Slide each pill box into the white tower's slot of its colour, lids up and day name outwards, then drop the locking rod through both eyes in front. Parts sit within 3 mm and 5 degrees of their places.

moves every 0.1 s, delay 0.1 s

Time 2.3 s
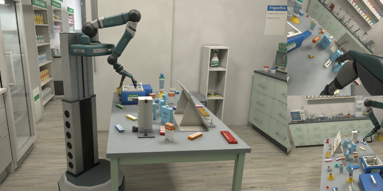C515 R469605720500600500600500499096t515488623i521606624m504606625e483475716

hold
Rm500498500
Ri498500500m500481499
Ri496500500m500456485
Ri495500500m501445462
Rm502459456
Ri498500500m502482469
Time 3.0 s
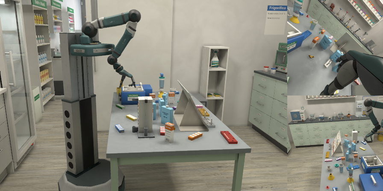C515 R469605720500600500600500499076t515488623i517605624m505553599e483475716

Rm501496487
Rm500499494
Rt500501500i499499500m500500495
R502499502t500511501i499489501
R505497506502500501500t500514501
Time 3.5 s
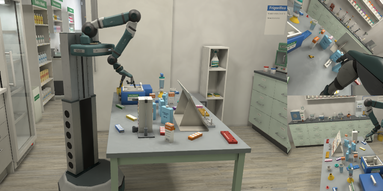C515 R469605720500600501600500499070t515489623i515604624m506544575e483475716

R512493513503500501500t500515501i500486501
R519488520505500502500t500513500i500487500
R525484528506500503500t500513500i501487500
R530481534507500504500t500506500i500494500
R534479538507500504500t500509500i500493500m500500499
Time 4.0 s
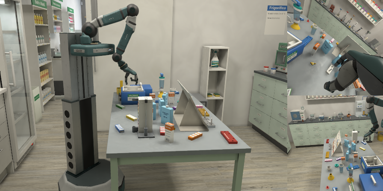C515 R478600729496600508600504500037t515511624i515582625m506544574e479465723

R534478538506500504500t500503500i500496500m500500501
R534478539506501503500t500503500m500500501
R534478539506501503500t500506499i501492499m500500499
R534479539506502503500t501515498i502484498m500500497
R533479539505502503500t500499500i500502500m500499500
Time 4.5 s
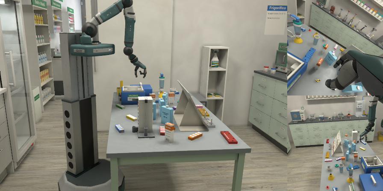C515 R495589749490598519599510499025t515518624i516574625m506544574e467448733

R529481534504502502500m500500501
R524484528503501502500
R516490520502501501500
R510494513t500499500
R505497507501500500500
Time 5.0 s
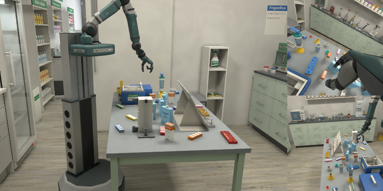C515 R508581763487596525599514497029t515516624i516578625m506544574e462443738

hold
hold
hold
B499500499
B492500491
B479500477
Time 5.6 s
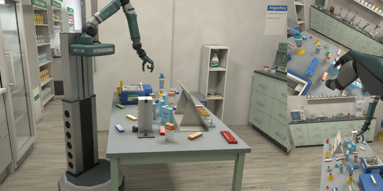C515 R508581764487596525599514497030t515516624i516578625m506544574e461443739

R498499500 B464501460
R497498500 B452502446
B443503435
B437504429
B434505427
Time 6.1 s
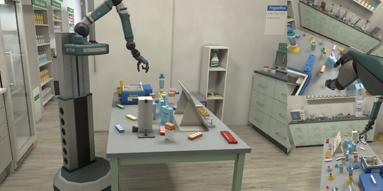C515 R496581757491596527597514481030t515516624i516578625m506544574e448443740

R500500500 B436504429
B441504436
B448503444
B459502455
B473501471
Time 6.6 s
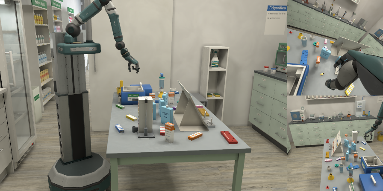C515 R478581751498596528590514459030t515516624i515578625m506544574e427443745

R501500500 B488501487
hold
R501501499
hold
hold
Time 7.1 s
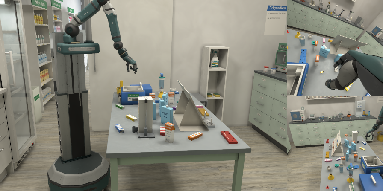C515 R476581751499596528588514456030t515516624i515578625m506544574e422443748

hold
hold
hold
B501500499
B506500494
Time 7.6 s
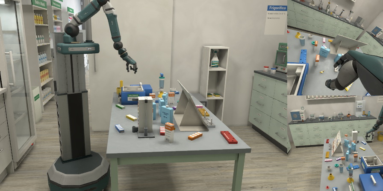C515 R476581751499596528588514455030t515516624i515578625m506544574e422443748

B514500487
B523500477
B531499468
B539498459
R500500499 B546498454
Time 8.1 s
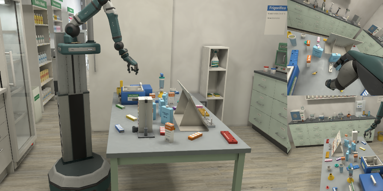C515 R479581734501596528585514450030t515516624i515578625m506544574e425443737

R500500498 B552497450
B558497444
B563496439
B568496436
B571495433
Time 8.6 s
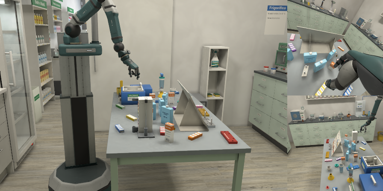C515 R483581684506596527574514435030t515516624i515578625m506544574e430443699

B574495431
B575494430
B576494430
B576494430
B575495433
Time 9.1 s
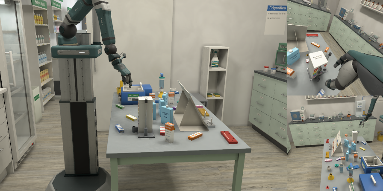C515 R473581619513596525556514418030t515516624i515578625m506544574e426443647

B573495434
B570495436
B566495439
B561496446
B556497451
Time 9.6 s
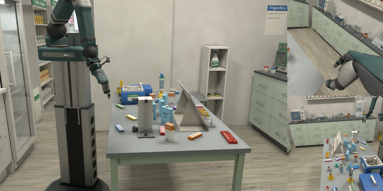C515 R449581561518596522535514407030t515516624i515578625m506544574e410443599

B550497456
B543497460
B535498468
B528498477
B520499484
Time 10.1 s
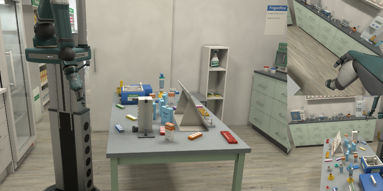C515 R427581528521596519521514403030t515516624i515578625m506544574e393443569

R501499502 B511499491
hold
hold
hold
hold
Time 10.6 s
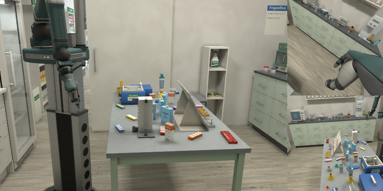C515 R424581524522596518519514403030t515516624i515578625m506544574e389443564

hold
hold
hold
hold
hold
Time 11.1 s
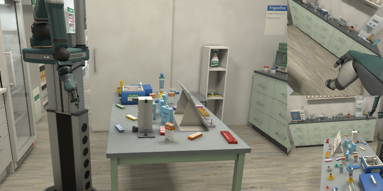C515 R424581523522596518519514403030t515516624i515578625m506544574e388443564

B500500500
B502500502
B506500507
B512500513
B519500521
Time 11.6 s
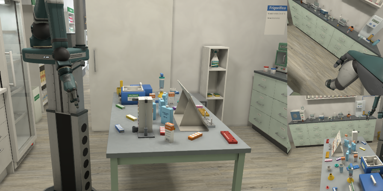C515 R424581522522596518519514403030t515516624i515578625m506544574e388443563

R500500499 B525501529
B530501537
B534502542
B540502546
R500500500 B545503551
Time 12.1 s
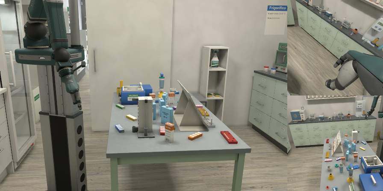C515 R429580516520596520528514405030t515516624i515578625m506544574e389443553

B550504555
B554504559
B559505561
B563505564
B566505566
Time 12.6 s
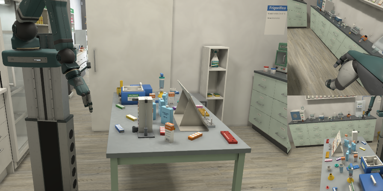C515 R442580506516596524547514413030t515516624i515578625m506544574e395443536

B569506567
R501500501 B572506570
B574506571
B576506571
B577507574
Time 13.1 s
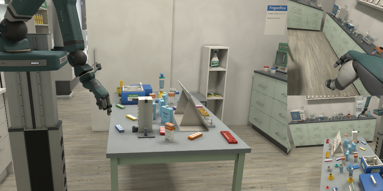C515 R461580496509596527567514427030t515516624i515578625m506544574e408443514

B579507575
B579507575
B579506574
B579506575
B578506574
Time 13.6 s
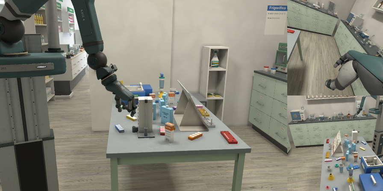C515 R484580490501596528584514448030t515516624i515578625m506544574e428443493

B577507576
R501501500 B575506572
B573506569
B571505566
B568505564
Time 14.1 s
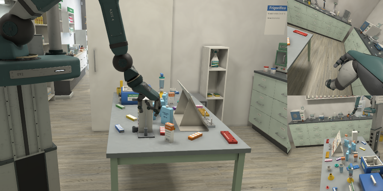C515 R507581491494596528595514473030t515516624i515578625m506544574e453443479

B565505560
B561504557
B558504551
B554503547
B550502544
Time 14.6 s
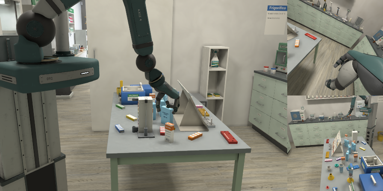C515 R526581497488596526599514495030t515516624i515578625m506544574e476443473

B545502538
R499499500 B540502534
B534501529
B529501522
R500500500 B523500517
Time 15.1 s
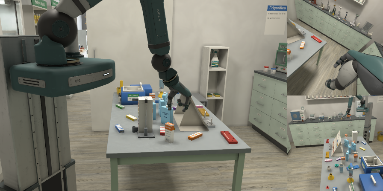C515 R537581503484596524599514509030t515516624i515578625m506544574e492443472

R500500499 B518500513
B512500509
B507500506
hold
hold
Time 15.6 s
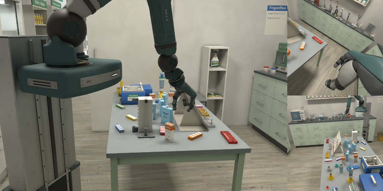C515 R542581503483596523598514513030t515516624i515578625m506544574e499443471

hold
hold
hold
hold
hold
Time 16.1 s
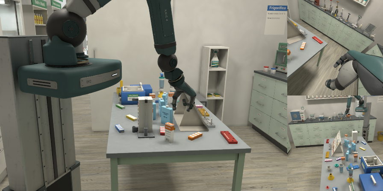C515 R541581503483596523598514513030t515516624i515578625m506544574e499443471

hold
hold
B502500501
B506500503
B511500506
B516500508
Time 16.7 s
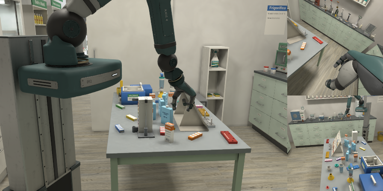C515 R542580504483596523598514514030t515516624i515578625m506544574e500443471

B521500509
B525500511
B529500514
B534500517
B539500520
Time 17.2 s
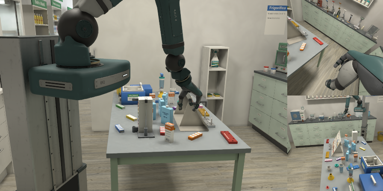C515 R549581504482596522597514518030t515516624i515578625m506544574e508443469

B543501524
B546501527
B550501529
R499500501 B554501530
B557502534
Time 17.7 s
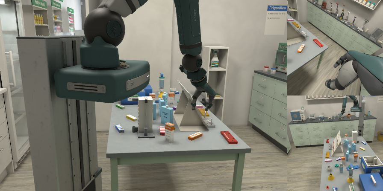C515 R564581505480596520596514526030t515516624i515578625m506544574e526443467

B560502535
B563502536
B567502538
B569503541
B572503542
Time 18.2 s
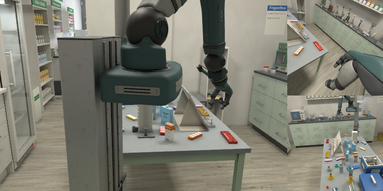C515 R583581510478596518591514538030t515516624i515578625m506544574e551443467

B573503541
B576503542
B576503544
B578503545
B579503545
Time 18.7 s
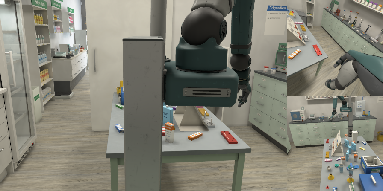C515 R607581519475596514584514552030t515516624i515578625m506544574e582443472

B579504546
B580504546
B580504545
B581503544
B580504545
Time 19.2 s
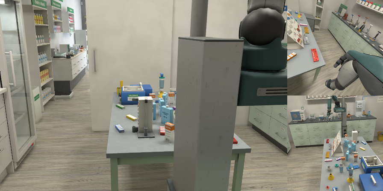C515 R633581534473596509574514566030t515516624i515578625m506544574e619443484

B579504545
B578504545
B577503542
B575503541
B574503541
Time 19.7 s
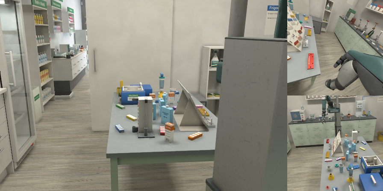C515 R653581551472596505562514577030t515516624i515578625m506544574e648443500

B572503541
B570503538
B566502536
B564502534
B561502533
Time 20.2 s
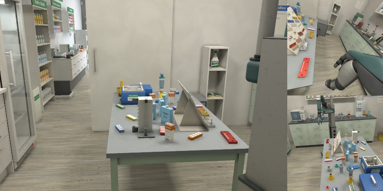C515 R669581569472596501550514585030t515516624i515578625m506544574e670443517

B559502533
B554502530
B551501527
B547501524
B543501523
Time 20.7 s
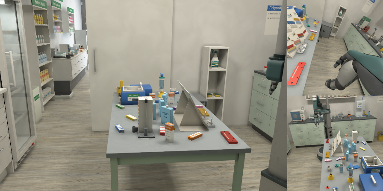C515 R678581583472596498541514590030t515516624i515578625m506544574e684443530

B539501522
B535501518
R500499499 B531501516
B526500513
B521500510
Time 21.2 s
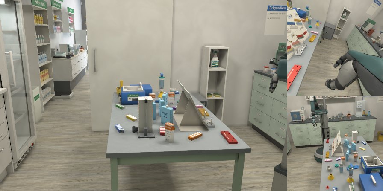C515 R685581594472596496534514593030t515516624i515578625m506544574e694443542

B517500509
B512500508
B507500505
R500500500
hold
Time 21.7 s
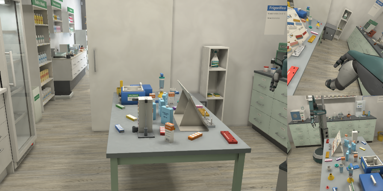C515 R688581599472596495531514594030t515516624i515578625m506544574e699443547

hold
hold
hold
hold
hold
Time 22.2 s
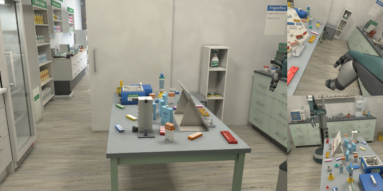C515 R688581599472596495531514594030t515516624i515578625m506544574e699443547

B502500501
B506500505
B513500511
B521500517
B528500521
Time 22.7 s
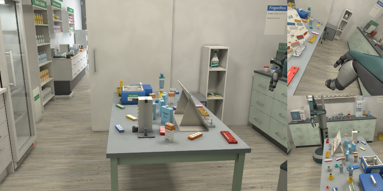C515 R687580600472596494529514595030t515516624i515578625m506544574e699443548

B534501526
R500500500 B540501533
R499500500 B546501538
B551502541
B557502548
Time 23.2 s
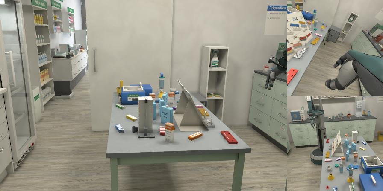C515 R687580611473596492519514597030t515516624i515578625m506544574e705443561

B561503552
B566503555
B569504558
B572504560
B574504562
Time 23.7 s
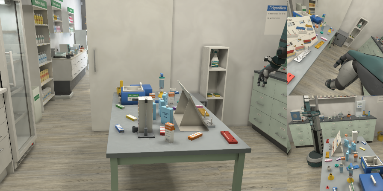C515 R685580630475596487501514599030t515516624i515578625m506544574e711443584

R499500500 B576504563
B577505564
B578505566
B577505564
B576505563
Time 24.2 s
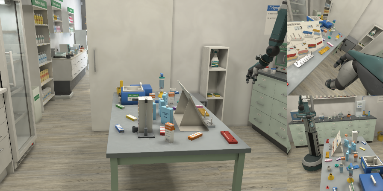C515 R677580652479596481478514597030t515516624i515578625m506544574e713443612

B575505562
B573504560
B570504558
B567504556
B563504552
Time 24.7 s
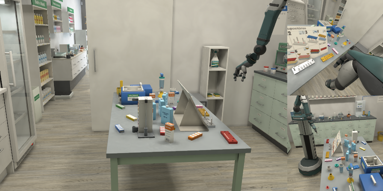C515 R665581671483596477457514589030t515516624i515578625m506544574e709443641

B559503548
B553503543
B548502539
B543502534
B537502529
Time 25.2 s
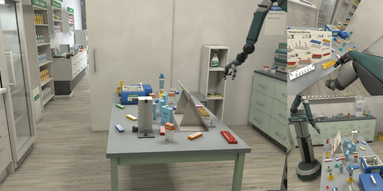C515 R652581684488596474442514580030t515516624i515578625m506544574e700443664

R501500500 B530501524
B523501516
B516501510
R501499499 B510501507
hold
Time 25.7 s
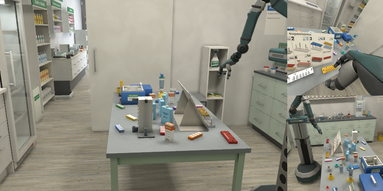C515 R646581689490596473436514576030t515516624i515578625m506544574e696443671

hold
hold
hold
hold
hold
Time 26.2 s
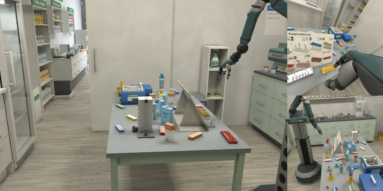C515 R646581690490596474436514576030t515516624i515578625m506544574e696443672

hold
hold
hold
hold
R500501500 B500500500
R500506500e500506500
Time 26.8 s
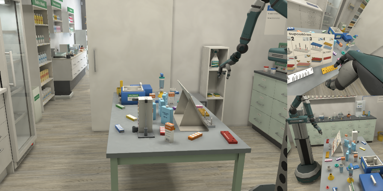C515 R646581690490596474436514575030t515516624i515578625m506544574e696443672

R500514500e500514500
R500522500e499522501
R500526500e498525501
R501527500e498526501
R501524500e499524501
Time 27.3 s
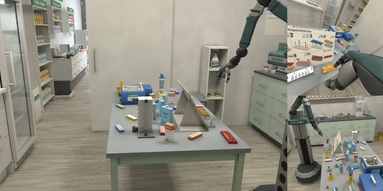C515 R646589690490596474436514575030t515516624i515578625m506544574e695451672

R501521500e500521500
R500520500e500520500
R500520500e501520500
R500517500e503519499
R500511500e504512498
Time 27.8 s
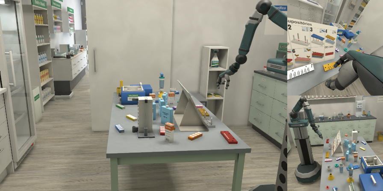C515 R646600690490596474436514575030t515516624i515578625m506544574e695462672

hold
hold
hold
hold
hold
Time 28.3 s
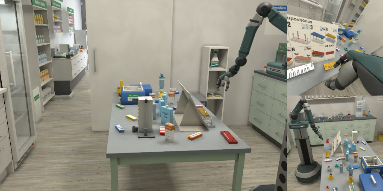C515 R646603690490596474436514575030t515516624i515578625m506544574e696466672

R499503505500501500500
R498507512500503501500
R496513524500507502500
R494519533499510504500
R492523542499513506500
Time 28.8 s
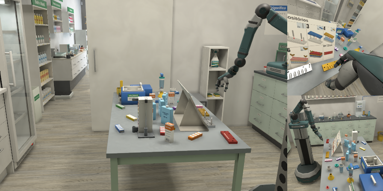C515 R645606694488596474439513578030t515516624i515578625m506544574e695469675

R492526547499515507500
R492528549499515508500
R492528550500514509500
R491528550501514509500
R491528552501513509500
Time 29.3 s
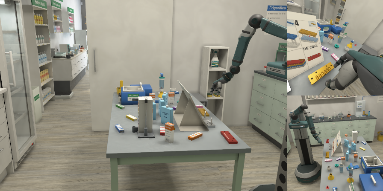C515 R639620719468592478460508591030t515516624i515578625m506544574e691489691

R492528552501512508500
R492529552501512508500
R492529552501511508500
R493529551501511508500
R494526546502509508500
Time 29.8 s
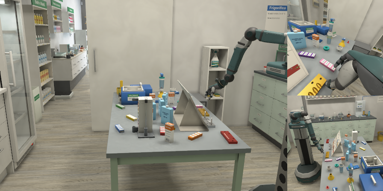C515 R633633743454587486478504597030t515516624i515578625m506544574e692507699

R495522538502507507500
R496517529502505505500
R497513520501504504500
R499509512501503503500
R500506506500502502500
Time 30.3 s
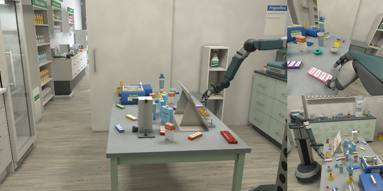C515 R630644760444582493489501599030t515516624i515578625m506544574e695525704

hold
hold
hold
hold
R499505500500500501500
R498511498500501502500
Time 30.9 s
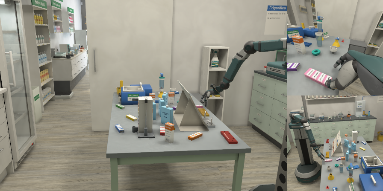C515 R629645762442581494491500600030t515516624i515578625m506544574e695528704

R498519496500501503500
R498523495500502504500
R498521497500501503500
R497516498
R496511500
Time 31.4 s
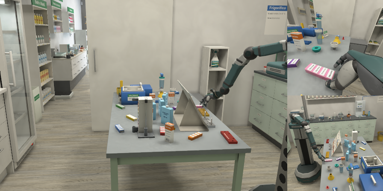C515 R628655760438579495492500600030t515516624i515578625m506544574e696538703

R497508500
hold
hold
hold
R500501500t500505500i500495500
hold
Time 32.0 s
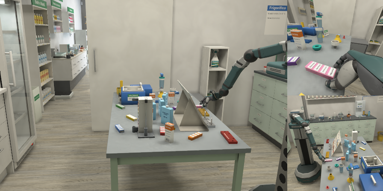C515 R627657760438578495492500600029t516516624i515577625m506544574e696543701

hold
Rt499504500i500496500
Rt499504500
Rt499504500i500496500
Rt499504500i500496500
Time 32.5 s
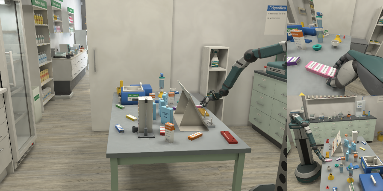C515 R627657760438578495492500600020t516522625i516571625m506544574e696543701

Rt499505500
Ri499496500
Rt498501500i499500500
Rt499506499i500495499m500500499
Rt500512497i501489497m500500497
R501500500500500500500t500516496i502485496
R501495498m500500497
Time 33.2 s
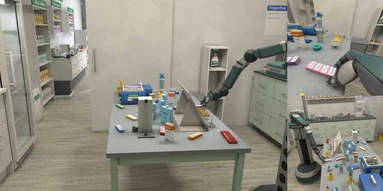C515 R627657760438578495492500600015t516526624i515568625m506544572e696543701

R502488495500500501500t500513497i502487497m500500497
R504478485499500502500t500508498i501491498m500500497
R508472473498500502500t501506499i501493499m500500497
R510471460498499503500t501507498i501492498m500500497
R512473451499498504500t501509498i501491498m500500497
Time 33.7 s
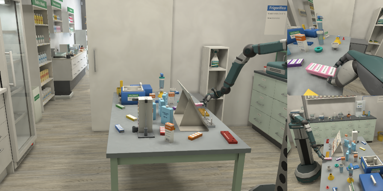C515 R629650754437577494492501600015t516525624i515568625m506544568e694531702

R511476446499497505500t501511497i501489497m500500497
R510478443499496505500t501513497i501488497m500500497
R509480442500495505500t501514496i502486496m500501498
R508481443500494505500t501516496i502485496
R506484450500495504500m500501499
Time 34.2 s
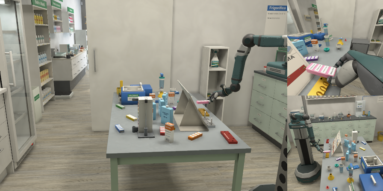C515 R635637728431572490487501599015t516526624i515567625m506544564e688514696

R505487459499495503500
R503491472
R502495483500498502500
R500497492500499501500t501513497i502487497
Rt500508498i501492498
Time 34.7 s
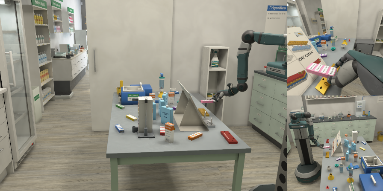C515 R638631711429569485480501598015t516526624i515567625m506545563e684509690

Rt500506499i501493499
hold
Rm500500501
B498500499
B495500496
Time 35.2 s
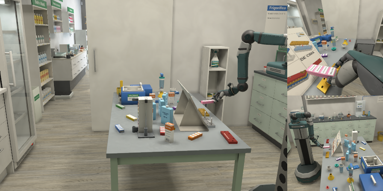C515 R637631710429569485480501598016t515525624i515568625m506545563e684509690

B491500493
B487500491
B483500489
B480500485
R500500499 B476500482
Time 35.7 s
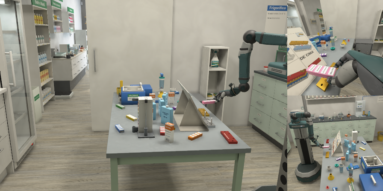C515 R640631708428569487482501598016t515525624i515568625m506545563e686509686

B472501480
R500500500 B468501478
R501499500 B465501476
B462501474
B458501470
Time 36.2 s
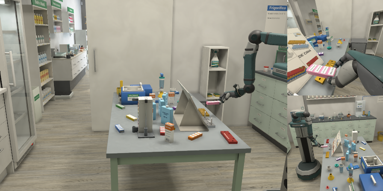C515 R648631702428569492490501599016t515525624i515568625m506545563e692509677

B455501467
B452501465
B449502462
B445502460
B443502459
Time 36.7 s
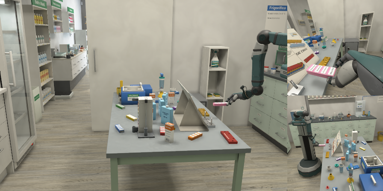C515 R659631691427569501502501600016t515525624i515568625m506545563e699509661

B440502458
R500500500 B438503454
B435503452
B433503452
B430503451
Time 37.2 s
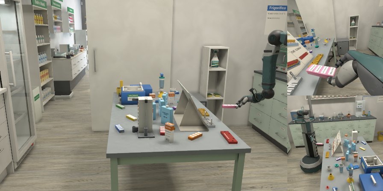C515 R672631674428569512518501598016t515525624i515568625m506545563e707509638

B429503449
B427504447
B426504446
B424504445
R500500500 B422504446
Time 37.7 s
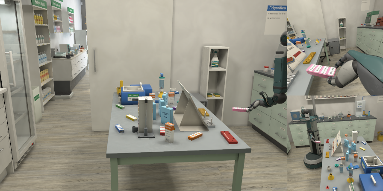C515 R683631652432569525536501593016t515525624i515568625m506545563e711509610

B421504444
B421505443
B420505442
B420505443
B419505444
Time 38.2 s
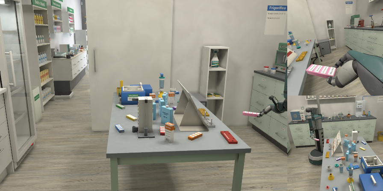C515 R690631626439569539554501584016t515525624i515568625m506545563e709509579

B418505442
B418505443
B420505443
B420505443
B420505444
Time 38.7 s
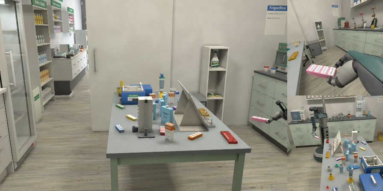C515 R692631598448569551570501571016t515525624i515568625m506545563e701509548

B420504445
B421504446
B423504446
B424504446
B425504448
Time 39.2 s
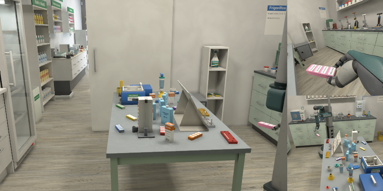C515 R688631571460569560583501555016t515525624i515568625m506545563e686509521

B426504449
B429504451
B430503452
B433503454
B435503455
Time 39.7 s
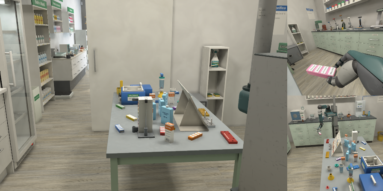C515 R679631547472569567592501538016t515525624i515568625m506545563e668509498

B437503457
B439502460
B443502461
B445502462
B448502464
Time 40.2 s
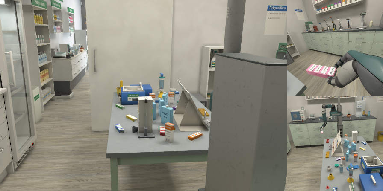C515 R667631527484569571598501521016t515525624i515568625m506545563e646509480

B451502467
B455501470
Rt502507499i501493498 B457501472
B461501474
R500500500 B464501475
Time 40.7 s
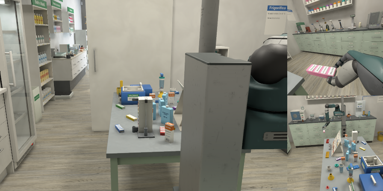C515 R658631516492569572599501511016t516525624i515568625m506545563e634509472

R500500500 B467501479
B471500481
B475500484
R500500501 B478500486
B482500487
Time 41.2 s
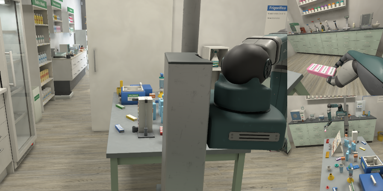C515 R650631508498569573600501502016t517525625i515567625m506545563e621509466

B486500489
Rt499508499 B490500491
B493500494
hold
hold
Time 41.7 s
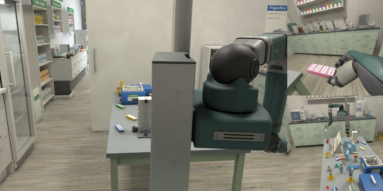C515 R647631506500569573600501500016t516525625i515567625m506545563e617509465

hold
B500500500
B498500499
B495500497
B491500494
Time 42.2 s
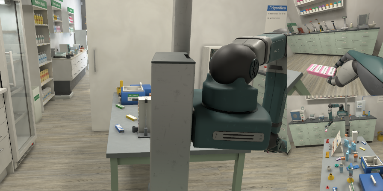C515 R646631506500569573600501500016t515525625i515568625m506545563e617509465

B487500492
B483500490
B480500488
B476500486
B472500483
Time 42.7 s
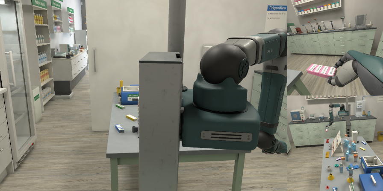C515 R643631503502569573600501496016t515525625i515568625m506545563e612509463

B469500480
B466501478
R500500499 B462501475
B458501474
B455501473
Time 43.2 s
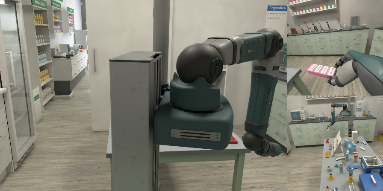C515 R634631497508569572599501489016t515525625i515568625m506545563e600509459

B452501469
B449501466
Rt501507498 B446502464
R500499500 B444502463
B441502461
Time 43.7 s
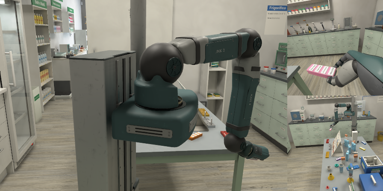C515 R618631490516569571598501478016t515525625i515568625m506545563e581509456

B438502461
B436503458
B433503456
B431503456
B429503456
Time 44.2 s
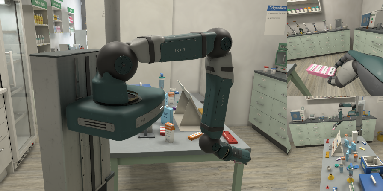C515 R598631482526569568593501463016t516525624i515568625m506545563e556509455

B427503453
B426503452
B425503452
B422504449
R500500500 B421504448
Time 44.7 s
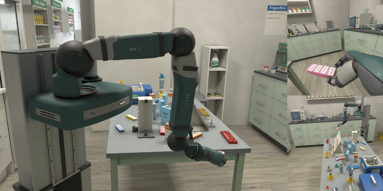C515 R573631479537569563586501449016t516525624i515568625m506545563e527509458

B421504449
B420504450
B419504448
B419504448
B419504448
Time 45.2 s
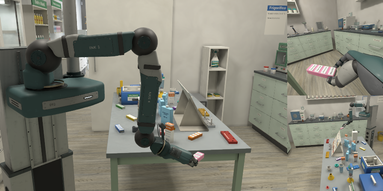C515 R545631479548569555575501434016t516525624i515568625m506545563e496509467

B419504448
B418505448
B419505447
B419504449
B421504451
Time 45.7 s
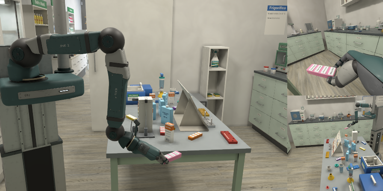C515 R518631484558569544561501420016t516525624i515568625m506545563e467509482

B420504450
B422504450
B422504452
B424504452
B426504454
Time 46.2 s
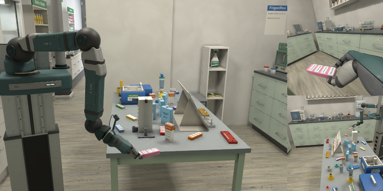C515 R492631494565569533545501411016t516525624i515568625m506545563e442509502

B428504456
B430503457
B431503459
B434503460
B436503461
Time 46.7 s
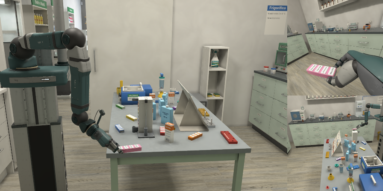C515 R471631507569569522529501404016t516525624i515568625m506545563e423509523

B438502463
B440502466
B443502466
B446502467
B449501470
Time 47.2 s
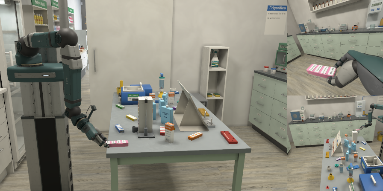C515 R455631522572569512515501401016t516525624i515568625m506545563e410509544

R500500500 B452501473
B455501473
B458501474
B462501477
B465500480
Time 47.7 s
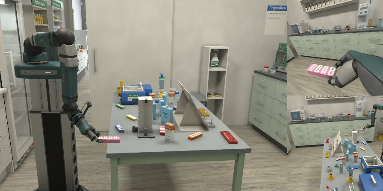C515 R444631534573569504505501400016t516525624i515568625m506545563e402509561

B469500482
R501500500 B472500484
B476500484
R500500500 B479500487
B483500488
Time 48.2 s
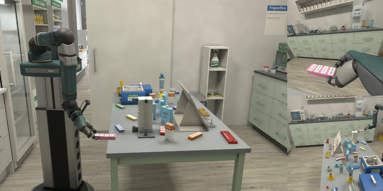C515 R439631543573569499498501400016t516525624i515568625m506545563e398509573

B487500490
B491500492
B494500495
hold
hold
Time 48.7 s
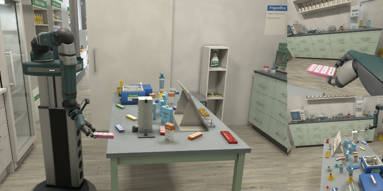C515 R436631547573569497495501400016t516525624i515568625m506545563e397509578

hold
B500500500
B496500501
B487500503
B476500505
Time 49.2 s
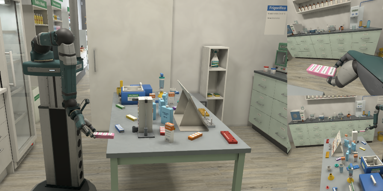C515 R436631547573569497495501400016t516525624i515568625m506545563e397509578

B464500509
B453499512
B445499514
B438499513
B433499513
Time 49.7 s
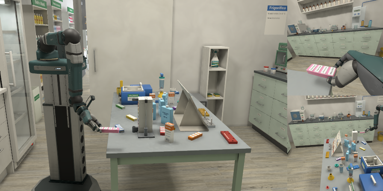C515 R443631572573569499498501400016t516525624i515568625m506545563e402509606

B430499514
B429499514
B431499513
B434499513
B441499512
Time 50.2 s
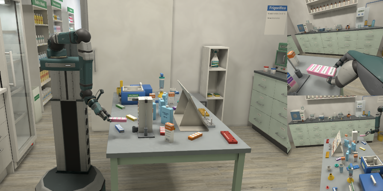C515 R450631609573569503503501400016t516525624i515568625m506545563e408509636

B448499510
B458499507
B469500505
B481500502
B492500501
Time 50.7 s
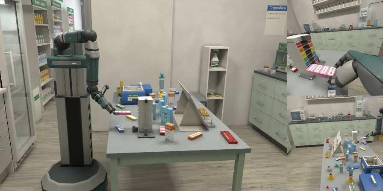C515 R454631637573569505506501400016t516525624i515568625m506545563e411509663

hold
hold
hold
hold
R499503497
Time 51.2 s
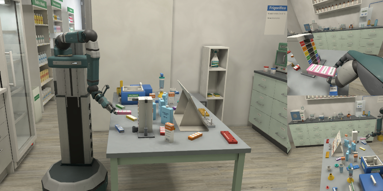C515 R454631639573569505506501400016t516525624i515568625m506545563e411509665

R499508491500502500500
R498515482501503500500
R497521476501505500500
R496522474500505499500
R496522475500504500500t501509498i501492498
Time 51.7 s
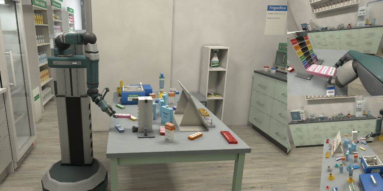C515 R454637633573569503502502400016t516525624i515568625m506545563e410514663

R498517480500503500500t502511498i502490498
R499512485500502500500t502512497i502489497m500500499
R500507491t501514497i502487497
R502505496t500508498i501492498
Rt500507499i501493499
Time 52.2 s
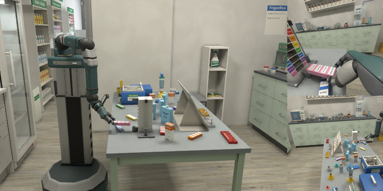C515 R453645624573568499498502400015t517526624i515567625m506545563e407523660

R500501500
Rm500500501
hold
hold
R504500500
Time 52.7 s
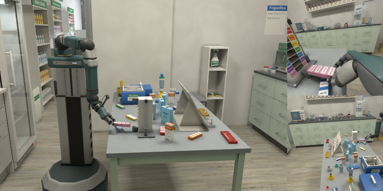C515 R454645623573568499498501400016t516525625i515568626m506545563e407524660

R509500499500499499500
R515501499499498499500
R519501499499497499500
R519501500499497499500
R517500500499498498500
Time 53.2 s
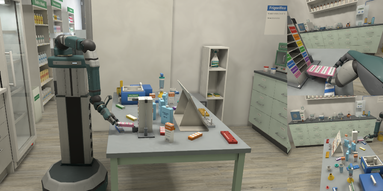C515 R460646623574567501501501400016t516525625i515568626m506545563e408526661

R513500499
R511500499500499500500
R510500499500499500500
R509500500500499500500
R505500501
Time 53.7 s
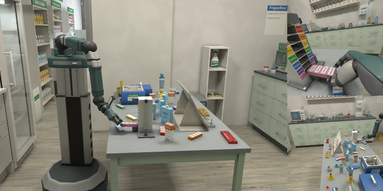C515 R467646623575566502503500400016t516525625i515568626m506545563e410527663

hold
R500499500
hold
R501500500
R504501500500500499500
R510501500500499499500
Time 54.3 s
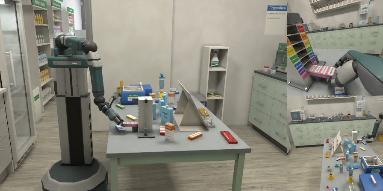C515 R468646623575566503504500400016t516525625i515568626m506545563e411528664

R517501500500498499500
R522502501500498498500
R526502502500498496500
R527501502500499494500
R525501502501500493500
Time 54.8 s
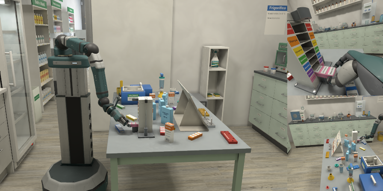C515 R478647623577563505506500400016t516525625i515568626m506545563e413532666

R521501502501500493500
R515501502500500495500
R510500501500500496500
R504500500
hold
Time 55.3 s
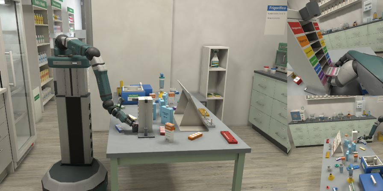C515 R487647624583555506506500400016t516525625i516568626m506545563e414539670

hold
Rt501505499i500495499
Rt500502500i500498500
Rt500499500i500501500
Rt500497500i500503500
R500500500t500495500i500505500
Rt500495500i500506500m500499505
Ri500503500m500498507
Rt500499500m500499507
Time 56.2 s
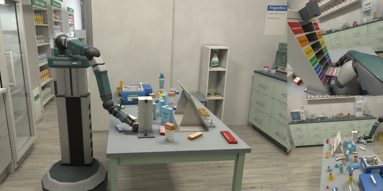C515 R487647624583555506506500400023t516520625i515573626m506545565e414539670

Rm500500506
hold
R499500500
R494500500500501500500m500500501
R487500499
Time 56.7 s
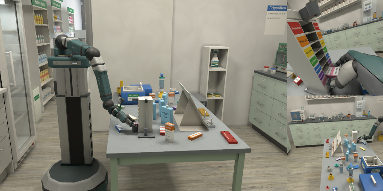C515 R487647624583555505506500400025t516519625i515574626m506544573e414539670

R480500498500502500500
R477500498500503500500
R479501499500503500500
R484501499
R491501499500501500500
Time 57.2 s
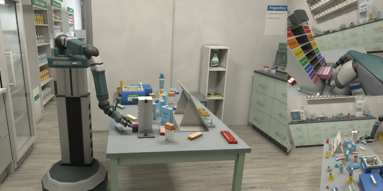C515 R478647623583555502503500400025t516519625i515574626m506543574e412536667

hold
R499500500
hold
Rt500507500i500493500
Rt499513500i500487500
Rt499513500i500487500
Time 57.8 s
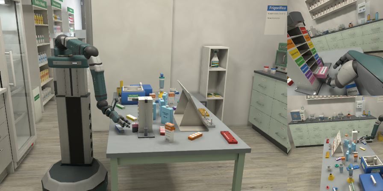C515 R476647623583555501502500400019t516523625i515571626m506543574e412536667

Rt500506499i500494499
Rt500504499i500496499
Rt500504499i501494499
Rt501509497i502489497m500500497
Rt500501500i500499500m499500500
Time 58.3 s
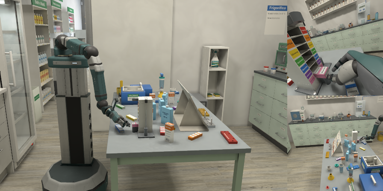C515 R476647623583555501502500400001t515534624i516558625m506544574e412536667

Ri499504501m500500501
hold
hold
R503500500
R506500501500499500500
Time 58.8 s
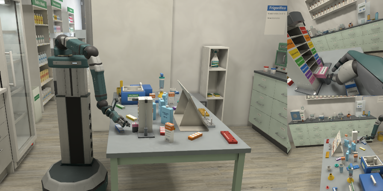C515 R476647623583555501502500400001t515535624i516559625m506544574e412536667

R508500501
R509500501500499500500
R509499501500499500500
R509500501500499500500
R508500500500499500500
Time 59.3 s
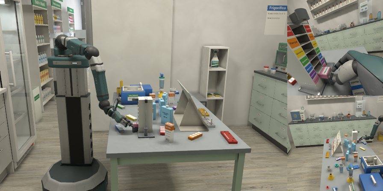C515 R480647623583555503504500400002t515535624i516559625m506544574e413537668

R507500500
R504500500
hold
R501499500
hold
Rt501499501
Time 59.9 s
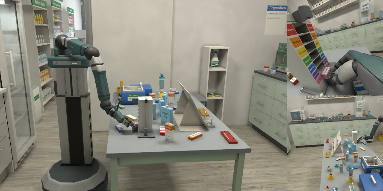C515 R482647623583555504504500400001t514535624i516559625m506544574e413538669

hold
Rt502492501i500507500
R496498500t502477500i499519500
R491495499500501500500t503474499
R484492499500502500500t501484499
R478489499500502500500t499498500
R475486506500502501500
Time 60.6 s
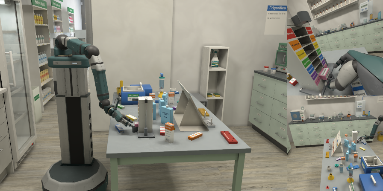C515 R479646623583555503503500400033t516512624i515577625m506544574e413535667

R475485516500500503500t499504500
R475484528500497505500
R476483536500496506500
R479484535500495506500
R484488529499495505500
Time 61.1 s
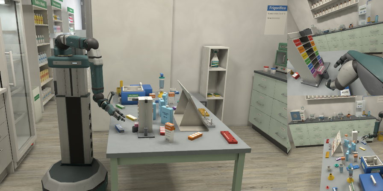C515 R466638633580560504504500400030t515516624i515578625m506544574e413521666

R490492520
R495495512499498501500
R498498506
hold
hold
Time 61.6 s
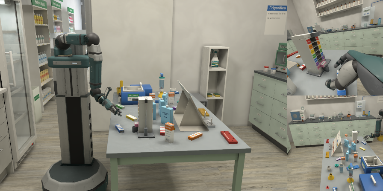C515 R461634642576564506509499400030t515516624i515578625m506544574e414515668

R501500501
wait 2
R499500500 B502500501
B506500501
B513500501
B520500501
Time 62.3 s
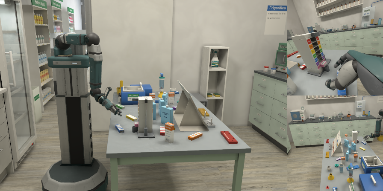C515 R461634642576564507510499400030t515516624i515578625m506544574e414515667

B527500501
B534500501
B540500501
B546500501
B552500502
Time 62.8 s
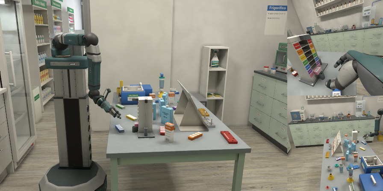C515 R461634627576564507510499400030t515516624i515578625m506544574e414515653

B557500502
R500500499 B562500503
B566500503
B570500503
B572500503
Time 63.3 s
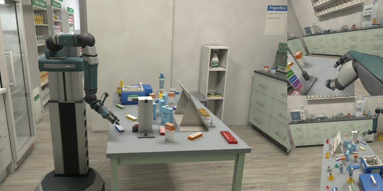C515 R461634598576564507511499401030t515516624i515578625m506544574e415515624

B575500503
B577500503
B577500503
B578500503
B577500503
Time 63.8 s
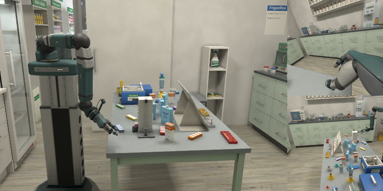C515 R462634561576564508511499401030t515516624i515578625m506544574e415515586

B577500503
B574500503
B572500503
B569500503
R500500500 B566500503
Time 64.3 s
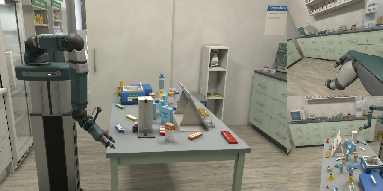C515 R463634520576564509512499401030t515516624i515578625m506544574e416515541

B562500503
B557500502
B552500502
B546500502
B539500502
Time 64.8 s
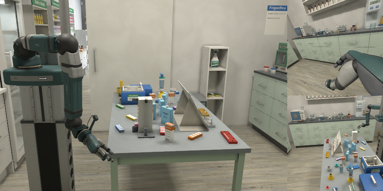C515 R464634493576564510513499401030t515516624i515578625m506544574e417515518

B533500501
B527500501
B520500501
B513500500
hold
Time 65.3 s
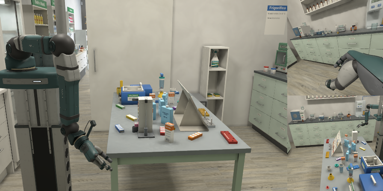C515 R465634478576564510514499401030t515516624i515578625m506544574e418515502

hold
hold
B502500501
B506500506
B513500514
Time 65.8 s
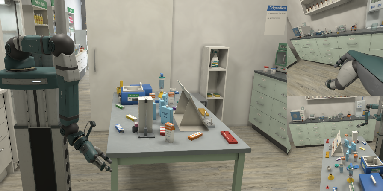C515 R465634477576564510514499401030t515516624i515578625m506544574e418515500

B520500523
R501500500 B528501532
B535501540
B541502546
R500500500 B547502552
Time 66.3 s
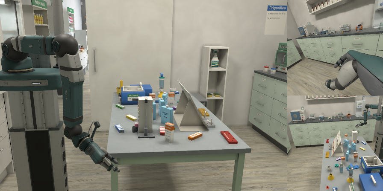C515 R475634476575564518524499403030t515516624i515578625m506544574e426515494

B553503559
B558503563
R501501501 B563504569
R501501501500500500500 B567505573
B570505577
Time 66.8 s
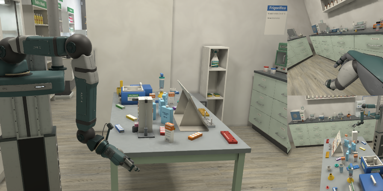C515 R496634478569564534545499411030t515516624i515578625m506544574e445515484

B573505579
B576506582
R500500500 B577506585
B578506584
B578506584
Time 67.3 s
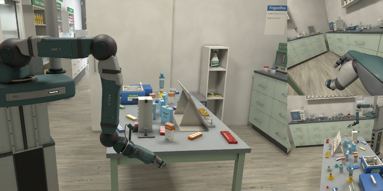C515 R521634486556564552569499427030t515516624i515578625m506544574e472515478

B577507584
B575506582
B573506578
B570506574
B566505572
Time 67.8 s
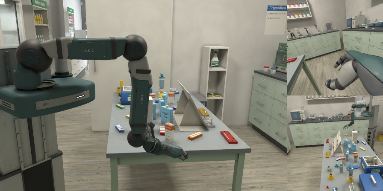C515 R542634500540564565586499448030t515516624i515578625m506544574e493515478

B561505565
B557504561
B552504556
R500500499 B546503548
B540503542
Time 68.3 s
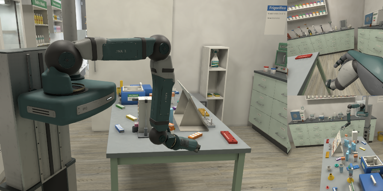C515 R557634517523564573595499470030t515516624i515578625m506544574e514515484

B534502534
R500499500 B526502526
B519501517
R500499499 B511501510
hold
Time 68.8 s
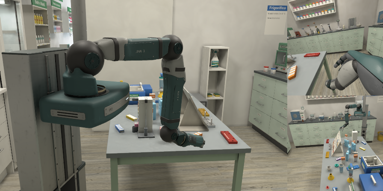C515 R563634527514564575598499482030t515516624i515578625m506544574e525515489

hold
hold
hold
hold
hold
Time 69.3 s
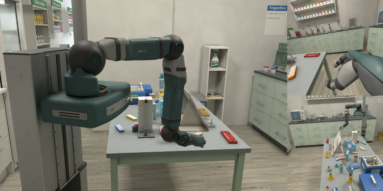C515 R563634527514564575598499482030t515516624i515578625m506544574e526515489

hold
hold
hold
B500500500
B503500501
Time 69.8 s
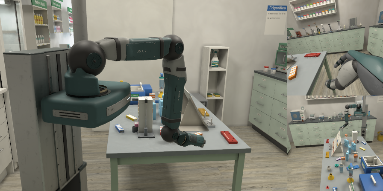C515 R563634527514564575598499482030t515516624i515578625m506544574e526515489

B507500503
B513500505
B518500506
B524500507
B528500508
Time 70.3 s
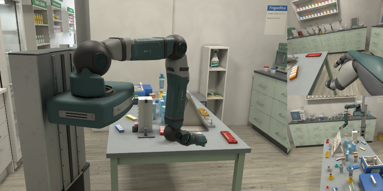C515 R566634529512564576599499485030t515516624i515578625m506544574e529515490

B533500510
B538500513
B543500515
B547500518
B551500521
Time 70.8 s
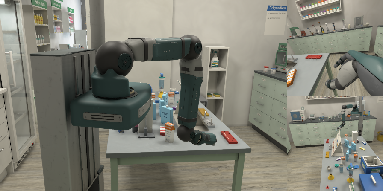C515 R579634532507564576600499491030t515516624i515578625m506544574e543515491

B555500524
B559501528
B562501530
R499500501 B566501532
B569501532
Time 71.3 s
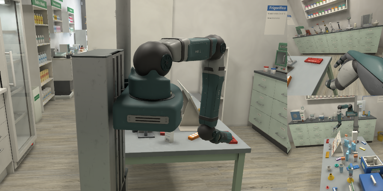C515 R599634537500564577600499501030t515516624i515578625m506544574e566515493

B571501536
B573502537
B575502539
B577502539
B578502539
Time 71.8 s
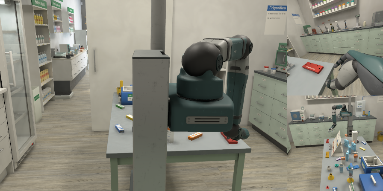C515 R624634549489564576599499515030t515516624i515578625m506544574e601515502

B579503540
B580503540
B580503539
B580503538
B579503539
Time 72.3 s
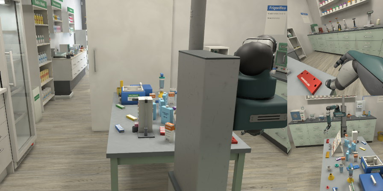C515 R645634563480564574596499527030t515516624i515578625m506544574e625515512

B578503538
B577503538
B576503536
B574502535
B571502534
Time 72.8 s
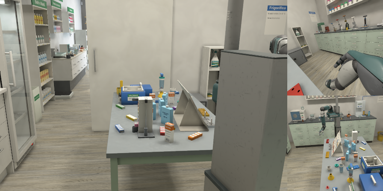C515 R668634583469564570591499541030t515516624i515578625m506544574e658515531

B569502534
B567502534
B563502531
B560502529
B556502527
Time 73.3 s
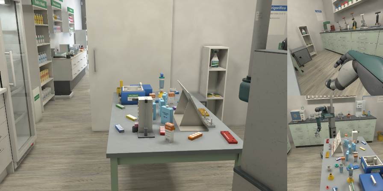C515 R682634599461564566586499551030t515516624i515578625m506544574e676515544

B552502525
B548501523
B544501520
B539501518
R501500499 B534501517
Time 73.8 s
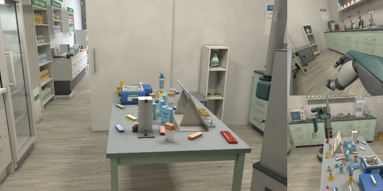C515 R692634612456564563582499558030t515516624i515578625m506544574e692515558

B530501514
B524501511
R500499500 B520501509
B514501506
B509501504
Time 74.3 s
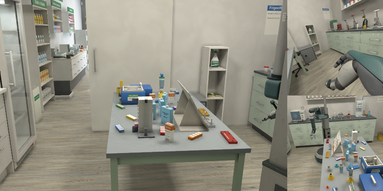C515 R697634620453564561579499561030t515516624i515578625m506544574e700515566

hold
hold
hold
hold
hold
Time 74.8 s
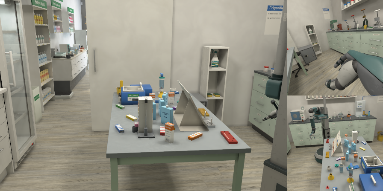C515 R698634621453564561579499561030t515516624i515578625m506544574e701515568

hold
hold
hold
hold
B500500500
B502500502
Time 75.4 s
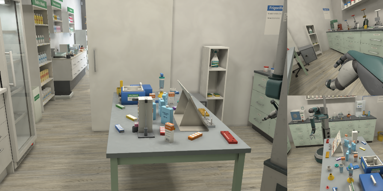C515 R698634621453564561579499562030t515516624i515578625m506544574e701515568

B507500505
B513500509
B518500511
B523500513
B528500516
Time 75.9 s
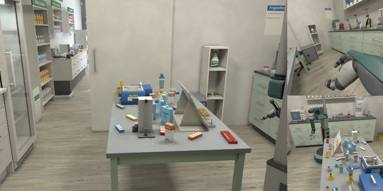C515 R697634625451564559576499565030t515516624i515578625m506544574e702515571

B533500520
B537500524
R500500500 B542501529
R499500500 B547501533
B551501536
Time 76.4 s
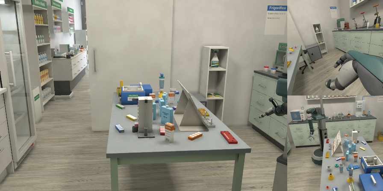C515 R698634636446564554570499572030t515516624i515578625m506544574e708515582

B555501539
B558502544
B562502547
B565502549
B568503551
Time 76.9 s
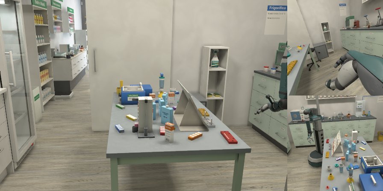C515 R698634655438564545558499581030t515516624i515578625m506544574e715515602

B571503555
R499500500 B573504555
B575504556
B576504558
B578504558
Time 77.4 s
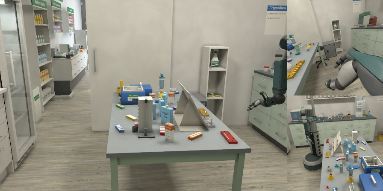C515 R692634677430564532541499591030t515516624i515578625m506544574e719515629

B579504559
B579505560
B579505560
B580505560
B578504556
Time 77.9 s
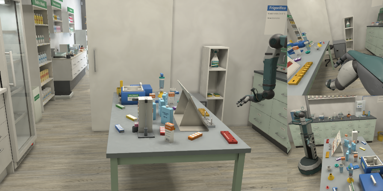C515 R679634702425564515519499598030t515516624i515578625m506544574e716515664

B578504557
B577505558
B576505558
B573504554
B571504550
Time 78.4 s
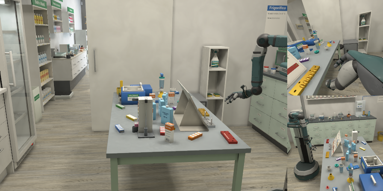C515 R665634720423564500500499600030t515516624i515578625m506544574e710515687

B568504550
B566503548
B562503543
B559503542
B555502540
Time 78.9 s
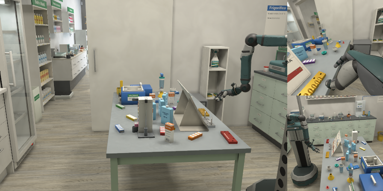C515 R647634734425564485480499598030t515516624i515578625m506544574e696515713

B552502535
B548502533
B543501530
R500500500 B538501525
B534501522
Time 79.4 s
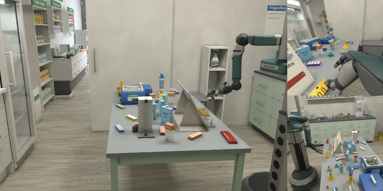C515 R635634743427564476469499595030t515516624i515578625m506544574e686515728

B529501520
B524500515
R501499500 B519500511
B513500509
B508500507
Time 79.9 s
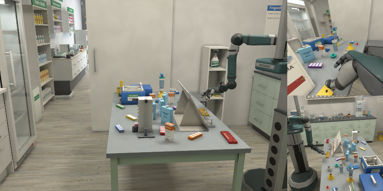C515 R629634747428564473464499593030t515516624i515578625m506544574e681515734

hold
hold
hold
hold
hold
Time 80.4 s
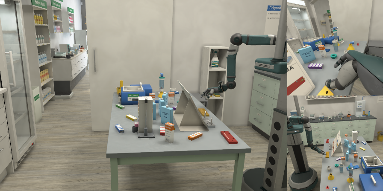C515 R628634747429564472463499593030t515516624i515578625m506544574e680515735

hold
hold
R496501502500500499500
R489502504501499498500
R479504508503498497500
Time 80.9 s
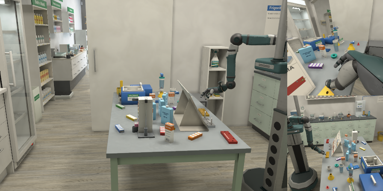C515 R626635747430565472462499593030t515516624i515578625m506544574e680515735

R469506510504496496500
R459509513505495493500
R453510515505494491500
R451510518503495492500
R453510518502497493500
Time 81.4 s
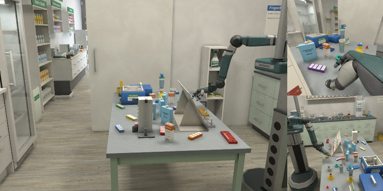C515 R608639753439574471455497589030t515516624i515578625m506544574e679518734

R460510515501497494500
R468509512501498495500
R478507508501498497500
R485506506501498498500
R491504504501499498500
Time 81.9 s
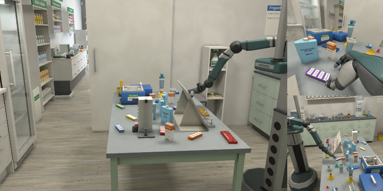C515 R591644758447579470451500587030t515516624i515578625m506544574e679529733

R495503502
hold
R500501500500500500500
hold
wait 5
R499505499
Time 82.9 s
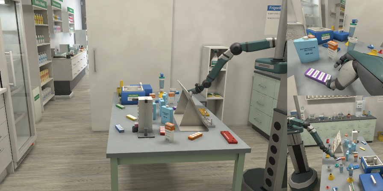C515 R589645759448580470450500587030t515516624i515578625m506544574e680532733

R498511498500499500500
R496518497
R494522496
R494521496
R496516497500499501500
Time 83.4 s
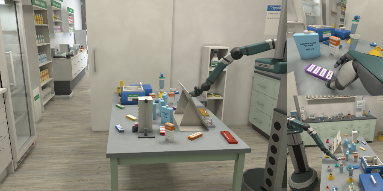C515 R587653757449580469449500586030t515516624i515578625m506544574e681541731

R497511498
R498508499
R499504500500500500500
hold
hold
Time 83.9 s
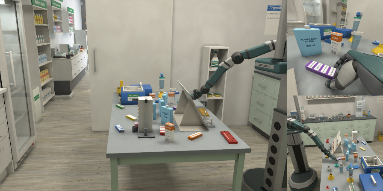C515 R586657757449580469449500586030t515516624i515578625m506544574e683550730

hold
Rt500504500i501495500
hold
Ri500495500
Rt499504500i499495500
Rt499504500i499495500
Rt499504500i500495500
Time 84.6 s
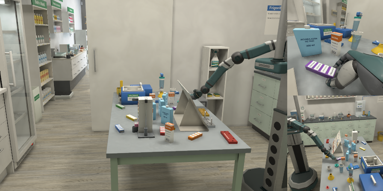C515 R586657757449580469449500586023t516520624i515572625m506544574e683550730

Rt499504500i500494500
Rt499504500i500494500
Rt499504500i500494500
Rt500504499i501495499
Rt501511497i502488496m500500497
Rt502518495i503482494
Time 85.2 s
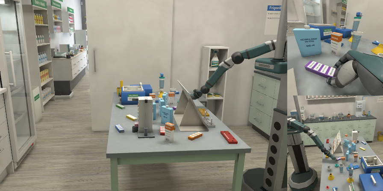C515 R586657757449580469449500586016t516523624i516566626m506544574e683549730

R500500499t501520495i502482494m500500497
R503496500t500514497i501488497m500500497
R508491501499501501500t500508498i501493498m500500497
R517484502499503502500m500500497
R528480502498504503500m500500497
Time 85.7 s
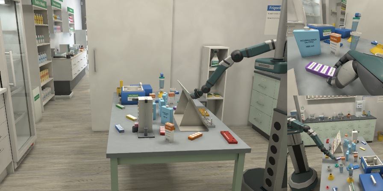C515 R588655757448579469450500586016t515524624i515566625m507544569e682546731

R539476502498505503500t501509499i501491498m500500497
R547474501497506503500t501511498i501489497m500500497
R550473498496507504500t501513497i502487496m500500497
R550474496496507504500t501515497i502485496
R548475493496506504500t501517496i502484495m500501498
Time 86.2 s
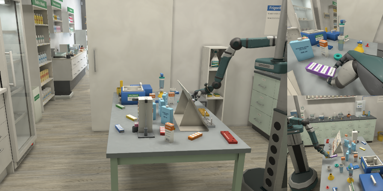C515 R609642757440574472459501591016t515524624i515566625m507544564e680523736

R546475492496506503500t502519495i503482494
R540478492497504502500i503482494
R532483493499503501500
R521489495
R511494497
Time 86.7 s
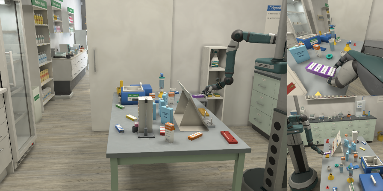C515 R629631754435571474466504594016t516524624i515565625m507545563e682508738

R504498498t501516496i502485495
R501499499t501510498i502491498
R500500500499500500500t501508498i501493498
R500500500
Ri501492498
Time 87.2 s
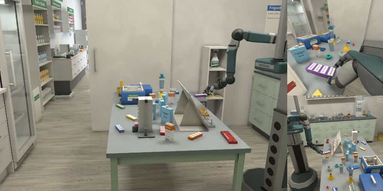C515 R631630754435571474467504594016t516524624i515566625m507545563e683506739

hold
B498500498
B494500496
B490500492
B486500490
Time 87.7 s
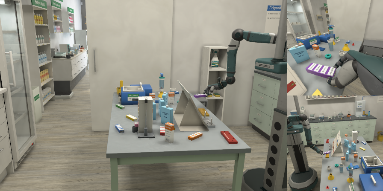C515 R632631753434571474467504594016t516524624i515566625m507545563e683506738

B481500486
B477500484
B473500481
B469501478
B465501474
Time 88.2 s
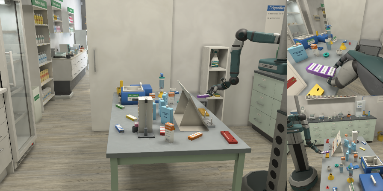C515 R639630749433571478473504596016t516524624i515566625m507545563e690506730

B461501472
R501499500 B457501472
B453501468
B450502465
R500500500500500500500 B447502462
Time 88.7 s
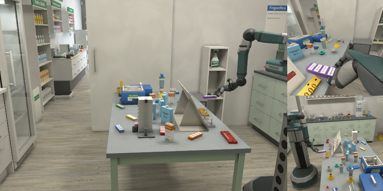C515 R650630741431571485483504598016t516524624i515566625m507545563e698506719

B444502461
B441502460
B438503457
R501499500 B434503454
B432503453
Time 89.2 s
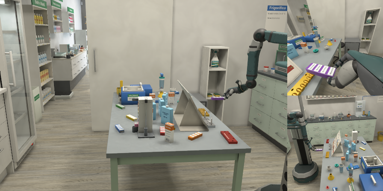C515 R665630728430571495498504600016t516524624i515566625m507545563e709506700

B430503452
B428503450
B426504448
B425504447
B423504446
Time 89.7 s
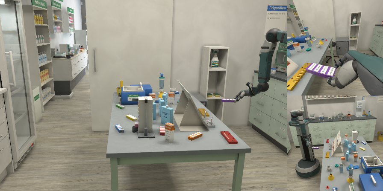C515 R683630707430571509517504598016t516524624i515566625m507545563e720506668

B422504448
B421504446
B420504445
B419505444
B419505443
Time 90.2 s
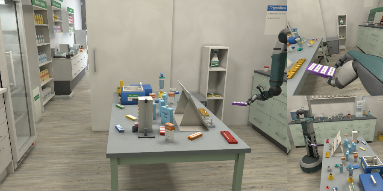C515 R695630682433571523536504593016t516524624i515566625m507545563e724506637

B419505445
B419504446
B419504445
B420505445
B421505444
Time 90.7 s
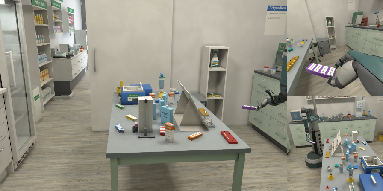C515 R701630657438571534552504585016t516524624i515566625m507545563e722506611

B423504447
B424504449
B425504449
B426504449
B428504452
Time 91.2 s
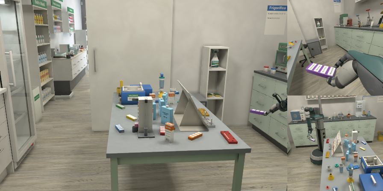C515 R704630631446571546568504573016t516524624i515566625m507545563e715506581

B431504453
B433503455
B435503458
B438503460
B442503461
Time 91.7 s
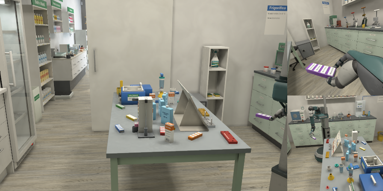C515 R701630608455571554580504560016t516524624i515566625m507545563e704506556

B445502465
B448502468
B450502469
R499500500 B455501471
B458501475
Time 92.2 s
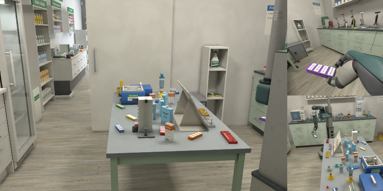C515 R697630590463571560587504549016t516524624i515566625m507545563e692506538

B462501477
B466501478
B470500483
R500500500 B474500486
B478500487
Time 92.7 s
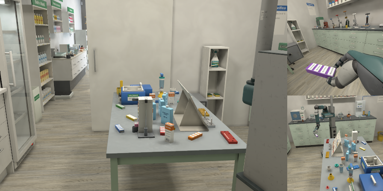C515 R692630579468571563591504542016t516524624i515566625m507545563e682506527

B482500488
B486500491
B491500493
B495500495
hold
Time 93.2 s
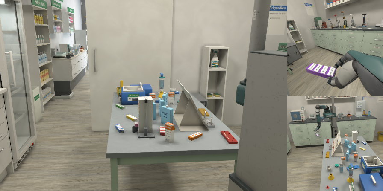C515 R688630574470571564592504539016t516524624i515566625m507545563e677506522

hold
hold
hold
hold
hold
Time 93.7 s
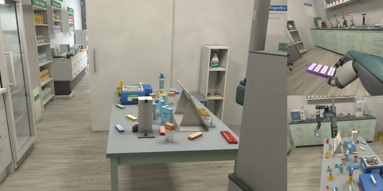C515 R689630574470571564592504539016t516524624i515566625m507545563e677506522

hold
B497500499
B492500496
B486500493
B480500491
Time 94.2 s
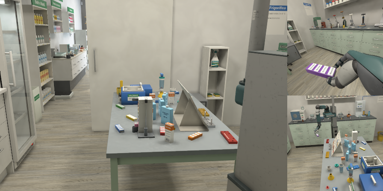C515 R689631573471571564593504538016t516524624i515566625m507545563e676506521

B474500488
B469500485
B464500482
B458501479
R500499499 B453501475
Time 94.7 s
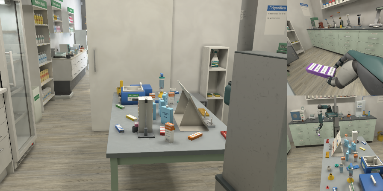C515 R681630565474571566594504533016t516524624i515566625m507545563e667506515

B448501473
B444501471
R500500500 B440502468
B437502465
B433502464
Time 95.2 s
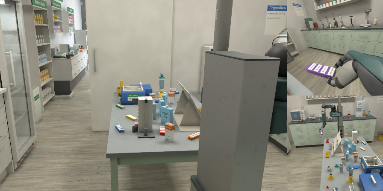C515 R667630551481571568597504522016t516524624i515566625m507545563e649506503

B430502463
Rt502508499 B427503461
B426503459
B423503459
B422503459
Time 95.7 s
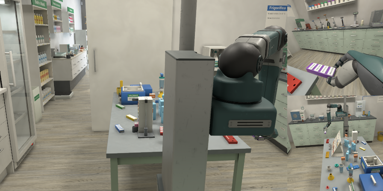C515 R645630534492571570600504507016t517524624i515566625m507545563e616506489

B421503458
B421503458
B422503459
B422503458
B423503458
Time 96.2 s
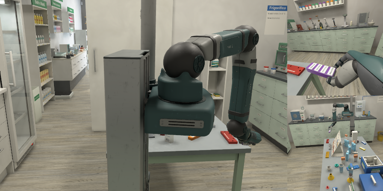C515 R622630522501571570600504494016t517524624i515566625m507545563e591506482

B423503459
B425503460
B428503462
B431503463
B434503465
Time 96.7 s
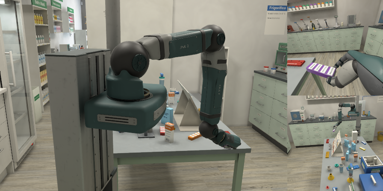C515 R595630512513571569597504478016t517524624i515566625m507545563e554506477

B438502468
B441502471
Rt500508498 B445502472
B449502473
B455502477
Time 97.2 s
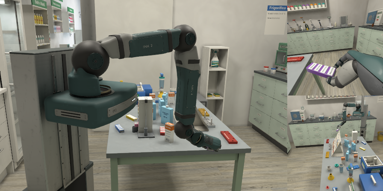C515 R574630508520571567594504467016t517524624i515566625m507545563e531506477

B460501480
B465501484
R500500501 B470501487
B476501489
B482501493
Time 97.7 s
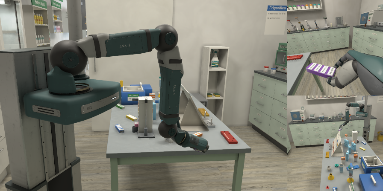C515 R563630506524571566592504461016t516524624i515566625m507545563e519506478

B488500495
B493500497
hold
hold
hold
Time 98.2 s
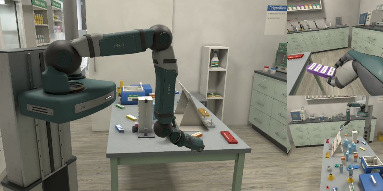C515 R560630507525571566592504461016t516524624i515566625m507545563e514506480

B499500499
B496500496
B489500490
B481500482
B473500476
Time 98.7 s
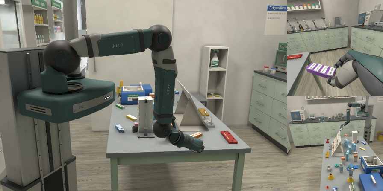C515 R559631505526571565591505458016t516524624i515566625m507545563e512506479

R499499500 B466501471
B458501464
R500500499 B452502457
B446502451
R499499499t499508498 B441503444
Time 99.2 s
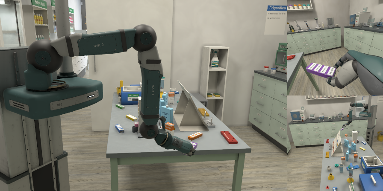C515 R545631496536571561584504445016t516524624i515566625m507545563e495506477

B437503441
B433504436
R500500500 B429504433
B426505430
B425505429
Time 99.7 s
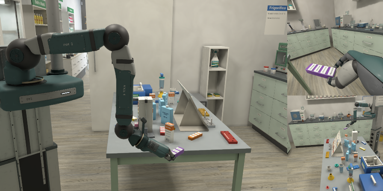C515 R524630487548571552571504429016t515524624i515566625m507545563e474506478

B424505428
B424505428
B425505429
B426505429
B428505432
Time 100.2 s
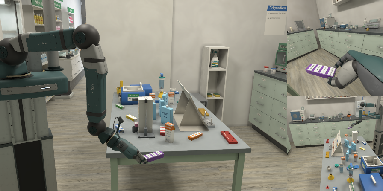C515 R497630482559571538550504414016t515524624i515566625m507545563e446506486

B431505435
Rt502508499 B435504440
B440504444
B446503449
B451503455
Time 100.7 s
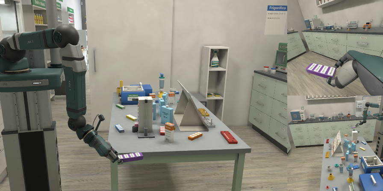C515 R471630483567571522528504404017t516524624i515566625m507545563e420506501

B457502462
R500500500 B464502469
R501500500 B472501476
B480501484
R501500500 B487501491
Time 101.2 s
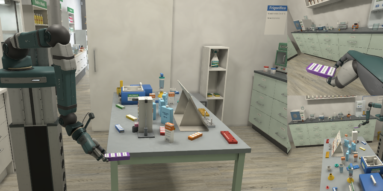C515 R459630487569571515517504402016t516524624i515566625m507545563e411506509

hold
hold
hold
hold
hold
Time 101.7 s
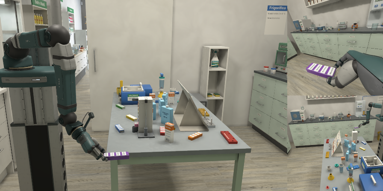C515 R459630488569571515517504402016t516524624i515566625m507545563e411506512

hold
hold
hold
hold
hold
B499500500
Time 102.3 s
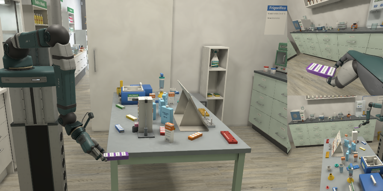C515 R458630488569571515516504401016t516524624i515566625m507545563e410506512

B494500499
B487500498
B479500499
B473500502
B466500502
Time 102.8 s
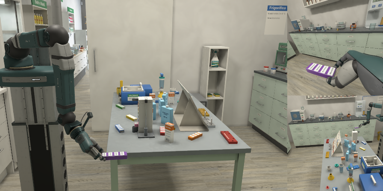C515 R456630490569571513515504401016t516524624i515566625m507545563e409506515

B460499501
B453499500
B447499497
B442499494
B439499493
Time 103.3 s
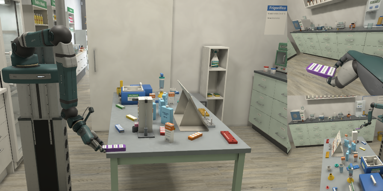C515 R454630510569571512513504401016t516524624i515566625m507545563e406506535

B434499491
B431500489
B427500488
B426500488
B423500488
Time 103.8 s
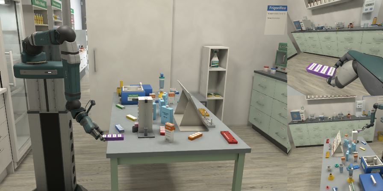C515 R449630540570571510510504401016t516524624i515566625m507545563e403506567

B423500486
B422500486
B423500486
B424500486
B426500487
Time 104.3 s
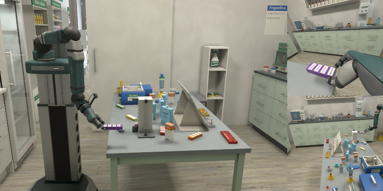C515 R444630578570571507505504400016t516524624i515566625m507545563e399506611

B428500487
B431500487
B435501488
B440500489
B444500491
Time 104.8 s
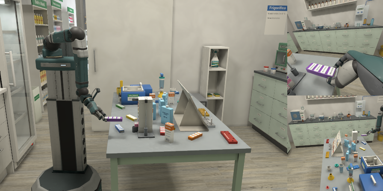C515 R441630609570571504501504400016t516524624i515566625m507545563e398506643

B449500492
B454500491
B462500493
B468500494
B475500495
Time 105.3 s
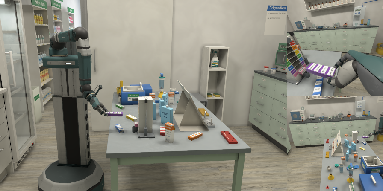C515 R441630629570571502499504400016t516524624i515566625m507545563e397506661

B481500496
B488500498
hold
hold
hold
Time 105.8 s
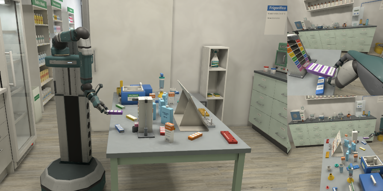C515 R440630636570571501497504400016t516524624i515566625m507545563e397506669

hold
hold
hold
hold
R500500499
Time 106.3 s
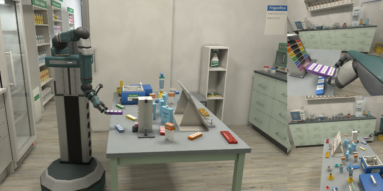C515 R440630636570571501497504400016t516524624i515566625m507545563e397506669

R503502497
R508505493
R516509485499499501500
R523513478498498501500
R525515476497498501500t500509498i501491498
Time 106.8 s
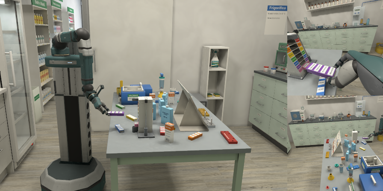C515 R444632633570571501498504400016t516524624i515566625m507545563e398509668

R524514478498498501500t500511497i501489497
R519510484t500513497i501487497
R514506489499499500500t501515496i502485496
R509504494t501517496i503483495
R506502496t501511498i502489497
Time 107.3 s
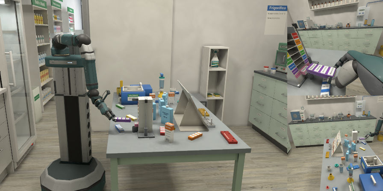C515 R455639624569572502501501400016t515524624i515566625m507545563e399518669

R503501499500500500500t500507499i501492498
hold
Rt501508498
R499500500
hold
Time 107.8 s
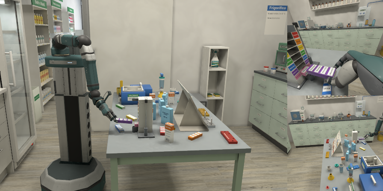C515 R457639623569572502502501400017t515524624i515566625m507545563e399519669

hold
R500500500
hold
R501500500
R505500500
R510500500500499499500
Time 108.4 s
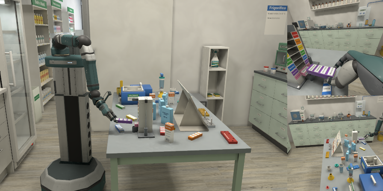C515 R457639623569572502502501400017t515524624i515566625m507545563e399519669

R515500500499499497500
R518501500499499496500
R516501501500499497500
R513500501
R511499500500499499500
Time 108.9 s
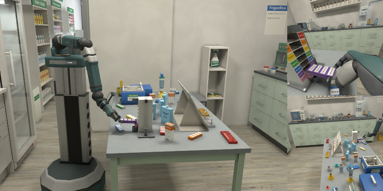C515 R464640623572569503503500400017t515524624i515566625m507545563e401523671

R510500500
R506500500
hold
hold
R504500500
R511501500500499499500
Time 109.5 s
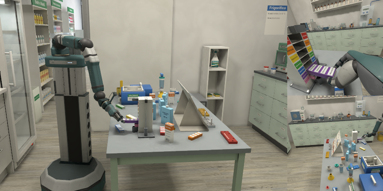C515 R468640623573569504504501400017t515524624i515566625m507545563e402524672

R518502500500498499500
R523502500500498499500
R526502501500498498500
R527501502500499495500
R525500502500500494500
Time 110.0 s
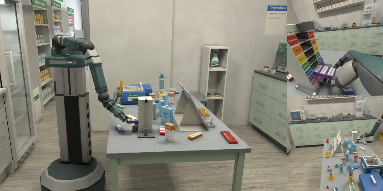C515 R477641623574567506507501400017t515524624i515566625m507545563e404529674

R521501502501500494500
R515501502500500496500
R510500501500500497500
hold
R501500500500500499500
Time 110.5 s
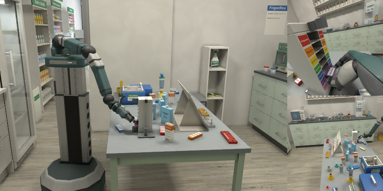C515 R487641624579561507508500400017t515524624i515566625m507545563e406536677

Rt501510498
Rt500509498
Rt500506499i501494499
Rt500502500i500498500
Rt500499500i500501500
Rt500497500i500503500
Rt500495500i500505500
Rt500491500i500511500m500499505
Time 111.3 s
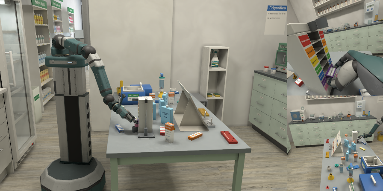C515 R487641624579560506508500400021t515520624i515569625m507545563e406536677

Rt500495500i500509500m500498507
Ri500505500m500498508
Rm500500506
Rm500501504
hold
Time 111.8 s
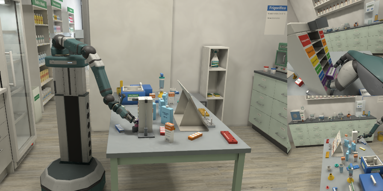C515 R487641624579560506508500400030t515515624i515578626m507543572e406536678

hold
R498499500m499500501
R494497500500501500500
R488494499m500500501
R482491499500502500500
R478489500500502500500
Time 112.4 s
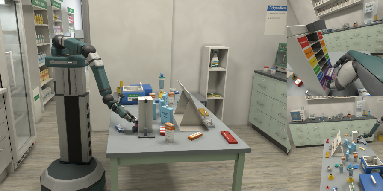C515 R484639623579560505507500400030t515515624i515578626m506544574e405532676

R481490506497499503500
R486493515494495506500
R489496527492491508500
R489497538490489509500
R489498544489487509500
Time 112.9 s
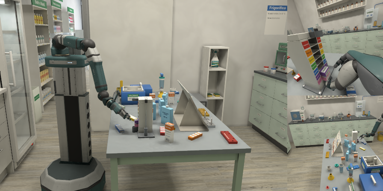C515 R476636629575566505512494401030t515515624i515578626m506544574e406524675

R490498545489487509500
R491499546490486509500
R491498545490486509500
R492498544490486509500
R492499543490486509500
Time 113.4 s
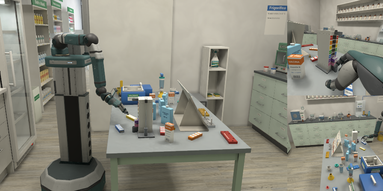C515 R470635651562578507536479409030t515515624i515578626m506544574e410516682

R492499542490486509500
R492499541490485509500
R493499539490485509500
R493499538490485509500
R493499537491485509500
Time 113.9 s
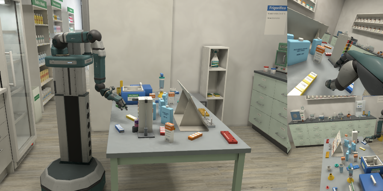C515 R465635671547588505562472426030t515515624i515578626m506544574e415510690

R493499536491485509500
R493499534491485509500
R494499533491485509500
R495499532491484509500
R494499532491484509500
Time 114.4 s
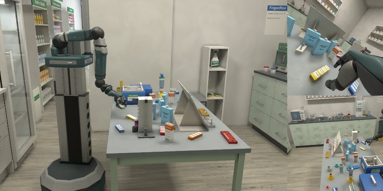C515 R460635688531595500583473450030t515515624i515578626m506544574e418505699

R494499532491484508500
R494499532492484508500
R494500533492484508500
R494499532492484508500
R493500530493486506500
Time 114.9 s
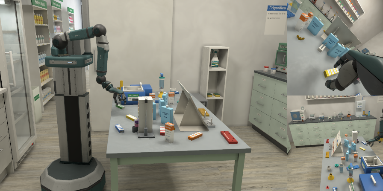C515 R457635703518598492596481480030t515515624i515578626m506544574e420500709

R494500526495488504500
R496500518497492503500
R497499512499495502500
hold
hold
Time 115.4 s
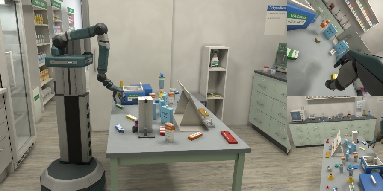C515 R454634714513598486599487500030t515515624i515578626m506544574e421498718

hold
R500500500500500500500
hold
B502500500
B508500502
B516500506
B526500510
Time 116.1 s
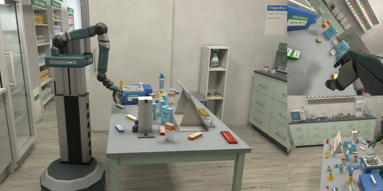C515 R454634714513598486599487500030t515515624i515578626m506544574e421498717

B535500513
B543501516
B550501519
B557501520
R500500500 B563501521
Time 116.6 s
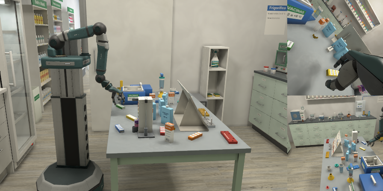C515 R454634701513598487599487505030t515515624i515578626m506544574e421498702

B567502524
B570502525
R500500501 B573502524
B575502524
B575502525
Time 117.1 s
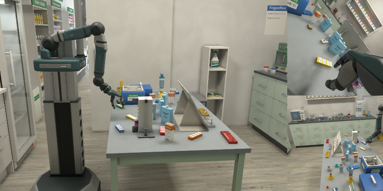C515 R455634676514598488598487513030t515515624i515578626m506544574e422498674

B574502525
B572502524
B569502523
B564501521
B559501520
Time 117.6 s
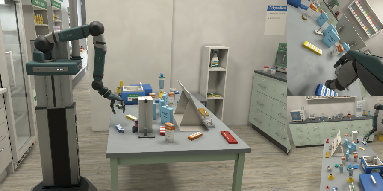C515 R459634647515598490597487523030t515515624i515578626m506544574e427498639

B553501519
B546501517
B538501512
B530501509
B521500506
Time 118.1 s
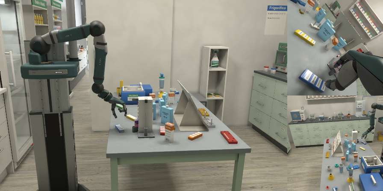C515 R463634629516598491595487528030t515515624i515578626m506544574e431498622

B511500503
hold
hold
hold
hold
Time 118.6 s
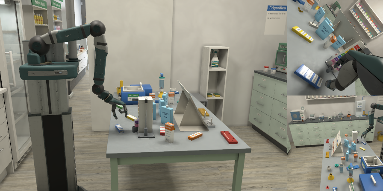C515 R464634626516598491595487529030t515515624i515578626m506544574e432498620

hold
R500506500
R500514499499499501500
R501526497496497503500
R501534495493494505500
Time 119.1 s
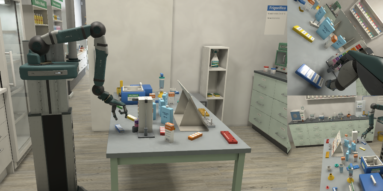C515 R464638626515598490595489530030t515515624i515578626m506544574e433502620

R501535496493493505500
R501531497494494505500
R500524497496496503500
R500518497498498502500
R500513498
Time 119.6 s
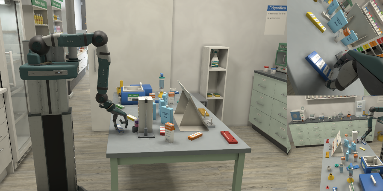C515 R464653624509598481592499539030t515515624i515578626m506544574e435513619

R501508499
R500504499
hold
R500500500500500500500
hold
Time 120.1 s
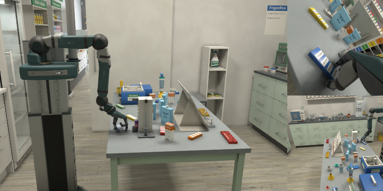C515 R464657623508598480592500539030t515515624i515578626m506544574e435516619

Rt500505501i500494500
hold
Rt500505500i500494500
Rt500505500i500494500
Rt500506500i500494500
Ri500493500
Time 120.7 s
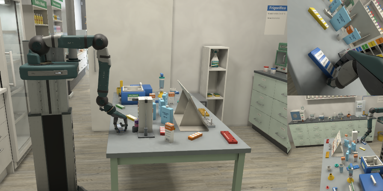C515 R465657623508598480592500539019t515522625i515569626m506544574e435516619

Rt501505500i501493500
Rt501503499i501497499
R499500500m500500499
R499495501m500500498
R499489502501501500500
R498482504
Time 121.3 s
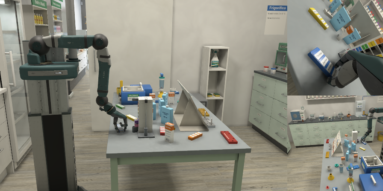C515 R464656624508598481592500539017t515524624i515568625m507544574e435516619

R497478506502501501500
R496477509502501501500
R495477511502500501500
R494479513502499501500
R494481515502499501500
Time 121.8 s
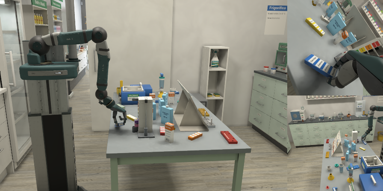C515 R462645628507598484592500538017t515524624i515568625m507544573e433503622

R494486513502499501500
R496491510
R497496505
R499498502
hold
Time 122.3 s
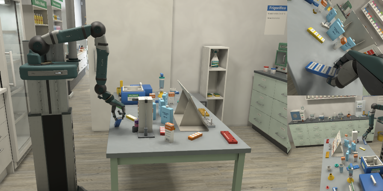C515 R460639633506599486592500540017t515524624i515568625m507544573e431499625

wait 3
R500500501
R501500501
hold
R500500500500500500500
hold
hold
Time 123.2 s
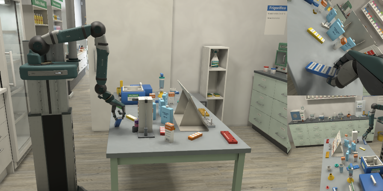C515 R461639633506599486592500540017t515524624i515568625m507544573e431499625

Rt500506499i500494499m500500498
Rt501508498i501491498m500500497
Rm500500497
R500499500t500508498m500500497
R500496498501502500500t500508499m500500497
R501491494502504501500m500500497
R503487486503507501500
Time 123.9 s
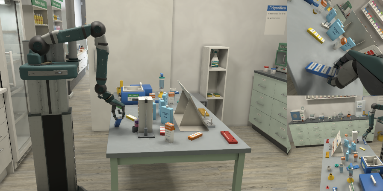C515 R461639633506599487592500539016t515524624i515567625m507544568e431498625

R504485477504511501500m500500497
R506483470505514501500
R506483465506517501500
R506483464506518501500m500501498
R505485464506518501500
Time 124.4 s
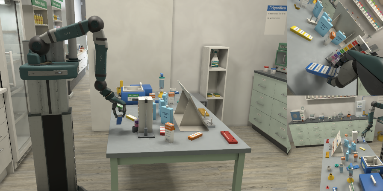C515 R463631622502600493598499519016t515524624i515567625m507544564e430491616

R504486466507518501500
R504487468507518501500
R504488469507518501500
R504488470507517501500
R503490474506515501500
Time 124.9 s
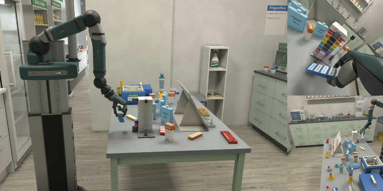C515 R465624606500600505599501487016t515524624i515567625m507545563e427484603

R502491479505512501500
R501494484503508500500
R501496490501504500500
R500498495500502500500
R500499498
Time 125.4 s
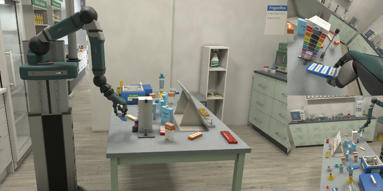C515 R466621597501599513595503469016t515524624i515567625m507545563e425481597

hold
hold
B499500499
B495500497
R500500501500500500500 B488500493
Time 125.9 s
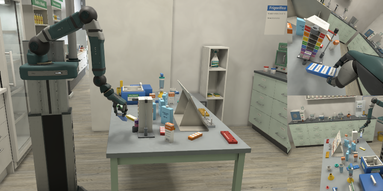C515 R466620596501599513595503468016t515524624i515567625m507545563e425480597

B479500489
B469500484
B460501480
R499499501 B452501475
B445501472
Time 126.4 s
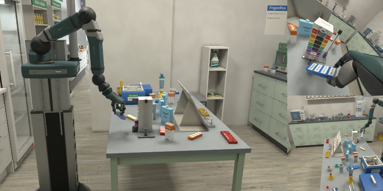C515 R462620604502599513593503463016t515524624i515567625m507545563e422481605

B439502470
B434502467
R500500500 B430502466
B427502465
R500500500 B426503462
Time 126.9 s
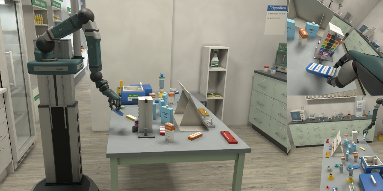C515 R455620624503599513588503453016t515524624i515567625m507545563e415480629

B425503462
B426503463
B428502466
B432502467
B437502469
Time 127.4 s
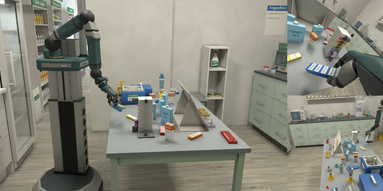C515 R449620649505599512581503441016t515524624i515567625m507545563e410480662

B442502470
B448502475
B456501479
B464501483
R500500500 B473501487
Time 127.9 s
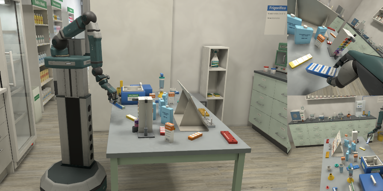C515 R447620664506599511576503435016t515524624i515567625m507545563e409480679

B482501491
B492500497
hold
hold
hold
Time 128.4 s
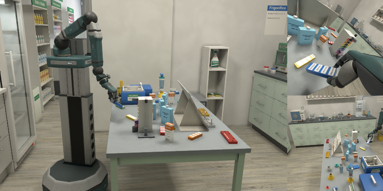C515 R447620668506599511574503433016t515524624i515567625m507545563e409480685

hold
R501501497500502499500 B500500500
R501502492501504498500
R502503487501507496500
R502504484502509494500
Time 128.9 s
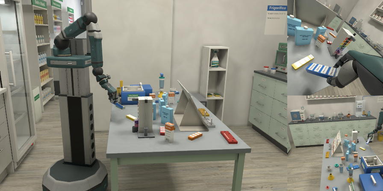C515 R447621666508599512572502430016t515524624i515567625m507545563e409481684

R502505482503512492500t502508498
R501505481504514490500
R501505480504515489500
R501506479504515489500
R502507477504515489500
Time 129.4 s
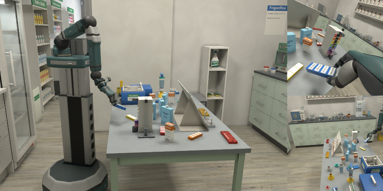C515 R449623657527595514554497416016t516524624i515567625m507545563e408487679

R503507475505515489500
R504508473505515489500
R504509469505515489500
R504510466504515489500t500509498i501491498
R504510463504515489500t500508498i501492498
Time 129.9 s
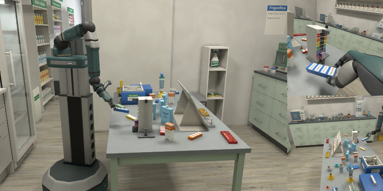C515 R452627643548587512529497404016t516524624i515567625m507545563e407496672

R505511463504514490500t500510498i501490498
R504511463504513490500t500512498i501489497
R504509469503511491500t501513497i502487496
R503507476503508493500t501515497i502485496
R503505485502506495500t501517496i503484495
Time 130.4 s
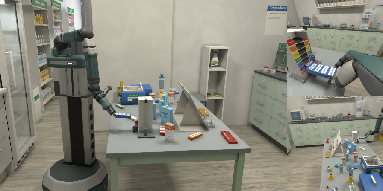C515 R455632626564577505507501400016t515525624i515566625m507545563e405507665

R502503490501504496500t501511498i502489498
R501502495500502497500t500507498i501492498
R501501498500502498500
hold
hold
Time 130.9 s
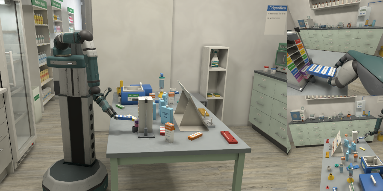C515 R457634623568573503502503400017t515524624i515566625m507545563e404511664

R500500500500500500500
hold
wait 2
R504499500500500499500
R510500500500499498500
R515501501499499497500
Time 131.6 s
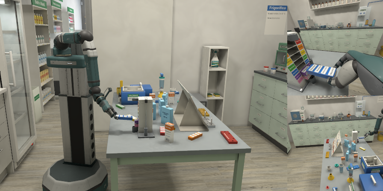C515 R458633622569572503502503400017t515524624i515566625m507545563e404511664

R517501501499499496500
R516500501499499496500
R514500500
R512499500500499499500
R510499499500499500500
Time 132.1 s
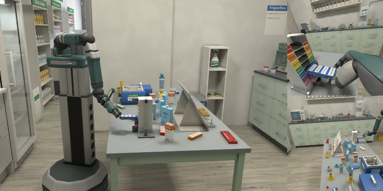C515 R467634623572569504504501400017t515524624i515566625m507545563e407515666

hold
hold
R500500501
hold
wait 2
R504500500500500499500
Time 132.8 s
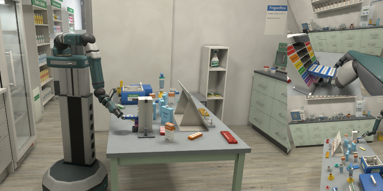C515 R468634623572569504505501400017t515524624i515566625m507545563e408515667

R510500500500499498500
R518501501500499498500
R523502501500499497500
R526502502500499495500
R527501502501500493500
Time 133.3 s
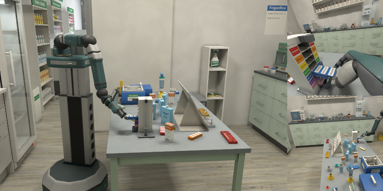C515 R475634623574567505506501400017t515524624i515566625m507545563e409518668

R525500503501500493500
R521501502500500493500
R515500501500500495500
R509500501500500497500
R504499500500500498500
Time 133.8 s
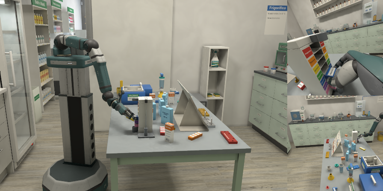C515 R487634624581558506507501400017t515524624i515566625m507545563e412526672

hold
R500500500
hold
Rt501507499i501495499
Rt500502500i500498500
Rt500499500i500501500
Rt500497500i500503500
Rt500495500i500505500
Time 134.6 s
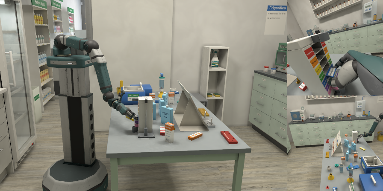C515 R488634624582557506506501400018t514523624i515567625m507545563e412527672

Rt501491500i500510500m500499505
R499500500t501495500m500499506
Rm500500506
Rm499500506
Rm499500505
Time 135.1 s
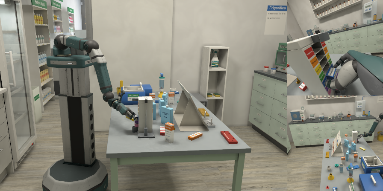C515 R488634624582557506506501400030t515516624i515578625m507544569e412527672

hold
R499500500m500500502
R498500500
R494498500500501500500
R489494499
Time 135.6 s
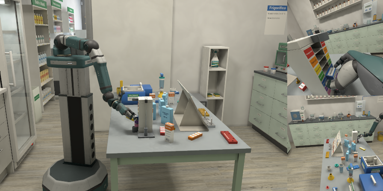C515 R487634624582557506506501400030t515516624i515578625m506544574e412526672

R483490499500502500500
R479489500500502501500
R480491508499499504500
R483494518497496507500
R485498532495492509500
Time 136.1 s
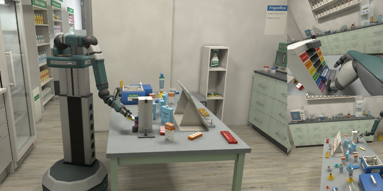C515 R478630625580560504505500400030t515516624i515578625m506544574e411519670

R486501543495490510500
R486503550495488511500
R487503550495487511500
R488503550495486511500
R489504549495486510500
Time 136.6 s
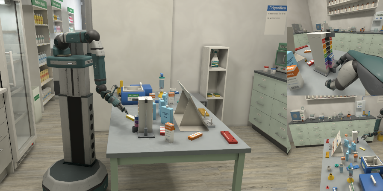C515 R470632647566574512525494403030t515516624i515578625m506544574e414510675

R490503548495486510500
R490504546495486511500
R491503545496485511500
R491503544496485511500
R492503543496485510500
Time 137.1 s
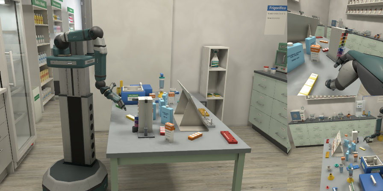C515 R463634671547586520550493413030t515516624i515578625m506544574e419505684

R492503542495484510500
R492504542496484510500
R493504541496484509500
R493504536497486507500
R494503530498489505500
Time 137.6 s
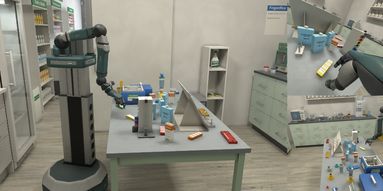C515 R458636691526594522572497431030t515516624i515578625m506544574e423501695

R495502522499493503500
R497501514500496502500
R499500507500498501500
hold
hold
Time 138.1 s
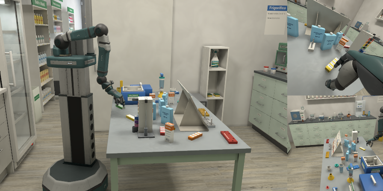C515 R456637699519595523578499438030t515516624i515578625m506544574e424500701

hold
B501500502
B504500507
B509500516
B514500525
B518501534
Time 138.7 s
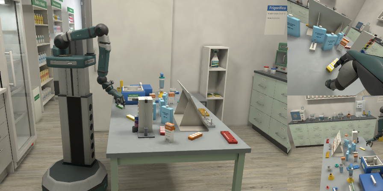C515 R457637700519595523580499440030t515516624i515578625m506544574e425500701

R500500500 B522501542
R500500501 B527501549
B531502555
B534502563
B537502568
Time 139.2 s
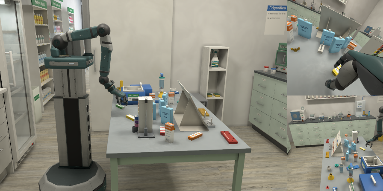C515 R461637706515595526589499455030t515516624i515578625m506544574e428500701

R500500501 B540503573
B543503579
B545503582
B546504583
B547504587
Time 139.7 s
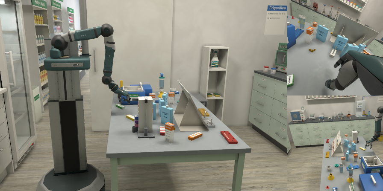C515 R464637716507595529598499480030t515516624i515578625m506544574e434500703

R500500501 B548504587
B548504586
B548504587
B546504585
B546504583
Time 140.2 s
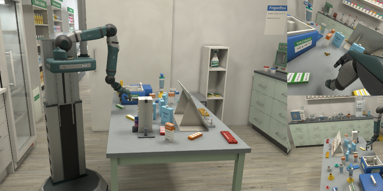C515 R464637728497595530599499511030t515516624i515578625m506544574e440500707

B543504579
B542503575
B538503569
B536503564
B532503558
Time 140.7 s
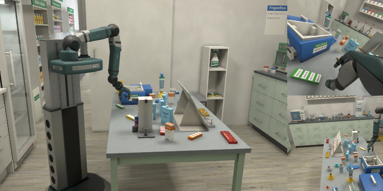C515 R461637739489595528592499538030t515516624i515578625m506544574e444500711

R500500500 B528502550
R500500499 B524502542
B520502536
B516501528
R500500500 B511501519
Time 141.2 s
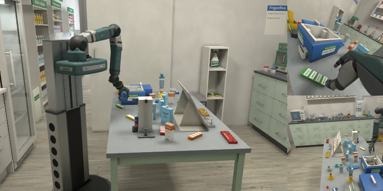C515 R458637744485595526585499553030t515516624i515578625m506544574e445500715

B506501511
hold
hold
hold
hold
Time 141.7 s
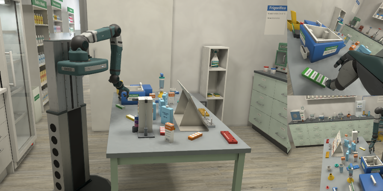C515 R458637745484595526584499555030t515516624i515578625m506544574e446500715

R501500499
hold
hold
R499505500 B500500500
R499512501499499500500
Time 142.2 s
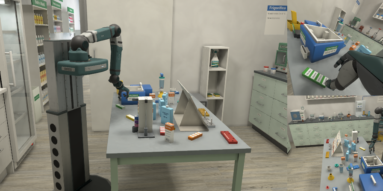C515 R458637745484595526584499555030t515516624i515578625m506544574e446501716

R499523501498498499500
R499531501497496499500
R499531501498497499500
R499527501498497499500
R499521501
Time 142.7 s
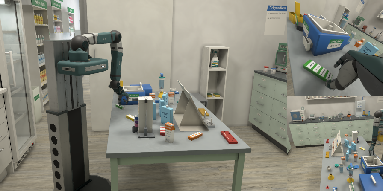C515 R458650745484596522581500558030t515516624i515578625m506544574e447511717

R499516501
R499511501
R499507501
R500503501
hold
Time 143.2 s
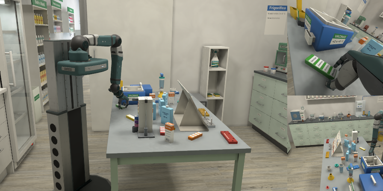C515 R457657746484597521580500559030t515516624i515578625m506544574e447519718

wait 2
Rt500505500i500495500
hold
Ri500495500
Rt500504500i500495500
Ri500495500
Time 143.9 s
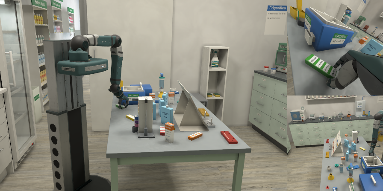C515 R457657746484597521580500559024t515520624i515574625m506544574e447519718

Rt500503500i500494500
Rt500504500i500494500
Ri500494500
Rt500501500i500498500
Ri500498499m500500499
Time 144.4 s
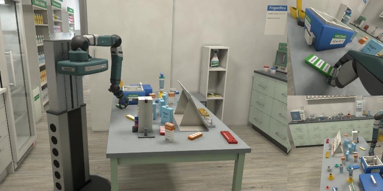C515 R457657746484597521580500559017t515523624i515567626m506544574e447519718

R499497500
R499492500
R498486502501500500500i500499500m500500499
R496480505
R495479506501500501500
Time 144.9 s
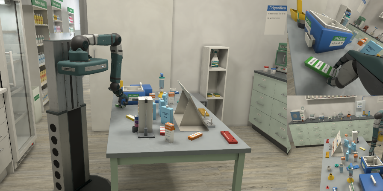C515 R457653746484596521580500559018t515522624i515567626m506544573e446516718

R496483506501500501500
R497490504
R498496502
hold
hold
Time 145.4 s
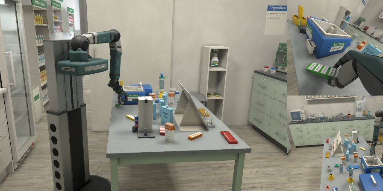C515 R455647749483596522580500560018t515522624i515567626m506544572e444509719

Rm500500499
Rt500505499i501495499
Rt501511497i502489497m500500497
Rt501517496i502484495m500500497
Rm500500497
R500497499t501517496i502484495m500500497
R500492497499501501500m500500497
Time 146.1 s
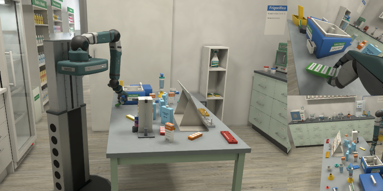C515 R455647749483596522580500560015t515524624i515566625m506544569e444509719

R502485492497502503500m500500497
R505478484494504505500
R507475478493506506500m500500497
R508476476492506506500
R506482480493505505500
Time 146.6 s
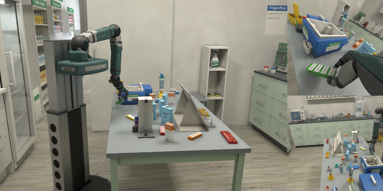C515 R456639743479596517583509555015t515524624i515566625m506544565e446498715

R504488486496503503500
R503493492498502501500
hold
hold
R500500500500500500500
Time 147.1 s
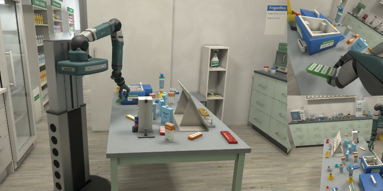C515 R458633736475596512585516550015t515524624i515566625m506544563e447491711

hold
B499500498
B496500493
B492500484
B488500475
B484500467
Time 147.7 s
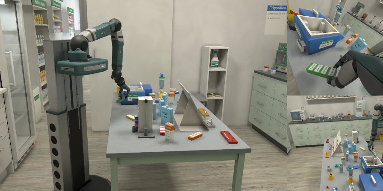C515 R459633735475596513586516548015t515524624i515566625m506544563e447491710

B479501460
B475501452
B471501445
R500500499 B469502440
B466502433
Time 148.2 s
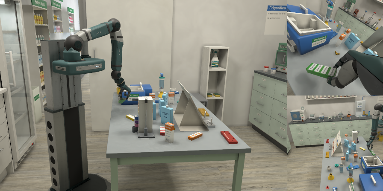C515 R461633730477596516593516534015t515524624i515566625m506544563e446491706

B463502427
B461503424
R499499500500501500500 B459503418
R500499500 B458503416
B457503414
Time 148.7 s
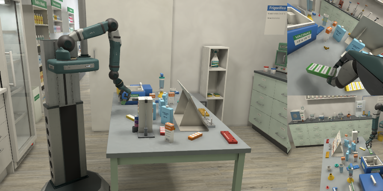C515 R463633718482596522598516508015t515524624i515566625m506544563e442491700

B456504411
R500500500 B455504411
B456504414
B457504415
B458504417
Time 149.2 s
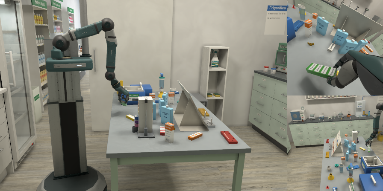C515 R461633706490596526596516477015t515524624i515566625m506544563e436490695

B459503421
B461503426
B465503430
B467503434
B470502442
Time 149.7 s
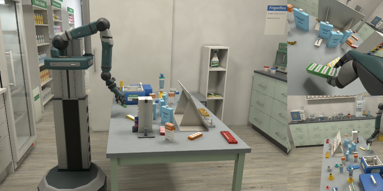C515 R456633696498596528586516451015t515524624i515566625m506544563e428491692

B473502448
R500500502 B477502455
B481502462
B485501471
R500500500500500500500 B490501479
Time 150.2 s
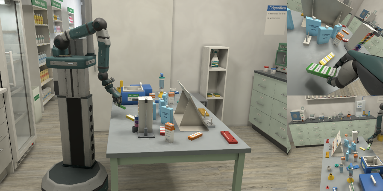C515 R451633690503596528576516437015t515524624i515566625m506544563e424491691

B494501487
R500500500
hold
hold
hold
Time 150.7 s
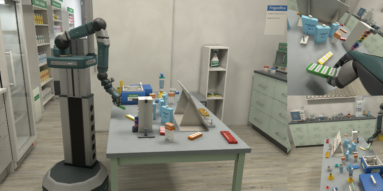C515 R450633689504596528573516434015t515524624i515566625m506544563e423491692

R500499501
hold
hold
R500499496500502499500 B500500500
R500499490500504499500
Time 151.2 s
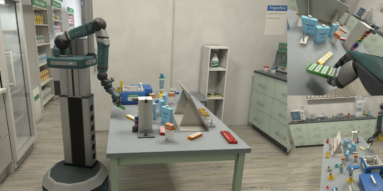C515 R450633689504596528573516434015t515524624i515566625m506544563e423490692

R500498482500507497500
R500497475501510495500
R499496469501513493500
R498496465501515491500
R498496463501516490500
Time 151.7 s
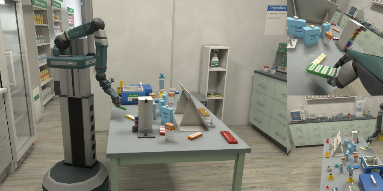C515 R451632678516595528562512423015t515524624i515566625m506544563e419492683

R499496462501516490500
R499497461501516490500
R499497461501516489500
R499496459500515489500
R500496457501515490500
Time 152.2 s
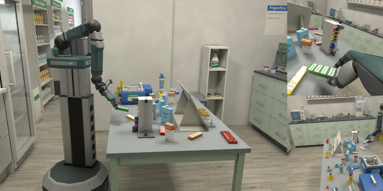C515 R452630661538590522542505409015t515524624i515566625m506544563e416495674

R501497456501515490500
R502497455501515490500
R502497454501514490500
R502497455501513490500t502517496m500501499
R503498461501511491500
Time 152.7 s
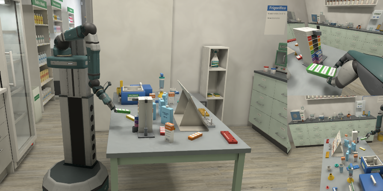C515 R454628638558581512517502402015t515524624i515566625m506544563e410499665

R503499468501509493500
R504500477501506495500
R503500485500504496500
R502501492500502497500
R502501496500501497500
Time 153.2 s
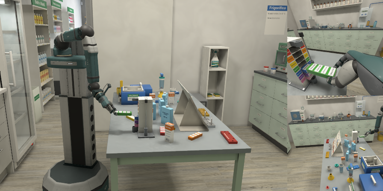C515 R456627623568573504504502400016t515524624i515566625m506545562e407503660

R502500498500501498500
hold
hold
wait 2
R504500501500499500500
R510500501500498500500
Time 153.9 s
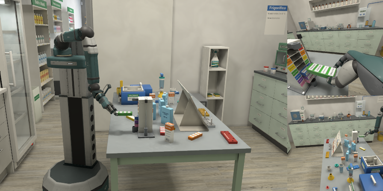C515 R457627622570572503502502400016t515524624i515566625m506545562e407505660

R515501500499498500500
R517501500499498500500
R516500500500498500500
R514499500500498500500
R511499500
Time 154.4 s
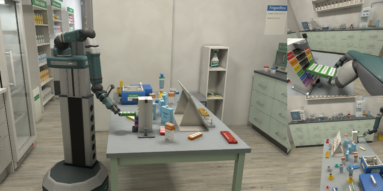C515 R464628622570572505506502400016t515524624i515566625m506545562e409506661

R509500500500499500500
R506500500
hold
hold
hold
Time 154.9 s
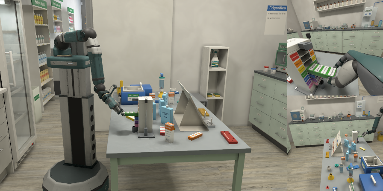C515 R468628622569572507508502400016t515524624i515566625m506545562e410507662

R504500500500500498500
R510500501500500497500
R517501502500500495500
R522501503501500493500
R526501503501500492500
R527500503501500491500
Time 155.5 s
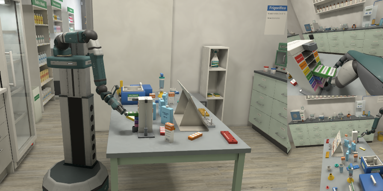C515 R474628623574567507507502400016t515524624i515566625m506545562e412510664

R525501503501500492500
R521501502500500493500
R515500501500500495500
R509500501500500496500
R505499501
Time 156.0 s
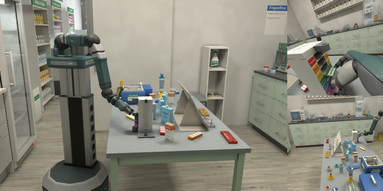C515 R486628624582557507508502400016t515524624i515566625m506545562e415517667

hold
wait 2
Rt501509498i501492498
R499500500t500501500i500500501
Rt500498500i500502500
Rt500496500i500503500
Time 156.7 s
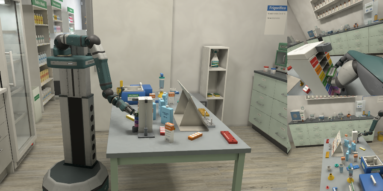C515 R487628624583556507508502400017t515524624i515567626m506545562e416518667

Rt500491500i500510499m500499503
Rt500491500i500510500m500499506
Rt500496500i500507500
Rm500500506
Rm500500506
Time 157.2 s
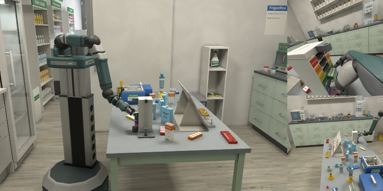C515 R487628624583556507508502400031t515515624i515578625m506544567e416518667

hold
Rm500500503
hold
R496498500
R491496500500501500500
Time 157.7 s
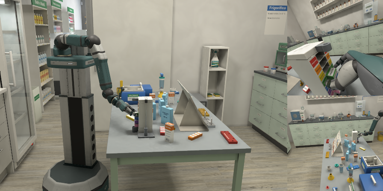C515 R487628624583556507508502400030t515516624i515578625m506544574e416518667

R485492499500502500500
R480489498500502500500
R479490502499501502500
R483494508497498505500
R486499517494494509500
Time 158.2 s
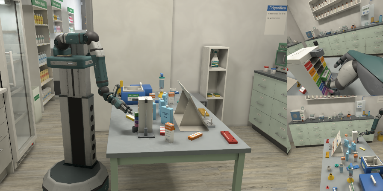C515 R479624624582557505506501400030t515516624i515578625m506544574e414512665

R487502527492490512500
R486505534491488512500
R487506537491487512500
R488507537491487512500
R490506535491486512500
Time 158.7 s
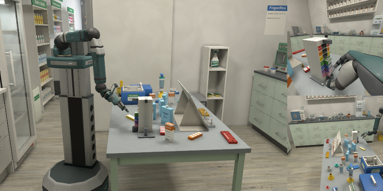C515 R471627639567574509525489404030t515516624i515578625m506544574e415507669

R490506534491486512500
R490506532492486512500
R491506531492486512500
R492505529492485512500
R493505527492485512500
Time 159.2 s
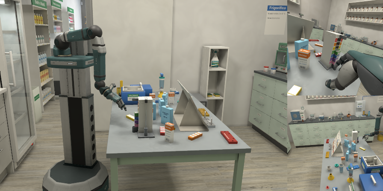C515 R465630655547587510550483415030t515516624i515578625m506544574e418503674

R494504524492485512500
R494504523492485512500
R494503522493485512500
R494504521493485511500
R496503520493485511500
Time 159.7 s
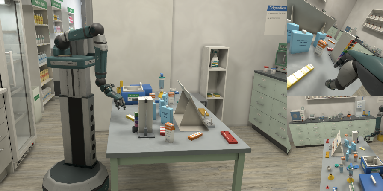C515 R461633667525596507574485434030t515516624i515578625m506544574e421499680

R496504520493484511500
R495503519493484511500
R495504519494485510500
R496503517496488508500
R496503514497491506500
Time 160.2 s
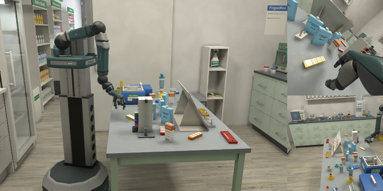C515 R457635676506600499590494458030t515516624i515578625m506544574e423496686

R497502511498494504500
R498501507499497502500
hold
R500500501500500500500
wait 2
B502500502
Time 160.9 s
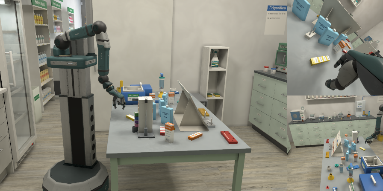C515 R456636679502600497594497465030t515516624i515578625m506544574e424496689

B508500509
B517500520
R499500500 B527501532
B537501542
R500500500 B545502551
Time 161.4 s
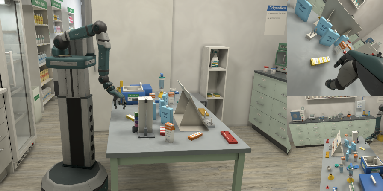C515 R458636679502600497595497470030t515516624i515578625m506544574e425496686

B552503560
R500500500 B559504569
B564504573
B568505577
R501500500 B570505581
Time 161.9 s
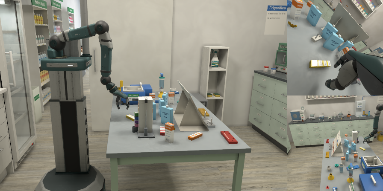C515 R465636676503600498600497494030t515516624i515578625m506544574e432496674

B573506584
B573506584
R500500500 B572506583
B570505579
B566505575
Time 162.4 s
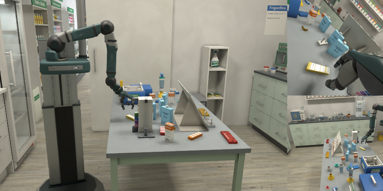C515 R473636676503600499598497521030t515516624i515578625m506544574e441496666

B561504570
B555504565
B549503556
R500500500 B541503547
B532502535
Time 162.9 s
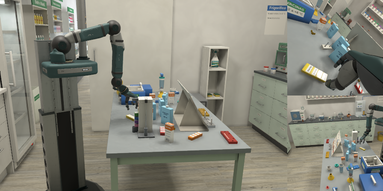C515 R480636677503600500590497544030t515516624i515578625m506544574e451496660

B523502525
R499500500 B513501513
hold
hold
hold
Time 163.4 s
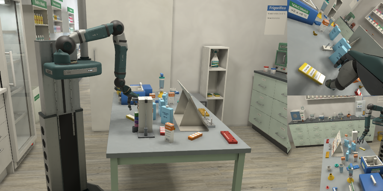C515 R484636677503600500586497551030t515516624i515578625m506544574e456496657

R500499500
hold
hold
hold
hold
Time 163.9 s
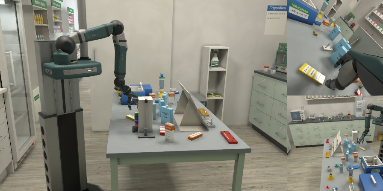C515 R483635677503600500586497551030t515516624i515578625m506544574e456495657

hold
R500506500
R500513500499499500500
R501524499497496499500
R502533499495494498500
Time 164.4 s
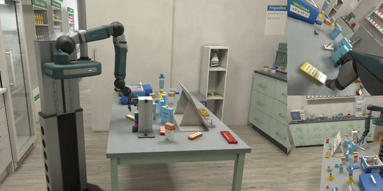C515 R483639677503600499585498552030t515516624i515578625m506544574e456498658

R502534499495493498500
R501530500496494498500
R500523500497496499500
R500517499
R501511499499499500500
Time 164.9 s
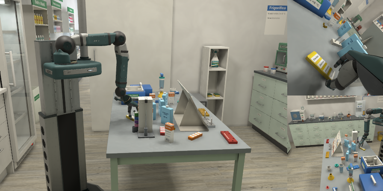C515 R484654677506600492580500560030t515516624i515578625m506544574e459512659

R500508499
hold
hold
hold
Rt500505500i500495500
R500500500
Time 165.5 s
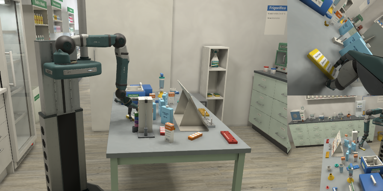C515 R484657676506599491579500561030t515516624i515578625m506544574e459516659

Rt500505500i500495500
Rt500504500i500495500
Rt500504500i500495500
Rt500504500i500494500
Rt500504500i500494500
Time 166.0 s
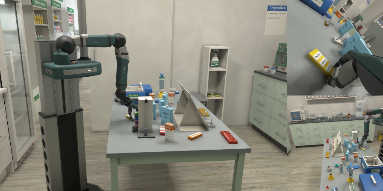C515 R484657676506599491579500561019t515523624i515570625m506544574e459516659

Rt500501500i500497500
hold
Rm500500499
R499497500
R499493501501501500500m500500498
R498487502
R497481504501501501500
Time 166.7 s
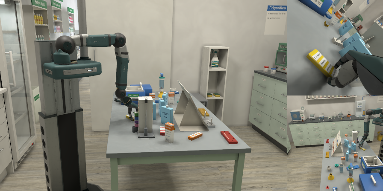C515 R484655677506599492580500561018t515523625i515568626m506544573e459515659

R496478506501501501500
R494478508502500501500
R492479510502500501500
R491480511
R492484511501499501500
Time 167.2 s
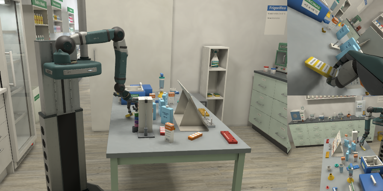C515 R481645680504600495580500560018t515523625i515568626m507544572e456504661

R493489509501499501500
R495493506
hold
hold
hold
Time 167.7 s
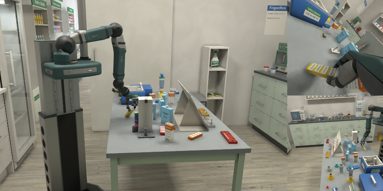C515 R479640684503600496579500561018t515523625i515568626m507544572e453499663

Rt500506499i501495499
Rt501512497i502489497m500500498
Rt501518496i502484495m500500497
R500499500t501517496i502484495m500500497
R500495500501502501500t501518496i502483495m500500497
R500491500503504501500m500500497
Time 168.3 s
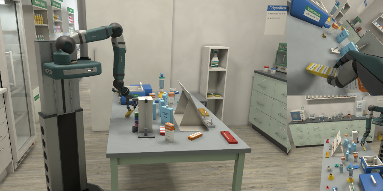C515 R479640684503600496579500561015t515525624i515566625m507544569e453499663

R500488500505507501500m500500497
R500487499508510502500
R500487498510514503500i503483495m500500497
R500488497511515504500
R500489497510514504500
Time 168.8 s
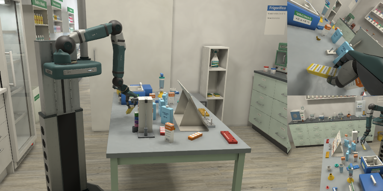C515 R479634684500600509589496546015t515525624i515566625m507544564e453494661

R500490498508511503500m500501499
R501492499506508502500
R500495499504505501500
R500497499
hold
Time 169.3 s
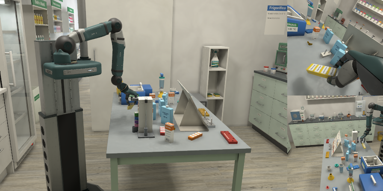C515 R479630684498598520595496531015t515525624i515566625m507545563e453492660

hold
hold
B498500498
B493500491
B484500481
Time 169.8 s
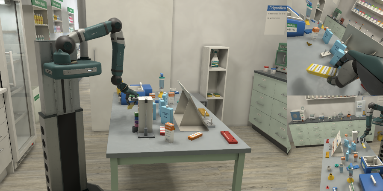C515 R479630683498598520595495530015t515525624i515566625m507545563e453492660

B475501473
R499500500 B467501467
B459501461
B452501452
Rt502518495 B447502442
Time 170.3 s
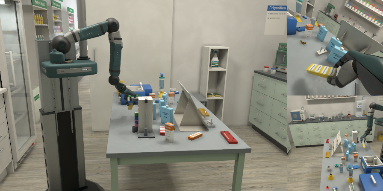C515 R477630680501598520599495516015t515525624i515566625m507545563e448492661

R500499500 B442502433
B438503428
R500500499 B434503423
B432504418
B432504417
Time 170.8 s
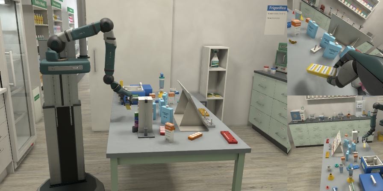C515 R470629679507598519599495487015t515525624i515567625m507545563e436492669

B433504416
B434504419
B436504420
R500500501500500500500 B440503425
B445503431
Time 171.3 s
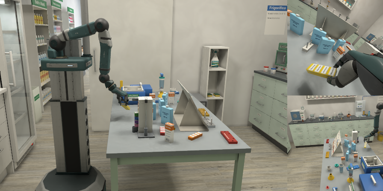C515 R464629680512598516592495462015t515525624i515567625m507545563e429492677

B450503437
B457502444
B465502456
B472501466
B481501476
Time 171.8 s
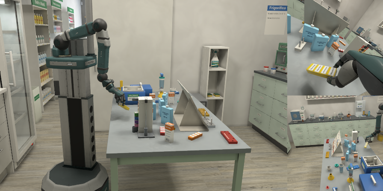C515 R459630680515598514583495444015t515525624i515567625m507545563e425492686

R501500500 B490500487
R501499501
hold
hold
hold
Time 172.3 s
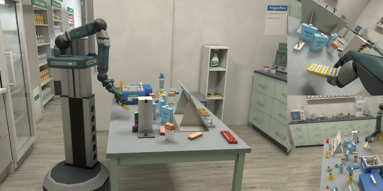C515 R459629681515598514582495442015t515525624i515567625m507545563e424492688

R500500500
Rt503517495
hold
hold
hold
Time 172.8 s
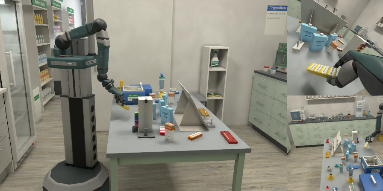C515 R459629680515598514581495442015t516525624i515566625m507545563e424492687

R499499496500502499500
R498498492501504498500
R495497485502507497500
R493496479503511495500
R491495474504514493500
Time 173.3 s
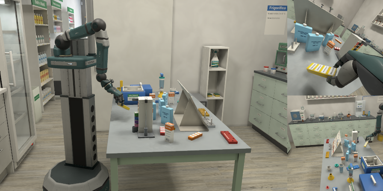C515 R457628675521597514575494434015t517525624i515566625m507545563e423492684

R491495471504516491500
R490495469505517491500
R490495468505517491500
R491494467505516491500
R492495467505516490500
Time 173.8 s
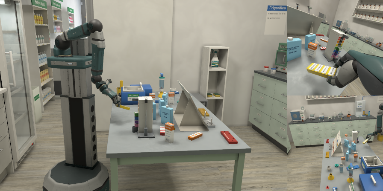C515 R454626662538592514554490417015t517525624i515566625m507545563e419493676

R492495465505516490500
R493495463505516490500
R495495461506516491500
R497495460506516491500
R500495459506515491500t500517495
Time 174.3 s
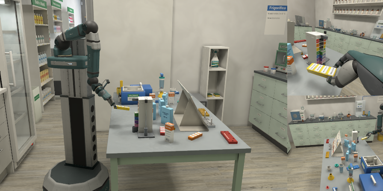C515 R452623641557581508524493403015t517525624i515566625m507545563e412496664

R502496460507515491500
R505496464506513492500
R506497470505510493500
R506498479503507495500
R505500486502504496500
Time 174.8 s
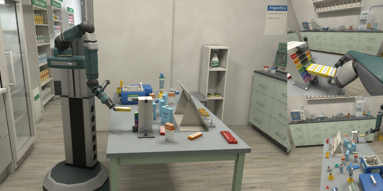C515 R455621625569572504504501400015t515525624i515566625m507545563e408497659

R504501492501503497500
R503501496501502498500
R502500499
hold
hold
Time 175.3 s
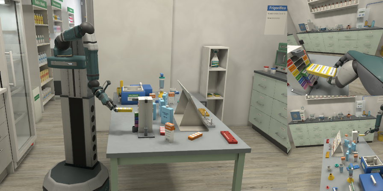C515 R457621623571570503501503400015t515525624i515566625m507545563e408499659

hold
R500500500500500500500
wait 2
R505500500500499500500
R510500500
R515501500499498499500
R517501500499497499500
R516501500
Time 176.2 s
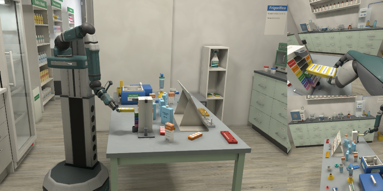C515 R461621622572570504504502400015t515525624i515566625m507545563e409499660

R514501500500498500500
R511500500
R509499500500499500500
R505499500
R502500500
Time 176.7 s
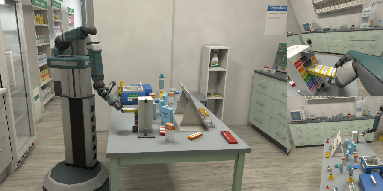C515 R468622622571570506506502400015t515525624i515566625m507545563e411501661

hold
hold
R504499501500500499500
R510500501500500497500
R517501502500500495500
R522501502500500493500
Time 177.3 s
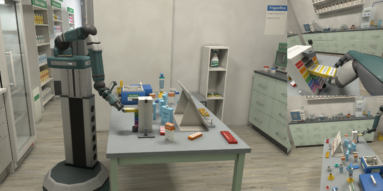C515 R470622623573568506507502400015t515525624i515566625m507545563e412502662

R526501503501500491500
R527501503501500491500
R525501503501500491500
R521501502501500492500
R515500502500500494500
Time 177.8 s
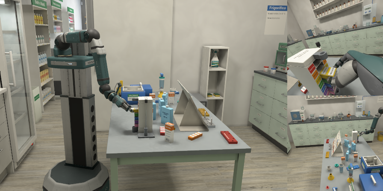C515 R483622624581558507507502400015t515525624i515566625m507545563e416509665

R509500502500500496500
R505499501t503517496
hold
hold
hold
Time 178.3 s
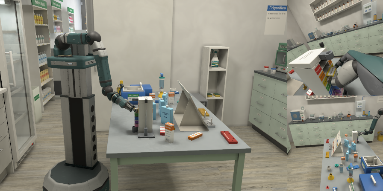C515 R487622624585553507507502400015t515525624i515566625m507545563e417513666

R500500500t501509498i501491498
Rt499500500i500499500
Rt500498500i500502500
Rt500496500i500504500
Rt500491500i500511500m500499503
Rt500491500m500499506
Rt500495500i500506500m500500506
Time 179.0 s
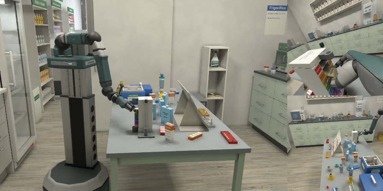C515 R488622624585553507507502400023t515520624i515572626m507545564e417513666

Rt500499500m500500506
Rm499500505
Rm499499504
R499500500
hold
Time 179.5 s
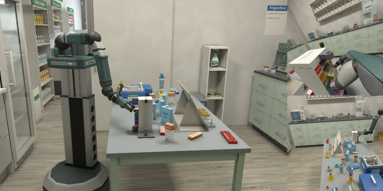C515 R487622624585553507507502400030t515515624i515578626m506543573e417513666

R496498500m500500501
R491496500500501500500
R485492499500502500500
R479489498500503500500
R480490499499501502500
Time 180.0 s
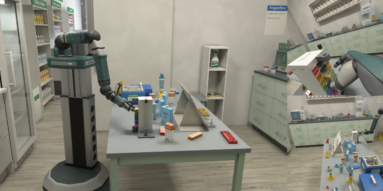C515 R483620624585553505505502400030t515515624i515578626m506543574e416511665

R486495501496499505500
R488500503493496508500
R486504505490493511500
R483506507488492514500
R481509509488491514500
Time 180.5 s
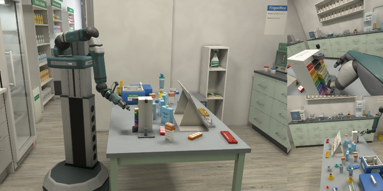C515 R475619625577564503511492401030t515515624i515578626m506543574e414505663

R482509510489491514500
R485509510489490514500
R487508508489490514500
R489508508489489514500
R491507507489489514500
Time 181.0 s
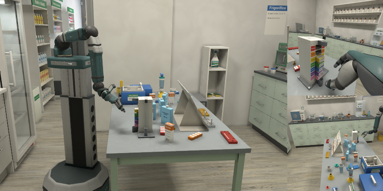C515 R465625629556583499534476409030t515515624i515578626m506543574e413503663

R493506506489489514500
R494504505489489514500
R496503505490488514500
R497502504490488514500
R498502503490488513500
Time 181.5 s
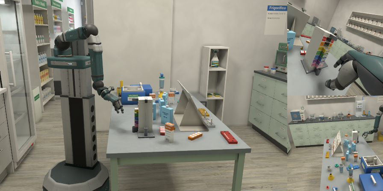C515 R461628632535593492558472423030t515515624i515578626m506543574e413500664

R499502503490488513500
R499502503490487513500
R499501503490487513500
R498502503491487512500
R497503504491487512500
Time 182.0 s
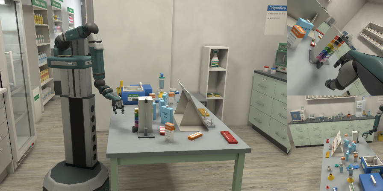C515 R460629633516597481579476444030t515515624i515578626m506543574e414498666

R495504505491486513500
R493506506491486513500
R491507507491486512500
R490508507492487511500
R490508507493489509500
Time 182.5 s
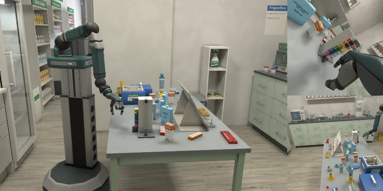C515 R456632635503595469593486466030t515515624i515578626m506543574e414498667

R491507506495492507500
R493505504497495504500
R496502502
R499500501500499501500
hold
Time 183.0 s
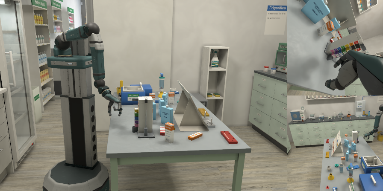C515 R453634637498593463597493477030t515515624i515578626m506543574e415499667

R500500500500500500500
hold
hold
B501500501
B506500502
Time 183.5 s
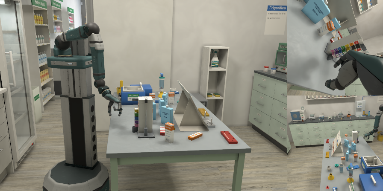C515 R453634637498593463597493477030t515515624i515578626m506543574e415499667

B512500505
B519500508
B525500512
B532500514
B538501517
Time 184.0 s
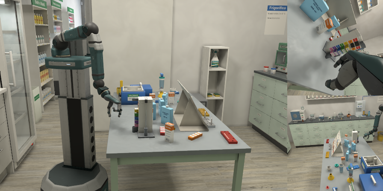C515 R453634631499593463597493479030t515515624i515578626m506543574e414499661

B544501519
B549501520
B554501520
R500500500 B558501523
B563502525
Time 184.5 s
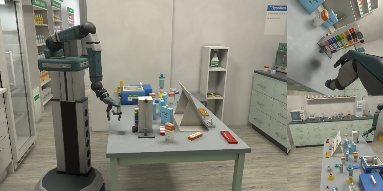C515 R454634614501593463599493486030t515515624i515578626m506543574e414499643

B567502527
B570502528
B573502528
B575502530
B577502530
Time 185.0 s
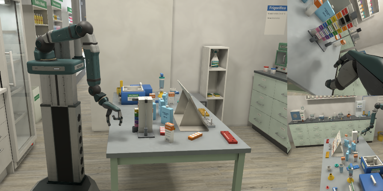C515 R458634591505593463600493496030t515515624i515578626m506543574e415499616

R501500500 B578502531
B578502531
B578503531
B577503531
B577502530
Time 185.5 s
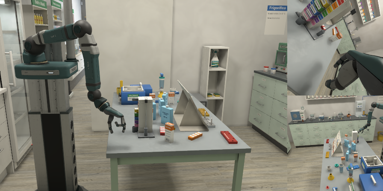C515 R466634562510593464599493508030t515515624i515578626m506543574e421499579

B574502527
B572502528
B570502529
B566502526
B562502524
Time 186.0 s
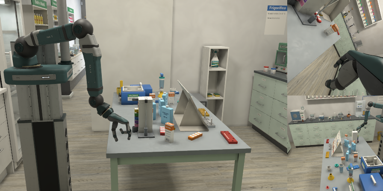C515 R474634540513593465598493517030t515515624i515578626m506543574e427499555

B558502522
B552501519
B547501517
R499499500 B542501516
B536501515
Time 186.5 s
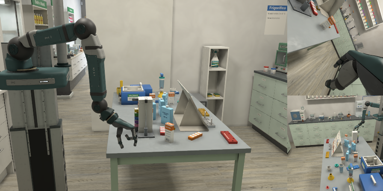C515 R483634522516593467597493525030t515515624i515578626m506543574e436499531

B530501511
R500500500 B523501508
B517501506
B510500504
hold
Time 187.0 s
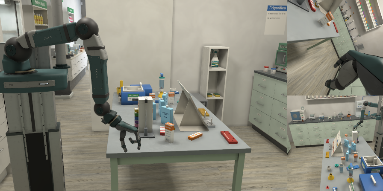C515 R487634515516593467596493528030t515515624i515578626m506543574e439499523

hold
hold
hold
hold
hold
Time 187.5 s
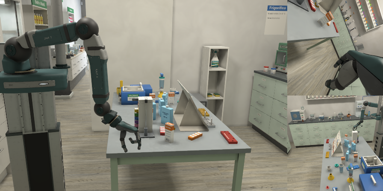C515 R487634515516593467596493528030t515515624i515578626m506543574e439499522

hold
B501500501
B504500503
B508500507
B512500511
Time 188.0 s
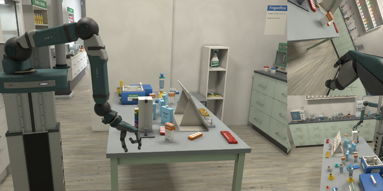C515 R488634515517593467596493529030t515515624i515578626m506543574e439499522

B517500514
B521500518
B525500521
R500500500 B529501526
B533501529
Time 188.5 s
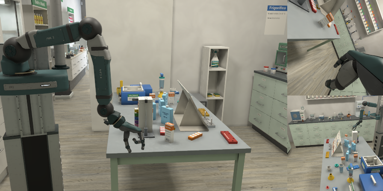C515 R492634514519593468594493535030t515515624i515578626m506543574e443499518

B537501532
B540501534
R500500500 B544501540
B548502544
B551502547
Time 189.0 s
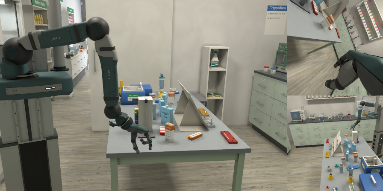C515 R502634512523593471588493546030t515515624i515578626m506543574e452499511

B554502549
R500500500 B557503551
B560503555
B563503557
B565503557
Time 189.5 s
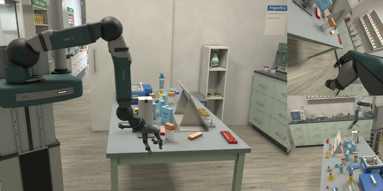C515 R517634513528593476577493563030t515515624i515578626m506543574e470499501

B568504562
B571504565
B572505565
B573505565
B576505568
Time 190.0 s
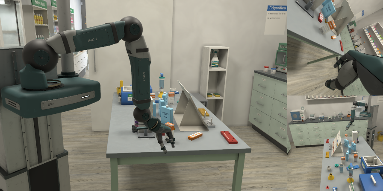C515 R534634518533593483561493579030t515515624i515578626m506543574e491499496

R500500501 B577505568
B578505570
B579506570
B580506571
B580506571
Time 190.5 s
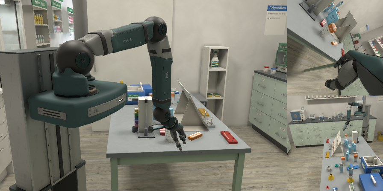C515 R549634526536593491541493591030t515515624i515578626m506543574e510499494

B580506570
B581506571
B581506571
B581506572
B579506571
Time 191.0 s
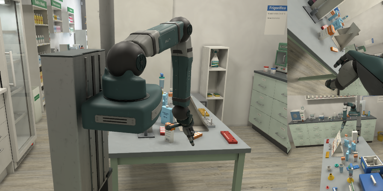C515 R564634539537593501516493598030t515515624i515578626m506543574e534499498

B578506569
B577505567
B577505566
B576505565
B574505564
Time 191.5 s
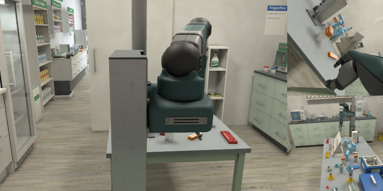C515 R574634555535593510491493599030t515515624i515578626m506543574e556499508

B571505561
B569504560
B567504556
B565504555
B562503553
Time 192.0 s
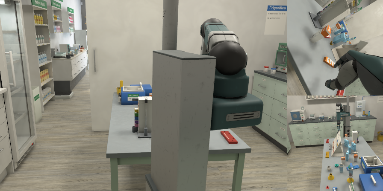C515 R580634571532593518468493595030t515515624i515578626m506543574e573499522

B559503549
B556503547
B553502545
R500500500 B550502540
B547502538
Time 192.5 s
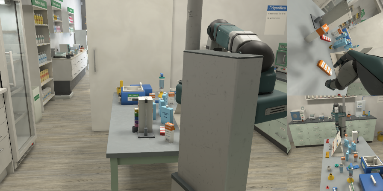C515 R582634585528593523452493587030t515515624i515578626m506543574e584499536

B544501537
B540501532
B536501530
B532501528
R501500500 B528500522
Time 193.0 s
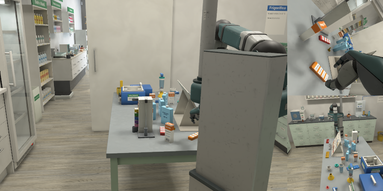C515 R582634596525593527440493580030t515515624i515578626m506543574e591499547

B524500519
B520500516
B516500515
B512500511
B508500509
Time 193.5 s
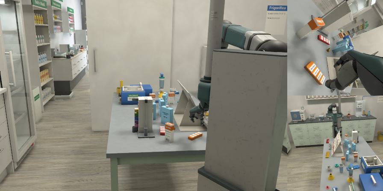C515 R582634601523593528436493576030t515515624i515578626m506543574e595499554

hold
hold
R500499499
hold
hold
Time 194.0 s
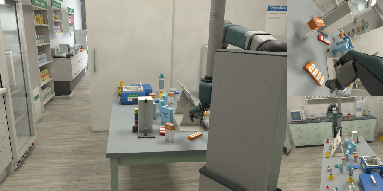C515 R582634601523593529435493576030t515515624i515578626m506543574e595499555

hold
R501504501
R502510503500500499500
R506519507499500498500
R509527512499499496500
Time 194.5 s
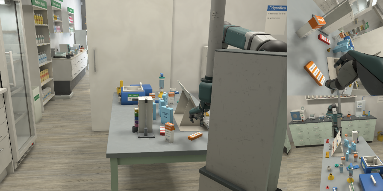C515 R582637602524593529435494575030t515515624i515578626m506543574e595500555

R510531515499498495500
R510531515499498495500
R509526512499499497500
R507521508
R504517504500500499500
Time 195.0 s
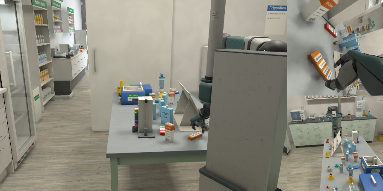C515 R587651609530592527433500574030t515515624i515578626m506543574e598514559

R503514502
R502509502500501500500
R501506500
hold
R500501500
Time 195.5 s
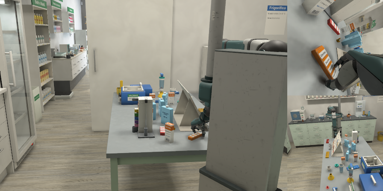C515 R588657610530592527433500575030t515515624i515578626m506543574e599521559

R500500500
hold
Rt500505500i500494500
hold
Rt500505500i500494500
Rt500504500i500494500
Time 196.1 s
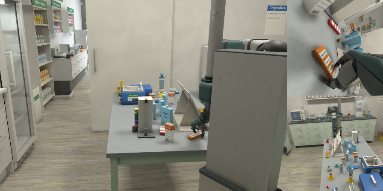C515 R588657610530592527433500575024t515519624i515573626m506543574e599521559

Rt500504500i500493500
Rt500504500i500493500
Rt500505500i500493500
Rt500501500i500496499
Rm500500499
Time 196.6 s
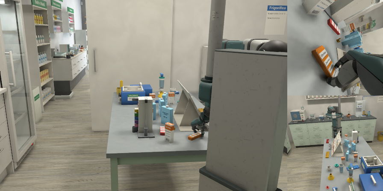C515 R588657610530592527433500575017t515523625i515567626m506543574e599521559

R500495499m500500498
R499490499500501501500i500498499
R497483498499501501500
R495479496498501501500
R493477494498501502500
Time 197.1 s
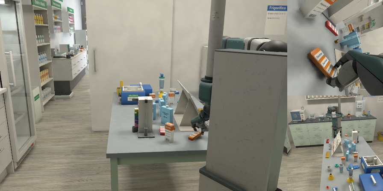C515 R588652609529592526434500575018t515522625i515566625m506543572e599517559

R492478492
R491480491499500502500
R489482490498500502500
R488483489498499502500
R487485488
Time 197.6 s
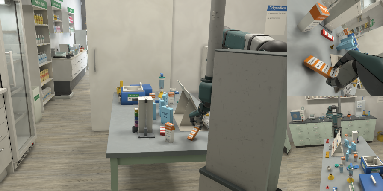C515 R583642605526594523435500576018t515522625i515566625m506543572e596506557

R489489489499499501500
R492493492
R495496496499500500500
R498499499499500500500
hold
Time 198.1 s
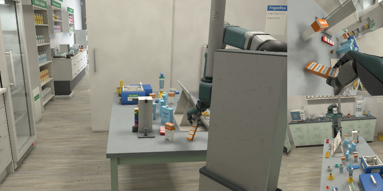C515 R579637601525594522433500575018t515522625i515566625m506543572e593500555

R500500500
Rt500505499i500497500m500500499
Rt501509498i501494499m500500497
Rt501509498i501493499
Rt501509498i501491498m500500497
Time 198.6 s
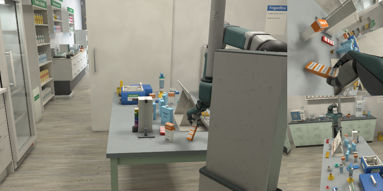C515 R579637601525595521433500575016t515523624i515566626m506543571e593500555

Rm500500497
R499497500500501501500m500500497
R498494500500503503500m500500497
R495486501500506506500
R491477501500508508500m500500497
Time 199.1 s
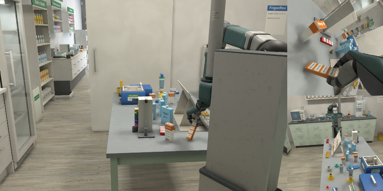C515 R578636601523595521436499576016t515524624i515566626m506543566e593499554

R486467502499509511500
R481461502499510512500
R479459501499511514500m500501499
R478459500498511514500
R478460500498511514500
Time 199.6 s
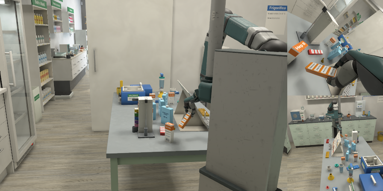C515 R569618602505598517451488587016t515524624i515566626m506544563e592486549

R477462499498510514500t500510498i502489497m500501500
R477464497498510515500t500512498i502488497
R476465497497510515500t500510498i502490497
R475466496497510515500t500509498i501492498
R475467496497509516500
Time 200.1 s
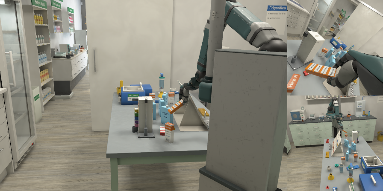C515 R555598601480597514474481595017t515524624i515566625m506545563e590470538

R475468495496509516500
R474467494496508516500t501509498
R473467494496508515500
R474468494496507515500i501491498
R477472495496506513500
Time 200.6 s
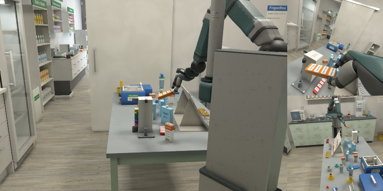C515 R543582599459590512492483598017t514524624i515566626m506545563e589463531

R482478496497505510500i501490498
R488486497498503507500
R492492498499502504500i501491498
R496497499
hold
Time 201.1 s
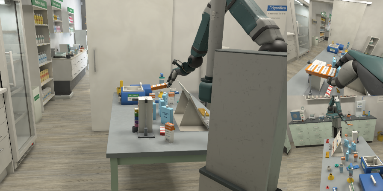C515 R535574597447584511500487599017t514524624i515566626m506545563e589459526

R500499500500500500500
hold
R500500499 B500500499
B498500498
B495500495
B491500492
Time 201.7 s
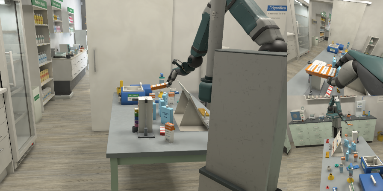C515 R535574597447584511500487599017t514524624i515566626m506545563e589459525

R499499499 B487500489
B483500486
B480500483
B476500479
R501500500 B472501476
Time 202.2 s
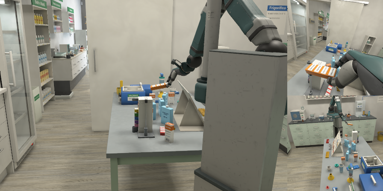C515 R535574595448584514505487599017t514524624i515566626m506545563e584459520

B468501473
B465501471
B462501470
B459501465
B455502462
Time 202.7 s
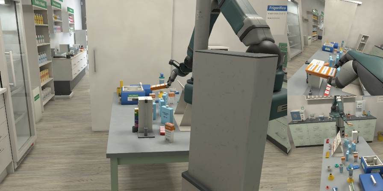C515 R535574592450584519515487598017t514524624i515566626m506545563e578459514

B452502459
B448502458
B446502457
B443502453
B440503450
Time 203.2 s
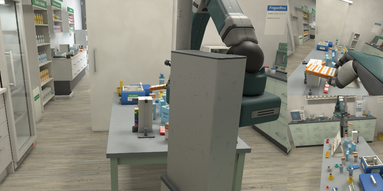C515 R533574586453584526529487595017t514524624i515566626m506545563e565459503

R501500500 B437503448
B435503446
B434503446
B431504442
B429504440
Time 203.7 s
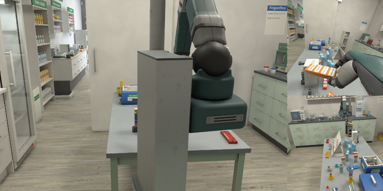C515 R530574579460584536549487586017t514524624i515566626m506545563e541459490

B427504440
B426504440
B423505437
B422505435
B422505436
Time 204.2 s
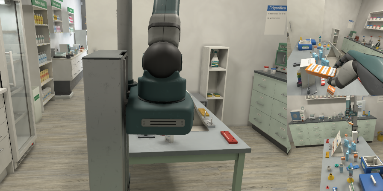C515 R526574573468584543565487575017t514524624i515566626m506545563e521459484

B421505435
B421505435
B420505435
B418506433
Rt502508499 B418506433
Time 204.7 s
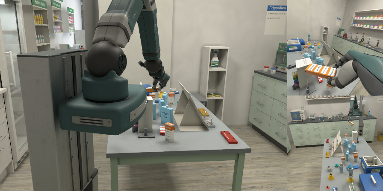C515 R519574567479584549581487557017t514524624i515566626m506545563e494459482

B419506434
B419505436
R502500500 B419506434
B419506434
B421506435
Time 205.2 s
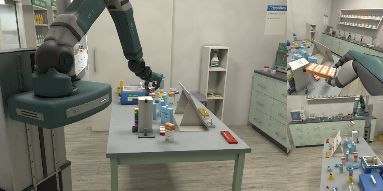C515 R511574563492584553592487536017t516524624i515566626m506545563e466459486

B421505438
B423505439
B423505439
B425505440
B426504442
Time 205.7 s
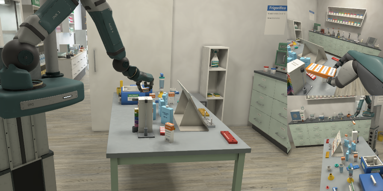C515 R501574561505584553598487511017t516524624i515566626m506545563e436459499

B428504444
B430504445
B432504446
R500500500 B435503449
Rt500509498 B436503450
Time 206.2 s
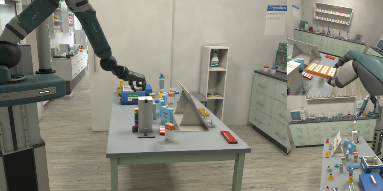C515 R494574561515584551599487493017t516524624i515566626m506545563e420459511

B439503452
B442503455
B444502457
B447502460
B451502462
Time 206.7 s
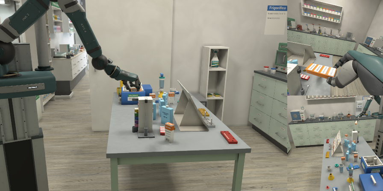C515 R487574563524584548596487476017t515524624i515566626m506545563e406459527

B454502464
B457501467
R500500500 B460501470
B463501472
B466501474
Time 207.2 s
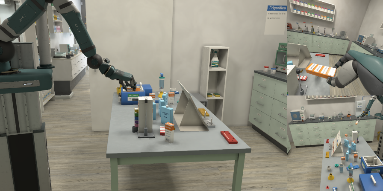C515 R482574565531584544592487462017t515524624i515566626m506545563e396459542

B470500478
B474500481
B478500483
R500499501 B481500484
B485500487
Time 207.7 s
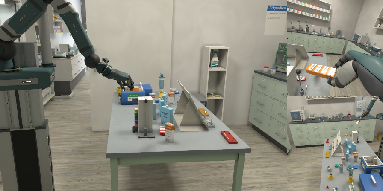C515 R480574567533584542589487456017t515524624i515566626m506545563e392459550

R500500500 B488500490
B492500492
hold
hold
hold
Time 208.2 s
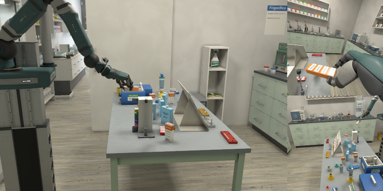C515 R479574568534584541588487454017t515524624i515566626m506545563e391459553

B499500500
B496500498
B490500494
B483500488
B475500484
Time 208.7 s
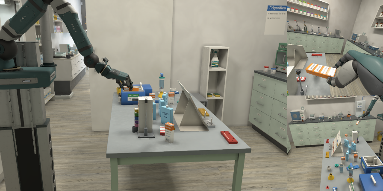C515 R479574568535584541587487453017t515524624i515566626m506545563e390459554

B469500481
B463501478
R500500500 B457501473
B451501469
B447501466
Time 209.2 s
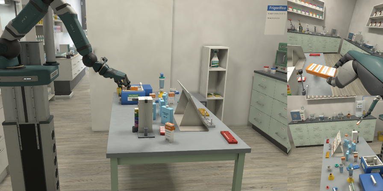C515 R475574573538584538583487446017t515524624i515566626m506545563e387459566

Rt500508498 B442502461
R499499500 B438502458
B433503455
B430503453
R500500501 B427503452
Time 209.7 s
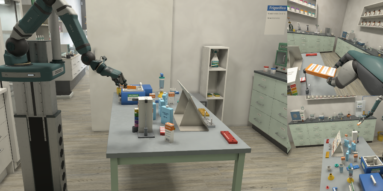C515 R471574583543584532574487434017t515524624i515566626m506545563e382459588

B425503451
B423504449
B423504448
B422504449
B422504450
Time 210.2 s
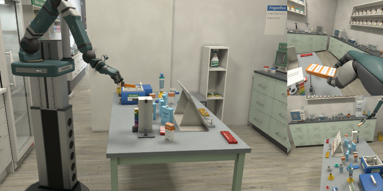C515 R467574597549584523560487421017t515524624i515566626m506545563e381459622

B422504449
B424504451
B427504452
B429503454
B433503456
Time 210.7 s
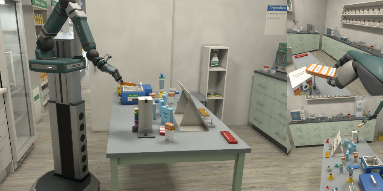C515 R466574609552584514546487412017t515524624i515566626m506545563e385459645

B435503458
B439503459
B445502465
R500500499 B450502468
B455502471
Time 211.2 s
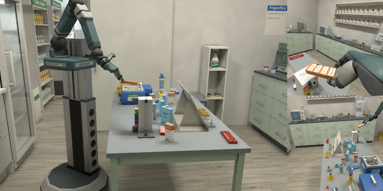C515 R467574620553584507533487407017t514524624i515566626m506545563e392459668

B461502475
B466501480
R500500500 B473501486
R500500500 B479501490
B487501493
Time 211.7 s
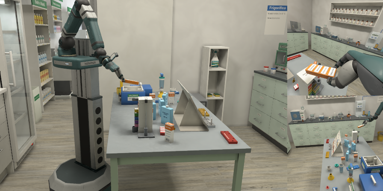C515 R469574626554584502525487404017t515524624i515566626m506545563e399459682

B494501497
hold
hold
hold
hold
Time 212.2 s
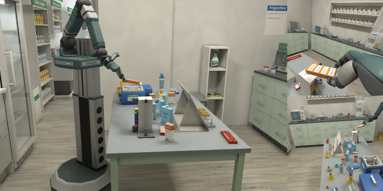C515 R469574627554584502525487404017t514524624i515566626m506545563e399459684

hold
hold
hold
hold
R496503500500501500500 B500500500
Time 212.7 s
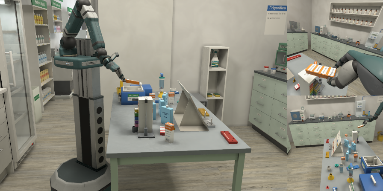C515 R469574627554584502524487404017t515524624i515566626m506545563e399459683

R491507499500502499500
R483515497501504499500
R475522495502506499500
R468530495503508498500
R464535495504509497500
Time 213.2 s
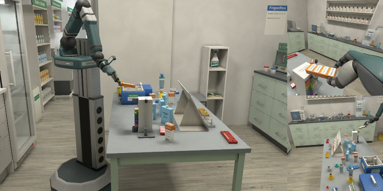C515 R461581626555583500518488402017t515524624i515566626m506545563e399461680

R465540495505510497500
R470543494505511496500
R485546495505509494500
R500547496504507492500
R511539497503504493500
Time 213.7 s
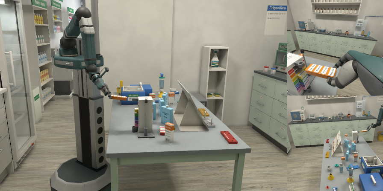C515 R449602623561579497501496400017t514524624i515566626m506545563e402475668

R515529498502502495500t501510498i502489497
R514518499501501496500t501512498i502487497
R512512501501500497500t501510498i502489497
R509507501501500498500t501508499i501491498
R506504500
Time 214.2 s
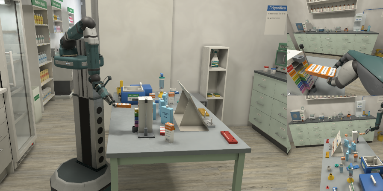C515 R456614623568574498498499400017t514524624i515566626m506545563e409490663

R503501500500500499500
hold
hold
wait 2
R504500500
R510500501501499499500
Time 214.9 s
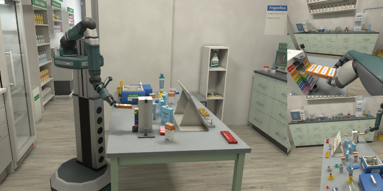C515 R457615623568573498498500400017t514523624i515566626m506545563e410492663

R515500501
R517500501500498499500
R516500500500498499500
R514500500500498500500
R511500500
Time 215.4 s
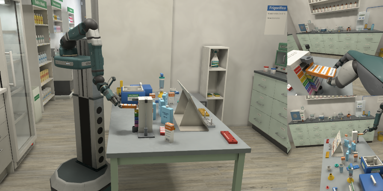C515 R465615623569572501500501400017t514523624i515566626m506545563e412493665

R509500500500499500500
R505500500
hold
hold
R505500500500500499500
R510500500500499498500
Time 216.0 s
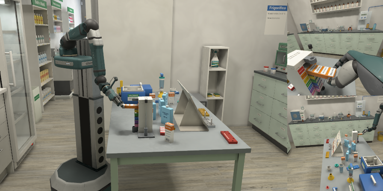C515 R468615623569572502502501400017t515523624i515566626m506545563e414494666

R518501500500499498500
R523502501500498497500
R526502502500499495500
R527501502501499494500
R525501503501500493500
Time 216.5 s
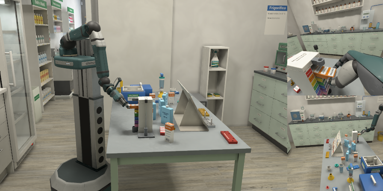C515 R477615623573569503504501400017t515523624i515566626m506545563e417497667

R521500502500500494500
R515500502500500495500
R510500501500500497500
R505500501500500498500
hold
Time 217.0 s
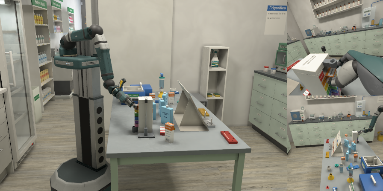C515 R487616624579562504504501400017t515523624i515566626m506545563e421502669

hold
Rt502511498i502490497
Rt501507499i501494499
Rt500502500i500498500
Rt500499500i500501500
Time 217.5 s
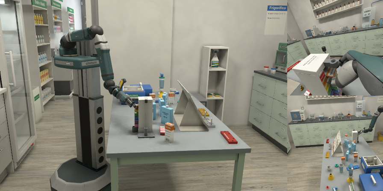C515 R487616624579561504504501400017t514523624i515566626m506545563e421503669

Rt500496500i500503500
Rt500495500i500505500
Rt501490499i500512499m500498503
R499500500t501495500i500509500m500500506
Rt501498500m500500506
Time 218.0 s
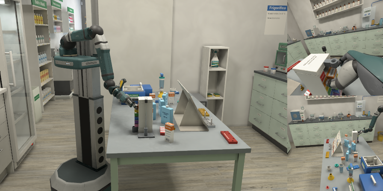C515 R488616624579561504504501400029t514516624i515575626m506544565e421503669

Ri500501500m500500506
Rm500499505
Rt500501500m500499504
hold
R498499500
R494497500500501500500
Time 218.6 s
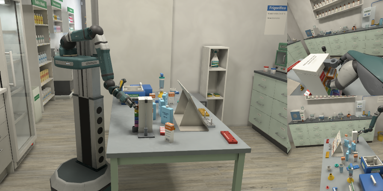C515 R488616624579561504504501400030t515516624i515578626m506543574e421503669

R489494499
R482491499500502500500
R477488498499502501500
R476486499496500505500
R478484500493496509500
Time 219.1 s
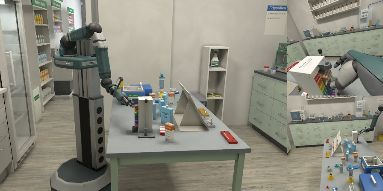C515 R479612623578562501502500400029t515516624i515578626m506543574e417496668

R480482502491493512500
R483481504490492513500
R486481506489490514500
R489481508489489514500
R491480510490489514500
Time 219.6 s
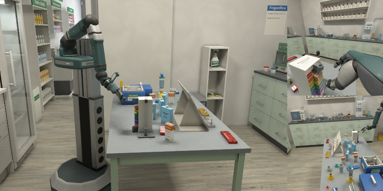C515 R470603625563578498517485403029t515516624i515578626m506543574e412483670

R492479512491489513500
R493478514491488513500
R493478515491488513500
R494479514492489511500
R494482513494492508500
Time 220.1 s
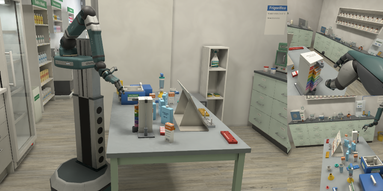C515 R465594630545589496538476411029t515516624i515578626m506543574e408471676

R496487509496494505500
R498491506498497503500
hold
hold
R500500501500500500500
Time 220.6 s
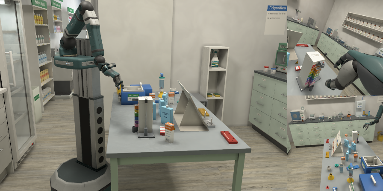C515 R463588634538592493548474416029t515516624i515578626m506543574e404465680

hold
R500500500
B502500501
B505500503
B509500506
B512500509
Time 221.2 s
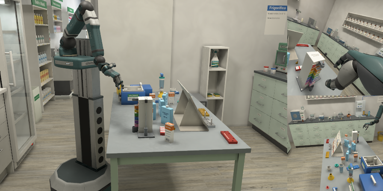C515 R463588634538592494549474417029t515516624i515578626m506543574e404465680

B516500512
B520500514
B524500516
B527500518
B530501521
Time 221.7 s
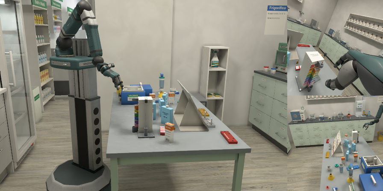C515 R462588631538592495553474419029t515516624i515578626m506543574e402465674

R500500501 B533501524
B537501526
B540501527
B544501531
B547501533
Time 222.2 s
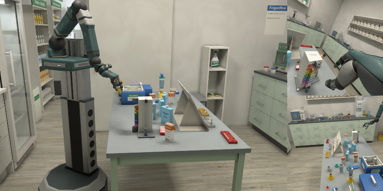C515 R461588625539592499560474424029t515516624i515578626m506543574e397465663

B550502536
B552502538
B555502539
B558502540
B561503543
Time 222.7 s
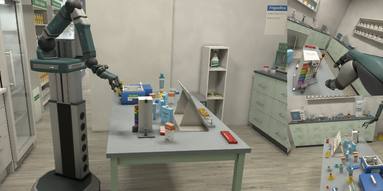C515 R461588616538592504569474433029t515516624i515578626m506543574e392465646

R500500500 B563503545
B566503546
B567503546
B569503548
B571503550
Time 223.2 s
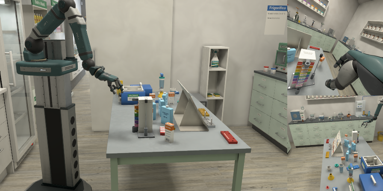C515 R462588605537592510579474445029t515516624i515578626m506543574e389465623

B574504552
B575504554
B576504553
B577504553
B578504555
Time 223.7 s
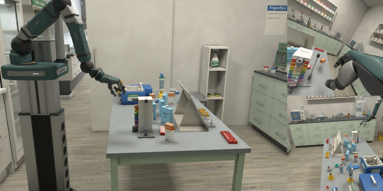C515 R466588591534592518589474463029t515516624i515578626m506543574e392465592

B579505556
B580505556
B581505556
B581505555
B581505556
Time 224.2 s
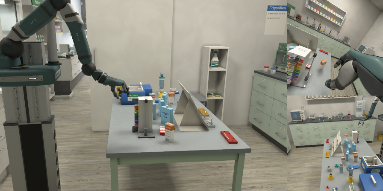C515 R471588580530592524594474480029t515516624i515578626m506543574e397465570

B581505555
B582505556
B581505555
B581504555
R500500501 B580504553
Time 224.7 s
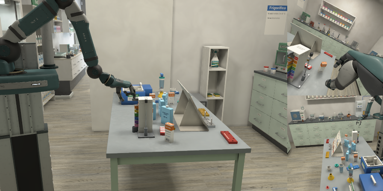C515 R481588568524592530597474502029t515516624i515578626m506543574e413465539

B579504554
B578504554
B577504553
B576504551
B574504550
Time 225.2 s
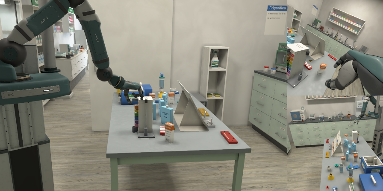C515 R492588560517592534594474521029t515516624i515578626m506543574e431465518

B573503549
B571503548
B569503546
B567503546
R500500500 B565503544
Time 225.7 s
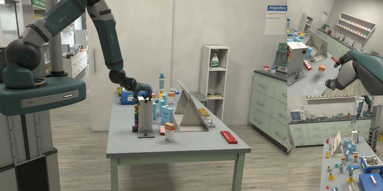C515 R503588554511592537589474538029t515516624i515578626m506543574e450465502

B563502542
B560502540
B558502539
B556502539
B552502536
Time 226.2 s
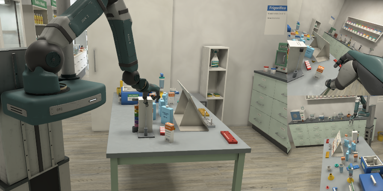C515 R512588551506592538583474550029t515516624i515578626m506543574e465465493

B549502534
B546501532
B544501528
B540501527
R500500500 B538501526
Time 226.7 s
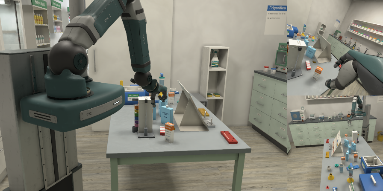C515 R521588549501592539576474560029t515516624i515578626m506543574e484465485

B534501523
B530500520
B526500517
R500499500 B523500516
B520500515
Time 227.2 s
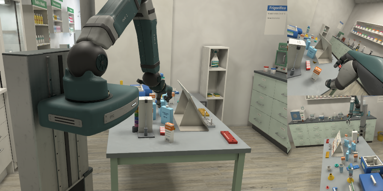C515 R526588549498592539572474565029t515516624i515578626m506543574e493465482

B516500512
B513500510
B509500508
B505500505
hold
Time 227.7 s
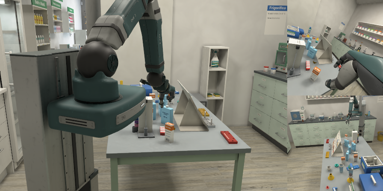C515 R529588549497592538570474567029t515516624i515578626m506543574e498465481

hold
B500500500
B502500501
B506500505
B512500510
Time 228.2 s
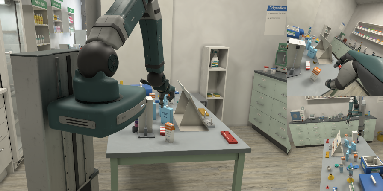C515 R529588549497592538569474567029t515516624i515578626m506543574e499465481

B518500515
B524500518
B529501522
R500500500 B534501527
B539501530
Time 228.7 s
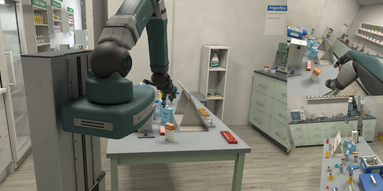C515 R531588550495592538565474572029t515516624i515578626m506543574e505465480

B545501534
B549502539
R500500500 B553502544
B557502546
B561502548
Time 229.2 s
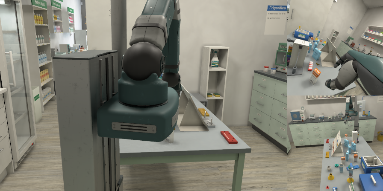C515 R538588552489592537553474581029t515516624i515578626m506543574e524465479

B565503553
B569504556
B571504558
B573504558
B575504560
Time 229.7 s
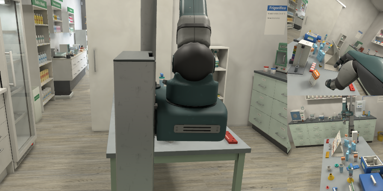C515 R545588556482592534538474589029t515516624i515578626m506543574e541465481

B577504562
B578505563
B578505564
B579505563
B578505562
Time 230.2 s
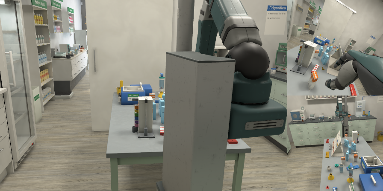C515 R553588562475592529517474595029t515516624i515578626m506543574e566465488

B578505562
B578505562
R499500500 B577505561
B575505560
B573504558
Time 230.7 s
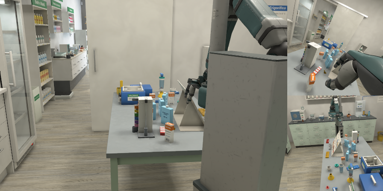C515 R559588570469592523495474596029t515516624i515578626m506543574e588465501

B571504555
B568504554
B565504551
B561503547
B556503543
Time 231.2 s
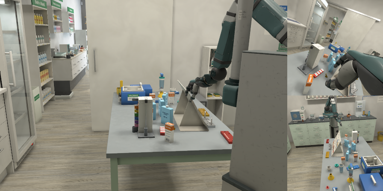C515 R563588578465592516476474594029t515516624i515578626m506543574e606465517

B552503540
B548502537
R500500500 B544502531
B539501528
B534501524
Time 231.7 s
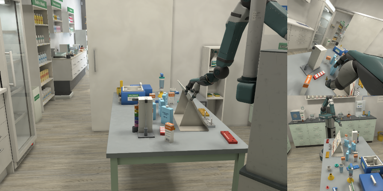C515 R565588585463592511463474589029t515516624i515578626m506543574e616465530

B528501519
B523501516
R501500500 B517500511
B512500507
B506500504
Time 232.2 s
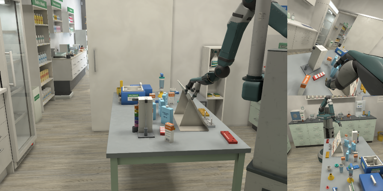C515 R566588589462592509457474587029t515516624i515578626m506543574e621465538

hold
hold
hold
hold
hold
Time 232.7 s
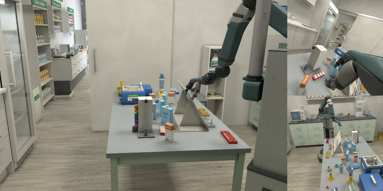C515 R566588589463592509457474586029t515516624i515578626m506543574e622465540

hold
hold
hold
hold
R500502500
R500506500e500507500
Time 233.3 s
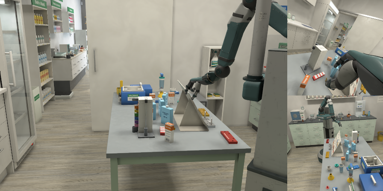C515 R566588589462592509457474586029t515516624i515578626m506543574e622465539

R500513500e500513500
R500519500e500519500
R500524500e498524502
R500525500e498524502
R500523500e499523501
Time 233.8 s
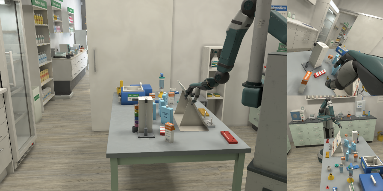C515 R566598589462592509457474586029t515516624i515578626m506543574e621475540

R501521500e500521500
R501521499e500521500
R500520499e501520499
R500522500e500522500
R500521500e501521500
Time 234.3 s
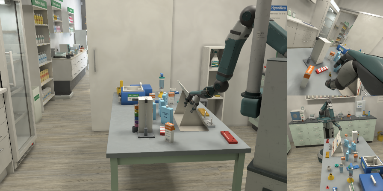C515 R566609589462592509457474586029t515516624i515578626m506543574e621486540

R500520500e501521500
R500521500e500521500
R500521500e500521500
R500521500e500521500
R501521500e501521500
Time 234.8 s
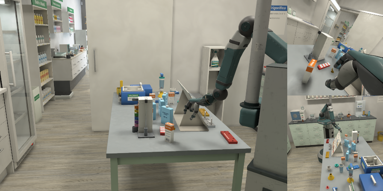C515 R566619589462592509457474586029t515516624i515578626m506543574e621495540

R501520500e501521499
R500516500e503518497
R500511500e503512497
hold
hold
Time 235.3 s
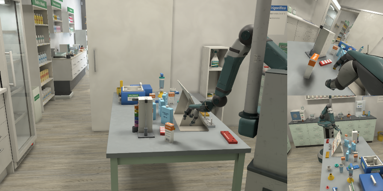C515 R566627589462592509457474586029t515516624i515578626m506543574e622504539

hold
hold
hold
R498501502501499499500
R495502505503497497500
R490504510505495495500
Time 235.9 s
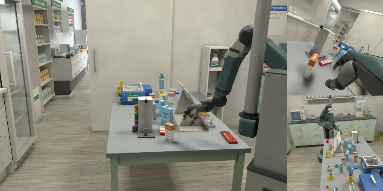C515 R565627589463593509456474586029t515516624i515578626m506543574e622504540

R485506514507493493500
R481508519509490491500
R479509521510489489500
R479508521511488489500
R480507519511488489500
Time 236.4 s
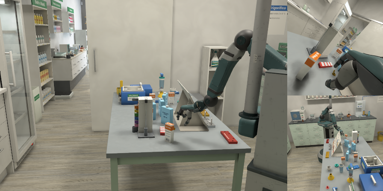C515 R557631598475595517439471573029t515516624i515578626m506543574e618510542

R482507517511488489500
R483507516511488489500
R484507515511488489500
R485507514511487489500
R486507514512487489500
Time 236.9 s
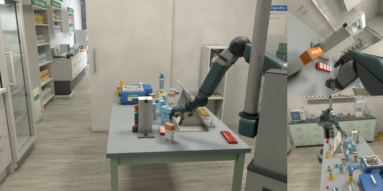C515 R549635608489594532419473552029t515516624i515578626m506543574e614517545

R486507513512488489500
R486507513511488490500
R485507514512488490500
R485508514512488490500
R485509515512488489500
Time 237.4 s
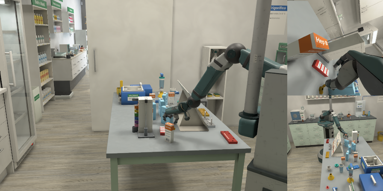C515 R541639616498586551405483526029t515516624i515578626m506543574e609527548

R483510516512488490500
R483510516512489490500
R485510514510490492500
R488509512508492493500
R491508509506495495500
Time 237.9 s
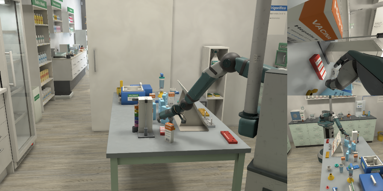C515 R533644625501575566400497506029t515516624i515578626m506543574e606538550

R494506507504496497500
R497504504503498498500
R499502502502498499500
hold
hold
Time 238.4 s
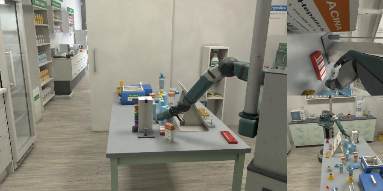C515 R532646627501572570400500501029t515516624i515578626m506543574e605542550

hold
R501505502500500500500
R501511505
R501518509501501500500
R502520511502500500500
R502519510502500500500
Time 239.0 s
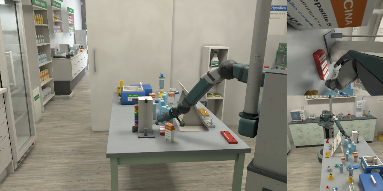C515 R532650629501571570400500502029t515516624i515578626m506543574e605547551

R501515507
R501511505
R501508503
R500503502500500501500
hold
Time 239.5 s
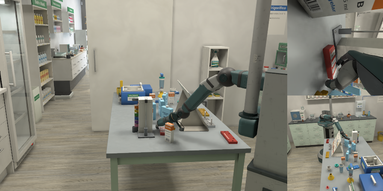C515 R533657633502570571400501502029t515516624i515578626m506543574e605555553

R500500500
R500500499500500500500
Rt500505500i500494500
hold
R501500500t500505500i500494500
Rt500504500i500494500
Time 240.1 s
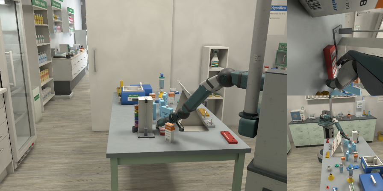C515 R532657633502570571400500502023t515520624i515573626m506543574e605556553

Rt500504500i500494500
Rt500504500i500494500
Rt500504500i500494500
Rt500501499i500497499
R500499500m500500499
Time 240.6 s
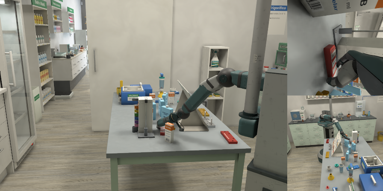C515 R533657633502570571400500502017t515523625i515567626m506543574e605556553

R500497500499501500500
R500494500497502500500t500502500
R500490499494503500500
R499485498490505501500
R499480496487508501500
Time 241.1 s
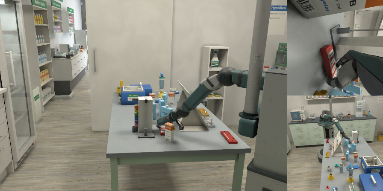C515 R533655633503573568400500505018t515522624i515567625m506543573e605554553

R499478495486509501500
R499478493485510502500
R499479492485511503500
R500482490486512503500
R500483489487512503500
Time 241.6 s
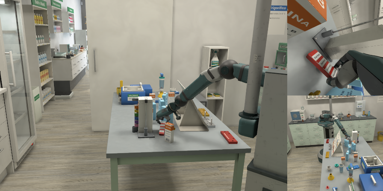C515 R532645628510589545403500523018t515522624i515567625m506543573e606543552

R499485488487512504500
R500487488488513504500
R500490489489512504500
R500492491491510503500
R500494493494507502500
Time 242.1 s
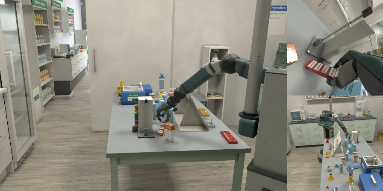C515 R532639622511596525409500541018t515522624i515567625m506543573e607538550

R500497495497504502500
R500499498499502501500
hold
hold
hold
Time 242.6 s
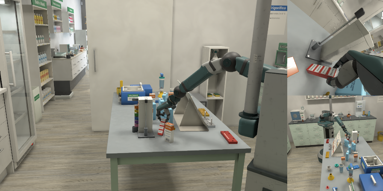C515 R532637620510598518412500548018t515522624i515567625m506543573e607536550

Rt501507499i501495499m500500499
Rt501513498i502490498m500500497
Rt501518495i502484495
R501499499m500500497
R501494499499501500500t501517496i502483495m500500497
R502487499498503501500m500500497
R505477499497506502500m500500497
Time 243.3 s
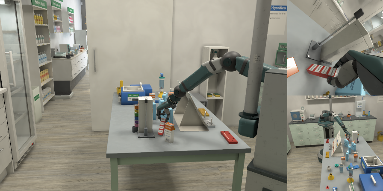C515 R532636620510598517412500548015t515525624i515566625m506543568e607535549

R510469498495509504500
R513460498493513505500m500500497
R514455498491515505500
R514453498490515505500
R513453497491515505500m500501498
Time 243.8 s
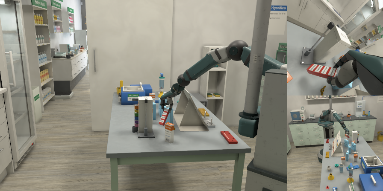C515 R537618619504600505424500565015t515525624i515566625m507543564e612522547

R513454497491515505500
R513454497491516505500
R513454498490516504500
R512454498491516504500
R511454497491516505500
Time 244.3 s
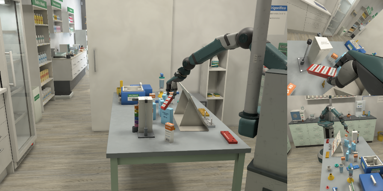C515 R544592616493599488446507584015t515525624i515566625m507544563e622505541

R512455496491516505500
R512455496491516504500
R511457497492515504500
R509463498493513504500
R508469498495510503500
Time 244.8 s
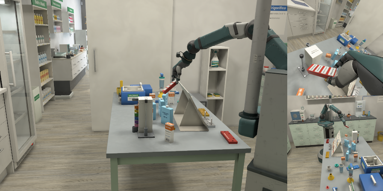C515 R549570614480595477470516594015t515525624i515566625m507544563e629497535

R506479498496507502500
R503488499
R501495500499501500500
hold
hold
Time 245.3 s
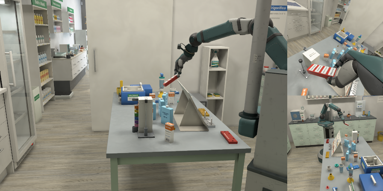C515 R550564614477594475476519595015t515525624i515566625m507544563e630495534

R500500499
hold
B498500498
B494500495
B488500491
B483500486
B479500482
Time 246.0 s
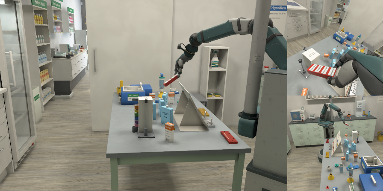C515 R551564613477594476477519595015t515525624i515566625m507544563e629495531

B475501479
R501500501 B470501475
B465501472
B461501470
B457501466
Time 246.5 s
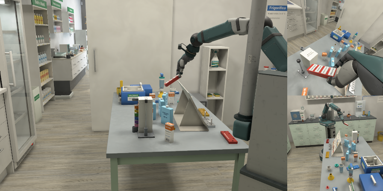C515 R553564611475594478485519597015t515525624i515566625m507544563e624495524

B452502461
B448502458
B445502455
B442502454
R501500500 B439503450
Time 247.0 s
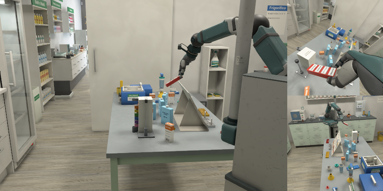C515 R554564606472594481498519598015t515525624i515566625m507544563e614495511

R501500500500501500500 B436503447
B433504446
B430504444
B428504443
B426504442
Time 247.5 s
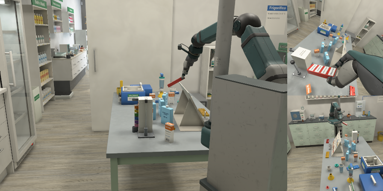C515 R557564599469594488519519596015t515525624i515566625m507544563e593495491

B423504439
B422505437
B422505437
B421505437
B421505438
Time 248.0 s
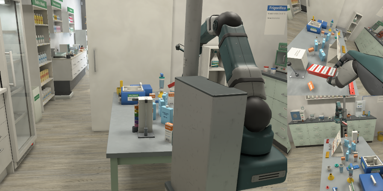C515 R557564591467594494538519590015t515525624i515566625m507544563e573495480

B420505436
B420505436
B419505436
B420505436
B421505437
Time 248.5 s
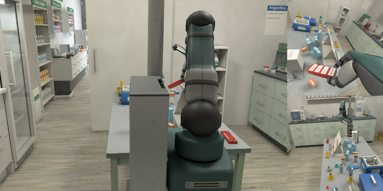C515 R555564582466594503560519578015t515525624i515566625m507544563e540495470

B423505438
B425505440
B426505442
B428505444
B430504446
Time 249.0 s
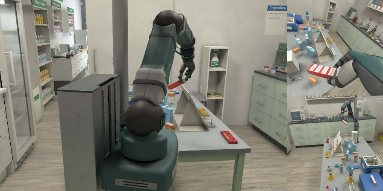C515 R552564575468594509574519564015t515525624i515566625m507544563e517495468

R500499500500500500500 B433504448
B436504451
B439503453
B442503457
B445503459
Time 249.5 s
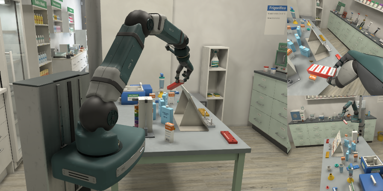C515 R548564569470594516585519549015t515525624i515566625m507544563e493495471

B449502462
B453502467
B457502469
R500500500 B461501472
B466501477
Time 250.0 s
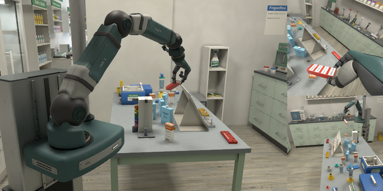C515 R545564565473594520592519536015t515525624i515566625m507544563e476495476

B470501480
B474501482
R500500500 B479500488
B484500491
B489500493
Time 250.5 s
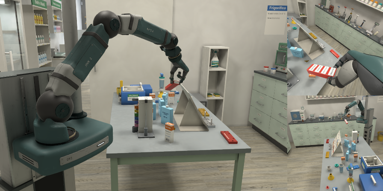C515 R541564565474594522594519528015t515525624i515566625m507544563e465495481

Rt500518495m500501500 B494500494
hold
hold
hold
hold
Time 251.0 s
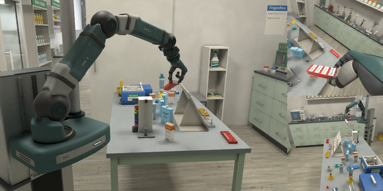C515 R541564565474594522594519527016t514525624i515566625m507545563e464495482

hold
hold
hold
hold
Rt503517495
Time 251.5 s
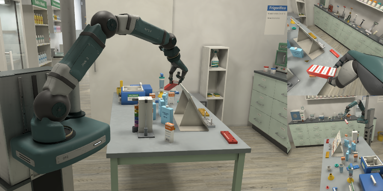C515 R541564564475594522594519527016t514525624i515566625m507545563e464495482

B499500499
B495500497
B491500495
B486500493
B482500491
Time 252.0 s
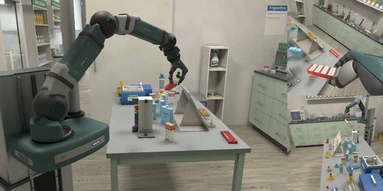C515 R541564564475594523595519526015t515525624i515566625m507545563e463495482

B478500488
B474500486
B470500483
B466500480
R500500500 B462501477
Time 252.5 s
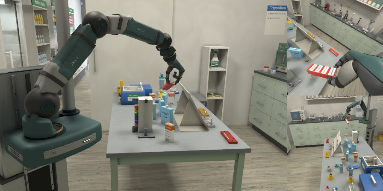C515 R536564565476594524596519520015t515525624i515566625m507545563e455495487

R500500499 B458501474
B455501473
B451501471
B448501467
R500499500 B445502465
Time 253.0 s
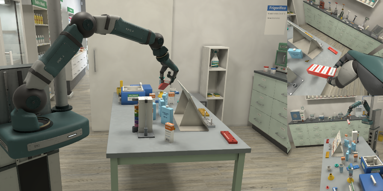C515 R529564567479594526598519510015t515525624i515566625m507545563e438495500

B441502463
B438502462
R499500501 B436502461
B433503458
B431503456
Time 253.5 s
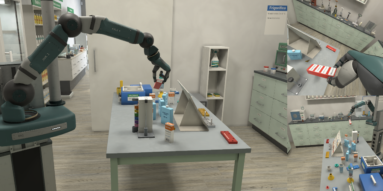C515 R520564570482594529598519498015t515525624i515566625m507545563e424495513

B429503456
B427503456
B424503453
B424503453
B423504452
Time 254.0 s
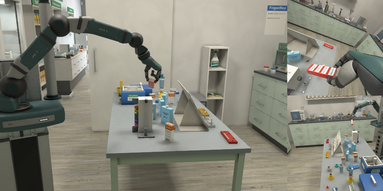C515 R510564576487594531596519482015t515525624i515566625m507545563e406495535

B422504451
R500500499 B420504450
B419504452
B419504451
B419504451
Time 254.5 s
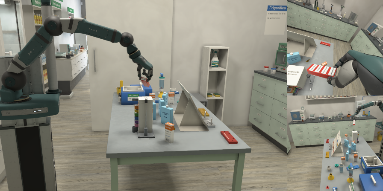C515 R499564585494594533591519463015t515525624i515566625m507545563e388495568

B420504451
B419504450
B421504451
B421504452
B422504453
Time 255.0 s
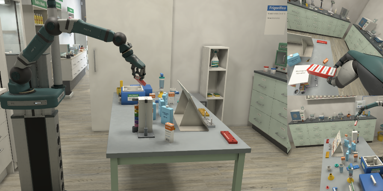C515 R491564595500594534583519447015t515525624i515566625m507545563e378495598

B423504454
B425504455
B426503457
B428503458
B430503459
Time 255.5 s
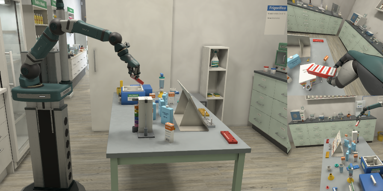C515 R486564605505594533574519435015t515525624i515566625m507545563e375495622

B433503460
B435503462
B437502464
B440502466
B444502468
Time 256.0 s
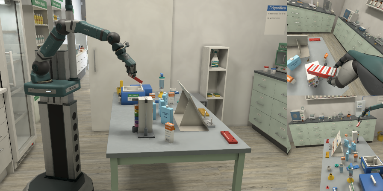C515 R482564615510594532564519425015t515525624i515566625m507545563e375495649

R500500499 B447502469
R500500499 B450501472
Rt500517495 B453501474
B457501475
B460501477
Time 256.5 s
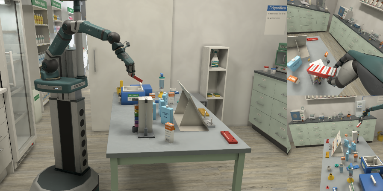C515 R480564624514594531554519418015t514525624i515566625m507545563e379495673

B465501480
B468500483
R500500501 B472500486
B476500487
B481500488
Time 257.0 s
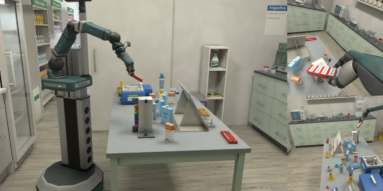C515 R480564629515594530549519415015t514525624i515566625m507545563e381495683

B485500491
Rt503517496 B489500492
B493500494
hold
hold
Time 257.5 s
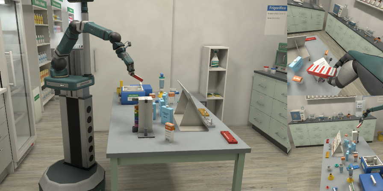C515 R481564632516594530547519414016t515525624i515566625m507545563e383495689

hold
hold
hold
R496503499500501499500 B500500500
R490507498500503497500
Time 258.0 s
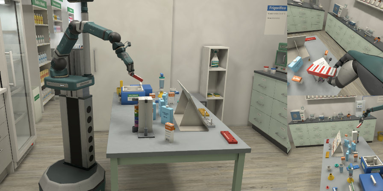C515 R480565631517594529546519413016t515525624i515566625m507545563e383494689

R481514496499506495500
R473520495498509492500
R465526493498511490500
R461529493498513488500
R461530492497513487500
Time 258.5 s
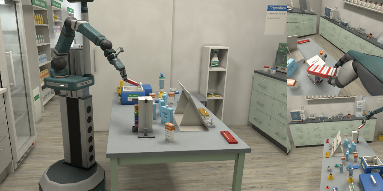C515 R469574629532592524536512407016t515525624i515566625m507545563e376489691

R463531492497513486500
R467532491498513486500
R472534491498513486500
R481539492499512485500
R488544492499510486500
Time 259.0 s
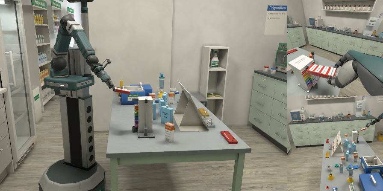C515 R453590625558581510515501401016t515525624i515566625m507545563e370487691

R496543494500508488500
R501536496500506490500
R504525498500504492500
R504516499500502494500
R504508500500501496500
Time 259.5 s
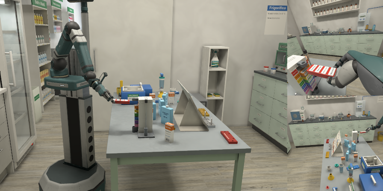C515 R453607622572569503504500400016t515525624i515566625m507545563e379497680

R503504500500501497500
hold
hold
hold
hold
hold
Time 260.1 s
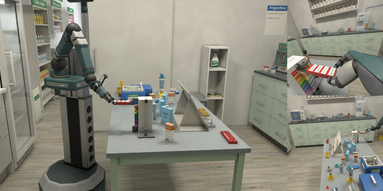C515 R454609622575567502503500400016t515525624i515566625m507545563e381499679

R506500500500499500500
R513501499
R520501499499498499500
R522501500499497499500
R520501500
R517500500500498500500
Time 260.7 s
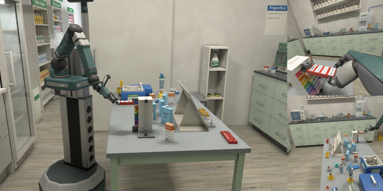C515 R462609622575566504507499400016t515525624i515566625m507545563e385502678

R514500500
R511500500500499500500
R506500500
hold
hold
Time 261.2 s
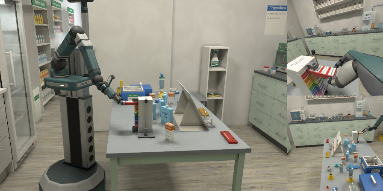C515 R468610622575566506509499400016t515525624i515566625m507545563e387504678

R504500501500500498500
R509500502500501495500
R515500504501501491500
R520500505501502488500
R525501504501501486500
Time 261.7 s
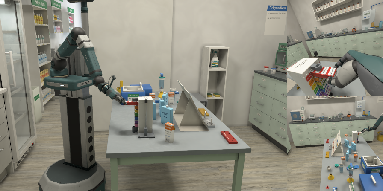C515 R473609623580559505507499400016t515525624i515566625m507545563e389506678

R528502503501501486500
R526502503501500488500t501517495
R521501503501500490500
R515500502501500493500
R510500501
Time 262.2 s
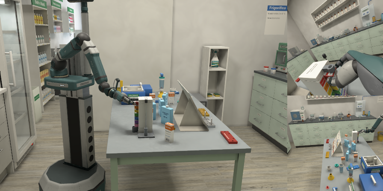C515 R485610624591541506506499400015t515525624i515566625m507545563e397515677

hold
R501500501500500499500
hold
hold
Rt501513497i502487497
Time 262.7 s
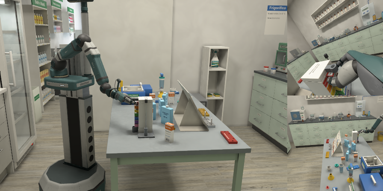C515 R487610624592539506507500400016t514525624i515567625m507545563e398517677

Rt501504499i501496499
Rt500499500i500501500
Rt500497500i500503500
Rt500495500i500505500
Rt500490500i500511500m500499505
Rt500493500i500508500m500498507
Rt500497501m500498507
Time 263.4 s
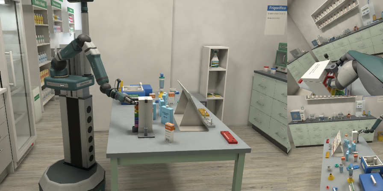C515 R487610624592539506507500400028t514517624i515576626m507545565e398517677

Rm500500506
Rm500500505
Rt501500500
R499500500
R498499500
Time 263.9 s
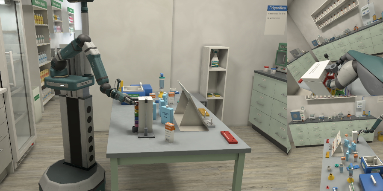C515 R487610624592539506507500400029t515516625i515578626m507543574e398517677

R495497499
R490495499500501500500
R484492499500502500500
R480489499500502501500
R481489499499501504500
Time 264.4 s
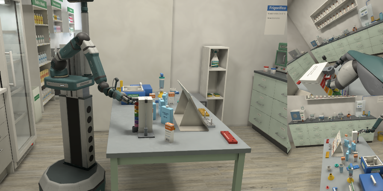C515 R483607624592539504505500400030t515516625i515578626m507543574e396515677

R485490498497500507500
R487488498496498511500
R487486498495497514500
R487482498494495516500
R486482498494495517500
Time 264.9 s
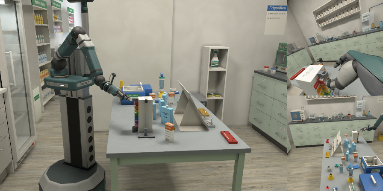C515 R474601623582557504509493401030t515516625i515578626m507543574e387503680

R486481497494494517500
R486481497494494517500
R486481498494493516500
R486481498495493515500
R487483497496494513500
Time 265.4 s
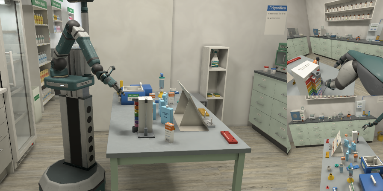C515 R467593622564577505521488403030t515516625i515578626m507543574e380495685

R489485497497495511500
R492490498498497507500
R495493499499498504500
hold
hold
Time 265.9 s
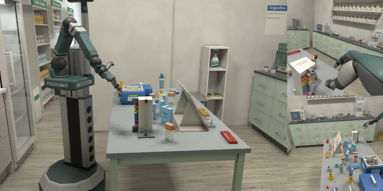C515 R462588621552585505529488405030t515516625i515578626m507543574e374490688

hold
B501500501
B506500508
B516500521
B529501536
R500501499 B541502550
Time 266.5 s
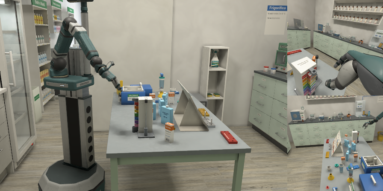C515 R464588622552585507533488406030t515516625i515578626m507543574e374490684

B550503561
R501500500 B557503569
B561504574
R500500500 B563504577
B561504577
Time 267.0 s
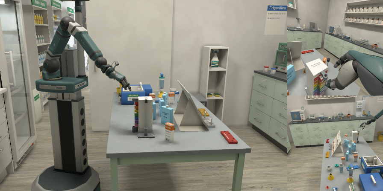C515 R477588625549585518551488415030t515516625i515578626m507543574e375490669

B557504571
B551503564
B543503552
B533502539
B521501524
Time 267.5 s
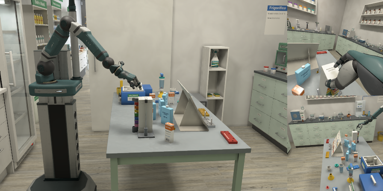C515 R490588634544585529570488430030t515516625i515578626m507543574e381490652

R499499501 B509501508
R499499499
hold
R500500500
hold
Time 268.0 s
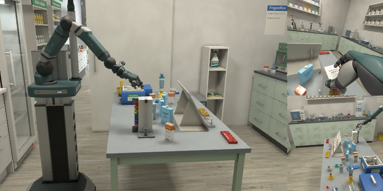C515 R492588635542585531573488433030t515516625i515578626m507543574e382490649

hold
B500500500
Rt500499500i501502500m500500501
Rt500493501i502509501m499502514
Rt500483501i504519501m498512535
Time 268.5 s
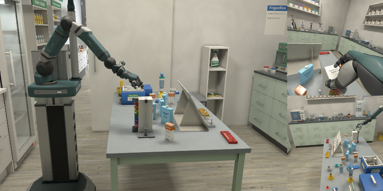C515 R492588635542585531573488433031t515515625i515579626m506543575e382490649

Rt500479500i506520500m499542547
Rt500480497i506517497m501555534
Ri505509497m502547515
Rm501526502
Rt500497499m500512500
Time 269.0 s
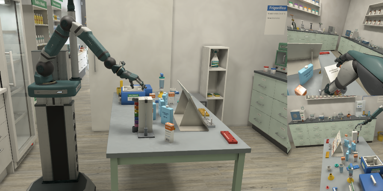C515 R492588635542585531573488433092t515491624i522602626m506595625e382490649

Rm500505500
hold
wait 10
R502500496499499501500t500515502i500493500m500491500
R504500492497498502500t500517502i500491500m500488500
R508501484494497505500t500515501m500489500
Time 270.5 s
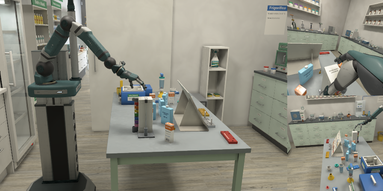C515 R492588634542586530573488433096t515491624i523601626m506604626e382490649

R512501478491495507500t500511500i501492499m500489500
R515501473488492508500t500511500i501490500m500488500
R515502472487490509500t500513500i500490500m500488500
R514506472487490510500t500510500i500489500m500488500
R514510472488489511500t500499500i500500499m500499500
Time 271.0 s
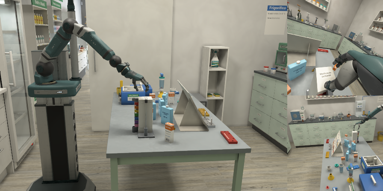C515 R498589623528594519582487444056t515513625i524584626m506584626e387494645

R514515473489489512500t500505499i500497499m500497499
R513518474490489512500t500499500i500499500
R510519480492491510500t500507499i500494500m500494499
R507517485494492507500t500501500i500496500m500496500
R504512490496494505500t500502500i500499500m500500501
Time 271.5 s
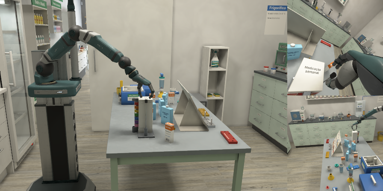C515 R504597610506600505592496462044t515518624i524578625m506578625e397505639

R501508494497496503500t500508499i500497500m500497500
R500505497498498502500t500502500i500499500m500499500
R500503499499498501500t500506499i500496500m500495499
Rt500495500i500500501m501500500
hold
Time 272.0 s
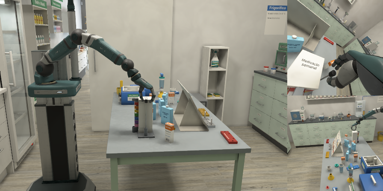C515 R504601607500600500595500469034t515524624i524574625m506574625e401510637

Rt500495501i500501500m500501501
hold
hold
R499500500t500506500i500494500m500495500
R499500499i500491500m500494500
R499500499t500506500i500495500m500494500
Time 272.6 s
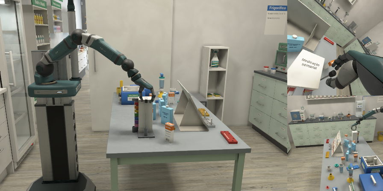C515 R504601607500600500595500469037t515521625i524573625m506573626e401510637

Rt500505500i500495500m500494500
Rt500504500i500497500
Rt500501499m500498499
Rt500504500i500495500m500495500
Rt500504500i500494500m500495500
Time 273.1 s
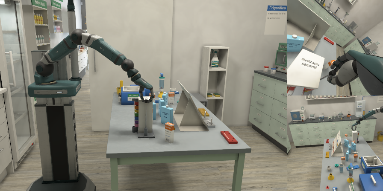C515 R504601607500600500595500469021t515528624i524564626m506565625e400509637

Ri500494500m500495500
Rt500504500i500494500m500494500
Rt499500500i500494500m500495500
Rt500503499i499497499m500499499
Rt501511497i499496498m500497498
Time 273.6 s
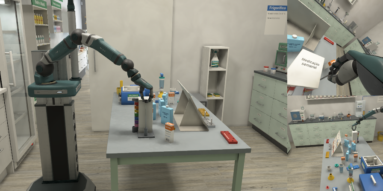C515 R504601607500600500595500469012t515531625i524557626m506558626e400509637

Rt502518495i498495497m500495497
R500499500t502518494i498492497m499493497
R499494500t502518494i498491496m499492496
R499487500
R499478501t501516495i498490497m500491496
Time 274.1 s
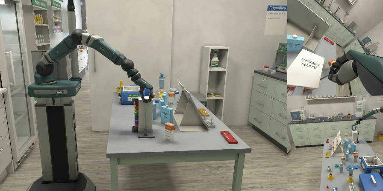C515 R504601607500600500595500469009t515534624i524557626m506558625e400509637

R498470501i498491497
R498459501
R497450501
R497444501
R497443501
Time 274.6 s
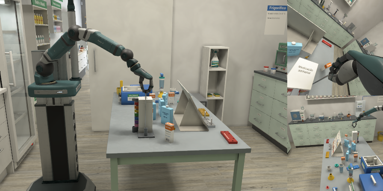C515 R503581607500600500595500469009t515533624i524556625m506558625e394501639

R498441501
R497441503
R495442507500499500500
R494447513500498500500
R493460523500497500500
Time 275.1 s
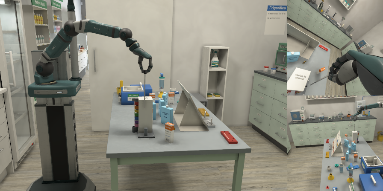C515 R502551609500600500595500470009t515533624i524556625m506558625e388495642

R492474530500496500500
R492489531500495501500
R493498526500496501500
R494504519500497500500
R495504514
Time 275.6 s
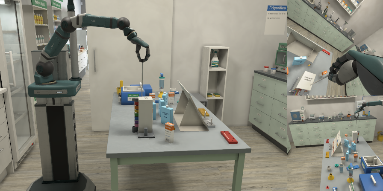C515 R498542622500600500597500476009t515533624i524556625m506558625e383491646

R496503510500499500500
R497502507
hold
R499500501500500500500
hold
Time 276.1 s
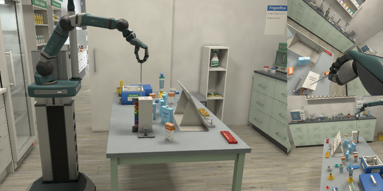C515 R496544626500600500598500478009t515533624i524556625m506558625e381489648

hold
hold
R495499500
R490499499
R485499498500501500500
R483500498t502517494
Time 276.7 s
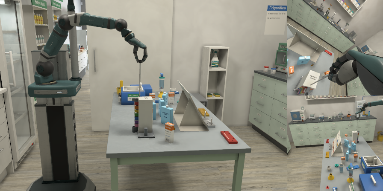C515 R493544626500600500597500478009t515533624i524556625m506558625e378487648

R483501498500501500500
R484501498500501500500
R487503498
R490506498
R495508499
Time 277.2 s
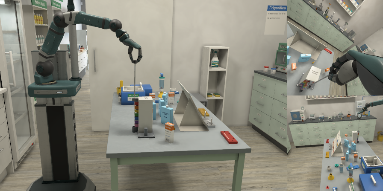C515 R486545625500600500597500476009t515533624i524556625m506558625e372484649

R498507500
R500505500
hold
hold
hold
R499504500
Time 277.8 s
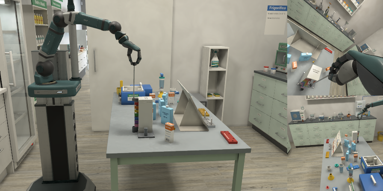C515 R486547625500600500597500476009t515533624i524556625m506558625e371484649

R499509499500501500500
R499516499501501500500
R498523498501502499500
R498532498
R498539498501502499500
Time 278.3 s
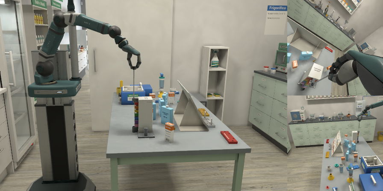C515 R485555624501600501597500474009t515533624i524556625m506558625e372484649

R499544499
R499545500
R499544500
R500544500
R500542500
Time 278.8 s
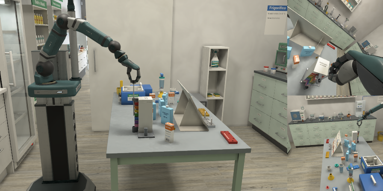C515 R485580624501600501596499473009t515533624i524556625m506558625e379488647

R500539500
R499529500
R499521500
R500514500
R500511500
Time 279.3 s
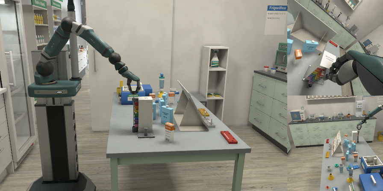C515 R485593624501600501596499473009t515533624i524556625m506558625e384491646

R500510500
R499508500
R499507500
R499506500
hold
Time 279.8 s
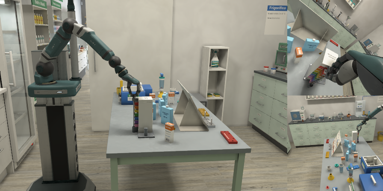C515 R485598624501600501596499473009t515533624i524556625m506558625e386493645

R500501500
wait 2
Rt501509498i499496499m500495498
Rt500499500i500499500m500499500
Rt500498500i500502500m500502500
Rt500496500i500504500m500504500
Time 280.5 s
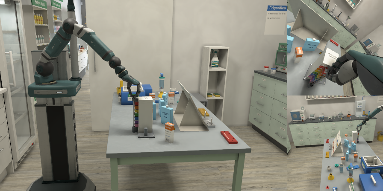C515 R485599624501600501596499473010t515532624i524557626m506558626e387494645

Rt500491499i501513499m500512499
Rt500479499i500524499m500518499
Rt500485500i499519500m500518500
Rm500511500
hold
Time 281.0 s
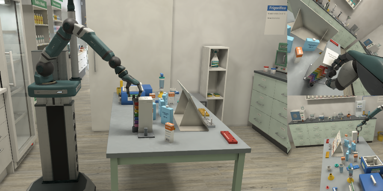C515 R485599624501600501596499473047t515515624i525578625m506576625e387494645

Rm500501500
hold
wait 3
R500497500
R500492500
R498483499
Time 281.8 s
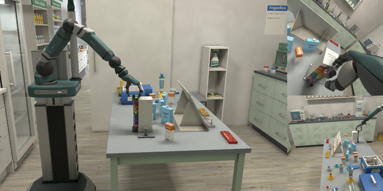C515 R485597624501600501596499473052t515513624i524581626m506581625e386493645

R496473498
R490465493500501500500
R480461486500503500500
R470466480500505500500
R464474476500507500500
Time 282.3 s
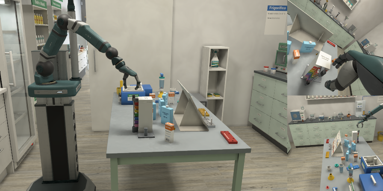C515 R479583620502600501595499470052t515513624i524581626m506581625e378488646

R465484476500507501500
R471491479500506501500
R478495484500504500500
R484498488500503500500
R489499491500502501500
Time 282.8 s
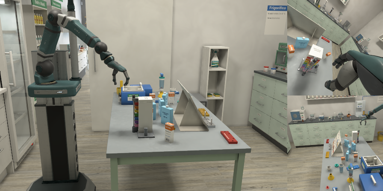C515 R464576611502600501592499461052t515513624i524581626m506581625e365481647

R493499494
R496500497500501500500
R498500498
hold
hold
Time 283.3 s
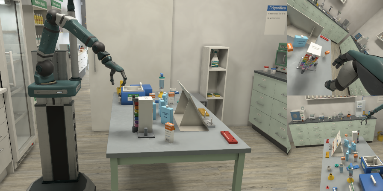C515 R462576609502600501591499459052t515513624i524581626m506581625e362480647

hold
hold
hold
hold
hold
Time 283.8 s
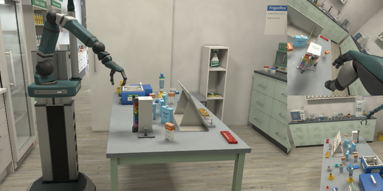C515 R462576609502600501591499459052t515513624i524581626m506581625e362480647

hold
hold
hold
hold
hold
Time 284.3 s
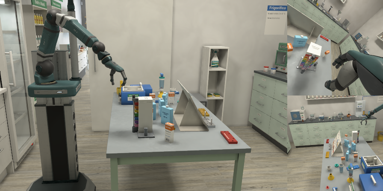C515 R462576609501600501591499459052t515513624i524581626m506581625e362480647

done
